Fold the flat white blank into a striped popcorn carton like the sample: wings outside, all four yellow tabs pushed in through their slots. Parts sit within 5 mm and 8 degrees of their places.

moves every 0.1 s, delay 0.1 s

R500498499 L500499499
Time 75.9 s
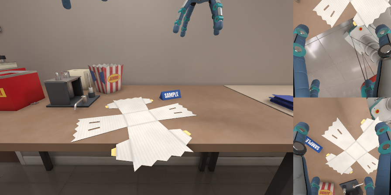C521 R536486351500600500405500468126t500427623i572500623m500572623r428500623e595446310 L463477312500600500594500533126t500573623i573500623m500427623r427500623e411436262 E480521

R500496499 L500496499
R500489499e500497502 L500489499e499497502
R501481499e501491502 L501481498e499491503
R501475498e500486502 L501475498e500486503
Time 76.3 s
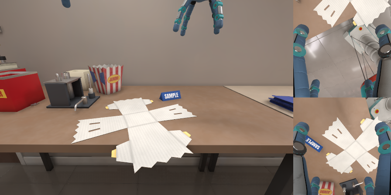C521 R536485351500600500405500468126t500427623i572500623m500572623r428500623e595447310 L462476312500600500594500533126t500573623i573500623m500427623r427500623e411437262 E480521

R500472498e499484501 L501471498e502484502
R500473499e498483501 L500473499e502483501
R500478500e499484501 L500478500e501484501
R500479499e500485501 L500479500e500484501
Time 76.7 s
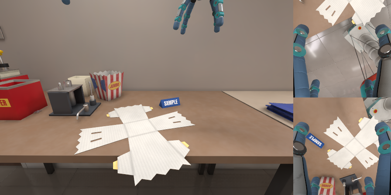C521 R536484351500600500405500468126t500427623i572500623m500572623r428500623e594450311 L462475312500600500594500533126t500573623i573500623m500427623r427500623e411440263 E480521

R501479499e500484501 L501478499e500484501
R500479499e500484501 L500480499e500484501
R500485499e501488502 L500485499e498487502
Re501495502 Le498495502
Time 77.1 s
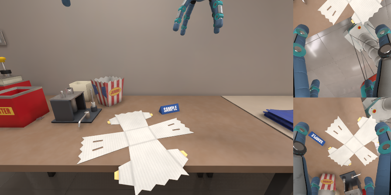C521 R536485351500600500405500468126t500427623i572500623m500572623r428500623e594452312 L462476313500600500594500533126t500573623i573500623m500427623r427500623e411442264 E480521

hold
hold
hold
hold
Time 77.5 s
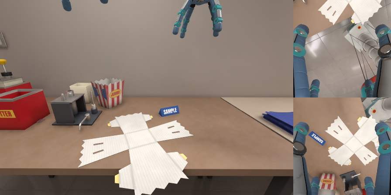C521 R536487352500600500405500468126t500427623i572500623m500572623r428500623e594453312 L462477313500600500594500533126t500573623i573500623m500427623r427500623e411443264 E480521

E501502
E506518
E516544
E524567
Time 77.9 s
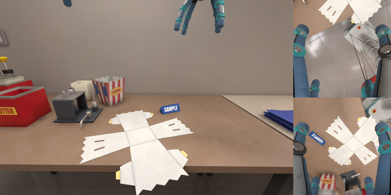C523 R537486351500600500405500469126t500427623i572500623m500572623r428500623e595452311 L464477313500600500595500532126t500573623i573500623m500427623r427500623e412442266 E481523

E526573
E520557
hold
hold
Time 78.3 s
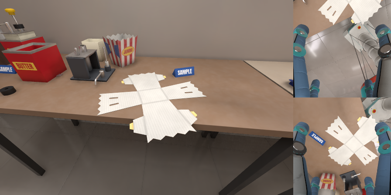C539 R549480348500600500402500478126t500427623i572500623m500572623r428500623e603446302 L472470317500600500597500523126t500573623i573500623m500427623r427500623e416436275 E487539

hold
hold
hold
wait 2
B500500496
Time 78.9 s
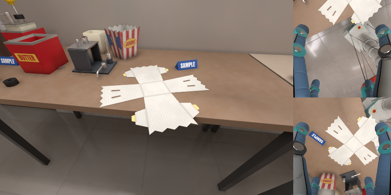C540 R550479347500600500402500479126t500427623i572500623m500572623r428500623e604446301 L473470318500600500598500522126t500573623i573500623m500427623r427500623e416436276 E487540

B500500486
B500500472
R502498498 L502498498 B500499459
B500498449
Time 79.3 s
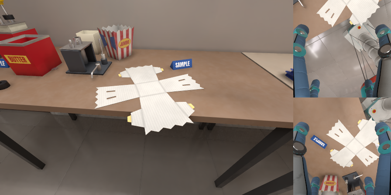C540 R551479347500600500402500479126t500427623i572500623m500572623r428500623e604446302 L473470318500600500598500522126t500573623i573500623m500427623r427500623e416436276 E487540

R501499499 L501499500 B500496440
R501499500 B500494433
L501499500 B500492427
B500490426
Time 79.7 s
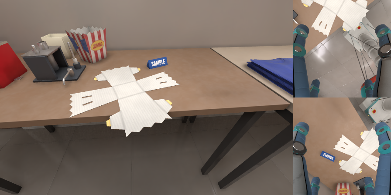C540 R551479347500600500402500479126t500427623i572500623m500572623r428500623e602446304 L473470318500600500598500522126t500573623i573500623m500427623r427500623e415436274 E487540

B500487428
B500484431
R500499500 B500481435
L500499500 B499479442
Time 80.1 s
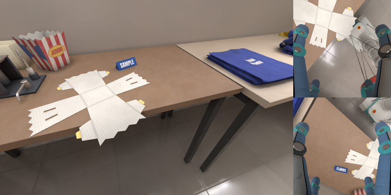C540 R551479347500600500402500479126t500427623i572500623m500572623r428500623e602446304 L473470318500600500598500522126t500573623i573500623m500427623r427500623e415436274 E487540

R500499500 B499476449
B500474453
B501473461
B502471478
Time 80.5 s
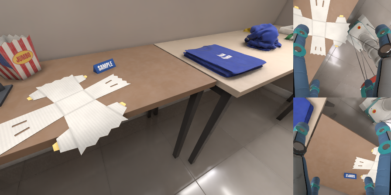C540 R551479347500600500402500479126t500427623i572500623m500572623r428500623e604446301 L473470318500600500598500522126t500573623i573500623m500427623r427500623e416436276 E487540

R498499500 B504470488
R499497498 B512469500
L501498498 B525469521
R499501503 B540470548
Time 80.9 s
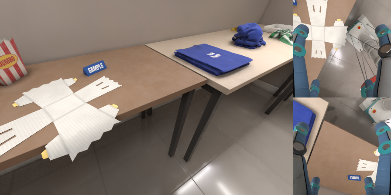C540 R551479347499600501402500479126t500427623i572500623m500572623r428500623e603446303 L473469317500600501598500521126t500573623i573500623m500427623r427500623e416436278 E487540

R494502506 L494502506 B551472565
B558474574
B562477578
R501498499 B564480577
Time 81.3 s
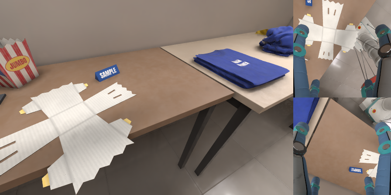C540 R550479348500600500402500479126t500427623i572500623m500572623r428500623e605446297 L473470318500600500598500522126t500573623i573500623m500427623r427500623e417436275 E487540

L499499500 B562482575
B554484571
B545486561
R502496494 B532487548
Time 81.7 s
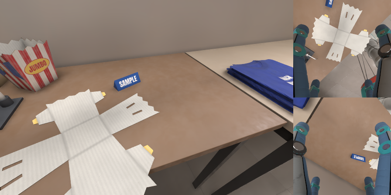C541 R550480348500600500402500479126t500427623i572500623m500572623r428500623e605446297 L473470318500600500598500522126t500573623i573500623m500427623r427500623e417436274 E487540

R502496494 B517488536
hold
hold
R503498498 L502498498
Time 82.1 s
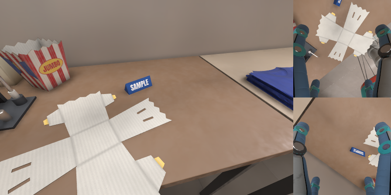C540 R550479347500600500402500479126t500427623i572500623m500572623r428500623e604446301 L473470317500600500598500522126t500573623i573500623m500427623r427500623e416436276 E487540

hold
hold
hold
hold
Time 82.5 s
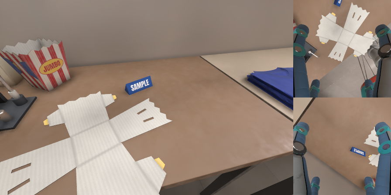C540 R551479347500600500402500479126t500427623i572500623m500572623r428500623e604446301 L473470317500600500598500522126t500573623i573500623m500427623r427500623e416436276 E487540

hold
R500499500
B500500500 E501500
E514500
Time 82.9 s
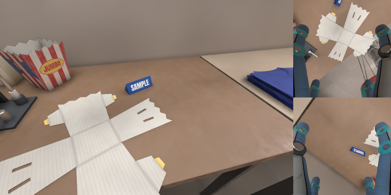C540 R551479348500600500402500479126t500427623i572500623m500572623r428500623e604446301 L473470318500600500598500521126t500573623i573500623m500427623r427500623e416436276 E487540

R501498498 E535500
E551500
E549500
hold
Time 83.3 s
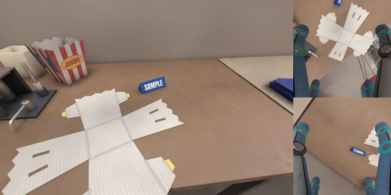C540 R567479339500600500400500493126t500427623i572500623m500572623r428500623e613446286 L486470320500600500600500508126t500573623i573500623m500427623r427500623e424436287 E495540

hold
hold
hold
hold
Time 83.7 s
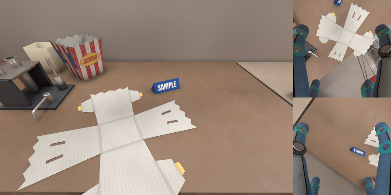C540 R575479333500600500400500501126t500427623i572500623m500572623r428500623e617446277 L493470321500600500600500500126t500573623i573500623m500427623r427500623e428436293 E500540

hold
hold
R495505500500499500500
R488514502500498500500
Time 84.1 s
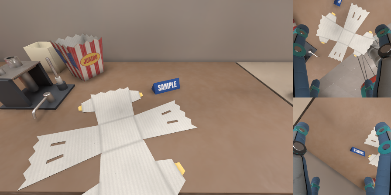C540 R575479333500600500400500501126t500427623i572500623m500572623r428500623e617446276 L493470321500600500600500500126t500573623i573500623m500427623r427500623e428436293 E500540

R478526505500496500500
R470535508500495500500
R466540509500494500500
R465542509500493500500
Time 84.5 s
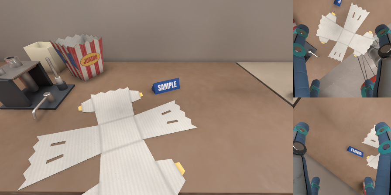C540 R565492336500600500400500495126t500427623i572500623m500572623r428500623e613450281 L493470321500600500600500500126t500573623i573500623m500427623r427500623e428436293 E500540

R465542509500493500500
R465542509501494500500
R465543509501494500500
R465542509500494500500
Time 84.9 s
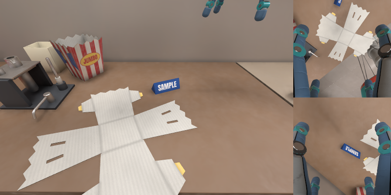C540 R550511341500600500401500485126t500427623i572500623m500572623r428500623e604459289 L493470321500600500600500500126t500573623i573500623m500427623r427500623e428436293 E500540

R465543509500494500500
R465542509501494500500
R465542509501494500500
R465541509500493500500
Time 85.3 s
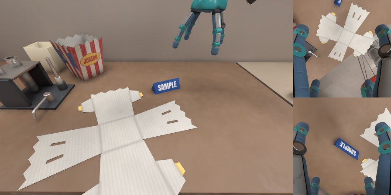C540 R535530345500600500403500476126t500427623i572500623m500572623r428500623e590470295 L493470321500600500600500500126t500573623i573500623m500427623r427500623e428436293 E500540

R466541508500493500500
R469538508501494501500
R476529506501496501500
R484518504501498500500
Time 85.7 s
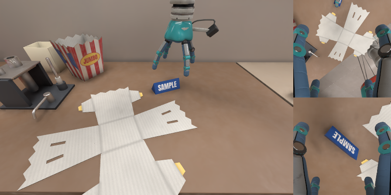C540 R521548349500600500406500467126t500427623i572500623m500572623r428500623e572480297 L493470321500600500600500500126t500573623i573500623m500427623r427500623e428436293 E500540

R492507502
R498501500500499500500
hold
hold
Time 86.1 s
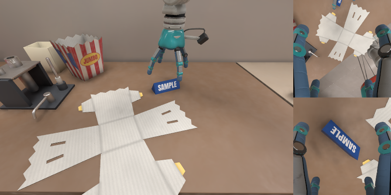C540 R518551350500600500406500466126t500427623i572500623m500572623r428500623e566483297 L493470321500600500600500500126t500573623i573500623m500427623r427500623e428436293 E500540

hold
hold
R500497498
hold
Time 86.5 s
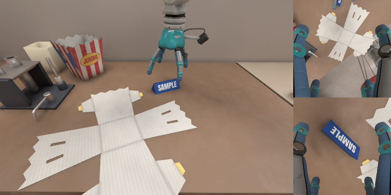C540 R518551350500600500406500465126t500427623i572500623m500572623r428500623e566483297 L493470321500600500600500500126t500573623i573500623m500427623r427500623e428436293 E500540

R500497499
hold
hold
hold
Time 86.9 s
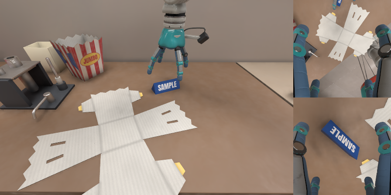C540 R518551350500600500406500465126t500427623i572500623m500572623r428500623e566483297 L493470321500600500600500500126t500573623i573500623m500427623r427500623e428436293 E500540

R500508499
R500519499
R499527498
R500528499
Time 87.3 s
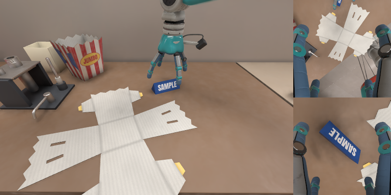C540 R518556350500600500406500465126t500427623i572500623m500572623r428500623e565485297 L493470321500600500600500500126t500573623i573500623m500427623r427500623e428436293 E500540

R500525499
R500522499501501500500
R500516499
R500512499
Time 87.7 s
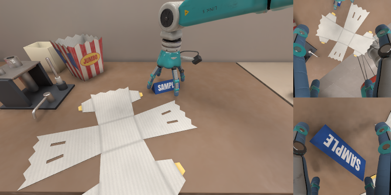C540 R518567350500600500406500466126t500427623i572500623m500572623r428500623e561492295 L493470321500600500600500500126t500573623i573500623m500427623r427500623e428436293 E500540

hold
R500501499
hold
Rt500508500i492500500m500492500r508500500
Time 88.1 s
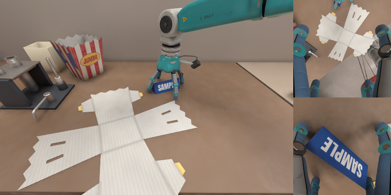C540 R518570350500600500406500466126t500427623i572500623m500572623r428500623e559494294 L493470321500600500600500500126t500573623i573500623m500427623r427500623e428436293 E500540

Rt500512500i488500500m500488500r512500500
Rt500511500i489500500m500489500r511500500
Rt500508499i490500499m500490499r510500499
Rt500506500i490500500m500490500r510500500
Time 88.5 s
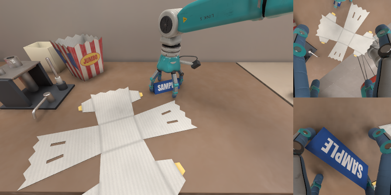C540 R518570350500600500406500466108t500439623i560500624m500561624r440500624e559494294 L493470321500600500600500500126t500573623i573500623m500427623r427500623e428436293 E500540

Rt500495500i494500500m500499500r506500500
Rt500500502i496500501m500493502r504500501
Rt500508502i490500501m500485502r510500501
Rt500515502i484500500m500480501r516500500
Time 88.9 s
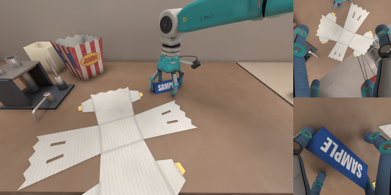C540 R518570350500600500406500466109t500437624i552500624m500558624r448500624e559494294 L493470321500600500600500500126t500573623i573500623m500427623r427500623e428436293 E500540

hold
Rt500519500i485500497m500474498r515500497
Ri491500498r509500498
Rt500517500m500472498
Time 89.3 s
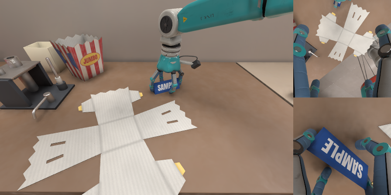C540 R518570350500600500406500466105t500441624i534500623m500559623r466500623e559494294 L493470321500600500600500500126t500573623i573500623m500427623r427500623e428436293 E500540

Rt500513500i501500500m500473499r499500500
Rt500509501i507500501m500478500r493500501
Rt500507500i510500501m500482500r490500501
Rt500505501i511500501m500485501r489500501
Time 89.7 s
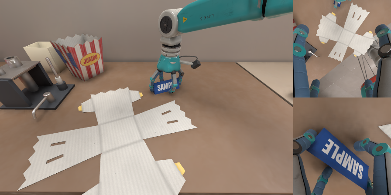C540 R518570350500600500406500466106t500441623i536500623m500560623r464500623e559494294 L493470321500600500600500500126t500573623i573500623m500427623r427500623e428436293 E500540

Rt500505501i509500501m500487501r491500501
hold
Rt500510502i498500500m500482501r502500500 L500497498
Rt500515501i489500498m500475499r511500498 L500497497
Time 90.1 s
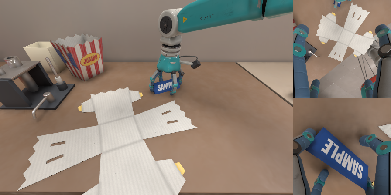C540 R518570350500600500406500466107t500439623i545500624m500560623r455500624e559494294 L493470321500600500600500500126t500573623i573500623m500427623r427500623e428436293 E500540

Rt500517501i486500498m500472499r514500498
hold
Rt500514501i497500500m500473499r503500500
R500497499t500509501i507500501m500481500r493500501
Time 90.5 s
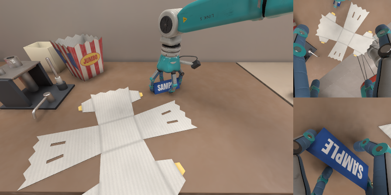C540 R518570350500600500406500466105t500441623i533500622m500559623r467500622e559494294 L493469320500600500600500500126t500573623i573500623m500427623r427500623e428435293 E500540

R502492500500499500500t500507501i511500502m500484501r489500502
R506487501t500506501i511500501m500486501r489500501
R518484503t500504501i509500500m500488501r491500500
R531484505t500506501i503500500m500486501r497500500
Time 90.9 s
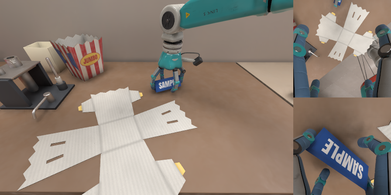C540 R520567350500600500406500465107t500440623i543500624m500560623r457500624e561492295 L493469320500600500600500500126t500573623i573500623m500427623r427500623e428435293 E500540

R541487506499500500500t500511501i495500499m500480500r505500499
R546492506t500517501i487500498m500473499r513500498
R548496507i487500498m500472499r513500498
R548498508m500472499
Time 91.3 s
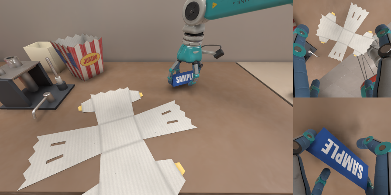C540 R537563353500600500406500465105t500441623i537500622m500559623r463500622e575489295 L493469320500600500600500500126t500573623i573500623m500427623r427500623e428435293 E500540

R548500507t500513501i500500501m500475500r500500501
R548501507t500510501i507500501m500480500r493500501
R545505507t500507501i510500502m500483501r490500502
R540508506t500506501i511500501m500486501r489500501
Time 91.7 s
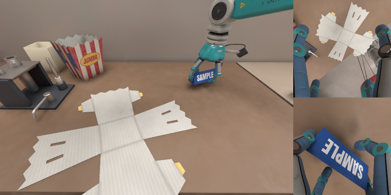C540 R558563357500600500406500465106t500440623i536500623m500560623r464500623e586489294 L493469320500600500600500500126t500573623i573500623m500427623r427500623e428435293 E500540

R527510503t500505501i509500501m500488501r491500501
R514510501t500506501i504500500m500486501r496500500
R504508500t500511501i496500499m500481500r504500499
R500504500t500516501i487500498m500474499r513500498
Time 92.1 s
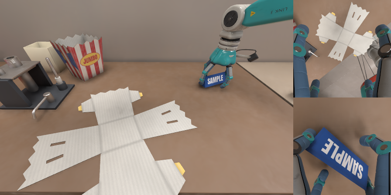C540 R568568358500600499406500465107t500440623i545500624m500560623r455500624e588491292 L493469320500600500600500500126t500573623i573500623m500427623r427500623e428435293 E500540

Rt500517501i487500498m500472499r513500498
R500499499m500472499
Rt500514501i499500500m500475500r501500500
Rt500510501i506500501m500480500r494500501
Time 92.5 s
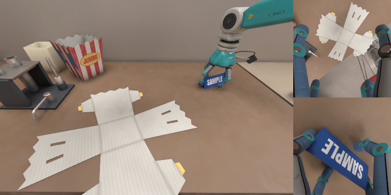C540 R568570358500600499406500465105t500441623i533500622m500559623r467500622e587492292 L493469320500600500600500500126t500573623i573500623m500427623r427500623e428435293 E500540

Rt500507501m500486501
Rt500502501i501500500m500495501r499500500
R500498498501500500500t500499500i496500499m500501500r504500499
Rt500498500i498500499m500502500r502500499
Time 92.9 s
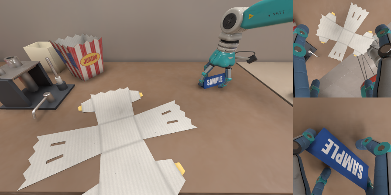C540 R568569358500600500406500465108t500439623i537500622m500560623r463500622e587492292 L493469320500600500600500500126t500573623i573500623m500427623r427500623e428435293 E500540

Rt500497500i501500500m500502500r499500500
Rt500496500i504500500m500503500r496500500
Rt500491499i520500501m500510500r480500501
Rt500491500i533500501m500510500r467500501
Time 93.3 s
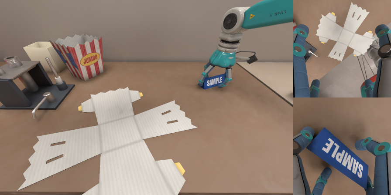C540 R568569358500600500406500465116t500435623i538500622m500564623r462500622e588492292 L493469320500600500600500500126t500573623i573500623m500427623r427500623e428435293 E500540

Rt500495501i527500502r473500502
Rt500497501i519500499m500502501r481500499
Ri509500499m500500501r491500499
hold
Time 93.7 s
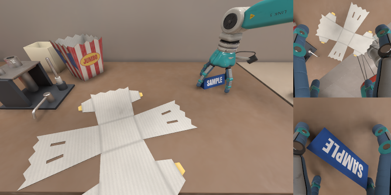C540 R568569358500600500406500465126t500427623i570500624m500574623r430500624e588492292 L493469320500600500600500500126t500573623i573500623m500427623r427500623e428435293 E500540

Rt500501500
R500495499
R500491499
R500482499
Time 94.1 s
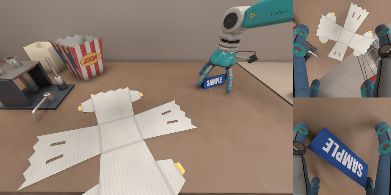C540 R568568358500600500406500465126t500427623i573500623m500573623r427500623e589491292 L493469320500600500600500500126t500573623i573500623m500427623r427500623e428435293 E500540

R500472498500501500500
R498467491
R494469480
R491475467
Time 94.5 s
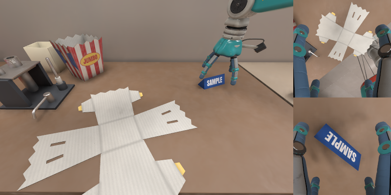C540 R567558356500600500406500466126t500427623i573500623m500573623r427500623e594486292 L493469320500600500600500500126t500573623i573500623m500427623r427500623e428435293 E500540

R488482456
R485487449499499501500
R484488447498498502500
R484488447498497503500
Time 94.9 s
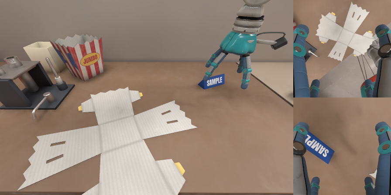C540 R562551337500600500406500466126t500427623i573500623m500573623r427500623e609479286 L493469320500600500600500500126t500573623i573500623m500427623r427500623e428435293 E500540

R484488448497496505500
R484488448496495506500
R485488448496495507500
R485488448496494507500
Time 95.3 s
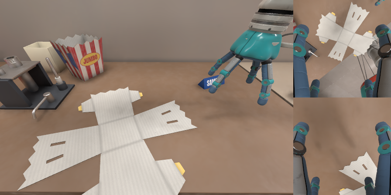C540 R555546315493600496409492460126t500427623i573500623m500573623r427500623e618477280 L493469320500600500600500500126t500573623i573500623m500427623r427500623e428435293 E500540

R485487448496494507500
R484487448496494507500
R485488449496495507500e509496491
R485488450496495507500
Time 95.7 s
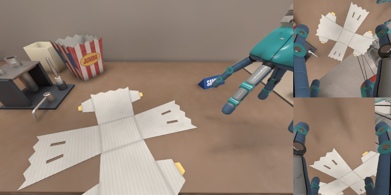C540 R548541293483598490414481453126t500427623i573500623m500573623r427500623e624476274 L493469320500600500600500500126t500573623i573500623m500427623r427500623e428435293 E500540

R486488451496495506500
R488490460496495505500
R492493472497497504500
R496496485
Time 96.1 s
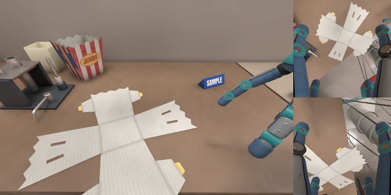C540 R543537274476596484419471449126t500427623i573500623m500573623r427500623e626475272 L493469320500600500600500500126t500573623i573500623m500427623r427500623e428435293 E500540

R499498494500499501500
hold
hold
hold
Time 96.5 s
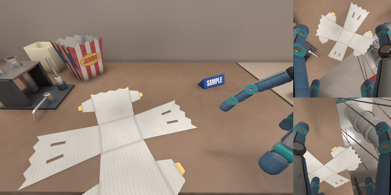C540 R542537272475595483420470448126t500427623i573500623m500573623r427500623e627476271 L493469320500600500600500500126t500573623i573500623m500427623r427500623e428435293 E500540

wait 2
R499500500
hold
R500499499
hold
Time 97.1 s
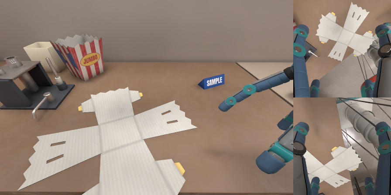C540 R542537272475595483420470448126t500427623i573500623m500573623r427500623e626476271 L493469320500600500600500500126t500573623i573500623m500427623r427500623e428435293 E500540

hold
Rt500502501i499500500m500499500r501500500
Rt500520507i489500504m500491503r511500504
Rt500548508i476500508m500472508r524500508
Rt500570498i457500508m500454507r543500508
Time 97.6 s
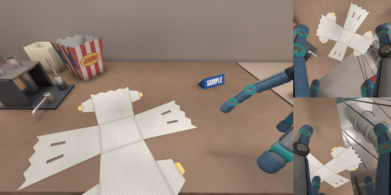C540 R542537272475595483420470448115t500440628i567500625m500568625r433500625e626476271 L493469320500600500600500500126t500573623i573500623m500427623r427500623e428435293 E500540

Rt500573481i459500504m500456504r541500504
Ri471500501r529500501
hold
Rt500507495i491500499m500497500r509500499
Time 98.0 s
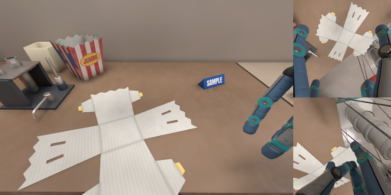C540 R542537272475595483420470448000t500518615i526500632m500524631r474500632e626476271 L493469320500600500600500500126t500573623i573500623m500427623r427500623e428435293 E500540

Rt500502499i491500495m500494496r509500495
Rt500493504i491500484m500491485r509500484
Rt500487506i495500469m500493468r505500469
Rt500484508i505500465m500498464r495500465
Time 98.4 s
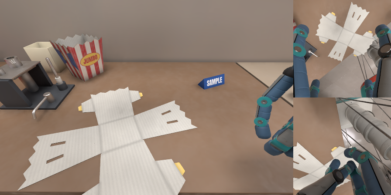C540 R542537272475595483420470448000t500516615i510500615m500522621r490500615e626476271 L493469320500600500600500500126t500573623i573500623m500427623r427500623e428435293 E500540

Rt500486507i508500479m500497473r492500479
Rt500494503m500499486
Rt500496502i504500498m500502497r496500498
Ri502500497m500501497r498500497
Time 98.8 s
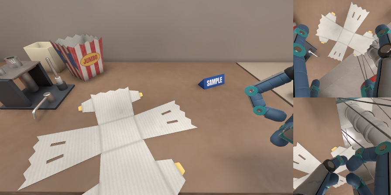C540 R542537272475595483420470448003t500503622i518500594m500519594r482500594e626476271 L493469320500600500600500500126t500573623i573500623m500427623r427500623e428435293 E500540

Rt500497501m500501497 L500501499500502500500
R500501499 L499508497500509500500
R500504499499500500500 L497518494500518500500
R500507499 L495531492500530500500
R500509500500499501500 L494541490500539500500
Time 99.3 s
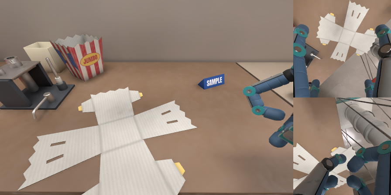C540 R542538272475595483420469448006t500500623i519500591m500520591r481500591e626477271 L492474320500600500599500486126t500573623i573500623m500427623r427500623e426438294 E500540

R500510500500499501500 L493546488500544500500
R500511499499499501500 L493548487500547500500
R500511499499499501500 L493548487500547499500
R500511499500499501500 L493548487500547499500
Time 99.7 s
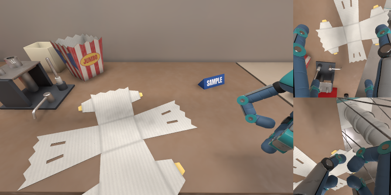C540 R542543272474595481421468447007t500500623i519500591m500520591r481500591e626480271 L490493315500600500572500430126t500573623i573500623m500427623r427500623e420450297 E500540

R500511499500499501500 L493548487500547500500
R500511499499499501500 L493548487500547500500
R500511499499499501500 L493548487500547500500
R500511499 L492548488500547500500
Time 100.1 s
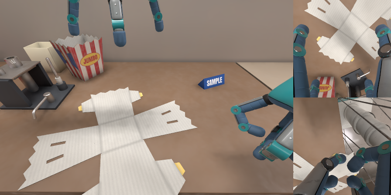C540 R542548272473594480423466447007t500500623i519500591m500520591r481500591e626483270 L487515310500600500510500401126t500573623i573500623m500427623r427500623e415464298 E500540

R500511499500499501500 L493548488500547500500
R501511499e500504499 L493548487500547500500
R501510499499499501500 L494548487500547500500
R500510500 L493547488500547500500
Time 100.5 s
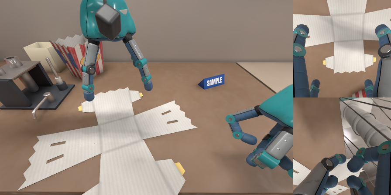C540 R542554272472594479424465446007t500500623i519500591m500520591r481500591e626486269 L483536305500600500444500417126t500573623i573500623m500427623r427500623e411476297 E500540

R500510499500499501500 L493546488500545499500
R500509499500499501500 L494541489500541499500
R500507499 L496530491500531500500
R500504500500500501500 L497519494500520500500
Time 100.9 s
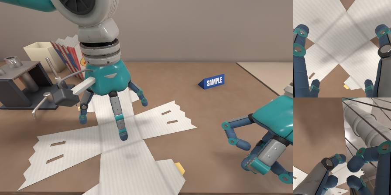C540 R542558272471593478425463445007t500500623i519500591m500520591r481500591e626489269 L481556301500600500405500469126t500573623i573500623m500427623r427500623e410485295 E500540

L499509497500509500500
R500499499
L500498500
hold
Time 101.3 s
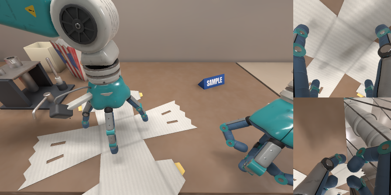C540 R542559272470593478425462445007t500500623i519500591m500520591r481500591e626490269 L480562299500600500401500486126t500573623i573500623m500427623r427500623e410488295 E500540

hold
hold
hold
L500498500
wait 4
L500499499500499500500
L500499499500498500500
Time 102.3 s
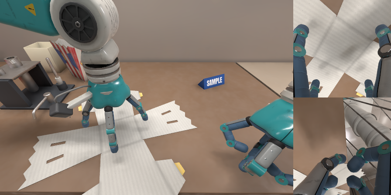C540 R542559272470593478425463445007t500500623i519500591m500520591r481500591e626490269 L480561300500600500401500486126t500573623i573500623m500427623r427500623e410487295 E500540

L500499499500496500500
L500499499500493500500
L500499499500491500500e501498501
L500498500500490500500
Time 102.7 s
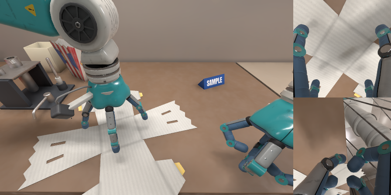C540 R542559272470593478425463445007t500500623i519500591m500520591r481500591e626490269 L480562300500600500402500480126t500573623i573500623m500427623r427500623e410488295 E500540

L500498500501488500500
L500499499500486500500
L500499499500484500500e501500500
L500499499500482500500
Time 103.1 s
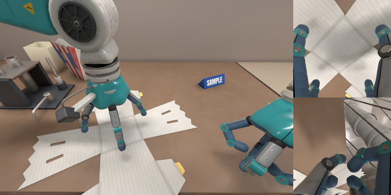C540 R542559272470593478425463445007t500500623i519500591m500520591r481500591e626489269 L480561300500600500407500463126t500573623i573500623m500427623r427500623e410487295 E500540

L500498499500481500500
L500499499500480500500e501500500
L500499500500478500500
L500499500500476500500e502498501
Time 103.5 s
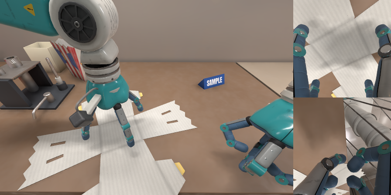C540 R542559272470593478425463445007t500500623i519500591m500520591r481500591e626490269 L480561300500600500421500438126t500573623i573500623m500427623r427500623e410487295 E500540

L500499499500474500500
L500498499500474500500
L500498499500472500500e501501500
L500498499500471501500
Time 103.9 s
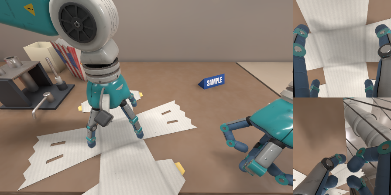C540 R542559272470593478425463445007t500500623i519500591m500520591r481500591e626490269 L480561300500600500449500414126t500573623i573500623m500427623r427500623e410488295 E500540

L500499499500470501500e500500500
L500499499500468500500
L500499500500467500500e500499500
L500499500500466500500
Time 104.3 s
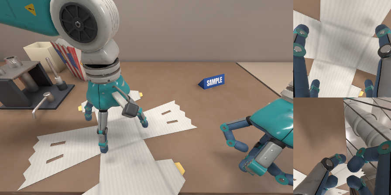C540 R542559272470593478425463445007t500500623i519500591m500520591r481500591e626489269 L480561300500600500492500400126t500573623i573500623m500427623r427500623e410488295 E500540

L501498500500466500500e502498501
L500499499500465500500
L500498499500465500500e500500500
L500499499500464500500
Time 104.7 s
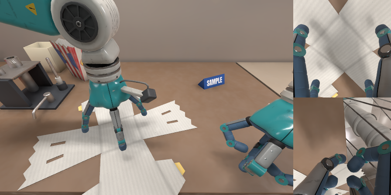C540 R542559272470593478425462445007t500500623i519500591m500520591r481500591e626490269 L480561300500600500541500409126t500573623i573500623m500427623r427500623e410488295 E500540

L500498499500463500500e501500500
L500499499500463501500
L500498499500463501500e501498501
L500499499500463500500
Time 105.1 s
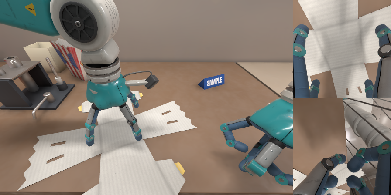C540 R542559272470593478425463445007t500500623i519500591m500520591r481500591e626490269 L480561300500600500582500443126t500573623i573500623m500427623r427500623e410488295 E500540

L500499500500462500500e500500500
L500499500500462500500
L501498499500463500500e500500500
L500499499500463500500e502498501
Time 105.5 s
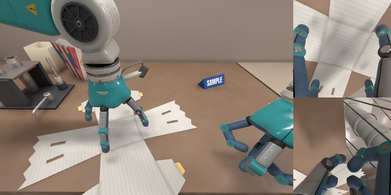C540 R542559272470593478425463445007t500500623i519500591m500520591r481500591e626489269 L480561300500600500600500495126t500573623i573500623m500427623r427500623e410488295 E500540

L500499499500463501500
L500498499500464501500e500501500
L500498499500465500500
L500499500500465500500e500500500
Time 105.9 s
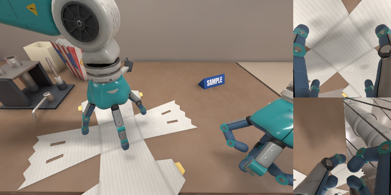C540 R542559272470593478425463445007t500500623i519500591m500520591r481500591e626489269 L480561300500600500585500553126t500573623i573500623m500427623r427500623e410488295 E500540

L500499499500466500500
L501499499500467500500e501499500
L500499499500468500500
L500498500500468501500e500500500
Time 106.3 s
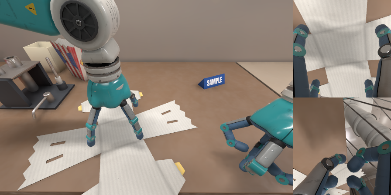C540 R542559272470593478425463445007t500500623i519500591m500520591r481500591e626489269 L480561300500600500554500584126t500573623i573500623m500427623r427500623e410488295 E500540

L500499499500470501500e501499501
L500499499500471500500
L500499499500472500500e500500500
L500498499500473500500
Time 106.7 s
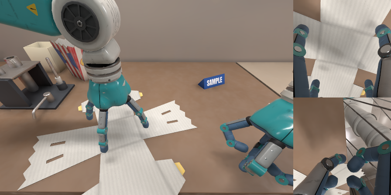C540 R542559272470593478425463445007t500500623i519500591m500520591r481500591e626489269 L480561300500600500506500600126t500573623i573500623m500427623r427500623e410488295 E500540

L501498499500476500500e500500500
L500499499500477500500
L500499500500478500500e500500500
L500499499500479500500
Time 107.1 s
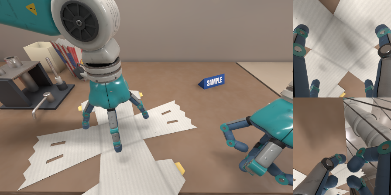C540 R542559272470593478425463445007t500500623i519500591m500520591r481500591e626489269 L480561300500600500474500597126t500573623i573500623m500427623r427500623e410489295 E500540

L500498499500482501500e501498501
L500499499500484501500
L500499500500485500500
L500499500500486500500e500500500
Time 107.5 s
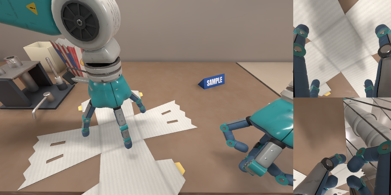C540 R542559272470593478425463445007t500500623i519500591m500520591r481500591e626489269 L480561300500600500446500584126t500573623i573500623m500427623r427500623e410489295 E500540

L500498499500488500500
L500498499500491500500
L500499499500492500500
L500499499500494500500
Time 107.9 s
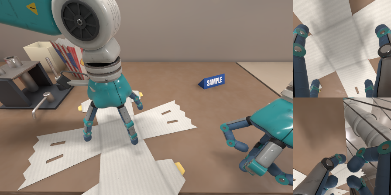C540 R542559272470593478425463445007t500500623i519500591m500520591r481500591e626489269 L480561300500600500433500574126t500573623i573500623m500427623r427500623e410489295 E500540

L500499499500496500500
hold
hold
L500510500501500500500e503502500
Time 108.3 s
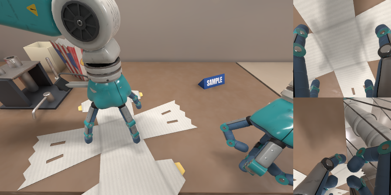C540 R542559272470593478425463445007t500500623i519500591m500520591r481500591e626489269 L480561300500600499429500571126t500573623i573500623m500427623r427500623e410489295 E500540

L500521500e504510498
L500523499e503513497
L500518499
L500511499
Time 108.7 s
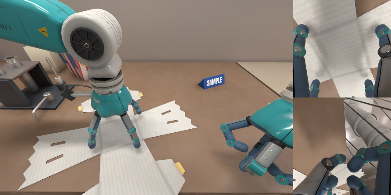C540 R542559272470593478425463445007t500500623i519500591m500520591r481500591e626489269 L480568300500600500429500571126t500573623i573500623m500427623r427500623e411493294 E500540

L501506499
L504503500500501500500
L508501501500504500500
L515501503500508500500
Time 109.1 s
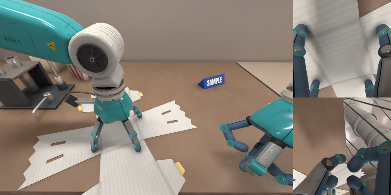C540 R542559272470593478425463445007t500500623i519500591m500520591r481500591e626489269 L481572300500600500429500571126t500573623i574500623m500427623r427500623e412495294 E500540

L521501505500511500500
L526501506500513500500
L528501507500515500500i498500500
L527501506500514500500t500499501i498500501
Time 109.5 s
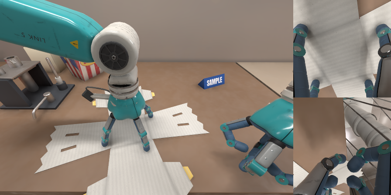C540 R542559272470593478425463445007t500500623i519500591m500520591r481500591e626489269 L489572302500600501440500580126t500573623i574500623m500427623r427500623e421495295 E500540

L524501505500513500500
L518501504500510500500
L512500502500506500500t500498500i497500501
L506494501500503500500
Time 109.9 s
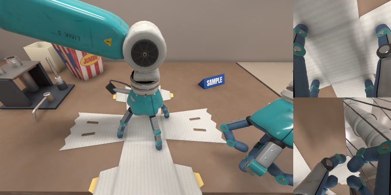C540 R542559272470593478425463445007t500500623i519500591m500520591r481500591e626489269 L499571304500600501456499590126t500573623i574500623m500427623r427500623e430495295 E500540

L503488499
R498500499 L501488495500497500500i500500501
R497501499 L500491489500492500500t500501500i501500500
R495503499 L501493484500488500500
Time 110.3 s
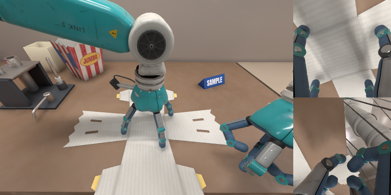C540 R542559272470593478425463445007t500500623i519500591m500520591r481500591e626490269 L500568304500600500457499590126t500571623i572500624m500427623r427500623e432493296 E500540

R493504499 L502493480501485500500
R493504498 L502495478501484501500
R493504498 L501497477500483501500
R493504498 L502499477500483500500
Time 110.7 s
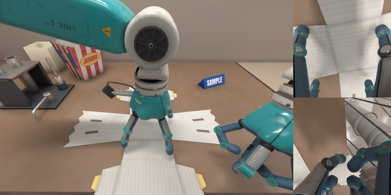C540 R539561272470593478425463445007t500500623i519500591m500520591r481500591e624492270 L501566296499600501439498579126t500573623i572500624m500427623r427500623e431494296 E500540

R493504499 L502501477500484500500
R493504499 L501501477501484501500
R493504499 L501501478501484501500
R493504498 L502501478500483501500e505507497
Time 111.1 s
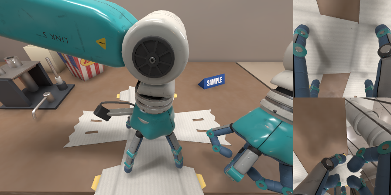C540 R536564271470593477425463445007t500500623i519500591m500520591r481500591e621495272 L501567287498600502422498562126t500573623i572500624m500427623r427500623e432497294 E500540

R493503498 L502501478500484501500e504511495
R495502499 L502501481501487500500e499530486
R496503499 L501501486501490500500e495544478
R496505499 L499506493500494500500e496534481
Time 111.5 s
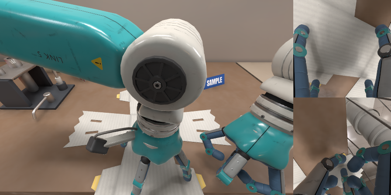C540 R533566271470593478425463445007t500500623i519500591m500520591r481500591e619497273 L502568278497600502410497543126t500573623i572500624m500427623r427500623e433504291 E500540

R497506499 L499510498e498516490
R499504499 L500510500
R500501499 L501508499
L500504499
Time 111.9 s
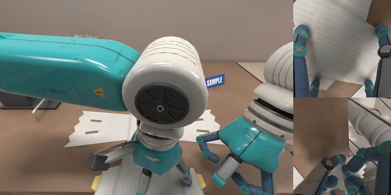C540 R532568271470593478425463445007t500500623i519500591m500520591r481500591e618499273 L502571276498600502408497538126t500573623i572500623m500427623r427500623e432514286 E500540

hold
hold
R497504500500499500500 L500504499
R494509500500498500500 L500505499
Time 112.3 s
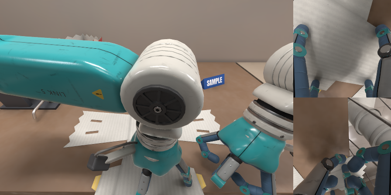C540 R532568271470593478425463445007t500500623i519500591m500520591r481500591e618499273 L502572276499600501408498538126t500573623i573500623m500427623r427500623e431514286 E500540

R493509500
R495505500 Lm500501501
R496501500
R496499499
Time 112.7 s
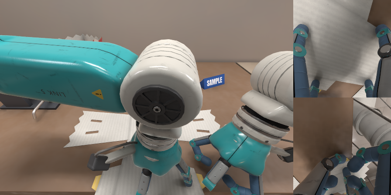C540 R530572271470593477426462444006t500500623i519500591m500520591r481500591e615502274 L502572276499600501408499538126t500573623i573500623m500427623r427500623e431514286 E500540

R497499499 Li499500500
Rt500499501
hold
Lm500501500r501500500
hold
R498498500
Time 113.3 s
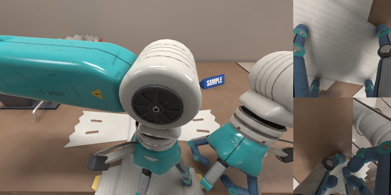C540 R529572271471593477426463444006t500500623i519500591m500520591r481500591e614503274 L502572276499600501408499538126t500573623i573500623m500427623r427500623e431514286 E500540

Lr501500501
R498497500
hold
Lt500499500
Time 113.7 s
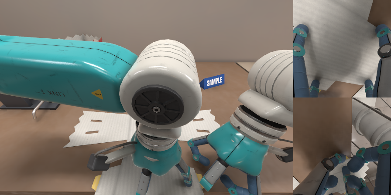C540 R529571271471593477426463444008t500499624i519500591m500520591r481500591e614503274 L502572276499600501408499538126t500573623i573500623m500427623r427500623e431514286 E500540

hold
R499498500t500502499
Lm500502501
Li498500501
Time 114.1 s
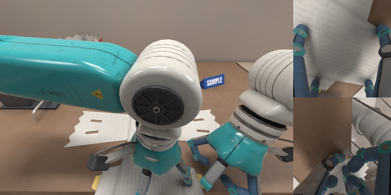C540 R529571271471593477426463444008t500498624i519500591m500520591r481500591e614503275 L502572276499600501408499538126t500573623i573500623m500427623r427500623e431514286 E500540

R499498500t500503498
hold
Rt500504498 Lr502500500
R499497500t500504498
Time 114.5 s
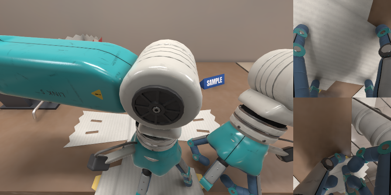C540 R529571271471593477426463444008t500499624i519500591m500520591r481500591e614503275 L502572276499600501408499538126t500573623i573500623m500427623r427500623e431514286 E500540

Li498500501
Lt500499501
hold
Rt500504497 Lm500502502
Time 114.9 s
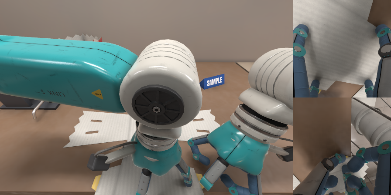C540 R529571271471593477426463444007t500499624i519500591m500520591r481500591e614502275 L502572276499600501408499538126t500573623i573500623m500427623r427500623e431514286 E500540

R498498499 Lr501500501
Rt500504497
Rt500504498 Li498500501
R499498500
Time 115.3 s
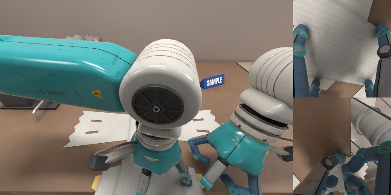C540 R529571271471593477426463444007t500499623i519500591m500520591r481500591e614502275 L502572276499600501408499538126t500573623i573500623m500427624r427500623e431514286 E500540

Rt500505498 Lt500499500m500502500
R502498500
R506498500e505495499
R507501500t500499500e504496499
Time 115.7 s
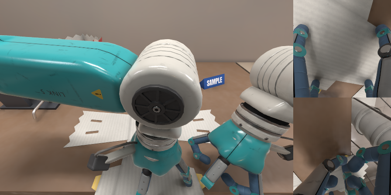C540 R529570271470593477426463444003t500504621i519500591m500520591r481500591e614502275 L502572276499600501408499538126t500573623i573500623m500427623r427500623e431514286 E500540

R504504500t500497502 Lm500503501
R500504499t500497502
R497503499t500498501
R495501499
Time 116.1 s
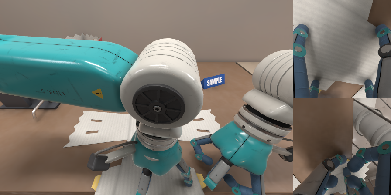C540 R530571271470593477426462444006t500501623i519500591m500520591r481500591e615501274 L502572276499600501408499538126t500573623i573500623m500427623r427500623e431514286 E500540

R495500499 Lr502500501
Rt500498501
R498500499
Rt500498501 Li497500501
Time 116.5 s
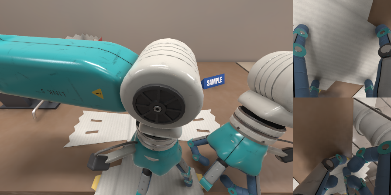C540 R529572271471593477426463444005t500501623i519500591m500520591r481500591e614502275 L502572276499600501408499538126t500573623i573500623m500427623r427500623e431514286 E500540

hold
Rt500498501 Lm500504501
R498498500
R498497500t500498502 Lm500504502
R499497500t500498501
R499497500
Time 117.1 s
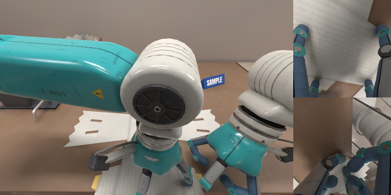C540 R528571271471593477426463444007t500500623i519500591m500520591r481500591e614502275 L502572276499600501408498538126t500573623i573500623m500427622r427500623e431514286 E500540

R499497500
R499496500 Lm500504502
Rt500501500
R500497500
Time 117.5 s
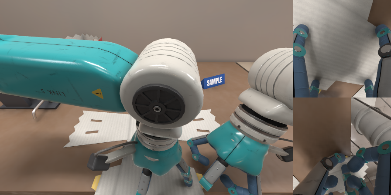C540 R528570271471593477426463444009t500498624i519500591m500520591r481500591e614502275 L502572276499600501408499538126t500573623i573500623m500427623r427500623e431514286 E500540

R499497500
R499497500t500502499
R498497500 Lr501500500
Lm500505502
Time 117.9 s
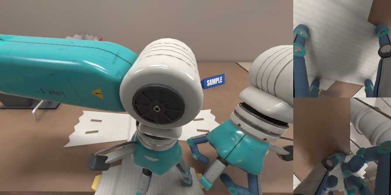C540 R528570271471593477426463444008t500498624i519500591m500520591r481500591e613502276 L502572276499600501408499538126t500573623i573500623m500427623r427500623e431514286 E500540

R498498499t500503498
R497498499
R497499499499500502500
R498500500498500503500 Li497500502
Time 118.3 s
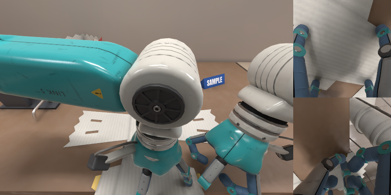C540 R527569271470593477426463444007t500500623i519500591m500520591r481500591e613502276 L502572276499600501408499538126t500573623i573500623m500427623r427500623e431514286 E500540

R498501500497500504500
R498501499496500505500
R499502499495500506500 Li497500501
R500504500496500505500
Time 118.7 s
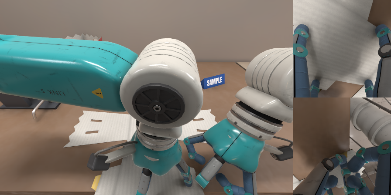C540 R526570271464589472429455446005t500501622i519500591m500520591r481500591e614503274 L502572276499600501408499538126t500573623i573500624m500427623r427500623e431514286 E500540

R499504500498500503500
R500504499t500499501
R500503499t500498501
Rt500497502
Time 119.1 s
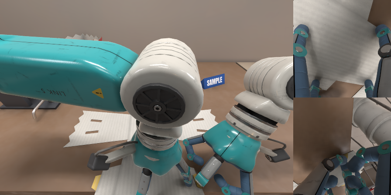C540 R525571271461587470431451447004t500502622i519500591m500520591r481500591e615504273 L502572276499600501408499538126t500573623i573500623m500427623r427500623e431514286 E500540

hold
R500500500
Rt500496503 Lr502500501
Rt500495503
Rt500494503
hold
R500499499t500493503 L499504499i497500501
R500494500t500493504 L499499499i497500500
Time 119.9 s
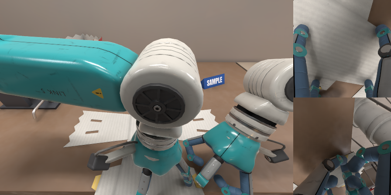C540 R525572271461587470431450447004t500502622i519500591m500520591r481500591e615504273 L502572276499600501408499538126t500573623i573500623m500427623r427500623e431514286 E500540

R502488501t500493504 L499493500
R509484503502500497500 L499485504t500501500r501500501
R516484508505500494500t500502499 L499480509500501501500t500501500i502500500m500501500r499500500
R519486518506501493500t500504498 L499482520500506501500m500497499
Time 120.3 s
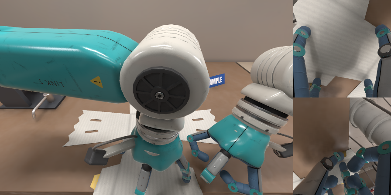C540 R528567272463589472430454446011t500495626i519500591m500520591r481500591e616501273 L502567278498600501408497538126t500573623i570500624m500431625r428500624e431513287 E500540

R518488529505502493500t500504498e504479506 L499488531500511501500i502500500
R511492540503504495500e497484509 L500493538499515500500m500497499
R503497546501505498500e492492510 L500497539499517500500
R499500549500505500500 L499499540499517500500
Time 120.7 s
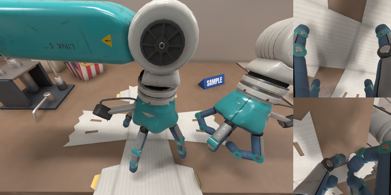C540 R534564286470593478424463447007t500500624i519500591m500520591r481500591e617494276 L502564291497600501416497554126t500573623i573500623m500428624r428500624e431506290 E500540

R499499549500505500500 L499499539499517500500
R500499548500505500500 L500499539499518499500
R499499549501506500500 L500499540499518499500
R499500549501506500500 L500499540500518500500
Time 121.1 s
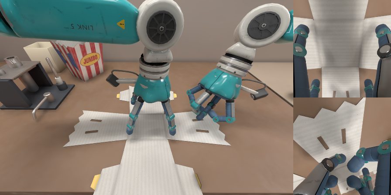C540 R534564307468593480420462453007t500500624i519500591m500520591r481500591e612493280 L502564308497600499432499573126t500573623i573500623m500428624r428500624e432501293 E500540

R499499549501505500500 L500499539500517500500
R498500548500505500500 L500502539499516500500
R497502546500504500500 L500506539499513500500
R495504538 L500509532500508500500
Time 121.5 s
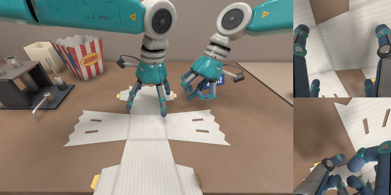C540 R533564331466592483417462460007t500500624i519500591m500520591r481500591e598495288 L502565328497600498453500588126t500573623i573500623m500428624r428500624e442496293 E500540

R495506528501501499500 L499511523
R495507515 L499511512
R497507504 L499511504
R499505499 L500510500
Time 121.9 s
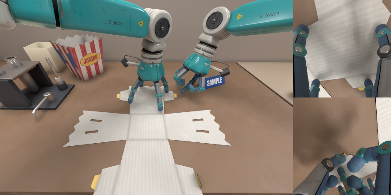C540 R531567339467593483416463460007t500500624i519500591m500520591r481500591e589496290 L502570334497600498456500590126t500573623i573500623m500428624r428500624e448497292 E500540

L500508499
hold
hold
L500505498r501500500
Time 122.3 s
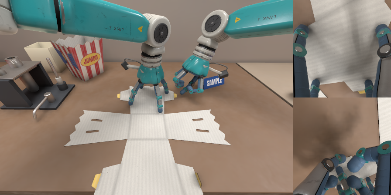C540 R531568339467593484416463460007t500500624i519500591m500520591r481500591e589497291 L502571335499600500456500590126t500573623i573500623m500427623r427500623e449498292 E500540

Lt500499500
R500500500
R499504501500501501500
R497508502 L499505498
R496508501
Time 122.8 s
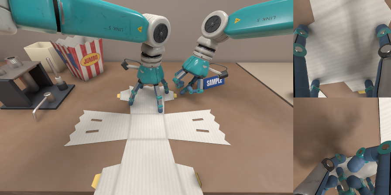C540 R531569339466593484416463460007t500500624i519500591m500520591r481500591e588498290 L502571335499600500456500590126t500573623i573500623m500427623r427500623e448498292 E500540

R496505501
R496502501
R495500501 Lm500501500
R496499501
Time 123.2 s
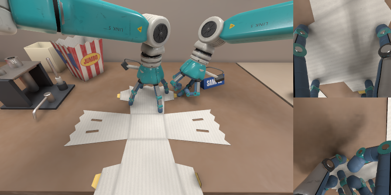C540 R529572339466593484416462461006t500501623i519500591m500520591r481500591e586499291 L502572335499600500456500590126t500573623i573500623m500427623r427500623e448498292 E500540

Lt500498501
Rt500499500
Li500500499
hold
R498498501
R498497501 Lr502500501
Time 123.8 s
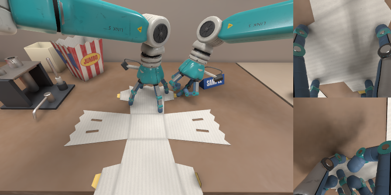C540 R528572339466593484416463461007t500500623i519500591m500520591r481500591e585499291 L502572335499600500456499590126t500573623i573500623m500427623r427500623e448498292 E500540

hold
R499498501 Li500500501
hold
R499498501t500502499
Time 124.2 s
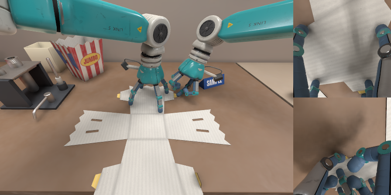C540 R528571339466593484416463461008t500498624i519500591m500520591r481500591e585499291 L502572335499600500456499590126t500573623i573500622m500427623r427500623e448498292 E500540

Rt500503499
hold
R499498501
R499497501t500504498
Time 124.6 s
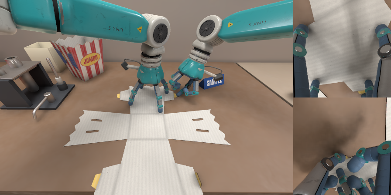C540 R528571339466593484416463461008t500498624i519500591m500520591r481500591e585499291 L502571335499600500456499590126t500573623i573500623m500427623r427500623e448498292 E500540

Lr502500502
hold
Li499500500m500502501
Rt500504498 Lt500498500
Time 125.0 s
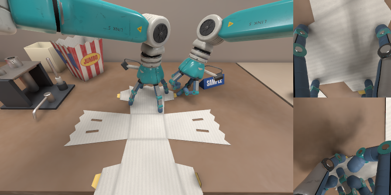C540 R528571339466593484416463461007t500499624i519500591m500520591r481500591e585499291 L502571335499600500456499590126t500573623i573500623m500427623r427500624e448498292 E500540

R499498500 Lr502500500
hold
R498498500
R498498500t500504498
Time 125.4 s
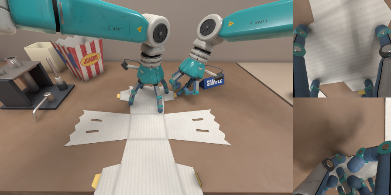C540 R528570339466593484416463461007t500500624i519500591m500520591r481500591e585498291 L502571335499600500456500590126t500572623i573500623m500427623r427500623e448498292 E500540

Lt500499501
R498498500t500504497
Rt500503497
R499498500
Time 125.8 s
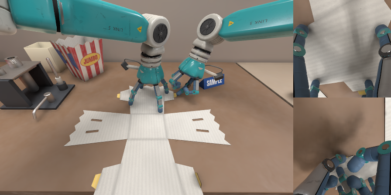C540 R528570339466593484416463461006t500501623i519500591m500520591r481500591e585498291 L502572335499600500456500590126t500572623i573500623m500427623r427500623e448498292 E500540

R502498499
R507499499t500500501
R508502499t500498502 Lr503500501
R504504500
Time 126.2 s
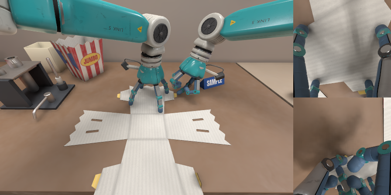C540 R529570339466593484416462461004t500503621i519500591m500520591r481500591e587498291 L502571335499600500456500590126t500572623i573500623m500427623r427500623e448498292 E500540

R499504501t500498501
R496503501 Lr503500502
R495501500
R495500500
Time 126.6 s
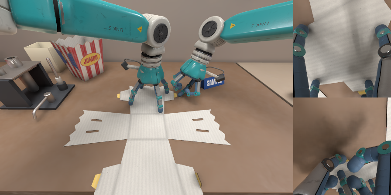C540 R529572339466593484416462461006t500501623i519500591m500520591r481500591e586499291 L502572335499600500456500590126t500572623i573500623m500427623r427500623e448498292 E500540

hold
R498500501 Lm500502501
Lr503500501
Lt500499500
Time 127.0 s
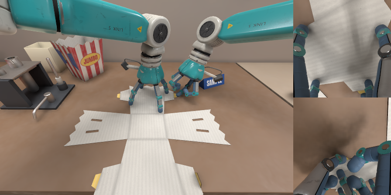C540 R528572339466593484416462461006t500501623i519500591m500520591r481500591e585499291 L502571335499600500456499590126t500572623i573500623m500427623r427500623e448498292 E500540

Rt500498501
R499498500 Lt500500501
R499497500
R499497501
R500497501 Lt500499500
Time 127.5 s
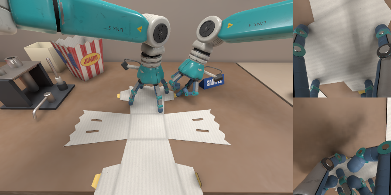C540 R528571339466593484416462461007t500499624i519500591m500520591r481500591e585499291 L502571335499600500456500590126t500573624i573500623m500427623r427500623e448498292 E500540

R500497501
R500497501t500501500 Lr504500501
R500497500 Lt500500499
R499497500
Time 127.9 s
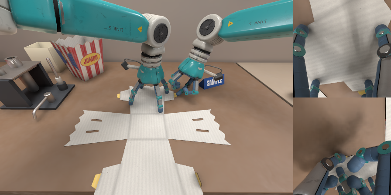C540 R528570339466593484416462461008t500499624i519500591m500520591r481500591e585498291 L502571335499600500456499590126t500573623i573500623m500427623r427500623e448498292 E500540

Lr504500502
R499498500
R499497500t500502499
R498497500 Lt500499501
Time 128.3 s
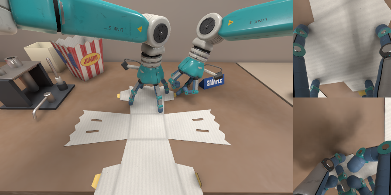C540 R527570339466593484416462461008t500499624i519500591m500520591r481500591e585498291 L502571335499600500456500590126t500573622i573500623m500427623r427500623e448498292 E500540

R498498500t500503498
R497499500
R497499501499501502500
R498500501499501504500 Lr504500502
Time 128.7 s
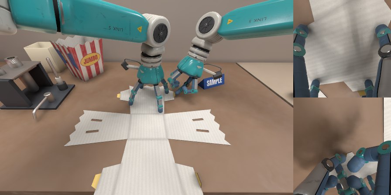C540 R526569339466593484416462461006t500500623i519500591m500520591r481500591e584498291 L502571335499600500456500590126t500573623i573500623m500427623r427500623e448498292 E500540

R498501501498500505500
R498502500497500506500 Li500500501
R498503500497500507500
R499503500497500506500
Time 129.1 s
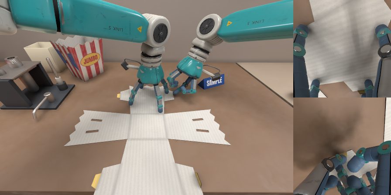C540 R525570340459590482419455462005t500501623i519500591m500520591r481500591e584500291 L502571335499600500456500590126t500573623i573500623m500427623r427500623e448498292 E500540

R500504500498500504500t500499500 Li499500500
R500504500
R500503500t500498501
R500502501
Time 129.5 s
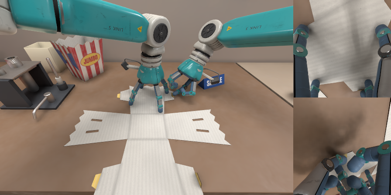C540 R525571340454586479422449464005t500502622i519500591m500520591r481500591e582502290 L502571335499600500456500590126t500573623i573500623m500427623r427500623e448498292 E500540

hold
Rt500497502
R500500500 Li500500499
Rt500496503
hold
Rt500495503
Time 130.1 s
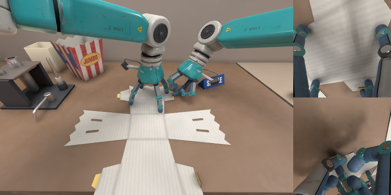C540 R525572340454586479422449464004t500502622i519500591m500520591r481500591e582502290 L502571335499600500456500590126t500573623i573500622m500427623r427500623e448498292 E500540

R500499500 L499504498i500500501r505500501
R500494500t500494503 L499499498m500502500
R502488500t500494503 L499494498
R510484499 L498493499499497502500
R518483496500501499500t500501499 L498493500500495501500m500499500r501500501
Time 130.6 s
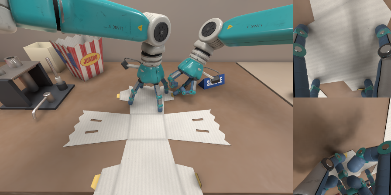C540 R525570340454586479422449464009t500497625i519500591m500520591r481500591e583501290 L502571335498600499456500590126t500572623i573500623m500429623r430500623e448498291 E500540

R526486487501504498500t500503498 L498494502500493500500m500498500r497500500
R530491475501507497500 L498494504500491499500t500501500r496500499
R530496464501511496500t500502499 L498494504501490499500
R527499458500513496500 L498493503501491500500
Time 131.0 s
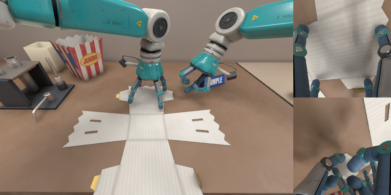C540 R535564335455588483418452468008t500499623i519500591m500520591r481500591e599498286 L501569336498600499447500585126t500572623i573500623m500427623r428500624e447497292 E500540

R525500456500513496500 L497493504501491500500
R525500456501513496500 L497494504501491499500
R525500455501513495500 L498496504501491499500
R524500457501513495500 L498498503500492499500
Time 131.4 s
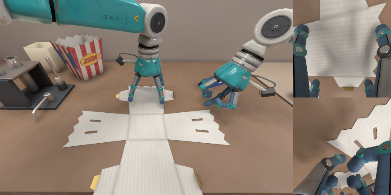C540 R547565317459591493411458484006t500500623i519500591m500520591r481500591e619493274 L500566338499600500436499577126t500573623i573500623m500427623r427500623e446496293 E500540

R520500463500511496500 L499502502500494499500
R515500473500508498500 L499507501
R506504485500505499500 L499510500
R500507495 L500510499
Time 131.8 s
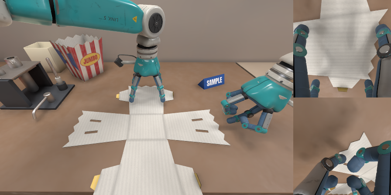C540 R556566302463593500407463499006t500500623i519500591m500520591r481500591e630489263 L500568339500600500429500571126t500573623i573500623m500427623r427500623e447496292 E500540

R498505499 L501509499
R499501500 L500507499
hold
Lt500499500
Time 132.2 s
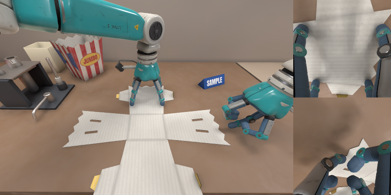C540 R556568301463593501407463500006t500500623i519500591m500520591r481500591e630490263 L500571339500600500429500571126t500574623i573500623m500427623r427500623e449498291 E500540

hold
R500499500 Li499500500
R499500500
R496505500500499499500 L499504499t500498500r501500500
R493510501 L499505499
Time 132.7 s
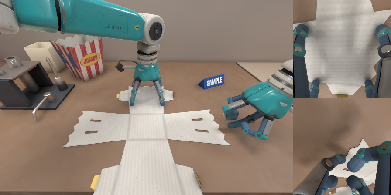C540 R555568301464593501407464500006t500500623i519500591m500520591r481500591e630491263 L500572339500600500429500571126t500573623i573500623m500427623r427500623e449498291 E500540

R492509501 Lm500501500
R492506501500499500500 Lt500498501
R490502500 Li498500501r501500501
R490500499
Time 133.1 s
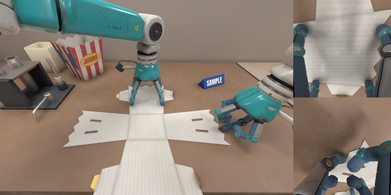C540 R552572301464593500407464499006t500501623i519500591m500520591r481500591e628494265 L500572340500600500429500571126t500573622i574500623m500426623r427500623e449498291 E500540

R493496499t500499501 Lm500502501
R494492500t500499501 Lt500497502
R495486500 Li497500501
R495480500 L500504499500499500500r502500501
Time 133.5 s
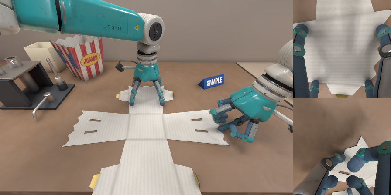C540 R550571301465594500406465499009t500497625i519500591m500520591r481500591e626494266 L500572340500600500430500571126t500573623i574500623m500427623r427500623e449498291 E500540

R493474501t500504498 Lm500502501
R491471501t500506497
R487469501e497485509
R484470501t500508496 L500505498i497500502
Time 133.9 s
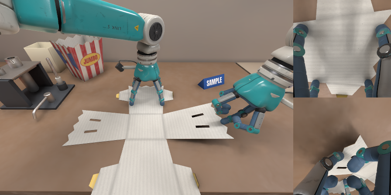C540 R548561301465594500406465499011t500495626i519500591m500520591r481500591e627490268 L500572340500600501430499571126t500573623i573500623m500427623r427500623e449498291 E500540

R483474501t500509495 Lm500503501
R485478501500500501500 Lt500497501i496500502
R500484502t500510495
R516492501t500506497
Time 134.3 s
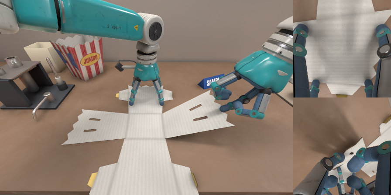C540 R543550301465594500406465499007t500500623i519500591m500520591r481500591e625484271 L499571340500600501430499571126t500573623i573500623m500427623r427500623e449498292 E500540

R525512500500500501500t500500499
R524531500t500496502 Lt500496501i496500501
R519542500500500499500t500495503 Lr502500500
R513540500500500498500
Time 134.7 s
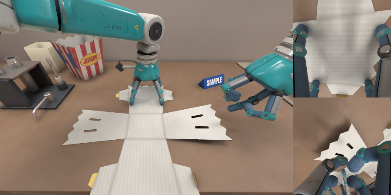C540 R552557301464593500407464499004t500502622i519500591m500520591r481500591e630487265 L500571340500600501430499571126t500573623i573500623m500427623r427500623e449498291 E500540

R507525499500500498500
R503508500 Li495500502
hold
Lr502500501
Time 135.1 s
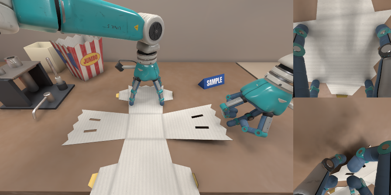C540 R554566301466594499406466499006t500500623i519500591m500520591r481500591e629490264 L500571340500600501430500571126t500573623i573500623m500427623r427500623e449498291 E500540

hold
Lm500503502
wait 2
R500499501 Li495500502
Lt500496502r502500502
hold
Lm500503501
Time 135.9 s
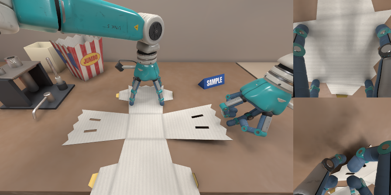C540 R554566302466594500406466499006t500500623i519500591m500520591r481500591e629490265 L500571340500600500430500571126t500573623i573500623m500427623r427500623e449498291 E500540

R497502499
R491508497500501500500
R483511496500502500500e490510508 L500506498
R476507498
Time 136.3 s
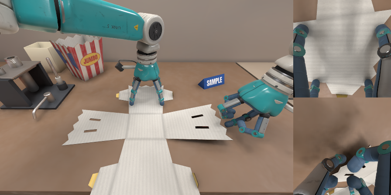C540 R553568301466594500406466500006t500500623i519500591m500520591r481500591e628492265 L500571340500600501430500571126t500573623i573500623m500427623r427500624e449498292 E500540

R478497500 Lt500495501r502500500
R486485500500500501500 Li494500503m500503501
R491475500500500503500
R491469501500500505500
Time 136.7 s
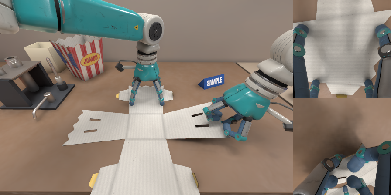C540 R544567301466594500406466501006t500500623i519500591m500520591r481500591e624494269 L500572340500600501430500571126t500573623i573500623m500427623r427500623e449498291 E500540

R488467500500498506500 Lt500496502
R484468501500495507500 Lr503500501
R480470501500492507500 Li494500502
R477473501499491507500t500501499
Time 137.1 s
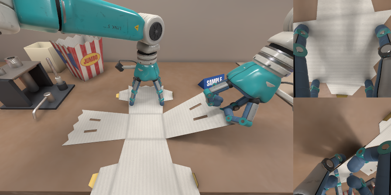C540 R539554301458591499409458498008t500499624i519500591m500520591r481500591e625489270 L500572340500600501430500571126t500572623i573500624m500427623r427500623e449498291 E500540

R481479501499493505500e493494510
R491490500500497503500t500504498
Rt500505497 Lt500497501
Rt500505497
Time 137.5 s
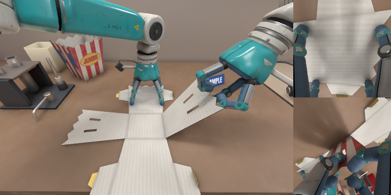C540 R531546301452588494413452489009t500497625i519500591m500520591r481500591e622487274 L500571340500600501430499571126t500572623i573500623m500427623r427500623e449498291 E500540

Rt500505497 Lm500504501
hold
Rt500504498
R500500500
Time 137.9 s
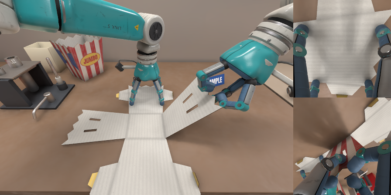C540 R532546301451587495413451489006t500501623i519500591m500520591r481500591e622487274 L500571340500600501430499571126t500572623i573500623m500427623r427500623e449498291 E500540

Rr499500501
R500500500t500499501
Rt500498501 Li494500501
Rt500498501
R497498500499499500500
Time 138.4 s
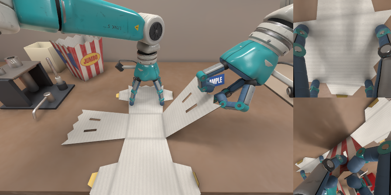C540 R532546301451587495413451490005t500501623i519500591m500520591r481500591e622487273 L500571340500600501430499571126t500573623i573500623m500427623r427500623e449498291 E500540

R483491500499495500500 L500506498i494500502
R468483500499491501500 L500507498m500504502
R459483499500489501500
R456488497500489500500 Li494500503r503500502
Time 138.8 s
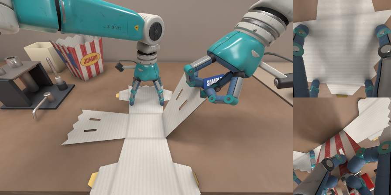C540 R522542300451587489415450482006t500501623i519500591m500520591r480500591e617488278 L500571340500600501430499571126t500573623i573500622m500427623r427500623e449498291 E500540

R456495496500490500500
R457502496500492500500
R460511495
R463519495500499500500 Lr504500501
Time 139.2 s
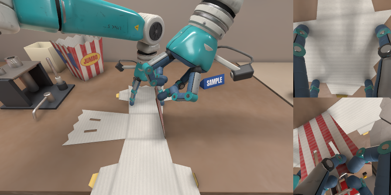C540 R504541299453587483418450471006t500500623i519500591m500520591r480500591e601490288 L500571340500600501430500571126t500573623i573500623m500427623r427500623e449498291 E500540

R468525497
R473528499
R479531500 Lt500497501
R484532500
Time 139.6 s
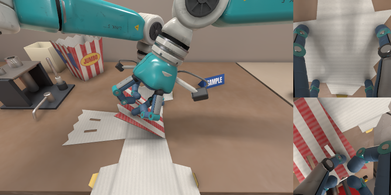C540 R490554297454587483418450471006t500500623i519500591m500520591r480500591e585499291 L500571340500600501430500571126t500573623i573500623m500427623r427500623e449498291 E500540

R489529500
R492522500
R495512500
R499504500 Li495500502
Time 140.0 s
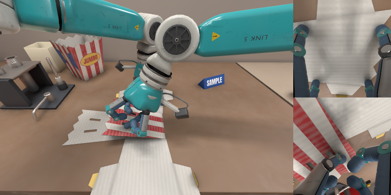C540 R486564297453587483418450471006t500500623i519500591m500520591r480500591e581504290 L500571340500600500430500571126t500573623i573500623m500427623r427500623e449498291 E500540

hold
R500499500 Lm500504502
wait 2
R500498501 Li495500503
hold
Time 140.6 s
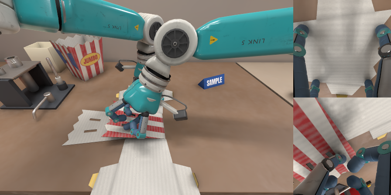C540 R486564297453587483418450471006t500500623i519500591m500520591r480500591e580505289 L500571340500600500430500571126t500573623i573500623m500427623r427500623e449498291 E500540

hold
R500499500 Lt500497502
Li494500502
Li494500501
Lt500497501
Lm500503501
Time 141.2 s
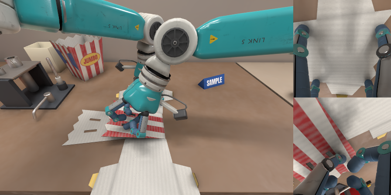C540 R486564298453587483418450471006t500500623i519500591m500520591r480500591e580504289 L500571340500600500430500571126t500573624i572500623m500427623r427500623e449498291 E500540

hold
Li495500502
R503494500
R508486500e510490503 Lt500497501
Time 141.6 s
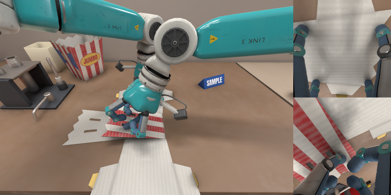C540 R486564297453587483418450471006t500500623i519500591m500520591r480500591e580504289 L500571340500600501430500571126t500573623i573500623m500427623r427500623e449498291 E500540

R514475501500500501500e517483504
R520465501e523479503
R524458501r500500499 L499502498
R526458501 L498493497
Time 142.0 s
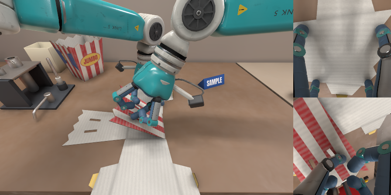C540 R492552298453586483419450471006t500500623i519500591m500520591r480500591e587498291 L500572340500600501430500571126t500573623i573500623m500427623r427500623e449498291 E500540

R526461500500499499500 L490485496
R525464497501498499500 L476479493t500500499i499500500m500501500r500500501
R520469489502494497500 L463480489t500502499i503500499m500498499r498500499
R510476480503490494500 L456486486i504500498r498500499
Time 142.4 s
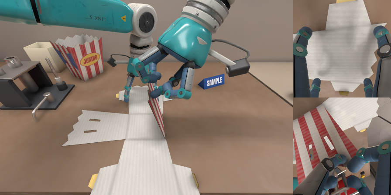C540 R504536297454587483419451469006t500500623i519500591m500520591r480500590e598488290 L493566338500600501429500571126t500571624i568500625m500430624r429500624e439496294 E500540

R502481473505487493500 L454489484499500499500r498500499
R499484469505486492500 L454490481498500498500
R496490470506488490500 L459490475496498496500
R492500474507492488500 L466490467493496493500i501500500m500499500e449505483
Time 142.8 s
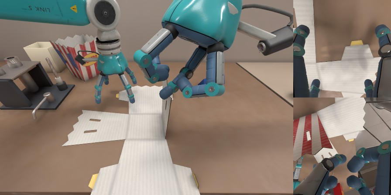C540 R505529285467593482421463451006t500500623i519500591m500520591r480500590e596480292 L473561331502600499429502570126t500572623i572500623m500428623r427500623e414495294 E500540

R489508476508495486500 L470490461491496490500
R488513478509498485500 L472491458490496489500
R487516479510499485500 L473491457490495489500
R488518481510499486500 L474491457490495489500
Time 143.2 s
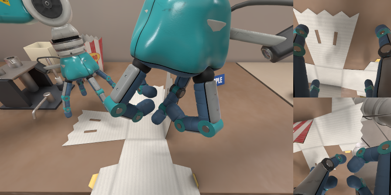C540 R501533276489599493419486443006t500500623i519500591m500520591r480500590e580475297 L461558314517598487426521564126t500572623i573500623m500427623r427500623e392496285 E500540

R490524487507500489500 L479493456491496490500
R494534495504500493500 L487497454494497494500
R499536501 L494501451497499497500
R500530503 L498503450
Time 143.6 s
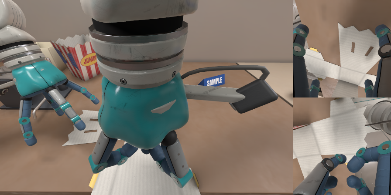C540 R498546272503600502419503442006t500500623i519500591m500520591r480500590e563478298 L453556295529593478426536557126t500572623i573500623m500427623r427500623e376497272 E500540

R500519502 L500503455
R500508500 L500502464
L500501477
hold
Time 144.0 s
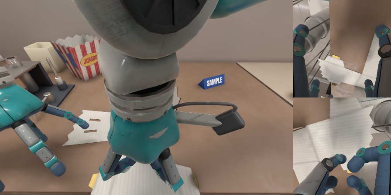C540 R498553273503600502419503442006t500500623i519500591m500520591r480500590e563483297 L453558278530593478426537557126t500572623i573500623m500427623r427500623e369498265 E500540

L500500498
hold
R500499499
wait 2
R500499498
hold
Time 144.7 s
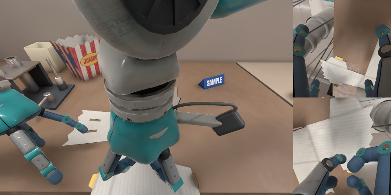C540 R498553273502600502419503442006t500500623i519500591m500520591r480500590e563483297 L453558276530593478426537557126t500572623i573500623m500427623r427500623e369498264 E500540

hold
hold
Lt500495502i497500502m500503501r503500501
Lt500472508i484500506m500515506r514500505
Lt500444506i465500509m500534509r534500509
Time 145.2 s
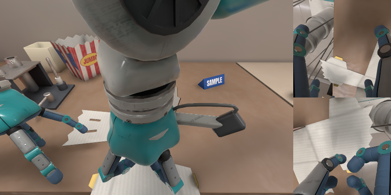C540 R498553273502600502419503442006t500500623i519500591m500520591r480500590e563483297 L453558276530593478426537557126t500569625i571500624m500429624r429500624e369498264 E500540

Lt500425492i456500506m500544507r545500507
Lt500431478i460500502m500541502r541500503
hold
Lt500482488
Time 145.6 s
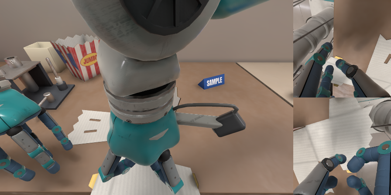C540 R498553273502600502419503442006t500500623i519500591m500520591r480500590e563483297 L453558276530593478426537557000t500486618i527500632m500472632r472500632e369498264 E500540

Lt500498499i493500499m500504499r505500499
Li489500492m500510493r510500492
Lt500508504i495500480m500510478r505500480
Lt500515508i502500466m500507465r499500466
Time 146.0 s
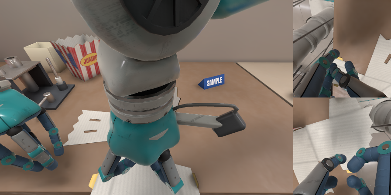C540 R498553273502600502419503442006t500500623i519500591m500520591r480500590e563483297 L453558276530593478427537557000t500481614i510500623m500479626r490500623e369498264 E500540

Lt500519509i509500471m500502465r491500468
Lt500518509m500504473r492500482
Lt500508503i505500494m500498490r495500494
Lt500503501i503500498m500498497r497500497
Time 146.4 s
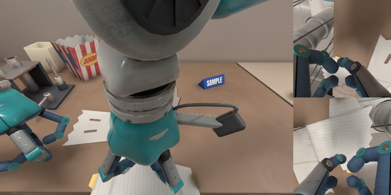C540 R498553273502600502419503442006t500500623i519500591m500520591r480500590e563483297 L453558276530593478426537557004t500499623i517500594m500482593r483500593e369498264 E500540

Li502500497m500499498
Rt500496502i501500503m500500503r500500504 Lm500500498
Rt500478507i508500518m500508518r492500519
Rt500457507i529500531m500528531r472500531 Lt500499500
Rt500444501i542500528m500542527r458500527
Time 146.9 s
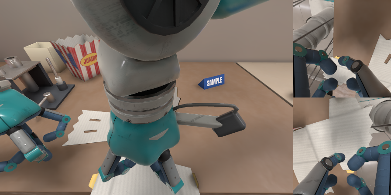C540 R498553273502600502419503442015t500493626i521500597m500521597r479500597e563483297 L453558276530593478426537557007t500501623i519500591m500480591r481500591e369498264 E500540

Rt500453495i544500513m500543513r457500513
Rt500468492m500528502
Rr487500498
Ri505500499
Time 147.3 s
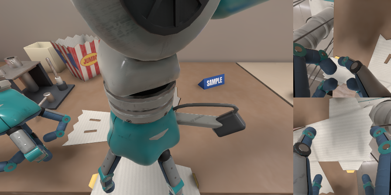C540 R498553273502600502419503442121t500434626i568500624m500568624r432500624e563483297 L453558276530593478426537557006t500500623i519500591m500480591r481500591e369498264 E500540

hold
R500503500501502500500m500501500r499500500 L504501498
R498511502501505500500e501516497 L510505496
R497519504500509500500e505541490 L518510493
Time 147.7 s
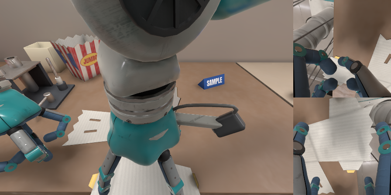C540 R498554273502600502418503443126t500427623i573500623m500573623r427500623e563486296 L454559276530593478426537557006t500500623i519500591m500480591r481500591e370500265 E500540

R496526507500513500500e508559481 L525513492500499500500
R496527507501514499500e506557478 L525514491
R497523505501511499500e503542480 L521511492
R498518502501507500500e502526486 L514509494
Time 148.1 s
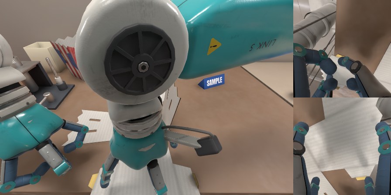C540 R496564276503600502410504457126t500427623i573500623m500573623r427500623e565504290 L462564273530593478426537556006t500500623i519500591m500480591r481500591e376506267 E500540

R499514501e501514492 L507508498
R500512500500501500500e500507496 L503507499
R500509499
R500505499m500499500
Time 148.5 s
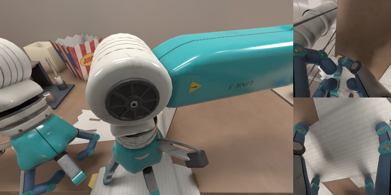C540 R495571277504600502407504463126t500427623i573500623m500573623r427500623e565512286 L466568272530593478426537556006t500500623i519500591m500480591r481500591e380510268 E500540

R500505499
R500504499
hold
Ri499500500
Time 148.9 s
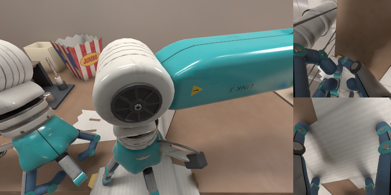C540 R495571277501600501407502463126t500427623i573500623m500574623r427500623e566512286 L466568272530593478426537556006t500500623i519500591m500480591r481500591e380510268 E500540

Rm500498500 L500502499499500500500
R500504499m500497501 L501508499
L502510499500501499500
Ri499500501 L503507500500501499500
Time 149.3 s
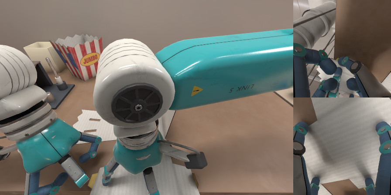C540 R495572277501600501407502463126t500427623i573500623m500574622r427500623e566512286 L467571272530593477427538556006t500500623i519500591m500480591r481500591e380512267 E500540

L504503500
Rm500496502 L506501499
hold
Ri498500500 L503499499t500501500
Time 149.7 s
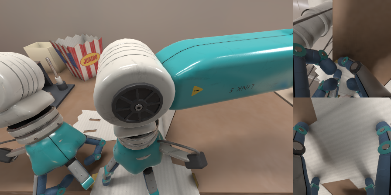C540 R495572277501600501407502463126t500427623i573500623m500574622r427500623e566512286 L468572272530592476427538556006t500499623i519500591m500480591r481500591e382513268 E500540

Rm500496502
hold
Ri498500501
L502499500
Rm500495502 L502498500
L502497500
Ri498500501 L502497500t500499500
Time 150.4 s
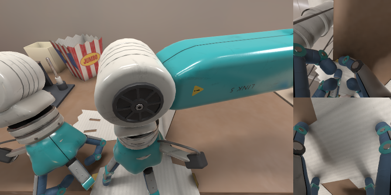C540 R495571277501600501407501463126t500427623i573500623m500573623r427500623e566512286 L468572272530592476427538556007t500501623i519500591m500480591r481500591e382513268 E500540

hold
Rm500495503r500500501
L501498500t500497499
Ri498500501
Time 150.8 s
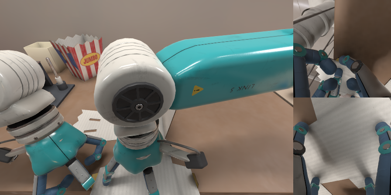C540 R495571277501600501407501463126t500427623i573500623m500573623r427500623e566512286 L469571271530592476427538556008t500502624i519500591m500480591r481500591e382513268 E500540

Rm500495502r501500500 L501497500t500496498
hold
hold
R501505499
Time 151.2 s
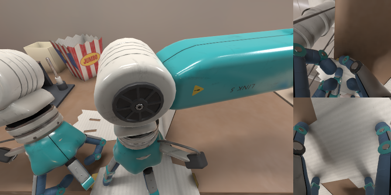C540 R495571277501600501407501463126t500427623i573500623m500573624r427500623e566512286 L469571271530592476427538556008t500502624i519500591m500480591r481500591e382513268 E500540

Rm500495501 Lt500496497
Lt500495497
L501497500t500495497
Rm500494502 L502497500
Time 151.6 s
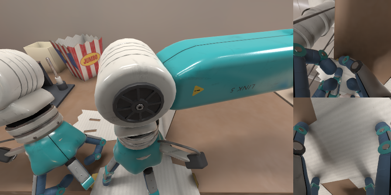C540 R495571277501600501407501463126t500427623i573500623m500573623r427500623e566512286 L469571271530592476427538556007t500501624i519500591m500480591r481500591e382513268 E500540

Le501497503
L502498500
hold
hold
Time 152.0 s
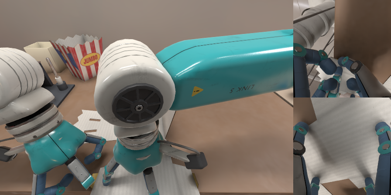C540 R495572277501600501407501463126t500427623i573500623m500573623r427500623e566512286 L469571272530593477427538556005t500499623i519500591m500480591r481500591e382512269 E500540

Lt500497498
Rm500493503 L502498499t500498499
L499498499t500499499
L494498500t500501500
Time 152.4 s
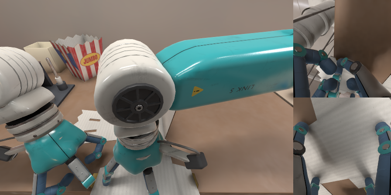C540 R495572277501600501407501463126t500427623i573500623m500573623r427500623e566512286 L469570272530592477427538556003t500497621i519500591m500480591r481500591e382512269 E500540

L492500500t500503502
Rr502500500 L495503500t500503502
L498505500
L502504500
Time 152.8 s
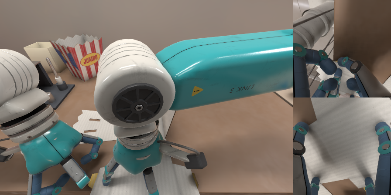C540 R495572277501600501407501463126t500427623i573500623m500573623r427500623e566512286 L467571272530592477427538556005t500499623i519500591m500480591r481500591e380511268 E500540

L504502499
L506500499
Rm500492504r501500501 L505499499t500501501
hold
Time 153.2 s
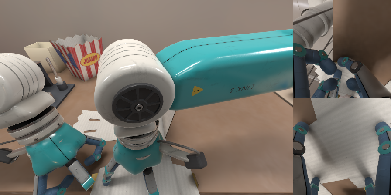C540 R495572277501600501407501463126t500427623i573500623m500573623r427500623e566512286 L468572272530592476427538556005t500499623i519500591m500480591r481500591e382513268 E500540

Rm500492503 Lt500501501
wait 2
L501498500t500501501
L501497500
L501497500t500501500
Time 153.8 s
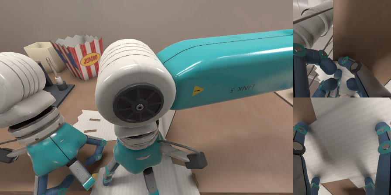C540 R495572277501600501407501463126t500427623i573500623m500573623r427500623e566512286 L469572272530592476427538556006t500500624i519500591m500480591r481500591e382513268 E500540

L501497499
L501497500
L501497500
L501497500
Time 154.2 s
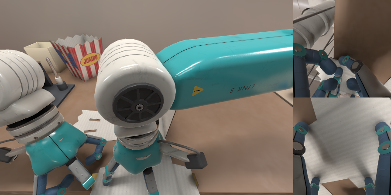C540 R495572277501600501407501463126t500427623i573500623m500573623r427500623e566512286 L469571272530592477427538556008t500501624i519500591m500480591r481500591e382513269 E500540

L500497499t500499499
Ri498500500 L500497499
L501497500t500498499
Rm500491502
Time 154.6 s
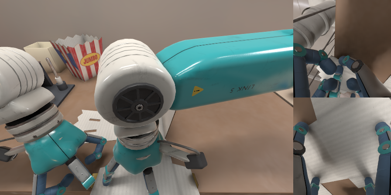C540 R495572277501600501407501463126t500427623i573500623m500573623r427500623e566512286 L469570271530592477427538556007t500501623i519500591m500480591r481500591e382512269 E500540

L502498500
L502498499
L503498499
Rm500491504 L503499499499500499500
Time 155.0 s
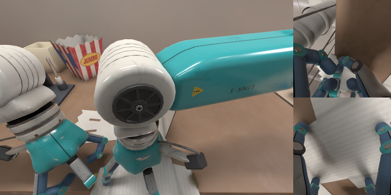C540 R495572277501600501407501463126t500427623i572500623m500573622r427500623e566512286 L470570271530592477427538556007t500500623i519500591m500480591r481500591e383513269 E500540

Rr502500501 L502500500498500497500
Ri499500501 L502501500497500495500t500498500
L502501500496500495500
L502502500495500495500t500499500
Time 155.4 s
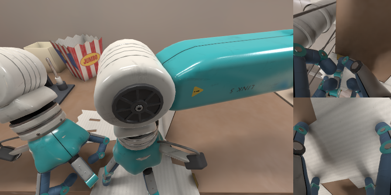C540 R495572277501600501407501463126t500427623i573500623m500573623r427500623e566512286 L471570271534590474428543555006t500499623i519500591m500480591r481500591e383513269 E500540

L501503500496500495500
L500504500498500496500
L500504499
L500503499t500501500
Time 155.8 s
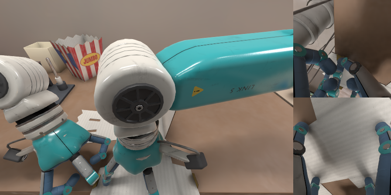C540 R495572277501600501407501463126t500427623i573500623m500573623r427500623e566512286 L472571271540586469432550553004t500498623i519500591m500480591r481500591e382514267 E500540

Ri498500501
Rm500491504 L500501500t500502500
Lt500503501
Lt500504502
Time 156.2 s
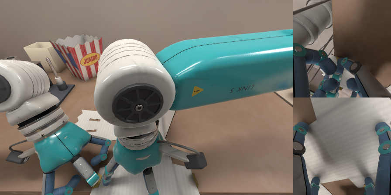C540 R495572277501600501407501463126t500427623i573500623m500573623r427500623e566512286 L472572271540586469432551553004t500497622i519500591m500480591r481500591e382515266 E500540

Ri499500501m500491503
hold
Lt500505503
R501504500 L499498500
R501499500 L499493500
R501492500r501500500 L499486501t500505503
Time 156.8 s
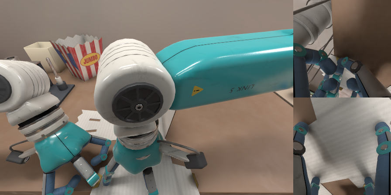C540 R495572277501600501407501463126t500427623i573500624m500573623r427500623e566512286 L472572271540586469432551553005t500498622i519500591m500480591r481500591e382515266 E500540

R498483503i499500500 L495480503501500501500
R495475506i500500499m500498500r499500499 L489476506502500503500t500499499
R491464511i501500499m500505498 L482469510502500504500t500497499
R489456514m500507497r499500500 L478461514503500505500
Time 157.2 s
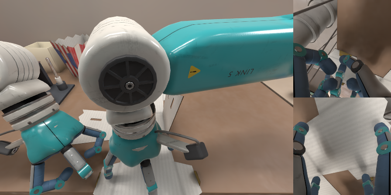C540 R494565278503600502407504463124t500427623i571500624m500565626r429500623e564509288 L469565273538587470431549553009t500503624i519500591m500480591r481500591e379510268 E500540

R489456516500499500500m500506498 L476458515504500505500
R490461518500497500500m500504499 L476460515504500505500
R494474525500492500500 L481468522502499504500
R497487531499486500500 L487477531501497503500
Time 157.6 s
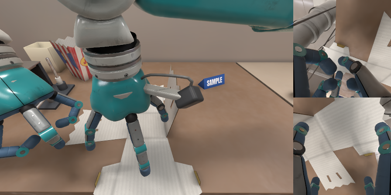C540 R490548285503600502408504461126t500427623i572500623m500572623r427500623e560500292 L459548279532591475427541556006t500500624i519500591m500480591r481500591e373497270 E500540

R500496536499483500500 L494488541501495501500
R500498537499482500500 L498496547501494500500e510493513
R500499536499481500500 L500500550500494500500
R500499536499481500500 L500500550500494500500
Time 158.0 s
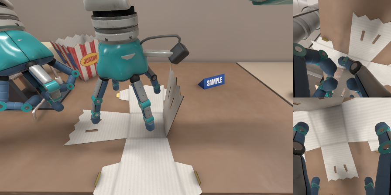C540 R489545300503600501419503441126t500427623i572500623m500573623r427500623e560493294 L456542296532592479423538551006t500500624i519500591m500480591r481500591e374491274 E500540

R500499536499482500500 L500500549500494500500
R499499536499482500500 L500500549501494500500
R499500535499481501500 L500501548501494500500
R501502534499482501500 L502505545501495501500
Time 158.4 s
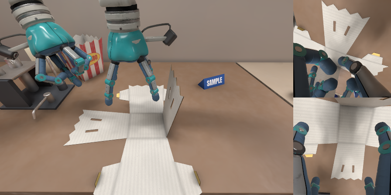C540 R489545318503600499441501419126t500427623i572500623m500573623r427500623e556488295 L456543321534592481419539543006t500500624i519500591m500480591r481500591e385491283 E500540

R505513529500487500500 L507517535500496501500
R508527523500492500500 L512530524
R510538518 L515539517
R511541514 L517541514
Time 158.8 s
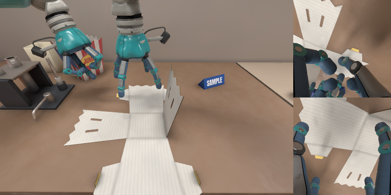C540 R491551329503600499455500411126t500427623i572500623m500573623r427500623e552489294 L459550334534592482417538540006t500500624i519500591m500480591r481500591e394494287 E500540

R511536511 L515536510
R508528508 L511527507
R504519504 L506517504
R501515500 L503510501
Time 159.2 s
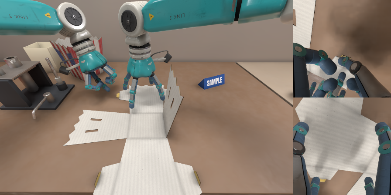C540 R495568334503600498455500411126t500427623i572500623m500573623r427500623e548497291 L466567339534592482416538540006t500500624i519500591m500480591r481500591e408502289 E500540

R500510499 L501504500
R500507499
R500506498 L500499499
hold
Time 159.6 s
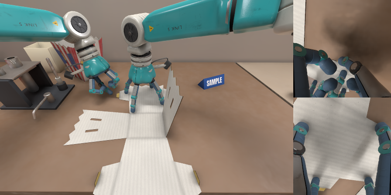C540 R495571335502600499455500411126t500427623i572500623m500573623r427500623e548498290 L466569339534593483416538540006t500500624i519500591m500480591r481500591e408502290 E500540

hold
hold
Rm500499500
Rt500500501
L500499501
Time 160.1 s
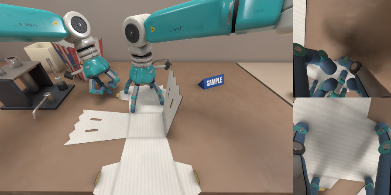C540 R495572335501600500455500411126t500427623i572500623m500573623r427500623e548499290 L466569339534593483416538540006t500500624i519500591m500480591r481500591e408502290 E500540

hold
hold
Rt500501500
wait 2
Rt500501500m500498500 L502503502501499500500
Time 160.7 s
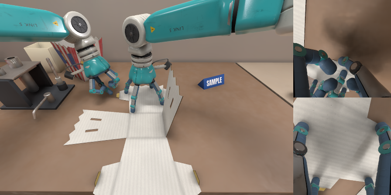C540 R495572335501600500455501411126t500427623i572500623m500573623r427500623e548498290 L466569339534593483416538540006t500500624i519500591m500480591r481500591e409502290 E500540

L505507502501498500500
L506508501
Rm500499501 L505505501
Rm500499501 L504502502
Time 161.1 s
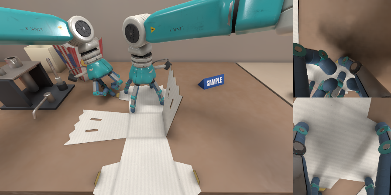C540 R495572335501600500455501411126t500427623i573500623m500573622r427500623e548499290 L468572340534593484416537538006t500499623i519500591m500480591r481500591e411504290 E500540

L505500501t500501500
hold
L503500500t500502500
hold
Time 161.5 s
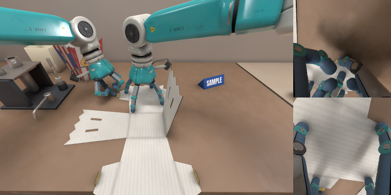C540 R495572335501600500455501411126t500427623i573500623m500573623r427500623e548499291 L469572340534593484415537538007t500500623i519500591m500480591r481500591e412504290 E500540

Rm500498501
Ri501500500
Lt500500501
L502499501
Ri499500500
L502499501
hold
L502499501
hold
L502498501
Lt500499500
Lt500499499
hold
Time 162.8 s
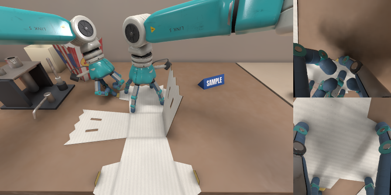C540 R495572335501600500455500411126t500427623i573500623m500573623r427500623e548499291 L469571340534593484416537538007t500501624i519500591m500480591r481500591e412503290 E500540

L502498501t500498499
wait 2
Lt500497498
Lt500496498
L502498501
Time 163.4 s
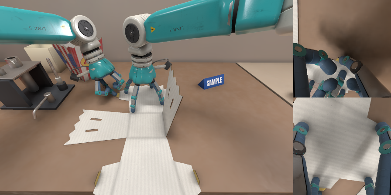C540 R495572335501600500455500411126t500427623i573500623m500573623r427500623e548499291 L470571340534593484415537538008t500502624i519500591m500480591r481500591e412503290 E500540

Lt500496497
L502497501t500496497
hold
Rm500499501 Lt500496497
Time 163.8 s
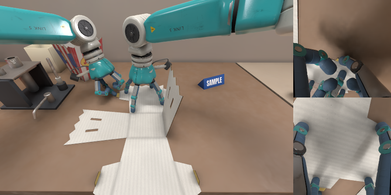C540 R495572335501600500455500411126t500427623i573500623m500573623r427500623e549499291 L470571340534593484415537538007t500501624i519500591m500480591r481500591e412503290 E500540

Lt500496498
L498497500
L495498499t500495498
Rr501500501 L494501499t500498499
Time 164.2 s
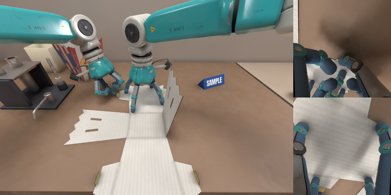C540 R495572335501600500455500411126t500427623i573500623m500573623r427500623e548499290 L469570340534593484416537538005t500499623i519500591m500480591r481500591e412503290 E500540

L496504500t500502501
L500504501t500503502
Rr501500500 L503503500
L505501500
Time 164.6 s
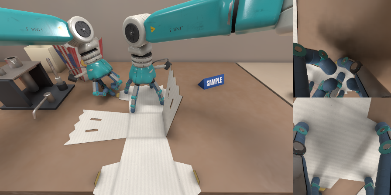C540 R495571335501600500455500411126t500427623i573500623m500573624r427500624e548498290 L468572340534593484416537538005t500499622i519500591m500480591r481500591e411504290 E500540

Rm500498500 L506501500t500502501
Lt500503501
hold
Lt500503502
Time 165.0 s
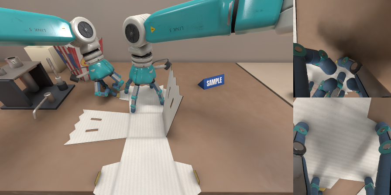C540 R495572335501600500455500411126t500427623i573500623m500573623r427500623e548499291 L469572340534593484415537538005t500499622i519500591m500480591r481500591e412504290 E500540

hold
L503501501
L503500501t500503502
Rr501500501 L503498501
Lt500503502
hold
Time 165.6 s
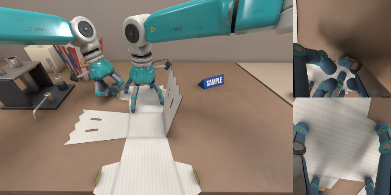C540 R495572335501600500455501411126t500427623i573500623m500573623r427500623e548499291 L469572340534593484416537538006t500500623i520500591m500480591r481500591e412504290 E500540

Lt500502501
L502499501
Rt500502501m500499501
Lt500501500
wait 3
Rt500501500m500498501 Lt500499500
hold
L502499501
Lt500499499
hold
L502498501t500498499
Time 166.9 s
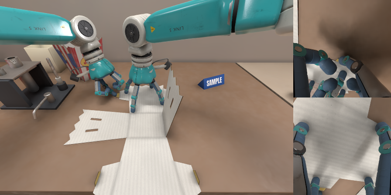C540 R495571335501600500455500411126t500427623i573500623m500573623r427500623e548498291 L470571340534593484415537538008t500502624i519500591m500480591r481500591e412503290 E500540

hold
Rm500498500
Rr501500500 Lt500497498
hold
Rt500501501 Lt500496498
hold
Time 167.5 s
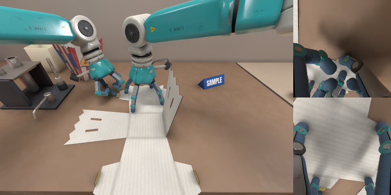C540 R495572335501600500455500411126t500427623i573500623m500573623r427500623e548499290 L470571340534593484415537538008t500501624i519500591m500480591r481500591e412503290 E500540

hold
L502498501t500496498
hold
L502497501
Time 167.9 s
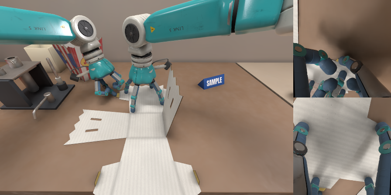C540 R495572335501600500455501411126t500427623i573500623m500573623r427500623e548499290 L470571340534593484415537538007t500501624i520500591m500480591r481500591e412503290 E500540

Rt500501500 Lt500495497
hold
Rm500498501
Rr502500501
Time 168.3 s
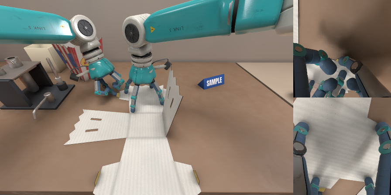C540 R495572335501600500455501411126t500427623i573500623m500573623r427500623e548498290 L469571340534593484415537538006t500500623i519500591m500480591r481500591e412503290 E500540

hold
hold
hold
L503498501
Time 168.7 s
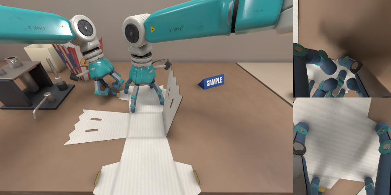C540 R495572335501600500455501411126t500427623i573500623m500573623r427500623e548499290 L469571340534593484415537538006t500500623i519500591m500480591r481500591e412503290 E500540

L502497501
L499497500
Rm500498502r502500502 L495498500
L494501499t500499499
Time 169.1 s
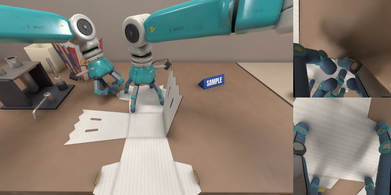C540 R495572335501600500455500411126t500427623i573500623m500573623r427500623e548498290 L469570340534593484416537539003t500497621i519500591m500480591r481500591e411503290 E500540

L496504500t500502501
Rm500498501 L500505500t500503502
L503503500
L505501501
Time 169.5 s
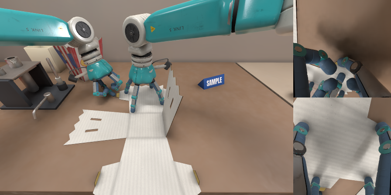C540 R495571335501600500455500411126t500427623i573500623m500573624r427500624e548498290 L468572340534593485416537538004t500498622i519500591m500480591r481500591e411504290 E500540

Rm500498500r501500500 L506501501t500502501
Lt500503502
L503500500
Lt500504502
hold
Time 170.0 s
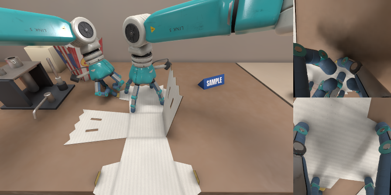C540 R495572335501600500455500411126t500427623i573500623m500573623r427500623e548499291 L469572340534593484416537538005t500498622i519500591m500480591r481500591e412504290 E500540

hold
Rr502500500 L502500501t500504502
L502498501
L502498501
Rm500498500r502500501 L502498501t500503502
L501497501
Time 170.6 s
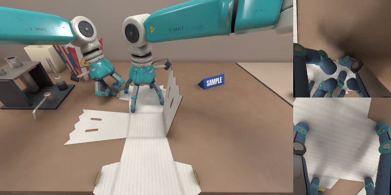C540 R495572335501600500455500411126t500427623i573500623m500573623r427500622e548499290 L470572340534593484416537539007t500501623i519500591m500480591r481500591e412503290 E500540

L501497501
L501497501t500500501
L501497501
Rr502500502 L501497501t500499500
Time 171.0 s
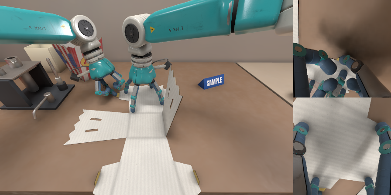C540 R495572335501600500455501411126t500427623i573500623m500573622r427500623e548498290 L470571340534593484416537538009t500503625i519500591m500480591r481500591e412503290 E500540

Rm500498501 L502497502
L502497502t500498499
Rr503500501 L503497502
Rm500499502 L504497501t500498498
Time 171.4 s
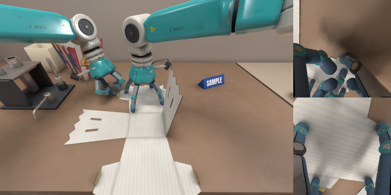C540 R495572335501600500455501411126t500427623i573500623m500573623r427500624e548498291 L470570340534593484415537538009t500503625i519500591m500480591r481500591e412503291 E500540

L505498501t500497498
L505499502500500497500t500497498
Rm500498501 L505499502499500495500t500495497
L506500501498500494500
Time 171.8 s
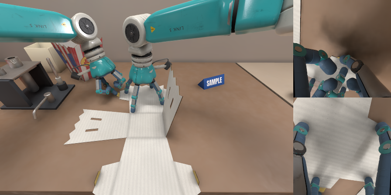C540 R495572335501600500455501411126t500428623i573500623m500573624r427500623e548498291 L471570341535592484416538538010t500503625i519500591m500480591r481500591e413503291 E500540

Rm500498500 L507501501498500493500t500494497
Rm500498500 L506504501497500493500t500496498
L502504500497500493500
L500504500
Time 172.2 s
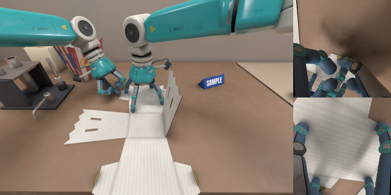C540 R495571335501600500455500411126t500428623i573500623m500573623r427500623e548498290 L473571341543588481419547537004t500498622i519500591m500480591r481500591e415505290 E500540

L500504500
L500503500t500501501
L500502500t500502501
Rm500497500 Lt500503502
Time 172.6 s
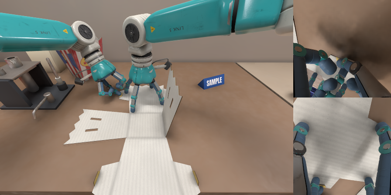C540 R495572335501600500455500411126t500428623i573500623m500573623r427500623e548498290 L473572341546586480421550536003t500496621i519500591m500480591r481500591e416506290 E500540

Lt500504502
Lt500506503
Rt500501501m500498501
Lt500506504
Rm500499501 L499501500
R500503498m500499501 L499500500t500507504
R500499498t500501500 L499494500t500508504
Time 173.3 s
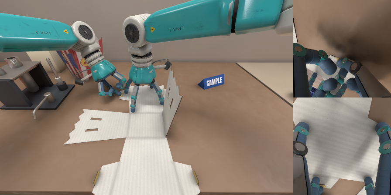C540 R495572335501600500455501411126t500428624i573500623m500572623r427500623e548499290 L473572341546586480421550536003t500496621i519500591m500480591r481500591e416506290 E500540

R501494497 L498488500t500509505
R501492499499502498500 L490484499
R502493501500504499500t500499499m500501500r501500500 L481483496t500500501
R501494502500507500500r499500499 L474486486500496501500t500496498
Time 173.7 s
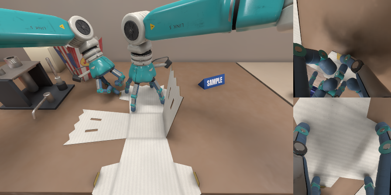C540 R496570335502600499454500411126t500429624i573500623m500571624r429500624e548497290 L471568341546587480421550536011t500505626i519500591m500480591r481500591e413504289 E500540

R502494504500509500500r498500499 L472490475500492503500t500495497
R503493505501509500500 L472495464501489504500
R503493504501509501500 L473498457501487504500e447502468
R503494504501509501500 L475500454501487504500
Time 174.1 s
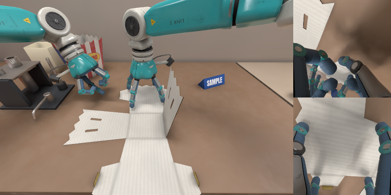C540 R497568337502600499444501417126t500427623i573500623m500573623r428500623e549496291 L460565332544588485416547528007t500500623i519500591m500480591r481500591e393503282 E500540

R503494505501509501500 L476500455501487505500
R503495505501509501500 L476500456500487505500
R502498504500508501500 L477499457500487504500
R501503502500505501500 L480499463501489504500
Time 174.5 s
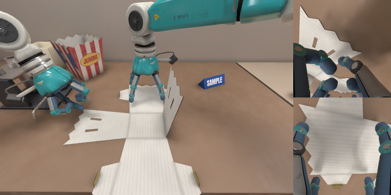C540 R498566339501600500433501425126t500427623i573500623m500573623r428500623e550496292 L448565313540592495409540511006t500500623i519500591m500480591r481500591e374501268 E500540

R500507500500502500500 L485500472501492503500
R501510499500501500500 L494504485500496501500
R501510499 L501507495
R501509500 L503505500
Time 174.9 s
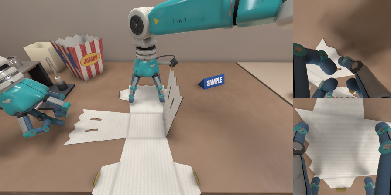C540 R498569340500600500430500429126t500427623i573500623m500573623r428500623e548497291 L442566302536593501407536500006t500500623i520500591m500480591r481500591e366499259 E500540

R500506500
R499503499
hold
Rt500500501
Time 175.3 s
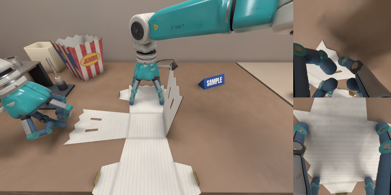C540 R498571340500600500430500429126t500427623i573500623m500573623r428500623e547498290 L442568302536593500407536500006t500500623i520500591m500480591r481500591e366500259 E500540

Rr499500500
L500500500
R500503499t500501500 L502506501500500501500
R500504499i499500501 L504511502
Rm500499500 L506510501
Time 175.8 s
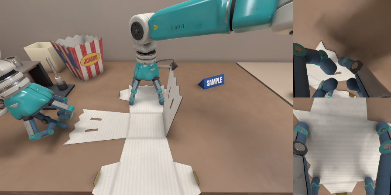C540 R498571340500600501430500429126t500427623i573500623m500573623r428500623e547498290 L443570302536593500407536500006t500500623i520500591m500480591r481500591e367501260 E500540

L507506501
L510502500
Ri498500501m500499500 L511500500
L507497500499500500500t500502501
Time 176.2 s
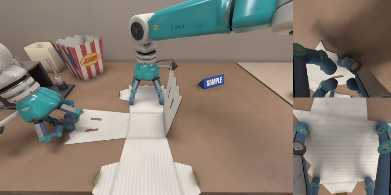C540 R498572341500600501430500429126t500427623i574500623m500573623r428500623e547498290 L446572303535594500406535500005t500499622i520500591m500480591r481500591e370504261 E500540

L506493500
Rt500502501 L505487501
R500504498 L505479501
Ri497500501 L507474501
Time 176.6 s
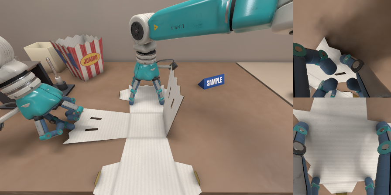C540 R498571341500600501430500429126t500427623i574500623m500573623r428500623e547498290 L448569302535594499406535500011t500504625i520500591m500480591r481500591e370503263 E500540

L509471501t500495498
Rm500499501r498500500 L513470501
Rr498500499 L516470502t500493497
L517473502t500492496
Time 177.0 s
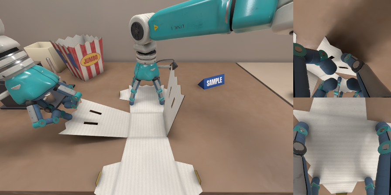C540 R498571341500600501430501429126t500427623i573500623m500573623r427500624e547498290 L451557302535594499406535499013t500507627i520500591m500480591r481500591e370499265 E500540

Rr499500499 L514478501t500491495e505491511
L500483501t500490495
L484491501t500489494
L474511500500500499500t500497499
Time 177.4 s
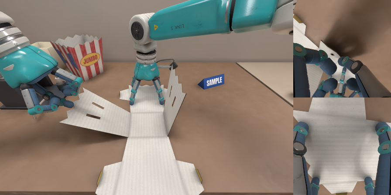C540 R498571340500600500430500428126t500427623i573500623m500573623r427500623e546498290 L453549303535594500406535500005t500498622i520500591m500480591r481500591e371495269 E500540

L476532499t500502501
L482542499t500504502
L487540500500500502500
Ri497500500 L492525500
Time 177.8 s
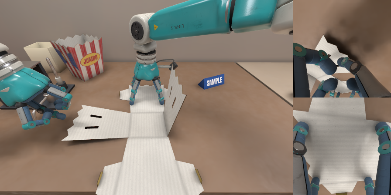C540 R498571340500600500430500428126t500427623i573500623m500573623r427500623e547498290 L444562302536593499407536500005t500499623i520500591m500480591r481500591e367497262 E500540

hold
Rt500503501
Ri498500501
L501500499
R500505498 L507506498501500501500
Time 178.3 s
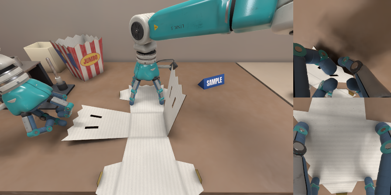C540 R498572341500600500430500429126t500427623i573500623m500573623r427500623e547498290 L443567303534594500406534500006t500500623i520500591m500480591r481500591e367500261 E500540

R500506498 L514512497501499501500
Rr500500501 L521509498
Rr500500501 L524502500
Ri498500502r501500500 L518490501500500499500
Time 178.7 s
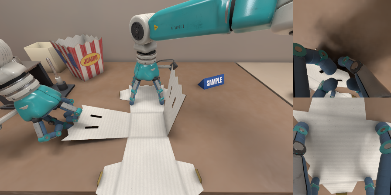C540 R498572341500600501430500429126t500427623i573500623m500573623r427500623e547498290 L448570302533594501406533499006t500500623i520500591m500480591r481500591e371504263 E500540

Rr500500499 L511480501500500498500
Rr500500499 L508472500500500496500
L510468501500500495500e497488505
L515467501500503494500e499487508
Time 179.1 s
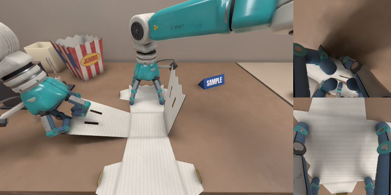C540 R498572341500600500430500429126t500427623i573500624m500573623r427500623e546498290 L454563302536593501407536499006t500500623i520500591m500480591r481500591e373504265 E500540

L518469501500507493500
L521471501500509493500
Ri497500500r501500501 L523475501500508494500
L515485500499505496500
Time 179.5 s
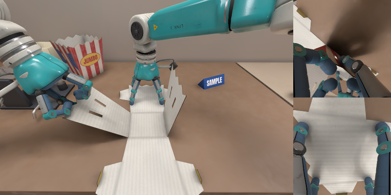C540 R498572341500600500430500429126t500427623i573500624m500573623r427500622e546498290 L462550302545589498411545507008t500502624i519500591m500480591r481500591e374499269 E500540

L505494500t500496498
Lt500495497
Rt500503501 Lt500494497
L503498500500501499500t500493497
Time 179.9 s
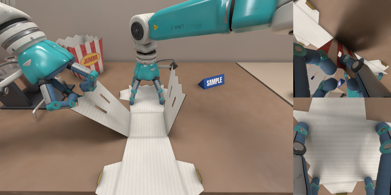C540 R498572341500600500430500429126t500427623i573500623m500573623r427500623e547498290 L466546302547588495413548510010t500503625i519500591m500480591r481500591e376499272 E500540

R500507498 L514492500499504498500t500493496
L527485500499507497500t500492496
L536484499499509498500
Ri498500502r502500501 L540488497499510499500t500490494r500500501
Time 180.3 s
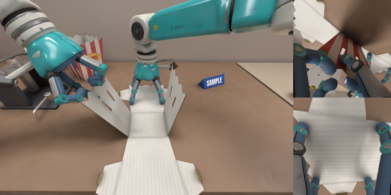C540 R498572341500600501430500429126t500427623i573500623m500573623r427500623e547498290 L473542302549587492415550517010t500504625i519500591m500480591r481500590e380499275 E500540

L540493497499509500500t500496497
Ri497500502 L539498497499509500500t500502501
L538505497t500504502
L536512497500502500500
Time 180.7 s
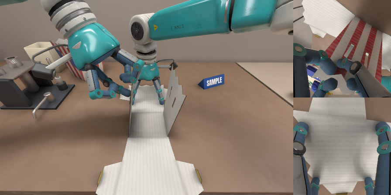C540 R498572341500600500430500429126t500427623i573500623m500573623r427500623e546498290 L491540300548586484418550528004t500497622i519500591m500480591r481500591e394500285 E500540

Ri497500501 L533518497t500502501
L529522498
Rt500504501 L525526500500500499500
L520527501
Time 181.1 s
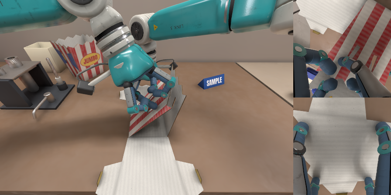C540 R498572341500600500430500429126t500427623i573500623m500573623r427500623e546498290 L505550299548586483418550528006t500500623i519500591m500480591r481500591e410507288 E500540

L514526500
L509522500
Rt500503502i496500501 L504513500
L501504500
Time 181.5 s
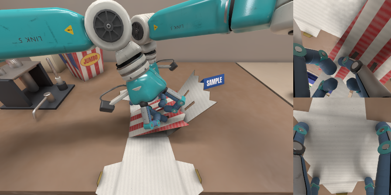C540 R498572341500600500430500429126t500427623i573500623m500573623r427500623e546498290 L510559299548586483418551528006t500500623i519500591m500480591r481500591e414511287 E500540

hold
L500499501
L500499501
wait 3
Rr502500501
L499498500
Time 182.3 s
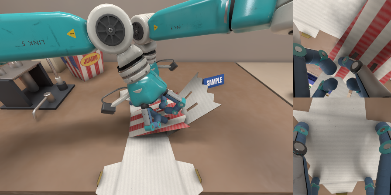C540 R498572341500600501430500429126t500427623i573500623m500573623r427500623e546498290 L510560299548586483419551528006t500500623i519500591m500480591r481500591e415512286 E500540

L494492501
L488484501
Rr503500500 L483474500500500501500
L479467500
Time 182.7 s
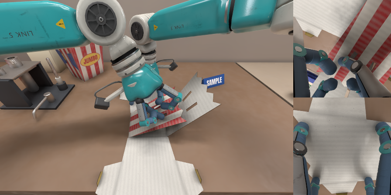C540 R498572341500600501430500429126t500427623i573500623m500573623r427500623e546498290 L507555299548586484418551528006t500500623i519500591m500480591r481500591e412510287 E500540

Ri496500502 L477463501
Rt500504501r502500501 L476464501
L473467502500500500500
L470471503
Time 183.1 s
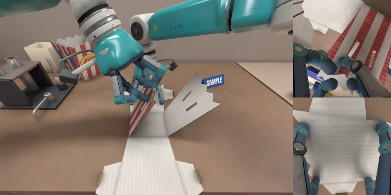C540 R498572341500600500430500429126t500427623i573500623m500573623r427500622e546498290 L497540299547587484418550528006t500500623i519500591m500480591r481500591e403502288 E500540

L465475503500498500500
L464479502500497500500
Rr503500502 L469485502499497500500
L478490502499498500500
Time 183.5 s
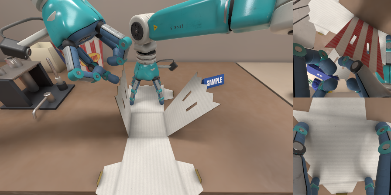C540 R498572341500600500430500429126t500427623i573500623m500573623r427500623e546498290 L481530300548587486417550525006t500500623i519500591m500480591r481500591e388495283 E500540

L489494501
L496498501
Rm500498500
hold
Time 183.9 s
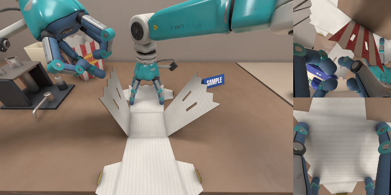C540 R498572341500600501430500429126t500427623i573500623m500573623r427500623e546498290 L478528301548587486417550524006t500500623i519500591m500480591r481500591e385494282 E500540

L500499500
Rt500503501r503500501
Rm500498501 Lt500504502i501500503m500499503r499500503
Lt500521507i508500518m500492518r492500518
Lt500543507i528500531m500472531r472500531
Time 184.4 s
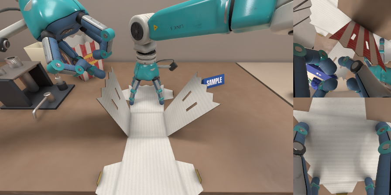C540 R498572341500600501430501429126t500428623i573500623m500573622r427500623e546498290 L478528301548587486417550524007t500501623i520500592m500480592r481500592e385494282 E500540

Rm500498502 Lt500557501i542500528m500458528r458500528
Lt500548495i544500513m500457513r456500513
Lt500530493i528500502
Rm500498501 Lt500515494i513500498m500487498r487500498
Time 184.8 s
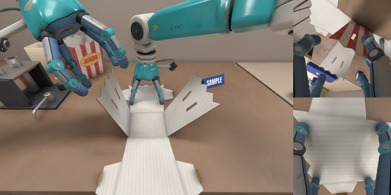C540 R498572341500600500430500429126t500427623i573500623m500573623r427500623e546498290 L478528301548587486417550524114t500563627i565500625m500436625r435500625e385494282 E500540

Lt500506497
hold
Ri495500502 Lt500493503i498500501m500502501r502500501
Lt500471508i485500506m500515506r515500506
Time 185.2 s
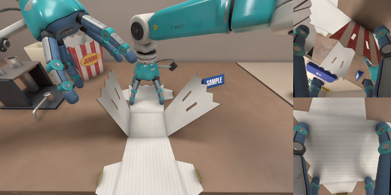C540 R498572341500600500430500429126t500427623i573500623m500573623r427500623e546498290 L478528301548587486417550524126t500572623i572500623m500428623r428500623e385494282 E500540

Lt500445506i465500509m500534509r535500509
Lt500427492i455500507m500545507r545500506
Lt500432477i459500502m500541502r540500502
Lt500458479i474500499
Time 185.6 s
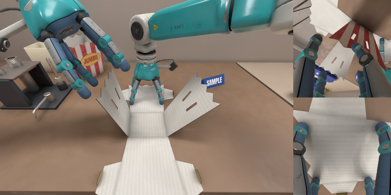C540 R498572341500600500430500429126t500427623i573500623m500573623r427500623e546498290 L478528301548587486417550524050t500518630i544500632m500455632r456500632e385494282 E500540

Lt500482488r513500499
Rt500503502 Lt500497498i494500498r506500499
Rm500498500 Lt500501501i492500493m500510493r512500492
Lt500510506i496500479m500510479r505500480
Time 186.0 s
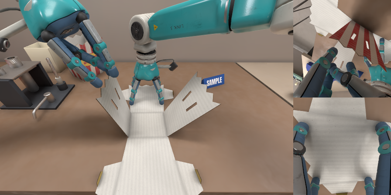C540 R498572341500600500430500429126t500427623i573500623m500573623r427500623e546498290 L478528301548587486417550524000t500481614i519500631m500476632r481500631e385494282 E500540

Rt500503501 Lt500515507i499500467m500505465r498500466
Lt500516507i508500469m500502467r491500471
Lt500513506m500503475
Lt500508503m500498488r495500494
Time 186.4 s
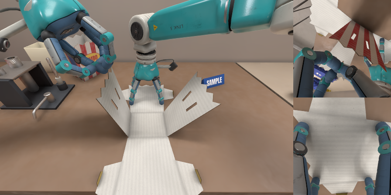C540 R498572341500600501430501429126t500427623i573500623m500573623r427500623e546498290 L478528301548587486417550524000t500492619i513500600m500482604r486500600e385494282 E500540

Lt500505502r496500498
Lt500503502m500499497r498500497
Rm500498502 L494502501500498500500t500501501m500500498
L484506501500496500500
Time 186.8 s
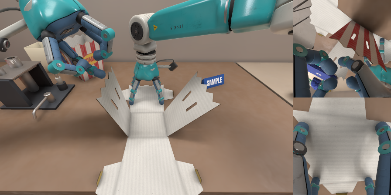C540 R498572341500600501430501429126t500427623i573500623m500573623r427500623e546498290 L478528301548587486417550524007t500500623i519500591m500480592r481500593e385494282 E500540

L482515502500495500500
Rm500497501 L491525502500496500500
L504526501
Rr503500501 L515519500
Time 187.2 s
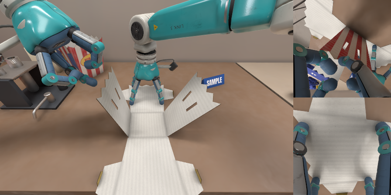C540 R498572341500600500430500429126t500427623i573500623m500573623r427500623e546498290 L473536302549587489416550519007t500500623i519500591m500480591r481500591e381498277 E500540

Rt500502501 L525509500501502500500
L534500499501506500500
Ri495500501 L538499497500508500500
Rt500502500 L539503497500507500500
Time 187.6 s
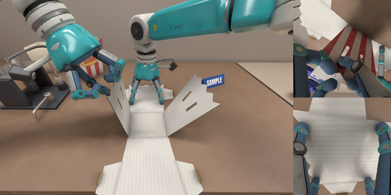C540 R498572341500600500430500429126t500427623i573500623m500573623r427500623e546498290 L482540301548587488416550523007t500500623i519500591m500480591r481500591e389501282 E500540

L536509497500504500500
Ri495500502 L534515497
L530520498
L526524500
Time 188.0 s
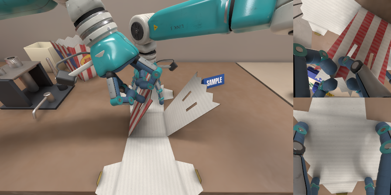C540 R498572341500600500430500429126t500427623i573500623m500573623r427500623e546498290 L498544299547587484418550528007t500500623i519500591m500480591r481500591e403504287 E500540

Rt500503501 L521526501
L517528500
Rm500497501 L513527500
Rt500503502 L509525500
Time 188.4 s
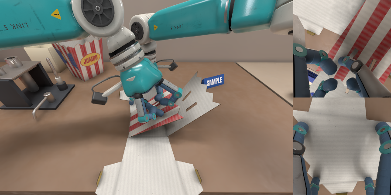C540 R498572341500600500430500429126t500427623i573500623m500573623r427500623e546498290 L509557299547587484418550528007t500500623i519500591m500480591r481500591e414511286 E500540

L506518501
hold
hold
Ri495500503 L500499500
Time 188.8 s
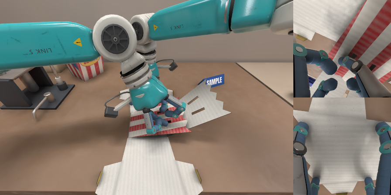C540 R498572341500600501430500429126t500427623i573500623m500573623r427500623e546498290 L511563299547587484418550528007t500500623i519500591m500480591r481500591e416513285 E500540

L497495500
L492487500
L486476500e485486505
L481467500
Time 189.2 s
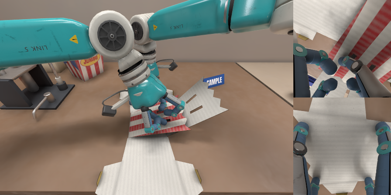C540 R498572341500600501430500429126t500427623i573500624m500573623r427500623e546498290 L508560299547587484418550528007t500500623i519500591m500480591r481500591e413511286 E500540

L478461500
L476460500
L474462501
Ri494500501 L470466502
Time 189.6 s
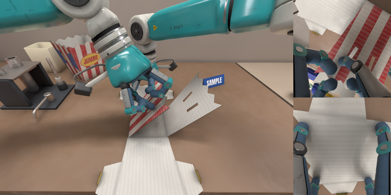C540 R498572341500600500430500429126t500427623i573500624m500573623r427500623e546498290 L500546299547587485418550528007t500500623i519500591m500480591r481500591e405504288 E500540

L466470503499499500500
Rt500502500 L462474503500497500500
Rm500496502r503500502 L464480502500497500500
Ri495500502 L471486501500497500500
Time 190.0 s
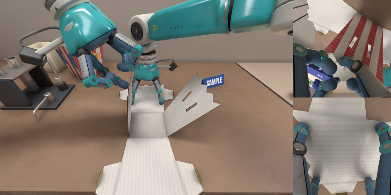C540 R498572341500600501430500429126t500427623i573500623m500573623r427500623e546498290 L486533300548587485418550527007t500500623i519500591m500480591r481500591e392497285 E500540

Rt500502501 L482492501
L493496501
hold
hold
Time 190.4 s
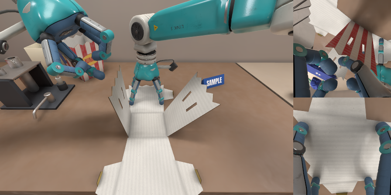C540 R498572341500600501430500429126t500427623i573500623m500573623r427500624e546498290 L477529300548587487417550524007t500500623i519500591m500480591r481500591e385494282 E500540

L500499501
hold
Rr504500500 Li501500500
Lt500510504i503500509m500497510r497500509
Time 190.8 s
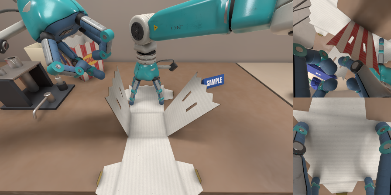C540 R498572341500600501430500429126t500427623i573500623m500573623r427500624e546498290 L478529300548587487417550524007t500500623i519500591m500480591r481500591e385494282 E500540

Rm500497501 Lt500529508i517500526m500483526r483500526
Rt500503501i495500503r503500501 Lt500552505i539500531m500461531r461500531
Lt500556498i547500521m500454521r453500521
Li534500507m500467507r466500507
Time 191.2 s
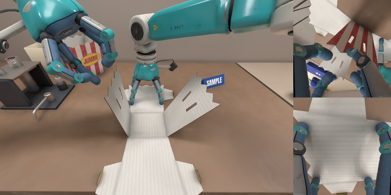C540 R498572341500600500430500429126t500427623i573500623m500573623r428500622e546498290 L478529301548587487417550524052t500529631i536500617m500464617r464500617e385494282 E500540

Ri494500502r503500502 Lt500523493i519500499m500481499r481500499
Rt500504502
Li503500499m500496499
R500506498t500507502i493500501m500494501r507500501 Lt500497499i497500500m500504500r504500500
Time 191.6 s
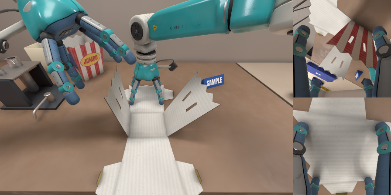C540 R498572341500600500430500429126t500427623i573500624m500573623r427500623e546498290 L478529301548587487417550524126t500571624i572500624m500428623r429500623e385494282 E500540

R500500498t500512500i487500500m500487500r513500500 L500499503t500488500i488500500m500512500r512500500
R500493498i488500500 L500498506t500487500m500512500r511500500
R502489498t500511500i489500500m500488500r512500500 L500496509t500490499i490500499m500511499r510500499
R503485499t500507500i490500500m500489500r511500500 L499495511t500494499i491500499m500511499r510500499
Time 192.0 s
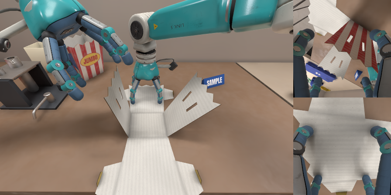C540 R498571340500600500430500429112t500437624i562500624m500562624r438500623e547498290 L478528302548587487417550524110t500561624i562500624m500438624r438500624e385494282 E500540

R503480499t500506500i489500500m500489500r512500500 L499495512t500496500i491500500m500504500r504500500
R503476499t500505500i489500500m500489500r512500500 L499495513t500496500i496500500m500505500r505500500
R504475499t500505500i489500500m500489500r512500500 L500495514t500498500i499500500m500502500r502500500
R505475499t500507500i489500500m500488500r512500500 L501495514t500501501i493500500m500510500r509500500
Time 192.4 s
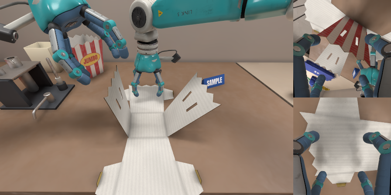C540 R499563340500600500430500429091t500445624i550500624m500550623r451500623e553494293 L477527307548587487417550524095t500554623i553500623m500446623r446500623e387492283 E500540

R504474499t500508500i489500500m500488500r512500500 L500495513t500501500i498500500m500502500r502500500
R504474499t500509500i488500500m500488500r512500500 L499495513t500498500i497500500m500504500r504500500
R504475499t500509500i487500500m500488500r512500500 L499495514500500501500t500490500i490500500m500509500r510500500
R505475499t500511500i487500500m500487500r512500500e510493503 L500496513t500497500i501500500m500498500r498500500
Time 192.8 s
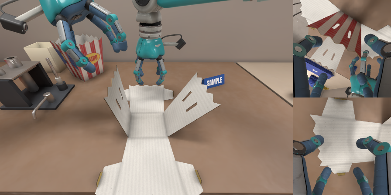C540 R501553340500600500430500429069t500455624i538500624m500536623r465500623e558489295 L477525313548587487417550524089t500554623i550500623m500452623r451500623e389491285 E500540

R505476498t500512500i487500500m500487500r513500500 L501497511501501501500r496500500
R506479496t500513500i493500500m500494500r506500500 L502499509502502502500
R510484491499500502500t500514499i493500499m500494499r506500499 L502500508502503503500
R514489486498500503500t500509499i497500499m500497499r502500499 L503502507502503503500
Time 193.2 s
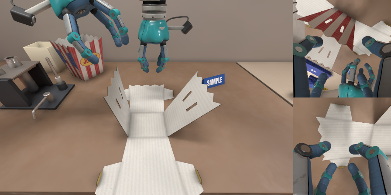C540 R503543339500600500430500429041t500469624i523500624m500523624r478500624e562486296 L478524319546588487416548526086t500550624i549500624m500451623r451500623e392489288 E500540

R516492483498500503500t500505497i489500496m500489496r511500496 L504501506503503503500m500499500
R516494482498500504500t500503500i498500500m500498500r502500500 L503502506503503504500
R516494481497501504500t500502500i497500499m500497499r502500499 L503502506503503504500
R516494481497501504500t500507498i493500497m500493497r506500497 L504502506503503504500
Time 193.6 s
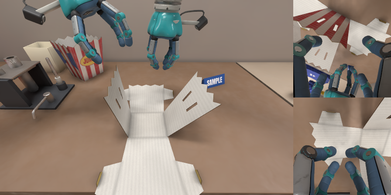C540 R510539332494600497430494429025t500479622i517500622m500516622r484500622e578487296 L479526322540591488415542532088t500551623i550500623m500450623r450500623e397488290 E500540

R516494481497500503500t500499501i501500501m500501501r499500501 L503502506502504504500
R516494481497500503500t500503499i495500499m500496499r504500499 L502502506502504504500
R516494482497500504500t500499501i505500502m500505502r495500502 L503501506503503503500
R517494482498500504500t500500501r496500502 L503502506503503503500
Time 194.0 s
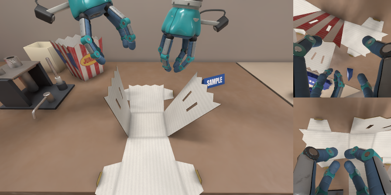C540 R516537325490599494430488430020t500481622i514500622m500514621r486500621e586488294 L480527325535593489415537538088t500551623i550500623m500450623r450500623e400486292 E500540

R516494481498500504500m500505502 L503502506503503503500
R516493481497500504500 L504502506503504504500
R516494482497500504500 L503501507503503504500
R516494482497500503500 L503502506502503504500
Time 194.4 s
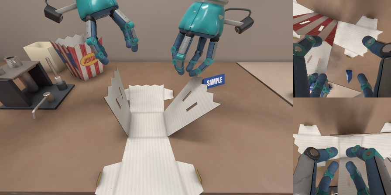C540 R523535317484598491431482430024t500481623i518500623m500518623r482500623e597489290 L481528328530595491415531543088t500551623i550500623m500450623r450500623e404485294 E500540

R516494482498500503500 L503502506502503504500
R516494481498500504500 L503502506503504503500
R516494481497501504500 L503502506503504503500
R515494482497501504500 L503502506503503504500
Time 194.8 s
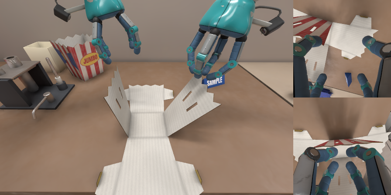C540 R530533310478597487432476431024t500481623i518500623m500519623r482500623e607489285 L483530331524597493416525549088t500551623i550500623m500450623r450500623e408484295 E500540

R514495484498500503500 L503501506503503504500
R511498485498500503500 L504501506503503503500
R503504490 L503502506503503503500
R496510495499500501500 L503502506503504504500
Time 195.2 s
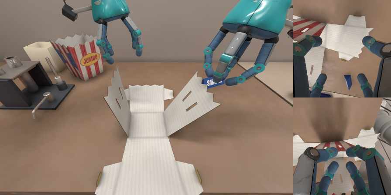C540 R536532303473595484433470433024t500481623i518500623m500519623r482500623e615490279 L484531334519598496417518553088t500551623i550500623m500450623r450500623e412483297 E500540

R492513498 L503502507502504504500
R491513499 L503502507502503503500
R490511499 L503502506503503503500
R491509499 L503501506503504504500
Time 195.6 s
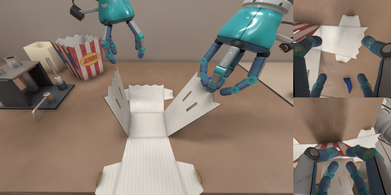C540 R533537301472595483433468433024t500481623i518500623m500519623r482500623e613493279 L485533338514599498420512558088t500551623i550500623m500450623r450500623e417482298 E500540

R493506499 L503501506503504504500
R493503499500500499500t500501500 L503502506503503504500
R482495499500499494500 L503502506503503503500
R470488499501498489500 L503502506502503503500
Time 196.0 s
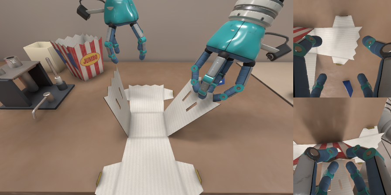C540 R529541301473595483433469433024t500481623i518500623m500519623r482500623e610495281 L486534341508600502422505563088t500551623i550500623m500450623r450500623e421481298 E500540

R462486499501497486500 L502502506502503503500
R462489498500497486500 L503502505503503504500
R469494498500498487500 L503501504503503503500
R476497498501498489500 L502500503502502502500
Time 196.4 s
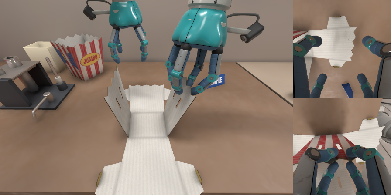C540 R516536301491598483431482430023t500482623i518500623m500519623r482500623e590491292 L487535344503600505425499566088t500551623i550500623m500450623r450500623e426480299 E500540

R480499499501498490500 L502500502501502502500
R483499499500499492500 L502500502
R500499499500500500500 L501500502501501501500
R518498499500502509500 L501500502501501501500
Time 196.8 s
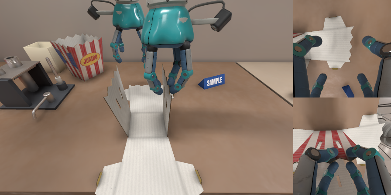C540 R507536301507598483430492429023t500482623i518500623m500519623r482500623e575487296 L488536345501600507427496568088t500551623i550500623m500450623r450500623e429480299 E500540

R528498499500503514500 L502499501501501501500
R526499499500502513500
R515499499500501507500
hold
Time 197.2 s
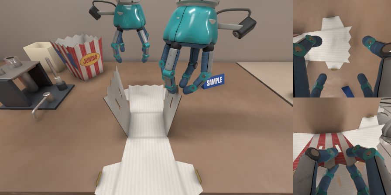C540 R515536301491598483430481431023t500482623i518500623m500519623r482500623e590490292 L488536346500600508428494569088t500551623i550500623m500450623r450500623e429479299 E500540

R500499499
Rt500504500i497500500m500496500r504500500
Rt500505500i496500500m500495500r505500500
Rt500505500i496500500m500495500r505500500
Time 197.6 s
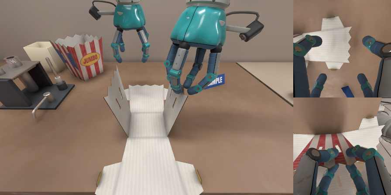C540 R517536301489598483430480431020t500484623i517500623m500517623r483500623e593491291 L488536346500600508428494569088t500551623i550500623m500450623r450500623e430479299 E500540

Rt500505500i496500500m500494500r506500500
Rt500505500i496500500m500494500r506500500
Rt500505500i495500500m500494500r506500500
Rt500505500i495500500m500494499r506500499
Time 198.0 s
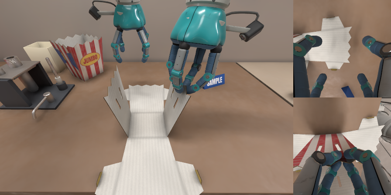C540 R517536301489598483430480431007t500490623i513500623m500511624r490500624e593491291 L488536346500600508428494569088t500551623i550500623m500450623r450500623e430480299 E500540

Rt500500499i495500500m500494499r502500499
Rt500500499i495500500m500499499r501500499
Rt500504499i497500499m500496498r505500498
Rt500509496i491500494m500489494r512500494
Rt500513493i485500490m500482489r518500489
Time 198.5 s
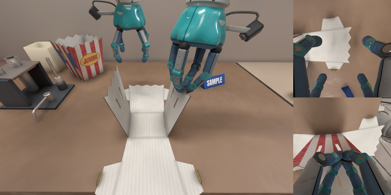C540 R517536301489598483430480431002t500492624i508500623m500508624r492500624e593491291 L488536346500600508428494569088t500551623i550500623m500450623r450500623e430480299 E500540

Rt500514492i483500489m500481488r520500488
Rr519500488
R500499499500500501500
R500500499
R500502499
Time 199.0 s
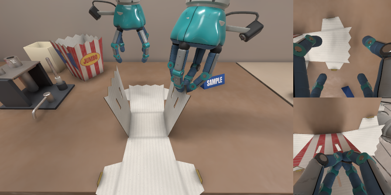C540 R517536301488598483431480431000t500493623i507500622m500507623r493500623e593491291 L488536346500600508428494569088t500551623i550500623m500450623r450500623e430479299 E500540

R499503499
R499504499
R500503495503500500500
R501502490507500500500
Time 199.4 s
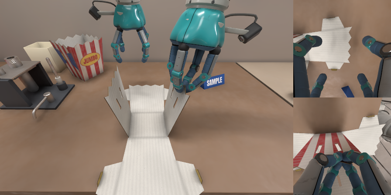C540 R516537301488598483431479431000t500494623i507500622m500507623r493500623e593491291 L488536346500600508428494569088t500551623i550500623m500450623r450500623e430480299 E500540

R501502484511500499500
R500503479514500499500
R500504476516500500500
R501505475516500500500
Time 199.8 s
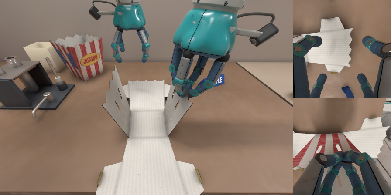C540 R516536296488599498431491429000t500494623i507500622m500507623r493500623e595491291 L488536346500600508428494569088t500551623i550500623m500450623r450500623e430480299 E500540

R501506476516500500500
R500507478515500500500
R500507483512500500500
R500507488509500500500
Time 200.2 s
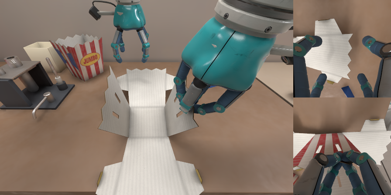C540 R517537287488597522431507428000t500494623i507500622m500507623r493500623e594492290 L488536346500600508428494569088t500551623i550500623m500450623r450500623e430480299 E500540

R500505494
R500504498
hold
hold
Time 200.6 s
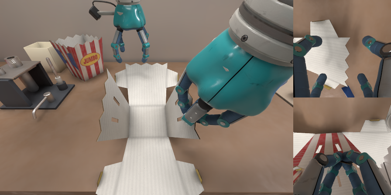C540 R517538284487595529431513429000t500494623i507500622m500507623r493500623e592494290 L488536346500600508428494569088t500551623i550500623m500450623r450500623e430480299 E500540

L506506499t500503500i504500500m500497500r496500500
L512514499
Ri485499491m499483489 L514524498m500497500r497500500
L511529497
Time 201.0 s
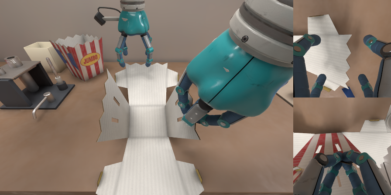C540 R517538284488595529431513429000t500494623i507500622m500507623r493500623e592494290 L492540346500600508428494569092t500553623i553500624m500448623r447500623e432481299 E500540

Rm499483489 L505525493
Rm499483489 L501516489501500500500
Ri485499491m499483489 L500508489
Ri485499491m499483489 L500503491t500497500i497500500m500503500r503500500
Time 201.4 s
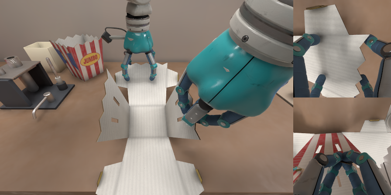C540 R517538284488595529431513429000t500494623i507500622m500507623r493500623e592494290 L494550342500600509428494569094t500553623i554500623m500447623r446500623e435487298 E500540

Ri485499491m499483489 L500499494499500500500t500495500i495500500m500506500r505500500
R500503502499500500500i485499491m498483490 L500496497t500490500i489500500m500512500r512500500
R500502504498500500500i485499491m498483490 L500494499499500500500t500486499i482500499m500518499r518500499
R500502505496501500500i485499491m498483490 L500493499499500500500t500485498i482500498m500518498r520500498
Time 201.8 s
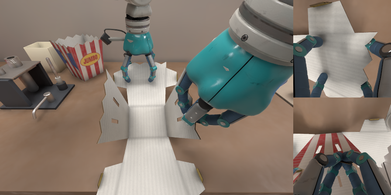C540 R517538284487595528431512428000t500494623i507500622m500507623r493500623e593494290 L494550341500600508428494569074t500545623i543500623m500458623r457500623e433487298 E500540

R500501506496501500500i485499491m498483489r518499488 L501493499498500500500t500486498i484500497m500516497r517500497
R500502506496500500500i485499491m498483489r518499488 L501493499
R501502507495500499500i485499491m498483489r518499488 L501494498498501500500t500500501i501500500m500499500r499500500
R500501509494500499500t499513492i485499491m498483490r518499489 L500494498i504500502m500496502r496500502
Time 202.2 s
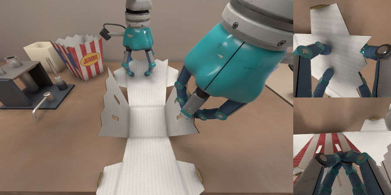C540 R517538286487596523431508428000t500494623i507500622m500507623r493500623e594493290 L494547340500600506428496569051t500535622i531500621m500470621r469500621e433486298 E500540

R500501511493500500500t499513492i485499491m498483490r518499489 L500494499499500500500t500505501i507500502m500494502r494500502
R500501511492500500500t499513492i485499491m498483490r518499489 L500493499498499500500t500501500i501500501m500499501r499500501
R500502511491501499500t499513492i485499491m498483489r518499488 L500494497498500500500t500499500
R500502511491501499500t499513492i485499491m498483489r518499488 L500494496498500500500t500496500i497500500r502500500
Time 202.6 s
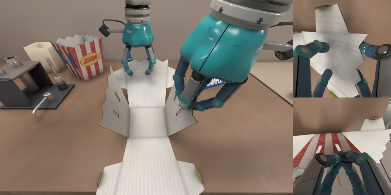C540 R517537290488598513431501428000t500494623i507500622m500507623r493500623e595492290 L494545340500600503428498570059t500539623i536500623m500466623r464500623e433485298 E500540

R500502511492500500500t499513492i485499491m498483489r518499488 L500494495498500500500t500498500i499500500m500499500r501500500
R500503511492500500500t499513492i485499491m498483490r518499489 L500494495498500500500t500495499i492500499m500507499r508500499
R500503511492500500500t499513492i485499491m498483490r518499489 L500495493498500500500t500490497i485500496m500515496r515500496
R499503511492500500500t499513492i485499491m498483490r518499489 L500495493498500500500t500487497i481500494m500520494r520500494
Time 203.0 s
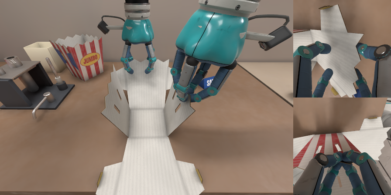C540 R517536295488599501431492428000t500494623i507500622m500507623r493500623e595491290 L494543337500600500428500570051t500534623i531500623m500470622r469500623e433484298 E500540

R500504511492500499500t499513492i485499491m498483489r518499488 L500495492497500500500t500488497i484500495m500516495r516500495
R500504510492500499500t499513492i485499491m498483489r518499488 L500494491497500500500t500491498i489500497m500511497r512500496
R500504508493500500500t499513492i485499491m498483489r518499488 L500494489498500500500t500493498i492500498m500508498r508500497
R499504505495500500500t499513492i485499491m498483490r518499489 L500495491498500500500t500494499i494500499m500506499r507500498
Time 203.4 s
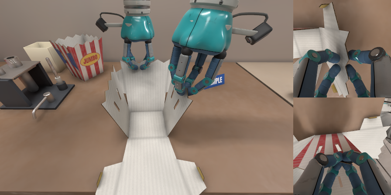C540 R517537299488599490431484429000t500494623i507500622m500506623r493500623e594491291 L494541334500600496428502570019t500520619i513500617m500488617r487500617e432483298 E500540

Rt499513492i485499491m498483490r518499489 L500497495t500506504i514500506m500486506r486500506
R500503499t499513492i485499491m498483490r518499489 Li518500507m500482507r483500507
Rt499513492i485499491m498483489r518499488 Li515500506m500485506
R500499499500500500500t499513492i486499491m498483489r518499488 Li505500502m500494502r495500502
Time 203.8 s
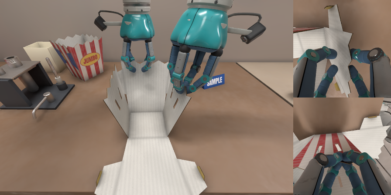C540 R516537300488598487431482430000t500494623i507500622m500507623r493500623e593491291 L494541332500600495428503570033t500523622i523500623m500478622r476500623e431483298 E500540

Rt499513492i486499491m497483489r518499488 Lm500499500r501500500
Rt499513492i485499491m497483489r518499489 Li499500499
Rt499513492i485499491m497483490r518499489 Li499500499
Rt499513492i485499491m497483490r518499489
Rt499513492i485499491m497483489r518499488
R500502500499501500500t499513492i485499491m497483489r518499488 L500498498
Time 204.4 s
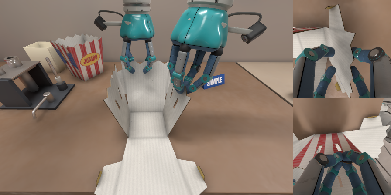C540 R516536300488598487431482430000t500494623i507500622m500507623r493500623e593491291 L494541332500600495428503570037t500525623i525500623m500475623r475500624e431483298 E500540

R500504500t499513492i485499491m497483489r518499488 L500496495i499500500m500501500r502500499
R500504501498500500500t499513492i485499491m497483489r518499489 L500494491498500499500t500495499i492500498m500508498r509500497
R500504501497500499500t499513492i485499491m497483490r518499489 L500493488497500499500t500492497i489500496m500512496r512500495
Rt499513492i485499491m497483490r518499489 L500493486497500500500t500492497i488500495m500512495r513500495
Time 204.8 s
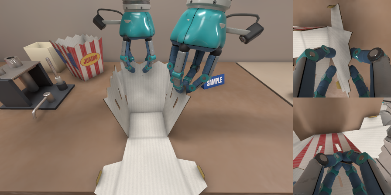C540 R516537301488598485431481430000t500494623i507500622m500506623r493500623e593491291 L494539329500600493428505570030t500522622i521500622m500479622r479500622e430483298 E500540

Rt499513492i485499491m497483490r518499489 L500493485497500500500t500492497i490500495m500511495r511500495
R500503498500500500500t499513492i486499491m497483489r518499488 L500493484497500500500t500494498i491500497m500509497r509500497
Rt499513492i486499491m497483489r518499488 L500494485t500494498i492500497m500508497r508500497
Rt499513491i486499491m497483489r518499488 L500496492499500500500t500496499r507500498
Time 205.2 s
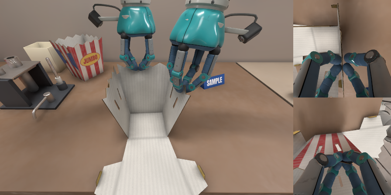C540 R516537301488598484431480431000t500494623i507500622m500506623r493500623e593491291 L494537323500599489429508569008t500513619i509500617m500491618r491500618e428483298 E500540

Rt499513492i486499492m497483490r518499489 L500498499t500507505i510500506m500489506r490500506
Rt499513492i486499492m497483490r518499489 Li513500507m500486507r488500506
Rt499513492i486499491m497483489r518499488 Li514500506m500486506r487500505
Rt499513492i486499491m497483489r518499488 Lt500500501i502500502m500498502r499500502
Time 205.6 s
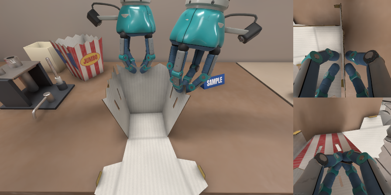C540 R516537301488598484431480431000t500494623i507500622m500506623r493500623e593491291 L494537322500599488428508569022t500518623i518500623m500482623r483500623e427483298 E500540

Rt499513492i486499491m497483489r518499488 Lt500494500i494500500m500506500r506500500
Rt499513492i486499492m497483490r518499489
Rt499513492i486499492m497483490r518499489 Lt500494500i492500499m500508499r508500499
Rt499513492i486499492m497483490r518499489 Lt500494500i493500499m500507499r507500499
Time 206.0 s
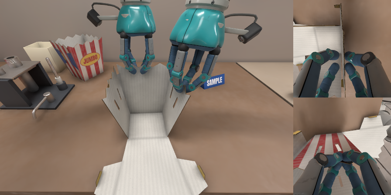C540 R516537301488598484431480431000t500494623i507500622m500506623r493500623e593491291 L494537322500599488428508569015t500513624i515500624m500485624r486500624e427483298 E500540

Rt499513492i486499491m497483489r518499488 Lt500494499i494500499m500507499r507500499
Rt499513492i486499492m497483489r518499488 Lt500494500i494500500m500506500r506500500
Rt499513492i486499492m497483489r518499488 Lt500497500i498500500m500505500
Rt499513492i486499492m497483490r518499489 Lt500496498i495500497m500505497r506500497
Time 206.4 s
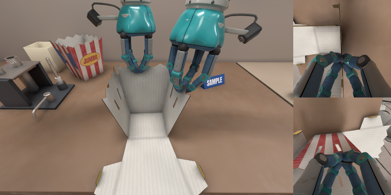C540 R516537301488598484431480431000t500494623i507500622m500506623r493500623e593491291 L494537322500599488428508569004t500508624i510500624m500491624r491500624e427483298 E500540

Rt499513492i486499492m497483490r518499489 Lt500492494i488500492m500512492r513500492
Rt499513492i486499492m497483490r518499489 Lt500487491i482500488m500517488r518500487
Rt499513492i486499492m497483489r518499488
Rt499513492i486499492m497483489r518499488
Rt499513492i486499492m497483489r518499488 L500499499t500489493
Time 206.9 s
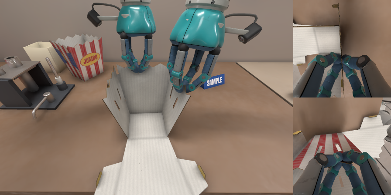C540 R516537301488598484431480431000t500494623i507500622m500506623r493500623e593491291 L494537322500599488428508569000t500506622i508500622m500493622r493500623e427483298 E500540

Rt499513492i486499492m497483490r518499489 L500501498
Rt499513492i486499492m497483490r518499489 L500502498
Rt499513492i486499492m497483489r518499488 L500503498501500500500
Rt499513492i486499492m497483489r518499488
Rt499513492i486499492m497483489r518499488
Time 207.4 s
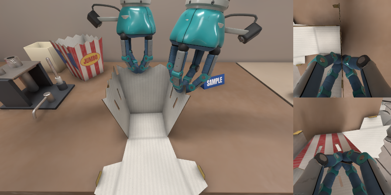C540 R516537301488598484431480431000t500494623i507500622m500506623r493500623e593491291 L494537322500599489428508569000t500506622i508500622m500493622r494500622e427483298 E500540

Rt499513492i486499492m497483489r518499488
Rt499513492i486499492m497483489r518499488
Rt499512493i488499493m498485491r517499490
R501501498t500505497i494499497m499493496r508499496 L500504498
R501499499t500499500i501500500m500501500r499500500
Rt500498500i502500500m500501500r499500500 L500505498
Rt500498500i503500500m500502500r498500500
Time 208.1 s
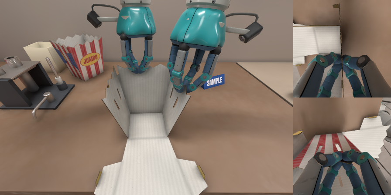C540 R517537301488598484431480431003t500492623i509500623m500508623r491500624e593491291 L494537322500599489428508569000t500506622i508500622m500493622r494500622e427483298 E500540

R500499498t500497500i504500500m500503500r497500500
Rt500490499i510500500m500511499r490500499
R501494500t500486499i515500500m500514499r485500499
R502488500t500490500i510500501m500511500r489500500
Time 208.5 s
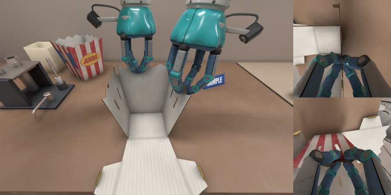C540 R517537301488598484431480431016t500485623i515500622m500514622r486500623e593491291 L494537322501599489428508569000t500506622i508500622m500493622r494500622e427483298 E500540

R502482500i505500501
R502478500t500501501i500500501m500500501r500500501
R503482504501500503500t500505500i496500500m500496500r504500500
R505492510501501507500t500505500i495500500m500496500r505500500
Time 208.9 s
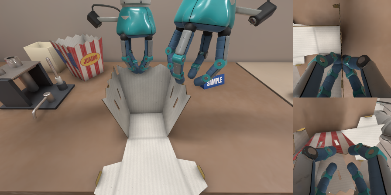C540 R517529301488598484431480431030t500479623i522500623m500521623r478500623e593488292 L494537322501599489428508569000t500506622i508500622m500493622r494500622e427483298 E500540

R506499517502501512500t500504500i495500500m500495500r505500500
R507501522503501516500t500502499i496500499m500497499r504500499
R508501524503502518500t500501500i499500500m500499500r501500500
R509502524503502518500t500503499i496500498m500496499r504500498
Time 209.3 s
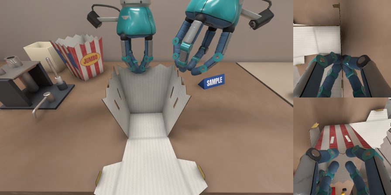C540 R520529309469594488435469431020t500484623i517500623m500516622r483500623e601490288 L494537322501599489428508569000t500506622i508500622m500493622r494500622e427483298 E500540

R508502524503501518500t500507497i490500495m500490496r510500495
R508502525503501518500t500500501i500500501m500501501r500500501
R508501525504502517500m500503502r497500502
R508501524504502517500t500496502i504500503
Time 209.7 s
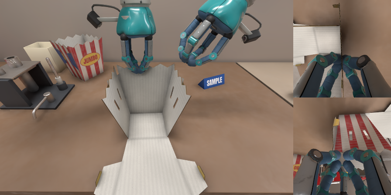C540 R523530320445583492443456430013t500487622i513500622m500513622r487500622e609496282 L494537322501599489428508569000t500506622i508500622m500493622r494500622e427483298 E500540

R508502524503502518500
R507503524503502518500
R506511520503501514500
R503523513502501510500
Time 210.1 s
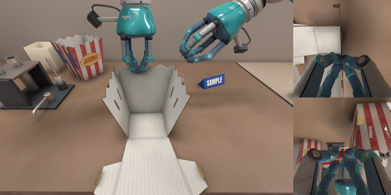C540 R525531331426567498454446429019t500484623i516500624m500516623r484500623e611503276 L494537322501599489428508569000t500506622i508500622m500493622r494500622e427483298 E500540

R500535506
R498543501501500502500
R498542499
R499534499 Lm501516490r515500491
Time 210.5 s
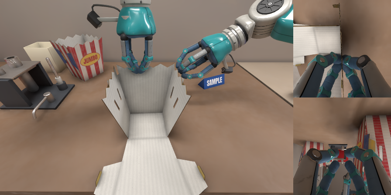C540 R525547333421561499458444429019t500484623i516500624m500516623r484500623e608512273 L494537322501599489428508569000t500506622i508500622m500493622r494500622e427483298 E500540

R499520500
R499507500
hold
hold
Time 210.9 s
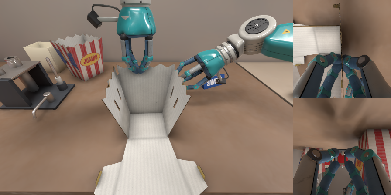C540 R525554333421561499458444428019t500484623i516500624m500516623r484500623e605516272 L494537322501599489428508569000t500506622i508500622m500493622r493500622e427483298 E500540

R500499499
hold
R499498494 L500504497
R497497486499498500500 L500504495
R497497481 L500503494
R499497480500498500500
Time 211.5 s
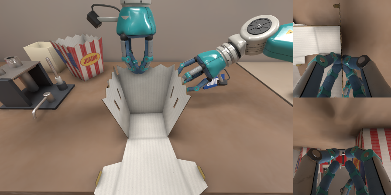C540 R524554330421562497459444428019t500484623i516500624m500516623r484500623e606516271 L494537321501599489428508569000t500506622i508500622m500493622r493500622e427483298 E500540

R500497482
R499497484
R497496486
R497496489m500501500
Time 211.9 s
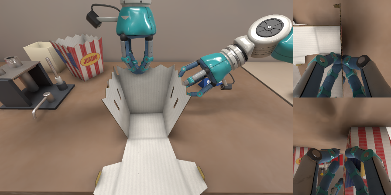C540 R524553322421562497459444428019t500484623i516500624m500515623r484500623e610517267 L494537321501599490428508569000t500506622i507500622m500493622r493500622e427483298 E500540

R497497493
R498498496
hold
hold
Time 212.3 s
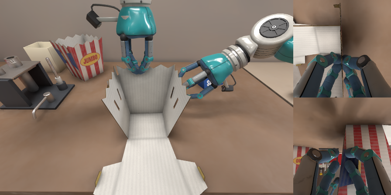C540 R523552320421562497459444428018t500484623i516500624m500515623r484500623e611517266 L494537321501599490428508569000t500506622i507500622m500493622r493500622e427483298 E500540

R499499498500501500500 L500504497
R498499496m500502500
R496498494e499504497 Li484500491m501516490
R494497493 Lm501516490
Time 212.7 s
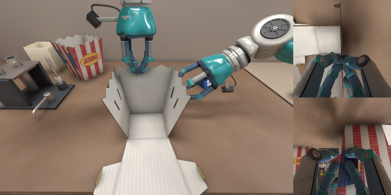C540 R522552319421562497459444428019t500484623i516500624m500516623r484500623e612517265 L494537321501599490428508569000t500506622i507500622m500493622r493500622e427483298 E500540

R494497494 Lm501516490
R494498495 L500505497m501516490
R495498497 Lm501516490
R496498498 Lm501516490
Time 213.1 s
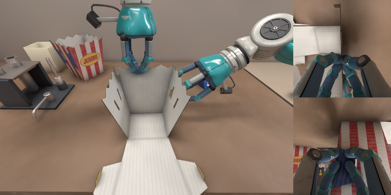C540 R520552317421562497459444428019t500484623i516500624m500516623r484500623e611518265 L494537321501599490428508569000t500506622i507500622m500493622r493500622e427483298 E500540

Rm500501501 Lm501516490
Lm501516490
Rm500502502 Lm501516490
Lm501516490
R500498500t500496500i504500500m500507502r495500501 Lm501516490
R506496500t500488500i512500500m500518501r485500500 Lm501516490
R514493500500500499500t500480500i520500500m500530500r474500499 Lm501516490
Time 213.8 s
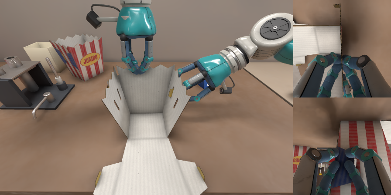C540 R520552317421562497459444428022t500481623i518500623m500516623r483500623e611518265 L494537321501599490428508569000t500506622i507500622m500493622r493500622e427483298 E500540

R522490498500500497500t500476500i526500500m500534498r472500499 Lm501516490
R526487495500500495500t500477500i525500500m500524499r476500500 Lm502516490
R520487489500500490500m500512499r486500500 Lm502516490
R510487484500499485500t500492499m500503500 Lm502516490
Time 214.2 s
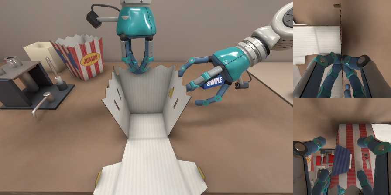C540 R529548315425566497455447428083t500454624i545500624m500550623r453500623e617514263 L494537321501599490428508569000t500506622i507500622m500493622r493500622e427483298 E500540

R503487482500499482500i504500499 Lm502516490
R501488481500499482500 Lm502516490
R501488480500500482500 Lm502516490
R501488480500500481500 L499504497m502516490
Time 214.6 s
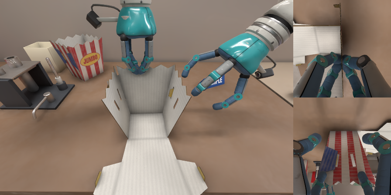C540 R531543307444583497444459428089t500449623i551500623m500551623r449500623e620505267 L494537321501599490428508569000t500506622i507500622m500493622r493500622e427483298 E500540

R500488480500499481500 L499503498m502516490
R499488480500499481500 L500501499m502516489
R500488480500500481500 L499501501499500501500i484501490m502516490
R500488480500500482500 L499502505498500500500m502516490
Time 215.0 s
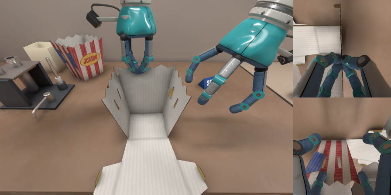C540 R532539299470595497435477427089t500449623i551500623m500551623r449500623e616498275 L494537321500599489428508569000t500506622i508500622m500493622r493500622e427483298 E500540

R499489479499499482500 L499503510497500500500m502516490
R498492477499499483500 L499504513496500500500m502516490
R497497472500500487500 L499505515496500500500m502516490
R495503465500500491500 L499506515497500500500m502516490
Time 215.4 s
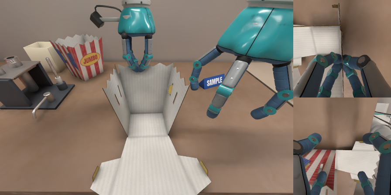C540 R532535290495600496432494427089t500449623i551500623m500551623r449500623e607493284 L494538325500599484428511569000t500506622i508500622m500493622r493500622e430483298 E500540

R493509460 L499505511498500500500m502516490r516501490
R492512460 L499504507498500500500i484501490m502516490r516501490
R493511466 Li484501490m502516490
R495507477 Li484501490m502516490r517501489
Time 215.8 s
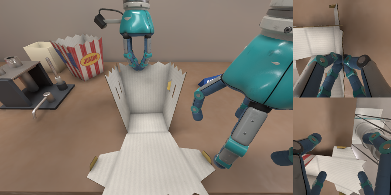C540 R529540274500600496432498427089t500449623i551500623m500551623r449500623e600497286 L494539330501598480428514568001t500507623i508500622m500493622r493500623e434483298 E500540

R498503489 Li484501490m502516490r517501489
Li484501490m502516490r517501489
R500499499 Li484501490m502516490r517501489
Li484501490m502516490r517501489
R498499499 Li484501490m502516490r517501489
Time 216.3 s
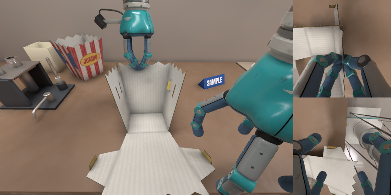C540 R528541269500600496431497427089t500449623i551500623m500551623r449500623e598500286 L494539330501598480428514568001t500507623i508500622m500493622r493500623e434483298 E500540

R491501497 Li484501490m502516490r517501489
R482502495 Li484501490m502516490r517501489
R471504492500499500500 Li484501490m502516490r517501489
R464506489 Li484501490m502516490r517501489
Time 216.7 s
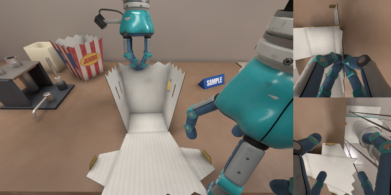C540 R524542268500600496431497427089t500449623i551500623m500551623r449500623e593501287 L494539330500598480428514568001t500507623i508500622m500493622r493500623e434483298 E500540

R462508488 Li484501490m502516490r517501489
R466511490 Li484501490m502516490r517501489
R478518494 Li484501490m502515490r517501489
R489522500 Li484501490m501515490r517501489
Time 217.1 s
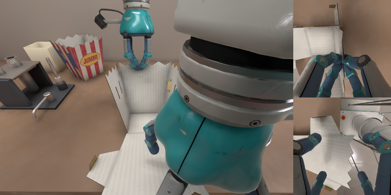C540 R508547264501600496432498427089t500449623i551500623m500551623r449500623e575507288 L494539330501598480428514568001t500507623i508500622m500493622r493500623e434483298 E500540

R496518506 Li484501490m501515490r517501489
R499511510 Li484501490m501515490r517501489
R500506510 Li484501490m501515491r517501489
R500503508501499500500t500503500i497500500m500497500r503500500 Li484501490m501515491r517501489
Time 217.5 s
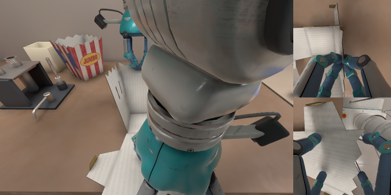C540 R506554267500600496432497427089t500449623i551500623m500551623r449500623e576509287 L494539330501598480428514568001t500507623i508500622m500493622r493500623e434483298 E500540

R500498505t500506500i494500500m500493500r507500500 Li484502490m501515491r517502489
R500494503501500500500t500510500i487500500m500487500r513500500 Li484502490m501515491r517502489
R500493501t500513499i481500498m500482498r518500498 L500501498501500500500i484502490m501515491r517502489
R500492501501500500500t500511499 L500501497i484502490m501515491r517502489
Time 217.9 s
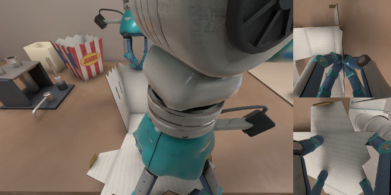C540 R506554269501600497432498426077t500455623i546500623m500545623r456500623e576508288 L494539330501598480428514568001t500507623i508500622m500493622r493500623e434483298 E500540

R500491501502500500500t500499501i502500501m500503501r497500501 L500500496i484502490m501515491r517502489
R500490501t500498501i505500502m500505502r494500502 L500500495501500500500i484502490m501515491r517502489
R500491501501500500500i505500501 L500500494502500500500i484502490m501515491r517502489
R500491502501500500500t500503500i498500500m500498500r502500500 L500500493i484502490m501515491r517502489
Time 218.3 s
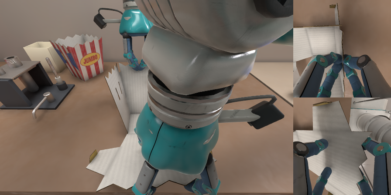C540 R506551270500600499432500426065t500461623i538500623m500539623r462500623e575507289 L494539329501598481428514568000t500507623i508500622m500493622r493500623e433483298 E500540

R500491503502500500500t500504499i493500499m500493499r507500499 L500500492502500500500i484502490m501515491r517502489
R500491504t500508498i487500497m500487497r513500497 L500500492502500500500i484502490m501515491r517502489
R499491504502500500500t500511497i483500495m500483495r517500495 L500500492502501500500i484502490m501515491r517502489
R499491505t500507498i489500497m500489497r510500497 L500500492i484502490m501515491r517502489
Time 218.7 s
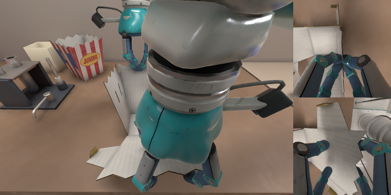C540 R506547271500600501432501426055t500465622i533500622m500534622r467500622e575505290 L494538327501599484428512568000t500507622i508500622m500493622r493500623e431483298 E500540

R499491506502500501500t500508498i489500497m500489497r511500497 L500500492502500501500i484502490m501515491r517502489
R500492508t500505500i494500500m500494500r506500500 L500500492i484502490m501515491r517502489
R500492508502500500500t500506500i493500499m500493499r507500499 L500501492502500500500i485502490m501515490r516502489
R499492509502500500500t500501500i498500500m500499500r501500500 L499501492i485502490m501515490r516502489
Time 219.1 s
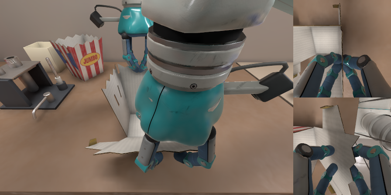C540 R506544275500600504432502426030t500476620i519500619m500519619r482500619e575502291 L494538324500599486428509569000t500506622i507500622m500493622r493500622e428483298 E500540

R499491511502500500500t500502499i496500498m500497499r503500499 L500501492501500500500i485502491m501515491r516502490
R500491512502500500500t500499500i501500500m500501500r499500500 L500501493i485502491m501515491r516502490
R500491512503500500500t500502500i498500499m500498499r502500499 L500501494501500501500i485502491m501515491r516502490
R499492513503500500500t500504500i496500500m500497500r503500500 Li485502491m501515491r516502490
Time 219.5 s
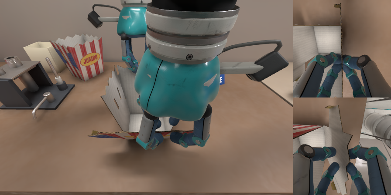C540 R505541280500600507432505426026t500478620i517500619m500517619r484500619e575498292 L494537321500599488428508569000t500506622i507500622m500493622r494500622e427483298 E500540

R499492514502500500500t500506499i493500498m500494499r506500499 L499502497i485502491m501515491r516502490
R499492515502500500500t500507498i492500497m500493498r508500498 Li485502491m501515491r516502490
R499492517503500500500t500506498i492500497m500492497r508500497 Li485502491m501515491r516502490
R499493517t500505499i493500498m500494498r506500498 Li485502491m501515491r516502490
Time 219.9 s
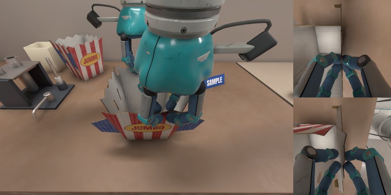C540 R505538286500599510432507427013t500485619i511500617m500511617r490500617e576495294 L494537321500599489429508570000t500506622i507500622m500493622r494500622e427483298 E500540

R500496509501500500500t500504500m500495499r505500499 L499502498500500500500i485502491m501515491r516502490
R500498501t500503500i494500498m500496499r505500498 Li485502491m501515491r516502490
Rt500503500i493500498m500495499r506500498 L500502498i485502491m501515491r516502490
Rt500492505i511500506m500512506r488500506 Li485502491m501515491r516502490
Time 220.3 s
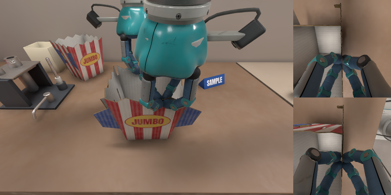C540 R505537290500599512432508427006t500489618i509500618m500508617r492500618e576494294 L494537321500599489429508570000t500506622i507500622m500493622r494500622e427483298 E500540

Ri514500506m500514507r486500506 Li485502491m501515491r516502490
Rt500497504i510500505m500511505r490500505 Li485502491m501515491r516502490
Rt500503501i502500501m500503501r497500501 Li485502491m501515491r516502490
Rt500505500i499500500 Li485502491m502515491r516502490
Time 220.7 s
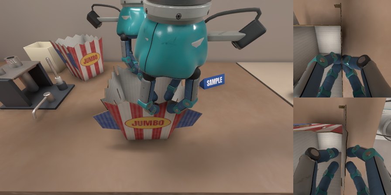C540 R505537289500599512432509427023t500483623i519500624m500519623r481500623e576494294 L494537321500599489429508570000t500506622i507500622m500493622r494500622e427483298 E500540

Rt500506500 Li485502491m502515491r516502490
Rt500505500 Li485502491m502515491r516502490
Rt500505500 Li485502491m502515491r515502490
Rt500505500 Li485502491m502515491r515502490
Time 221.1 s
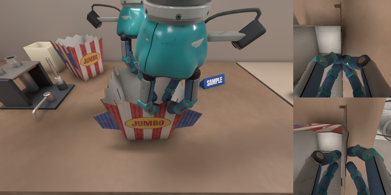C540 R505537289500599512432509427016t500490623i519500624m500519623r481500623e576494294 L494537321500599489429508570000t500506622i507500622m500493622r494500622e427483298 E500540

Rt500505500 Li485502491m502515491r515502490
Rt500502500i497500499m500498500r502500500 Li485502490m502515491r515502490
Rt500504497i491500496m500492497r508500497 Li484502490m502515491r515502490
Rt500508495i484500493m500486494r514500494 Li485502491m502515491r515502491
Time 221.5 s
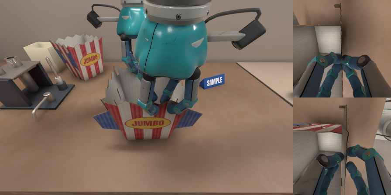C540 R505537289500599512432509427010t500495623i518500624m500519623r482500623e576494294 L494537321500599489429508570000t500506622i507500622m500493622r494500622e427483298 E500540

Rt500511493i481500491m500482491r518500491 Li485502491m502515491r515502491
Rt500508495i487500494m500489495r510500495 Li485502491m502515491r515502491
Rm500492496 Li485502491m502515491r515502490
Rm500492496r507500496 Li485502491m502515491r515502490
R500500500i489499494r508500496 Li485502491m502515491r515502490
R500501500i488499493m500491495 Li485502491m502515491r515502491
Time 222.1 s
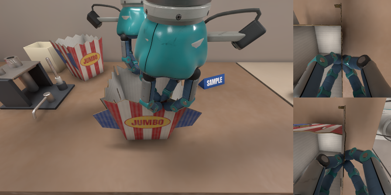C540 R505537289500599512432509427001t500497622i511500621m500511621r491500619e576494294 L494537321500599489429508570000t500506622i507500622m500493622r494500622e427483298 E500540

R500503501t500509494i488499493r508500495 Li485502491m502515491r515502491
R500503501499500500500i488499493m499490495r509500495 Li485502491m502515491r515502491
Ri488498493m499490495 Li485502491m502515491r515502491
Ri488498493m499490495 Li485502491m502515491r515502491
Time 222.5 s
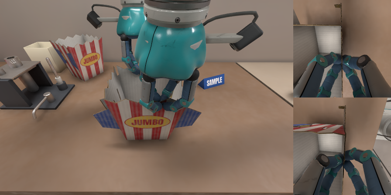C540 R505537290500599511432508427000t500497621i511500621m500511620r492500619e576495294 L494537321500599489429508570000t500506622i507500622m500493622r494500622e427483298 E500540

Ri488498493m499491495 Li485502491m502515491r515502491
Ri488498493m499491495 Li485502491m502515491r515502491
R500503500i488497494m499491495 Lt500492495i488501493m501512493r512501493
Ri488497493m499491495 L499501499t500497498i496501498m501504498r504501498
R500504500i488497493m499491495 L499500499t500501500i501500500m500499500r499500500
Ri488497494m499491496 Lt500502500i502500500m500498500r498500500
Ri488496494m499491496 L499500500t500503500i503500500m500497500r497500500
Ri488496494m498491496 Lt500504500i504500500m500496500r496500500
Ri488496494m498491496 L500498500t500514500i514500500m500486500r486500500
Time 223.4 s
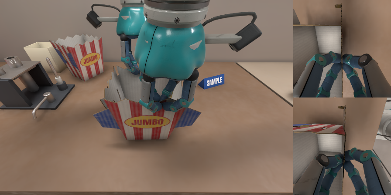C540 R505537290500599511432508427000t500497621i511500621m500511620r492500619e576495294 L494537321500599489429508570005t500509622i510500622m500491622r491500622e427483298 E500540

Ri488496494m498491496 L500493500i513500501m500487501
Ri488495494m498491496 L500486501t500509501i509500501m500491501r491500501
Ri488495494m498491495 L500480502
Rt499510494i488495494m498491495 L499478503500500499500t500496501i496500501m500504501r503500501
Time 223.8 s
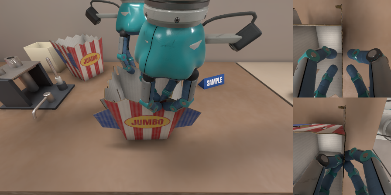C540 R505537290500599511432508427000t500497621i511500621m500511620r492500619e576495294 L494535321500599489429508570030t500522623i522500623m500479623r479500623e427482299 E500540

Rt499510494i488495494m498491496 L495485503501499496500t500495500i496500500m500504500r505500500
Rt499510494i488495494m498491496 L491495504501499491500t500494500i495500500m500505500r505500500
Rt499510494i488494494m498491496 L487500505502499487500t500497498i495500498m500505498r504500498
Rt499510494i488494494m498491496 L484501505502499484500t500493497i490500496m500510496r510500496
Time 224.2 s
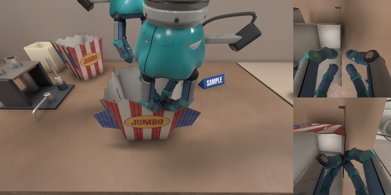C540 R505537290500599511432508427000t500497621i511500621m500511620r492500619e576495294 L492529323509599490429513569021t500517623i518500623m500482623r483500623e418481298 E500540

Rt499510494i488494494m498491496 L483500506503498482500t500498499i497500499m500503499r503500499
Rt499510494i489494494m498491496 L483501506503498482500t500495498i494500497m500506497r507500497
Rt499510494i489494494m498492496 L483501506502499483500t500493497i490500495m500510495r510500495
Rt499510494i489493494m498492496 L483501506502499483500t500503502i504500502m500496502r496500502
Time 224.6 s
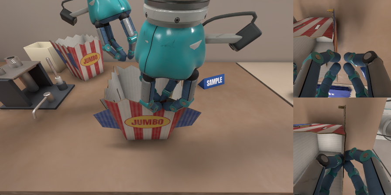C540 R505537290500599511432508427000t500497621i511500621m500511620r492500619e576495294 L486529325531595494432527568012t500513621i512500621m500488621r488500621e405486294 E500540

Rt499510493i489493494m498492495 L483501506503498482500i507500504m500493504
Rt499510494i489493495m498492496 L483501505503498482500
Rt499510494i489493494m498492496 L483501505502499483500
Ri489493494m498492496 L483501506502499483500
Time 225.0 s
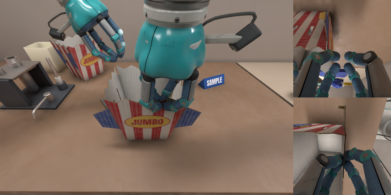C540 R505537290500599511432508427000t500497621i511500621m500511620r492500619e576495294 L480530328555584498439541568016t500515623i515500623m500485623r486500622e392494286 E500540

Rt499510493i489493494m498492496 L483502506503498483500
Rt499510493i489492494m498492496 L484504505503498483500
Rt499510493i489492494m497492496 L489515504502499487500
Rt499510494i489492495m497493497 L494527503501500492500
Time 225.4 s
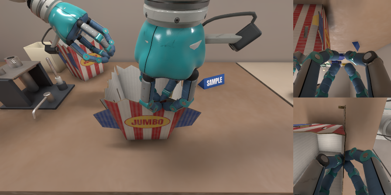C540 R505537290500599511432508427000t500497621i511500621m500511620r492500619e576495294 L473531330574567502450553569018t500516623i516500623m500484623r485500623e383502277 E500540

Rt499510494i490492495m497493497 L499538501
Rt499510494i490492495m497493497 L501543500
Rt499510494i490492495m497493497 L503539500
Rt499510494i490492495m497493497 L502531500
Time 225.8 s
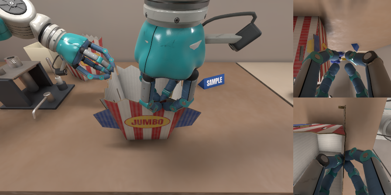C540 R505537290500599511432508427000t500497621i511500621m500511620r492500619e576495294 L472546331579562503454556569018t500516623i516500623m500484623r485500623e385511272 E500540

Rt499510494i490492495m497493497 L501517500
Rt499510493i490492494m497492496
Rt499510493i490492494m497493496
Rt499510494i490492495m497493497
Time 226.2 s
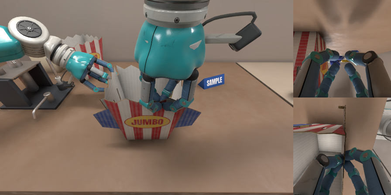C540 R505537290500599511432508427000t500498621i511500621m500511620r492500619e576495294 L472555331579562503454556569018t500516623i516500623m500484623r485500623e387515271 E500540

Rt499510494i490492495m497493497 L500498498
R500504501t499510494i490492495m497493497 L500498493500501500500e498504495
R500504503t499510493i490492495m497493496 L501498486500502500500
Rt499510493i490492495m497493496 L501497482
Rt499510494i490492496m497493497 L501496482
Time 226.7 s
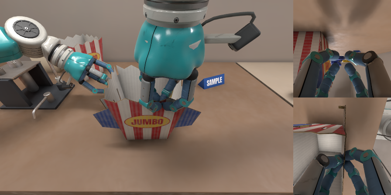C540 R505537290500599511432508427000t500498621i511500621m500511620r492500619e576495294 L473554328579562502455556570018t500516623i516500623m500484623r485500623e386516270 E500540

Rt499510494i490492495m497493497 L501497483
Rt499510494i490492495m497493497 L502497485
Rt499510494i490492495m497492497 L504497488m500499500
Rt499510494i490492495m497492497 L505498491
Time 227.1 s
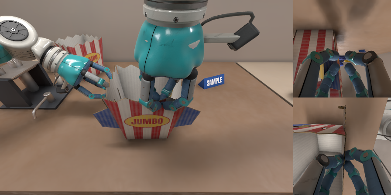C540 R505537291500599511432508427000t500498621i512500621m500511620r492500619e576495294 L473553321579562502455555570018t500516623i516500623m500485623r485500623e382516266 E500540

Rt499510493i490492495m497492496 L503498494
Rt499510493i490492495m497493496
Rt499510493i490492495m497493496 Lm500498501
Rt499510494i490492495m497493497
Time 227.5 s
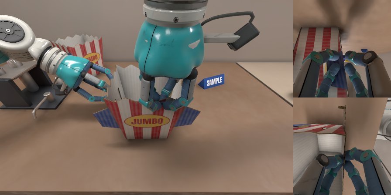C540 R505537291500599511432508427000t500498621i511500621m500511620r492500619e576495294 L474553319579562502455556570018t500516623i516500623m500485623r485500623e382516265 E500540

Rt499510494i490492495m497493497 L501499500500501499500
R501503501t499510494i490492495m497493497 L502500501500502499500
Rt499510494i490492496m497493497 L504500501500502500500
Rt499510494i490492496m497493497 L506498498500502500500
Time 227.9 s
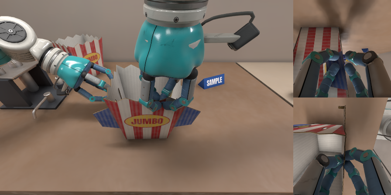C540 R505537291500599511432508427000t500498621i511500621m500511620r492500619e576495294 L475553319579561500457556571019t500516623i516500623m500484623r485500623e382516265 E500540

Rt499510494i490492496m496493497 L507498496
Rt499510493i490492495m496492497 L506498495
Rt499510493i490492495m496492497 L506498496
Rt499510493i490492495m496492497 L505498497
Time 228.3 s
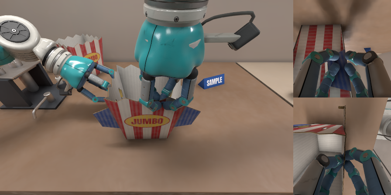C540 R505537291500599511432508427000t500498621i511500621m500511620r492500619e576495294 L477552317579561499458556571018t500516623i516500623m500484623r485500623e383516266 E500540

Rt499510494i490492495m496493497 L504498499
Rt499510493i490492495m496493496 L503498499
R501503500t499510493i491492495m496493496 Lm500497501
Rt499510493i491492495m496493497
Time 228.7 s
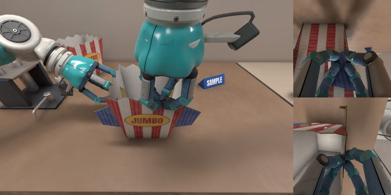C540 R505537291500599511432508427000t500498621i511500621m500511620r492500619e576495294 L479552317579561499457556571017t500516623i516500623m500485623r485500623e384517266 E500540

Rt499510494i491492495m496493497
Rt499510494i490492496m496493497 Lm500496501
Rt499510494i490492496m496493497
Rt499510494i491492496m496494497
Rt499510493i491492495m496494497 L501499499
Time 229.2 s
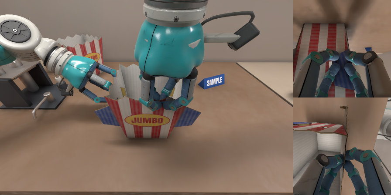C540 R505537291500599511432508427000t500497621i512500621m500511620r492500619e576495294 L479552316579561499458556571018t500516623i516500623m500484623r485500623e384517266 E500540

Rt499510493i491492495m496494497
Rt499510493i491492495m496494497
Rt499510494i491492496m496494497
Rt499510494i491492496m496494497 Lm500497502
R501503501t499510494i491492496m496494497 L494499500
R501504502t499510494i491492496m496494497 L483497500
R501504503t499510493i491492496m496494497 L474497495m500499500
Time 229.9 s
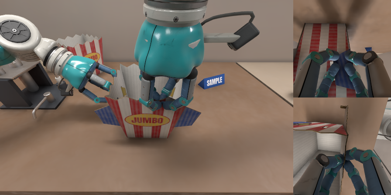C540 R505537291499599511432508427000t500497621i512500621m500511620r492500619e576495294 L478552316579561499458556571020t500516623i516500623m500483624r485500623e383516266 E500540

Rt499510493i491492496m496494497 L472498485m500502499
Rt499510493i491492495m496494497 L478501473
Rt499510494i491492496m496494497 L488503461
Rt499510494i491492496m496494497 L496505454
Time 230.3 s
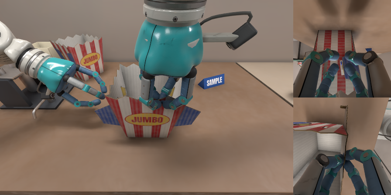C540 R505537291500599511432508427000t500498621i512500621m500511620r492500619e576494294 L467552310579561499457556571020t500516623i516500623m500483624r485500623e375514258 E500540

Rt499510494i491492496m496494497 L499505452
Rt499510493i491492495m496494497 L501504453500499501500
Rt499510493i491492496m496494497 L505504455
Rt499510493i491492496m496494497 L512502464500500500500
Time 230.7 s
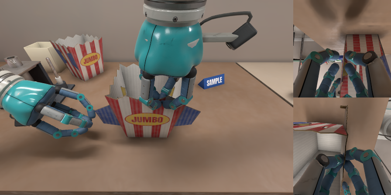C540 R505537292500599511432508427000t500498621i512500621m500511620r492500619e576494294 L466554290579562500456555571019t500516623i516500623m500484623r485500623e367514246 E500540

Rt499510494i491492496m496494497 L519499479
Rt499510494i491492496m496494497 L518497495
Rt499510494i491492496m496494497 L510497508
Rt499510494i491492496m496494498 L503498516
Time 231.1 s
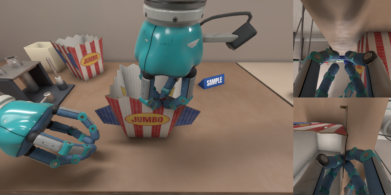C540 R505537292499599511432508427000t500498621i512500621m500511620r492500619e576494294 L473554280579562500456555571019t500516623i516500623m500484623r485500623e368517243 E500540

Rt499510493i491492496m496494497 L500497519
Rt499510493i491492496m496494497 L500497518
Rt499510493i491492496m496494497 L501497516
Rt499510494i491492496m496494497 L502497514
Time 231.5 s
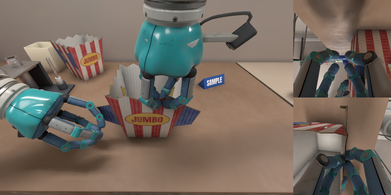C540 R505537292499599511432508427000t500498621i512500621m500511620r492500619e576494294 L473554287579562500457555571019t500516623i516500623m500484623r485500623e370517248 E500540

Rt499510494i491492496m496494497 L504497512r499500501
Rt499510493i491492496m496494497 L504498508
Rt498510493i491492496m496494497
Rt498510493i491492496m496494497 L500499501
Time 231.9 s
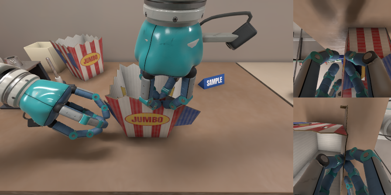C540 R505537292499599511432508427000t500498621i512500621m500511620r492500619e576494294 L475553292579562500457555571019t500516623i516500623m500484623r485500623e372517251 E500540

Rt498510493i491492496m496494497
Rt498510493i491492496m496494497 Lr498500500
Rt498510493i491492496m496494497
Rt498510494i491492497m495494498
Rt498510494i491492496m495494498
Rt498510494i491492496m495494497 L500500501
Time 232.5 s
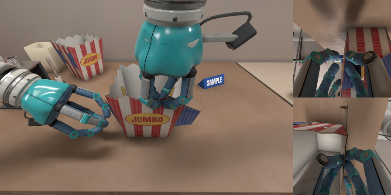C540 R505537292500599511432508427000t500498621i512500621m500511620r492500619e576494294 L475553292579562500456555571019t500516623i516500623m500484623r484500623e372517252 E500540

Rt498510494i492492496m495494497
Rt498510494i492492496m495494497 L500499500
Rt498510493i492492496m495494497
Rt498510493i492492496m495494497 L500499501
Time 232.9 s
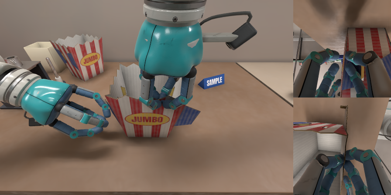C540 R505537292500599511432508427000t500498621i512500621m500511620r492500619e576494294 L475553292579562500456555571019t500516623i516500623m500484623r484500623e372517251 E500540

Rt498510493i492492496m495494497 L501498506499502500500
Rt498510493i492492496m495494497 L503497510499504500500
Rt498510494i492492497m495494498 L505497509r499500501
Rt498510494i492492497m495494498 L506498507
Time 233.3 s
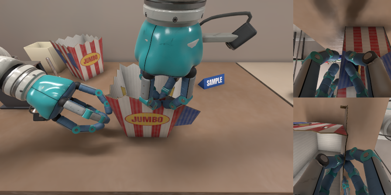C540 R505537292499599511432508427000t500498621i512500621m500511620r492500619e576494294 L476552295579562497459556572019t500516623i516500623m500484623r484500623e374517255 E500540

Rt498510494i492492497m495494498 L506498504
Rt498510494i492492496m495494497 L506498504
Rt498510494i492492496m495494497 L505498503
Rt498510493i492492496m495494497 L504499501
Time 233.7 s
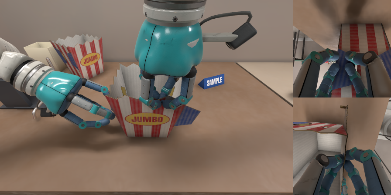C540 R505537292500599511432508427000t500498621i512500621m500511620r492500619e576494294 L478552297579562497459556572019t500516623i516500623m500484623r484500623e376518257 E500540

Rt498510493i492492496m495494497 L503499500
Rt498510493i492492496m495494497
Rt498510493i492492496m495494497
Rt498510494i492492497m495494498 Lr497500501
R501503500t499508496i494497498m497496498r507500496 L501498499t500504500i504500500m500496500r493500501
R501501500t500503499i498498500m499498500r502500499 L495494499m500495500r492500501
R501499499t500499500i501500500m500501500r499500500 L488489500m500494500r491500501
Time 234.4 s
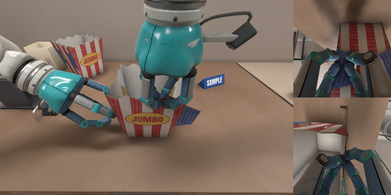C540 R505537292500599511432508427000t500497621i512500621m500511620r492500619e577494294 L478552297579562497459556572019t500517623i517500623m500484623r485500623e377518257 E500540

R500499499t500498500i502500500m500502500r498500500 L482484502500500502500m500497500r495500500
Rt500497499i503500499m500503499r497500499 L480481504500501504500m500499500r500500499
Rt500496500i504500500m500504500r497500500 L488481506499501508500m500501500r502500500
R501498499t500483501i512500501m500512502r490500502 L497484510499501512500
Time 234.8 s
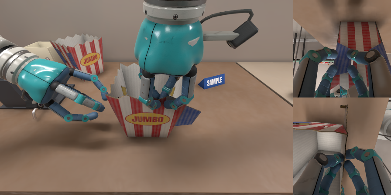C540 R505537291500599511432508427005t500495621i514500621m500513621r489500620e576494294 L472546298577564496458555572027t500520623i520500623m500479623r478500623e372512256 E500540

R501493499t500483501i512500502m500510502r491500503 L502485511499501515500
R500486498t500489501i506500502m500506502e500484505 L503486511499501515500r501500500
R500480497t500496501i500500501m500501501r496500502e500474507 L504486511499501515500
R501478496500500501500t500503501m500498501r502500501e501478505 L503486511498501515500
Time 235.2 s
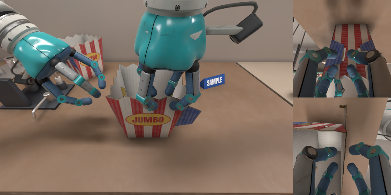C540 R505535291500599511432508427031t500479622i525500623m500522622r480500622e576491295 L471540302563578494449547572026t500520623i520500623m500480623r479500623e375504268 E500540

R504485495500500505500i495500500m500496500 L504486511498501515500
R508494495499500509500t500505500m500495500r505500500 L504486511499501515500
R512500493498500513500i495500500m500495500 L504486510499501515500
R514501492498500516500i495500500 L504486510499501515500
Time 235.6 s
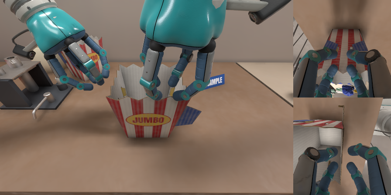C540 R506529290493599511432503427025t500482623i521500623m500520623r482500623e581487295 L472535307544589492440536572026t500520623i520500623m500480623r480500623e384496280 E500540

R515501491498501517500t500502499i497500499m500497499r504500499 L504486511499501514500
R515500491498501517500t500507497i492500496m500491496r509500496 L504486511499501514500
R515500491498500518500t500501500i499500500m500499500r499500500 L504486510498501515500
R515501491498500518500t500498501m500502501r497500501 L505486511499501515500
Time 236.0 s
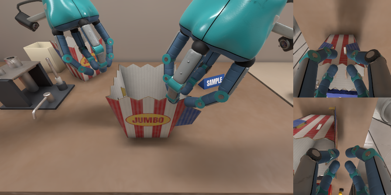C540 R512530286469595508433484428015t500486622i516500622m500514622r487500622e599494287 L473530312524597490435524572026t500520623i520500623m500480623r480500623e394488289 E500540

R515501491497501518500i502500502 L506488510499501514500
R515501491497501517500 L509490510499501512500
R515501491498500517500 L519496511499500508500
R515501490498500518500 L529503512500500504500
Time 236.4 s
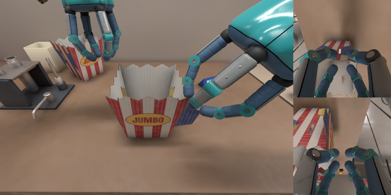C540 R518530283446584505439465429018t500484623i516500623m500516623r484500623e617501272 L475525317503599488432511573026t500520623i520500623m500480623r480500623e407481296 E500540

R515502491498501518500 L534507512
R513504491498501517500e528499458 L535508511
R509514493499500512500e518503467 L529510509
R505527496499500508500 L521512506
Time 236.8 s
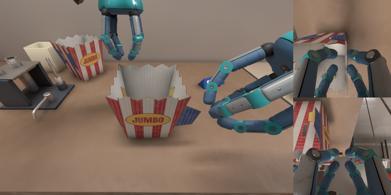C540 R524531279426567503450448430019t500484623i516500623m500516623r484500623e631503253 L489528322499599487432509573026t500520623i520500623m500480623r480500623e423480299 E500540

R501538498 L511515502500500500500
R498543499 L503515499
R498539499 L500509498
R498530499 L499503499
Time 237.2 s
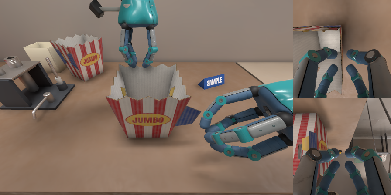C540 R524546278421561503454444431019t500484623i516500623m500516623r484500623e632510245 L495534323499599487432509573026t500520623i520500623m500480623r480500623e430483298 E500540

R499516499 L500503499
L500505498
R500499499 L500504498
hold
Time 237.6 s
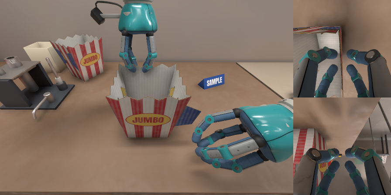C540 R524555278421562503454444431019t500484623i516500623m500516623r484500623e630514243 L495537323499599487432509573026t500520623i520500623m500480623r480500623e429484298 E500540

hold
Lt500496500i496500500m500504500r505500500
Lt500495500i495500500
Lt500495500i495500500m500505500r506500500
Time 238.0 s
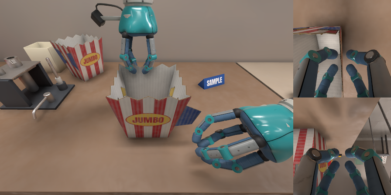C540 R524555278421562503454444431019t500484623i516500623m500516623r484500623e630514243 L495537323499599487432509573023t500518623i518500623m500482623r482500623e429484298 E500540

Lt500495500i495500500m500505500r506500500
Lt500495500i495500500m500505500r506500500
Lt500495500i495500500m500505500r506500500
Lt500495500i495500500m500505500r506500500
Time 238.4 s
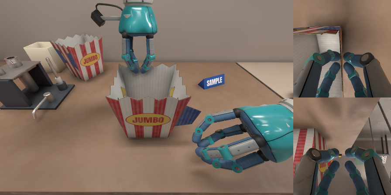C540 R524555278421562503454444431019t500484623i516500623m500516623r484500623e630514243 L495537323499599487432509573011t500511623i512500623m500487623r488500624e429484298 E500540

Lt500495500i494500500m500505500r506500500
Lt500495500i494500500m500506500r507500499
Lt500498499i497500499m500502499r504500498
Lt500494496i490500494m500509495r511500494
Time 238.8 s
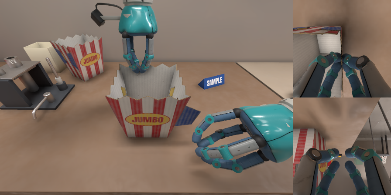C540 R524555278421562503454444431019t500484623i516500623m500516623r484500623e630514243 L495537323499599487432509573004t500508624i509500625m500491624r492500625e429484298 E500540

Lt500489493i484500489m500515490r517500489
Lt500487491i481500487m500518488r520500486
Li483500488
Lt500488493i483500489
L500500499m500516490r518500488
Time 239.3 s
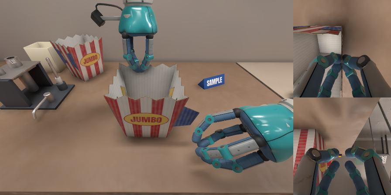C540 R524555278421562503454444431019t500484623i516500623m500516623r484500623e630514243 L495537323499599487432509573000t500507623i507500623m500493622r493500623e429484298 E500540

L500501498
L500502498
L500503498
hold
L500503498500500500500
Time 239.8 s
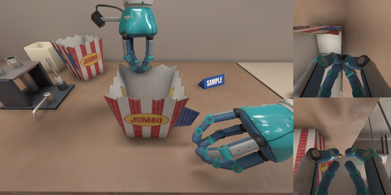C540 R524555278421562503454444431019t500484623i516500623m500516623r484500623e630514243 L495537323500599488432509573000t500507623i507500623m500493622r493500623e429485298 E500540

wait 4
R500498500
R500498501
hold
hold
hold
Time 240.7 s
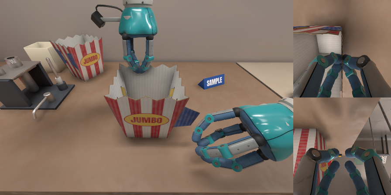C540 R524554279421562503454444431019t500484623i516500623m500516623r484500623e630514243 L495537323500599488432509573000t500507623i507500623m500493622r493500623e429485298 E500540

R500498507 L499503497
R500497514500501500500
R500497518e497496512 L500504497
R500497518 Lt500488492i484501490r518501488
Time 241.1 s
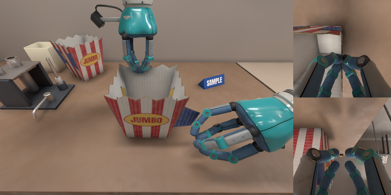C540 R524554282421562503453444431019t500484623i516500623m500516623r484500623e629514245 L495537323500599488432509573000t500506623i507500623m500493622r493500623e429485298 E500540

R500497517
R499497514
R498497512
R496497510
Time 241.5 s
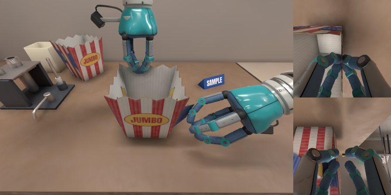C540 R524553289421562503453444431019t500484623i516500623m500516623r484500623e628513249 L495538322500599488432509573000t500506622i507500623m500493622r494500623e429485298 E500540

R497497506r499500501
R499498502 Lt500488493i484501490m499515490r518501488
Li484501490m499515490r518501488
Li484501490r518501488
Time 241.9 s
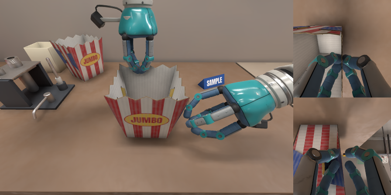C540 R523553292421562503453444431019t500484623i516500623m500516623r484500623e626513251 L495538322500599488432509573000t500506622i507500623m500493622r494500623e429485298 E500540

Li484501490m499515491r518501488
R499499501 L499504497i484502490m499515491r518501488
R498499503501499501500 Li484502490m499515491r518502488
R496498504 L499504497i484502490m499515491r518502488
R494497505500500500500 Li484502490m499515491r518502488
R493497505 Li484502490m499515491r518502488
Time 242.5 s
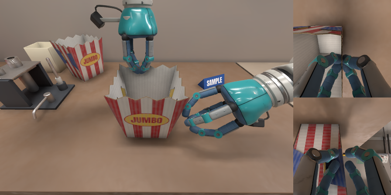C540 R522552293421561503454444431019t500484623i516500623m500516623r484500623e625514253 L495538322500599488432509573000t500506622i507500622m500493622r493500623e429485298 E500540

R494498503 Li484502490m499515491r518502488
R495498502 Li484502490m499515491r518502488
R496498501r498500500 Li484502490m499515491r518502489
Li484502490m499515491r518502489
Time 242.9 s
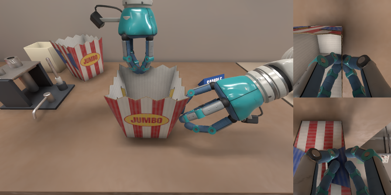C540 R520552294421561503454444431019t500484623i516500623m500516623r485500623e623514254 L495538322500599488432509573000t500506622i507500622m500493622r493500623e429485298 E500540

R499499500 Li484502490m499515491r518502489
Li484502490m499515491r518502488
Rr496500502 Li484502490m499515491r518502488
Rt500495500i505500500m500505500r491500502 Lt500491495i488502493m499511494r514502492
R501498500t500494500i506500500m500507500r487500501 L500501499t500497498i496501498m500504498r505501498
R503496500t500495500i506500500r487500501 L499499499t500501500i501500500m500499500r499500500
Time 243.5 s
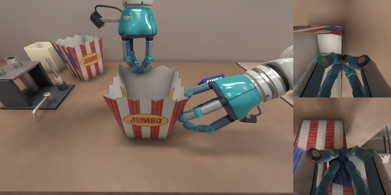C540 R519552295421561503454444431021t500483623i517500623m500517623r484500623e623514255 L495538322500599488432509573001t500507622i507500623m500493622r493500623e428485298 E500540

R507495499r489500501 Lt500502500i502500500m500498500r498500500
R509494499 Lt500503500i503500500m500497500r497500500
R511493499r501500500 Lt500504500i504500500m500496500r496500500
R511492499r505500500 L500498499t500513500i513500500m500487500r486500499
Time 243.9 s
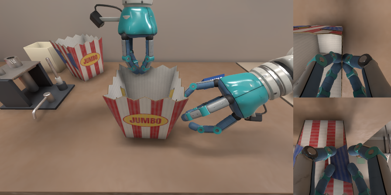C540 R522550294421561503454444431032t500478623i522500623m500523623r472500624e625513254 L495537322500599487432509573006t500509623i510500623m500490622r491500624e429485298 E500540

R511492498 L500492500t500512500
R510493499r504500499 L500485501r490500500
R508495499 L501480502
R505495499t500495500i504500500m500504500r497500500 L500478502t500504500i505500500m500495500r495500500
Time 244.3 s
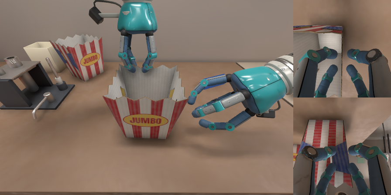C540 R526547294421561503454444431032t500478623i523500623m500523623r476500623e628509252 L495535322500599487432509573029t500522623i521500623m500479622r479500623e429483298 E500540

R503491499t500487500i513500500m500513500r488500500 L498484501t500512500i512500500m500488500r488500500
R501484499t500479500i520500500m500520500r480500500 L497491500t500513500i514500500m500487500r487500500
R500473499t500475500i525500500m500525500r475500500 L495493500
R500463500t500474500i527500500m500527500r472500500 L492493499
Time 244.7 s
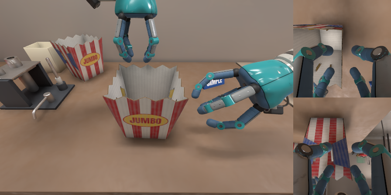C540 R528544294421561503454444431055t500465623i533500623m500533623r467500623e630507251 L494529323500599487432509573050t500532623i531500623m500469623r469500623e428480299 E500540

R500458500t500474500i528500500m500528500r472500500 L490492499
R501459501500500499500t500479499i523500499m500523499r477500499 L490492499
R505468508499502496500t500488500 L490492500
R509479515498503493500t500495500 L491492500
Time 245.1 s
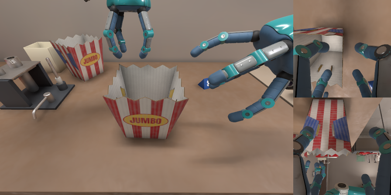C540 R528528294422562503453445431121t500432624i566500624m500566624r434500624e632499255 L490526323500599487432509573059t500536623i537500623m500464623r464500623e425479299 E500540

R513489521498504490500 L491492500
R515496525497505488500i501500500m500501500 L490491499
R516499527497505487500 L490492498
R516500527497505487500 L490493498
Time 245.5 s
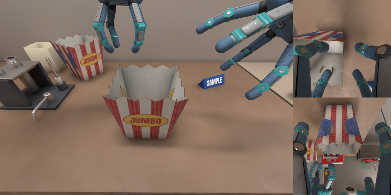C540 R534522303431572505442450436126t500427623i572500623m500572623r428500623e631491261 L486523323500599487432509573059t500536623i537500623m500464623r464500623e421477299 E500540

R516500527497506486500 L490495496
R516499527497506486500 L489496495
R516499528497505487500 L489497495
R517500528497505487500 L489497495
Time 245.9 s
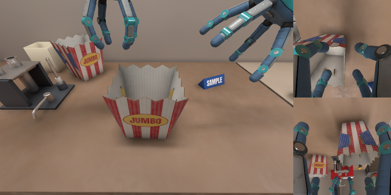C540 R541523315447585506428459444126t500427623i573500623m500573623r428500623e627486268 L482521322500599488432509573059t500536623i537500623m500464623r464500623e416476298 E500540

R517500527497506486500 L489496494
R516499527498506486500 L489496494
R516499527498506487500 L489496495e488492498
R516500527497505487500 L489496495e486490497
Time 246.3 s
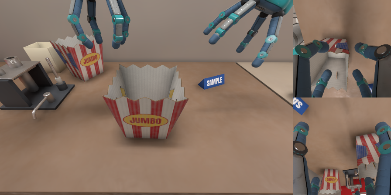C540 R549524327465594506417472452126t500427623i573500623m500573623r428500623e621481276 L477520320500599487432509573059t500536623i537500623m500464623r464500623e411476297 E500540

R516500527497505486500 L489496494e488494497
R516499527497506486500 L489496494
R516501527497506487500 L489497495
R515504526498505488500 L490496495
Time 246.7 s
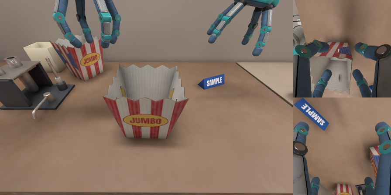C540 R556524339485599503409487460126t500427623i573500623m500573623r428500623e613477284 L472519318500599488432509573059t500536623i537500623m500464623r464500623e406473296 E500540

R514512523499503491500 L490496494
R512521520499502494500 L489496494
R511530517 L489496494
R509536514 L489496495
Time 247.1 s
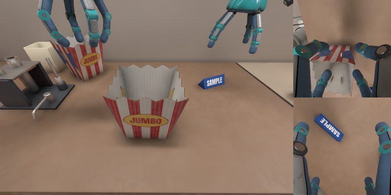C540 R563530350499600500406499465126t500427623i573500623m500573623r428500623e604477289 L468518316500599487432509573059t500536623i537500623m500464623r464500623e401473294 E500540

R508537513 L490497495
R508535512 L490497495
R506527509 L492497496
R504517506 L495497497
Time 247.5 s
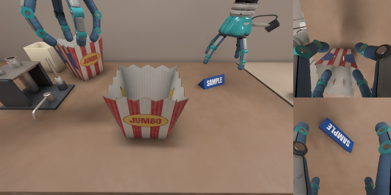C540 R566546356499600500406499465126t500427623i573500623m500573623r428500623e598484291 L463517315500599488432509573059t500536623i537500623m500464623r464500623e397472293 E500540

R502507503 L498498498
R501501500
hold
hold
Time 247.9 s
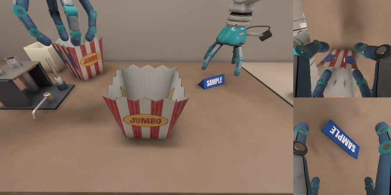C540 R567551358499600500406499465126t500427623i573500623m500573623r428500623e595487291 L462517314500599487432509573059t500536623i537500623m500464623r464500623e396472292 E500540

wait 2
L500498498
hold
R500498498 L500498498
hold
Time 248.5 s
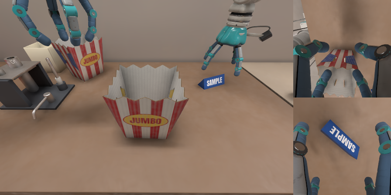C540 R567551358499600500406499465126t500427623i573500623m500573623r428500623e596487291 L462517314500599487432509573059t500536623i537500623m500464623r464500623e395472292 E500540

R500498499
hold
R500503499500500499500
R500513499
R500522499
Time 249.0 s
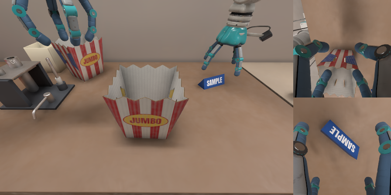C540 R568551358500600500406500465126t500427623i573500623m500573623r428500623e596487291 L462517314500599487432509573059t500536623i537500623m500464623r464500623e395472292 E500540

R500526499500501499500
R500527499
R500523499
R500518499
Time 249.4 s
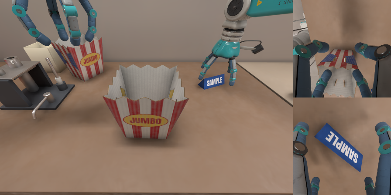C540 R568562358501600500406501466126t500427623i573500623m500573623r428500623e591492291 L462517314500599487432509573059t500536623i537500623m500464623r464500623e395472292 E500540

R501514499
R500509499
hold
hold
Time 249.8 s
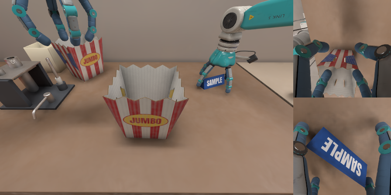C540 R568569358501600500406501466126t500427623i573500623m500573623r428500623e588496291 L462517314500599487432509573059t500536623i537500623m500464623r464500623e395472292 E500540

Rt500504499i496500500m500495500r505500500
Rt500512499i488500500m500487500r513500500
Rt500511500i488500500m500488500r512500500
Rt500510500i489500500m500489500r511500500
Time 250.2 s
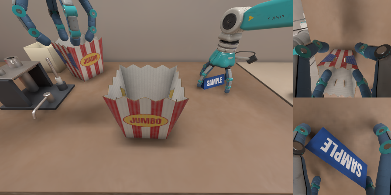C540 R568569358501600500406501466121t500433623i567500624m500566623r434500623e588496291 L462517314500599487432509573059t500536623i537500623m500464623r464500623e395472292 E500540

Rt500507500i489500500m500488500r512500500
Rt500497500i489500500m500501500r510500500
Rt500500501i496500501m500493501r505500501
Rt500507502i491500501m500485501r509500501
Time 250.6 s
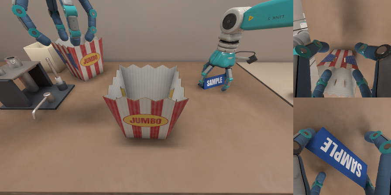C540 R568569358501600500406501466108t500438623i553500623m500559623r448500623e588496291 L462517314500599487432509573059t500536623i537500623m500464623r464500623e395472292 E500540

Rt500513502i486500500m500479500r514500500
Rt500513502
Rt500521500i484500497m500473498r516500497
Ri489500497
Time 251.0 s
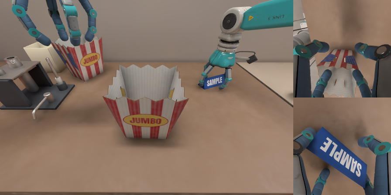C540 R568569358501600500406501466106t500438624i540500624m500558623r460500624e588496291 L462517314500599487432509573059t500536623i537500623m500464623r464500623e395472292 E500540

Rt500518500i493500498m500471498r507500498
Rt500513500i502500500m500474499r498500500
Rt500510501i508500502m500478500r492500502
R500498499t500507501i513500502m500483500r488500502
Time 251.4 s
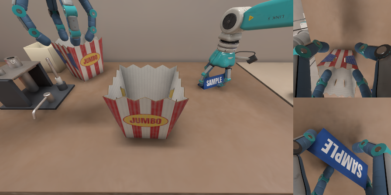C540 R568569358501600500406501466106t500441623i532500622m500559623r469500622e588496291 L462517314500599487432509573059t500536623i537500623m500464623r464500623e395472292 E500540

R498493499t500506501i512500501m500485500r489500501
R493487498500499501500t500505501i509500500m500487501r491500500
R481484496
R469484494t500510501i498500500m500481501r502500500
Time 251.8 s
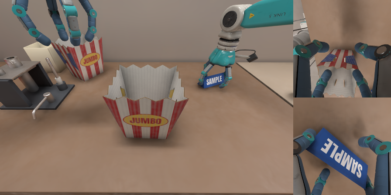C540 R566567357500600500406500466107t500440623i544500623m500559622r458500623e589495291 L462517314500599487432509573059t500536623i537500623m500464623r464500623e395472292 E500540

R459488493t500515501i490500499m500475500r510500499
R454492492t500518501i485500498m500470498r515500498
R452495491
R452497491t500515501i496500500m500473499r504500500
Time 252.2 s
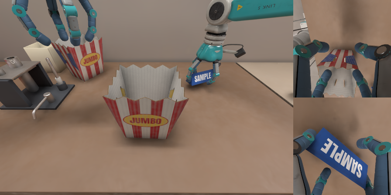C540 R548562355500600500406500465105t500440623i535500622m500559623r467500622e582493293 L462517314500599487432509573059t500536623i537500623m500464623r464500623e395472292 E500540

R452500491t500512501i505500501m500478500r495500501
R452501491t500509501i510500501m500482500r490500501
R456505491t500507501i511500501m500484501r489500501
R462508493t500506501i509500501m500486501r491500501
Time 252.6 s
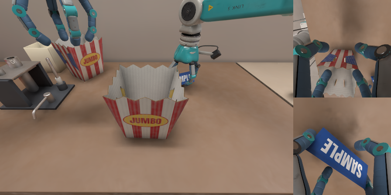C540 R529563351500600500406500465106t500440623i537500623m500559622r465500622e572494294 L462517314500599487432509573059t500536623i537500623m500464623r464500623e395472292 E500540

R474509495t500505501i507500501m500487501r493500501
R486509497t500509501i501500500m500483501r499500500
R495508498t500513501i492500499m500477500r508500499
R499505499t500518501i485500498m500471499r515500498
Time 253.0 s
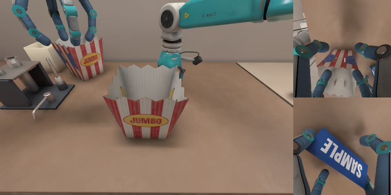C540 R517568349500600500406500465106t500440623i545500624m500559623r457500623e559496293 L462517314500599487432509573059t500536623i537500623m500464623r464500623e395472292 E500540

R500501499i487500498m500470498r513500498
R500499499t500516501i494500499m500472499r506500499
Rt500512501i504500501m500478500r496500501
Rt500509501i509500501m500481500r491500501
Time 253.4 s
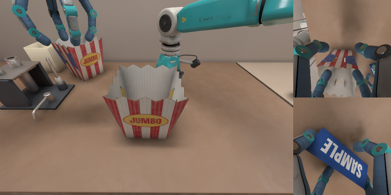C540 R517569349500600500406500465105t500440623i532500622m500559623r469500622e559496293 L462517314500599487432509573059t500536623i537500623m500464623r464500623e395472292 E500540

Rt500506501i507500501m500487501r493500501
Rt500502501i499500500m500496501r501500500
R500499500501500500500t500499500i494500499m500501500r506500499
Rt500499500i496500499m500502500r504500499
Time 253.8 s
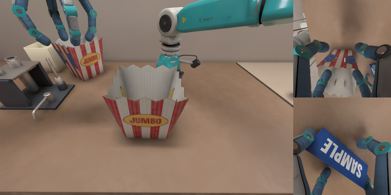C540 R517569349500600500406500465107t500439622i539500623m500559623r463500623e559496293 L462517314500599487432509573059t500536623i537500623m500464623r464500623e395472292 E500540

Rt500497500i500500499m500503500r500500499
Rt500496500i503500500m500503500r497500500
Rt500492500i520500501m500510500r479500501
Rt500490500i532500502m500510501r466500502
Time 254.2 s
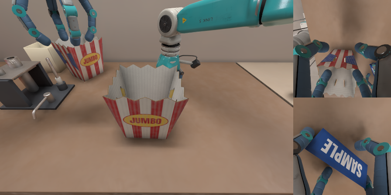C540 R517569350500600501406500465114t500436622i536500622m500563623r465500622e559497293 L462517314500599487432509573059t500536623i537500623m500464623r464500623e395472292 E500540

R500498499t500492500i531500501m500507500r468500501
Rt500498500i520500499r479500499
R500497499
R500493499i503500499
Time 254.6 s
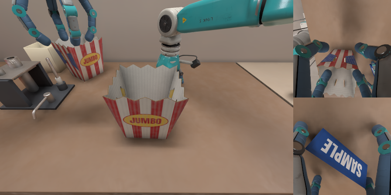C540 R517569350500600501406500465126t500426622i570500624m500573623r430500624e559497293 L462517314500599487432509573059t500536623i537500623m500464623r464500623e395472292 E500540

R500486499t500500501
R500477499499501500500
R501468498
R503460499t500501500
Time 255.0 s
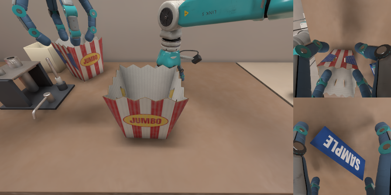C540 R517564350500600500406500466126t500427623i572500623m500573623r427500623e561494294 L462517314500599487432509573059t500536623i537500623m500464623r464500623e395472292 E500540

R507453499
R511450499
R514449499
R515449499
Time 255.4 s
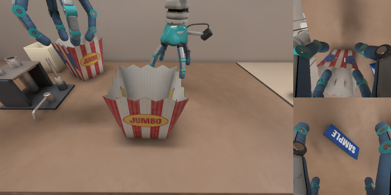C540 R520546349500600500406500466126t500428623i573500623m500573623r427500623e570485297 L462517314500599487432509573059t500536623i537500623m500464623r464500623e395472292 E500540

R517452496
R519457491
R523464484
R527474475
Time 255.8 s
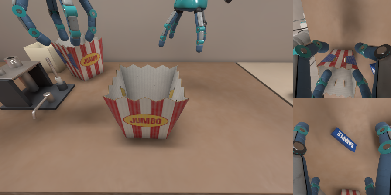C540 R527526348500600500406500466126t500428623i573500623m500573623r427500623e580475297 L462517314500599487432509573059t500536623i537500623m500464623r464500623e395472292 E500540

R527483472
R521490477
R513493485
hold
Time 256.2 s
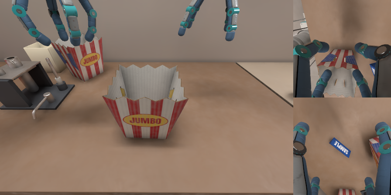C540 R538518338500600500406500466126t500428623i573500623m500573623r427500623e595472293 L462517314500599487432509573059t500536623i537500623m500464623r464500623e395472292 E500540

R501498497
R500499499
hold
hold
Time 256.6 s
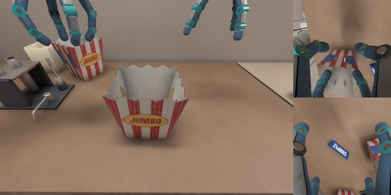C540 R539517336500600500406500466126t500428623i573500623m500573623r427500623e597472293 L462517314500599487432509573059t500536623i537500623m500464623r464500623e395472292 E500540

hold
hold
hold
hold
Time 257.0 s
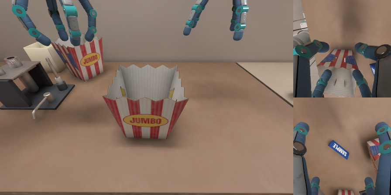C540 R539517336500600500406500466126t500428623i573500623m500573623r427500623e597472293 L462517314500599487432509573059t500536623i537500623m500464623r464500623e395472292 E500540

hold
hold
hold
hold
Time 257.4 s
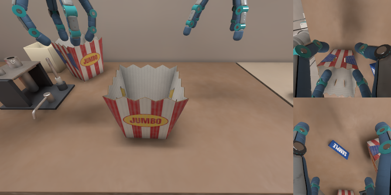C540 R539517336500600500406500466126t500428623i573500623m500573623r427500623e597472293 L462517314500599487432509573059t500536623i537500623m500464623r464500623e395472292 E500540

done
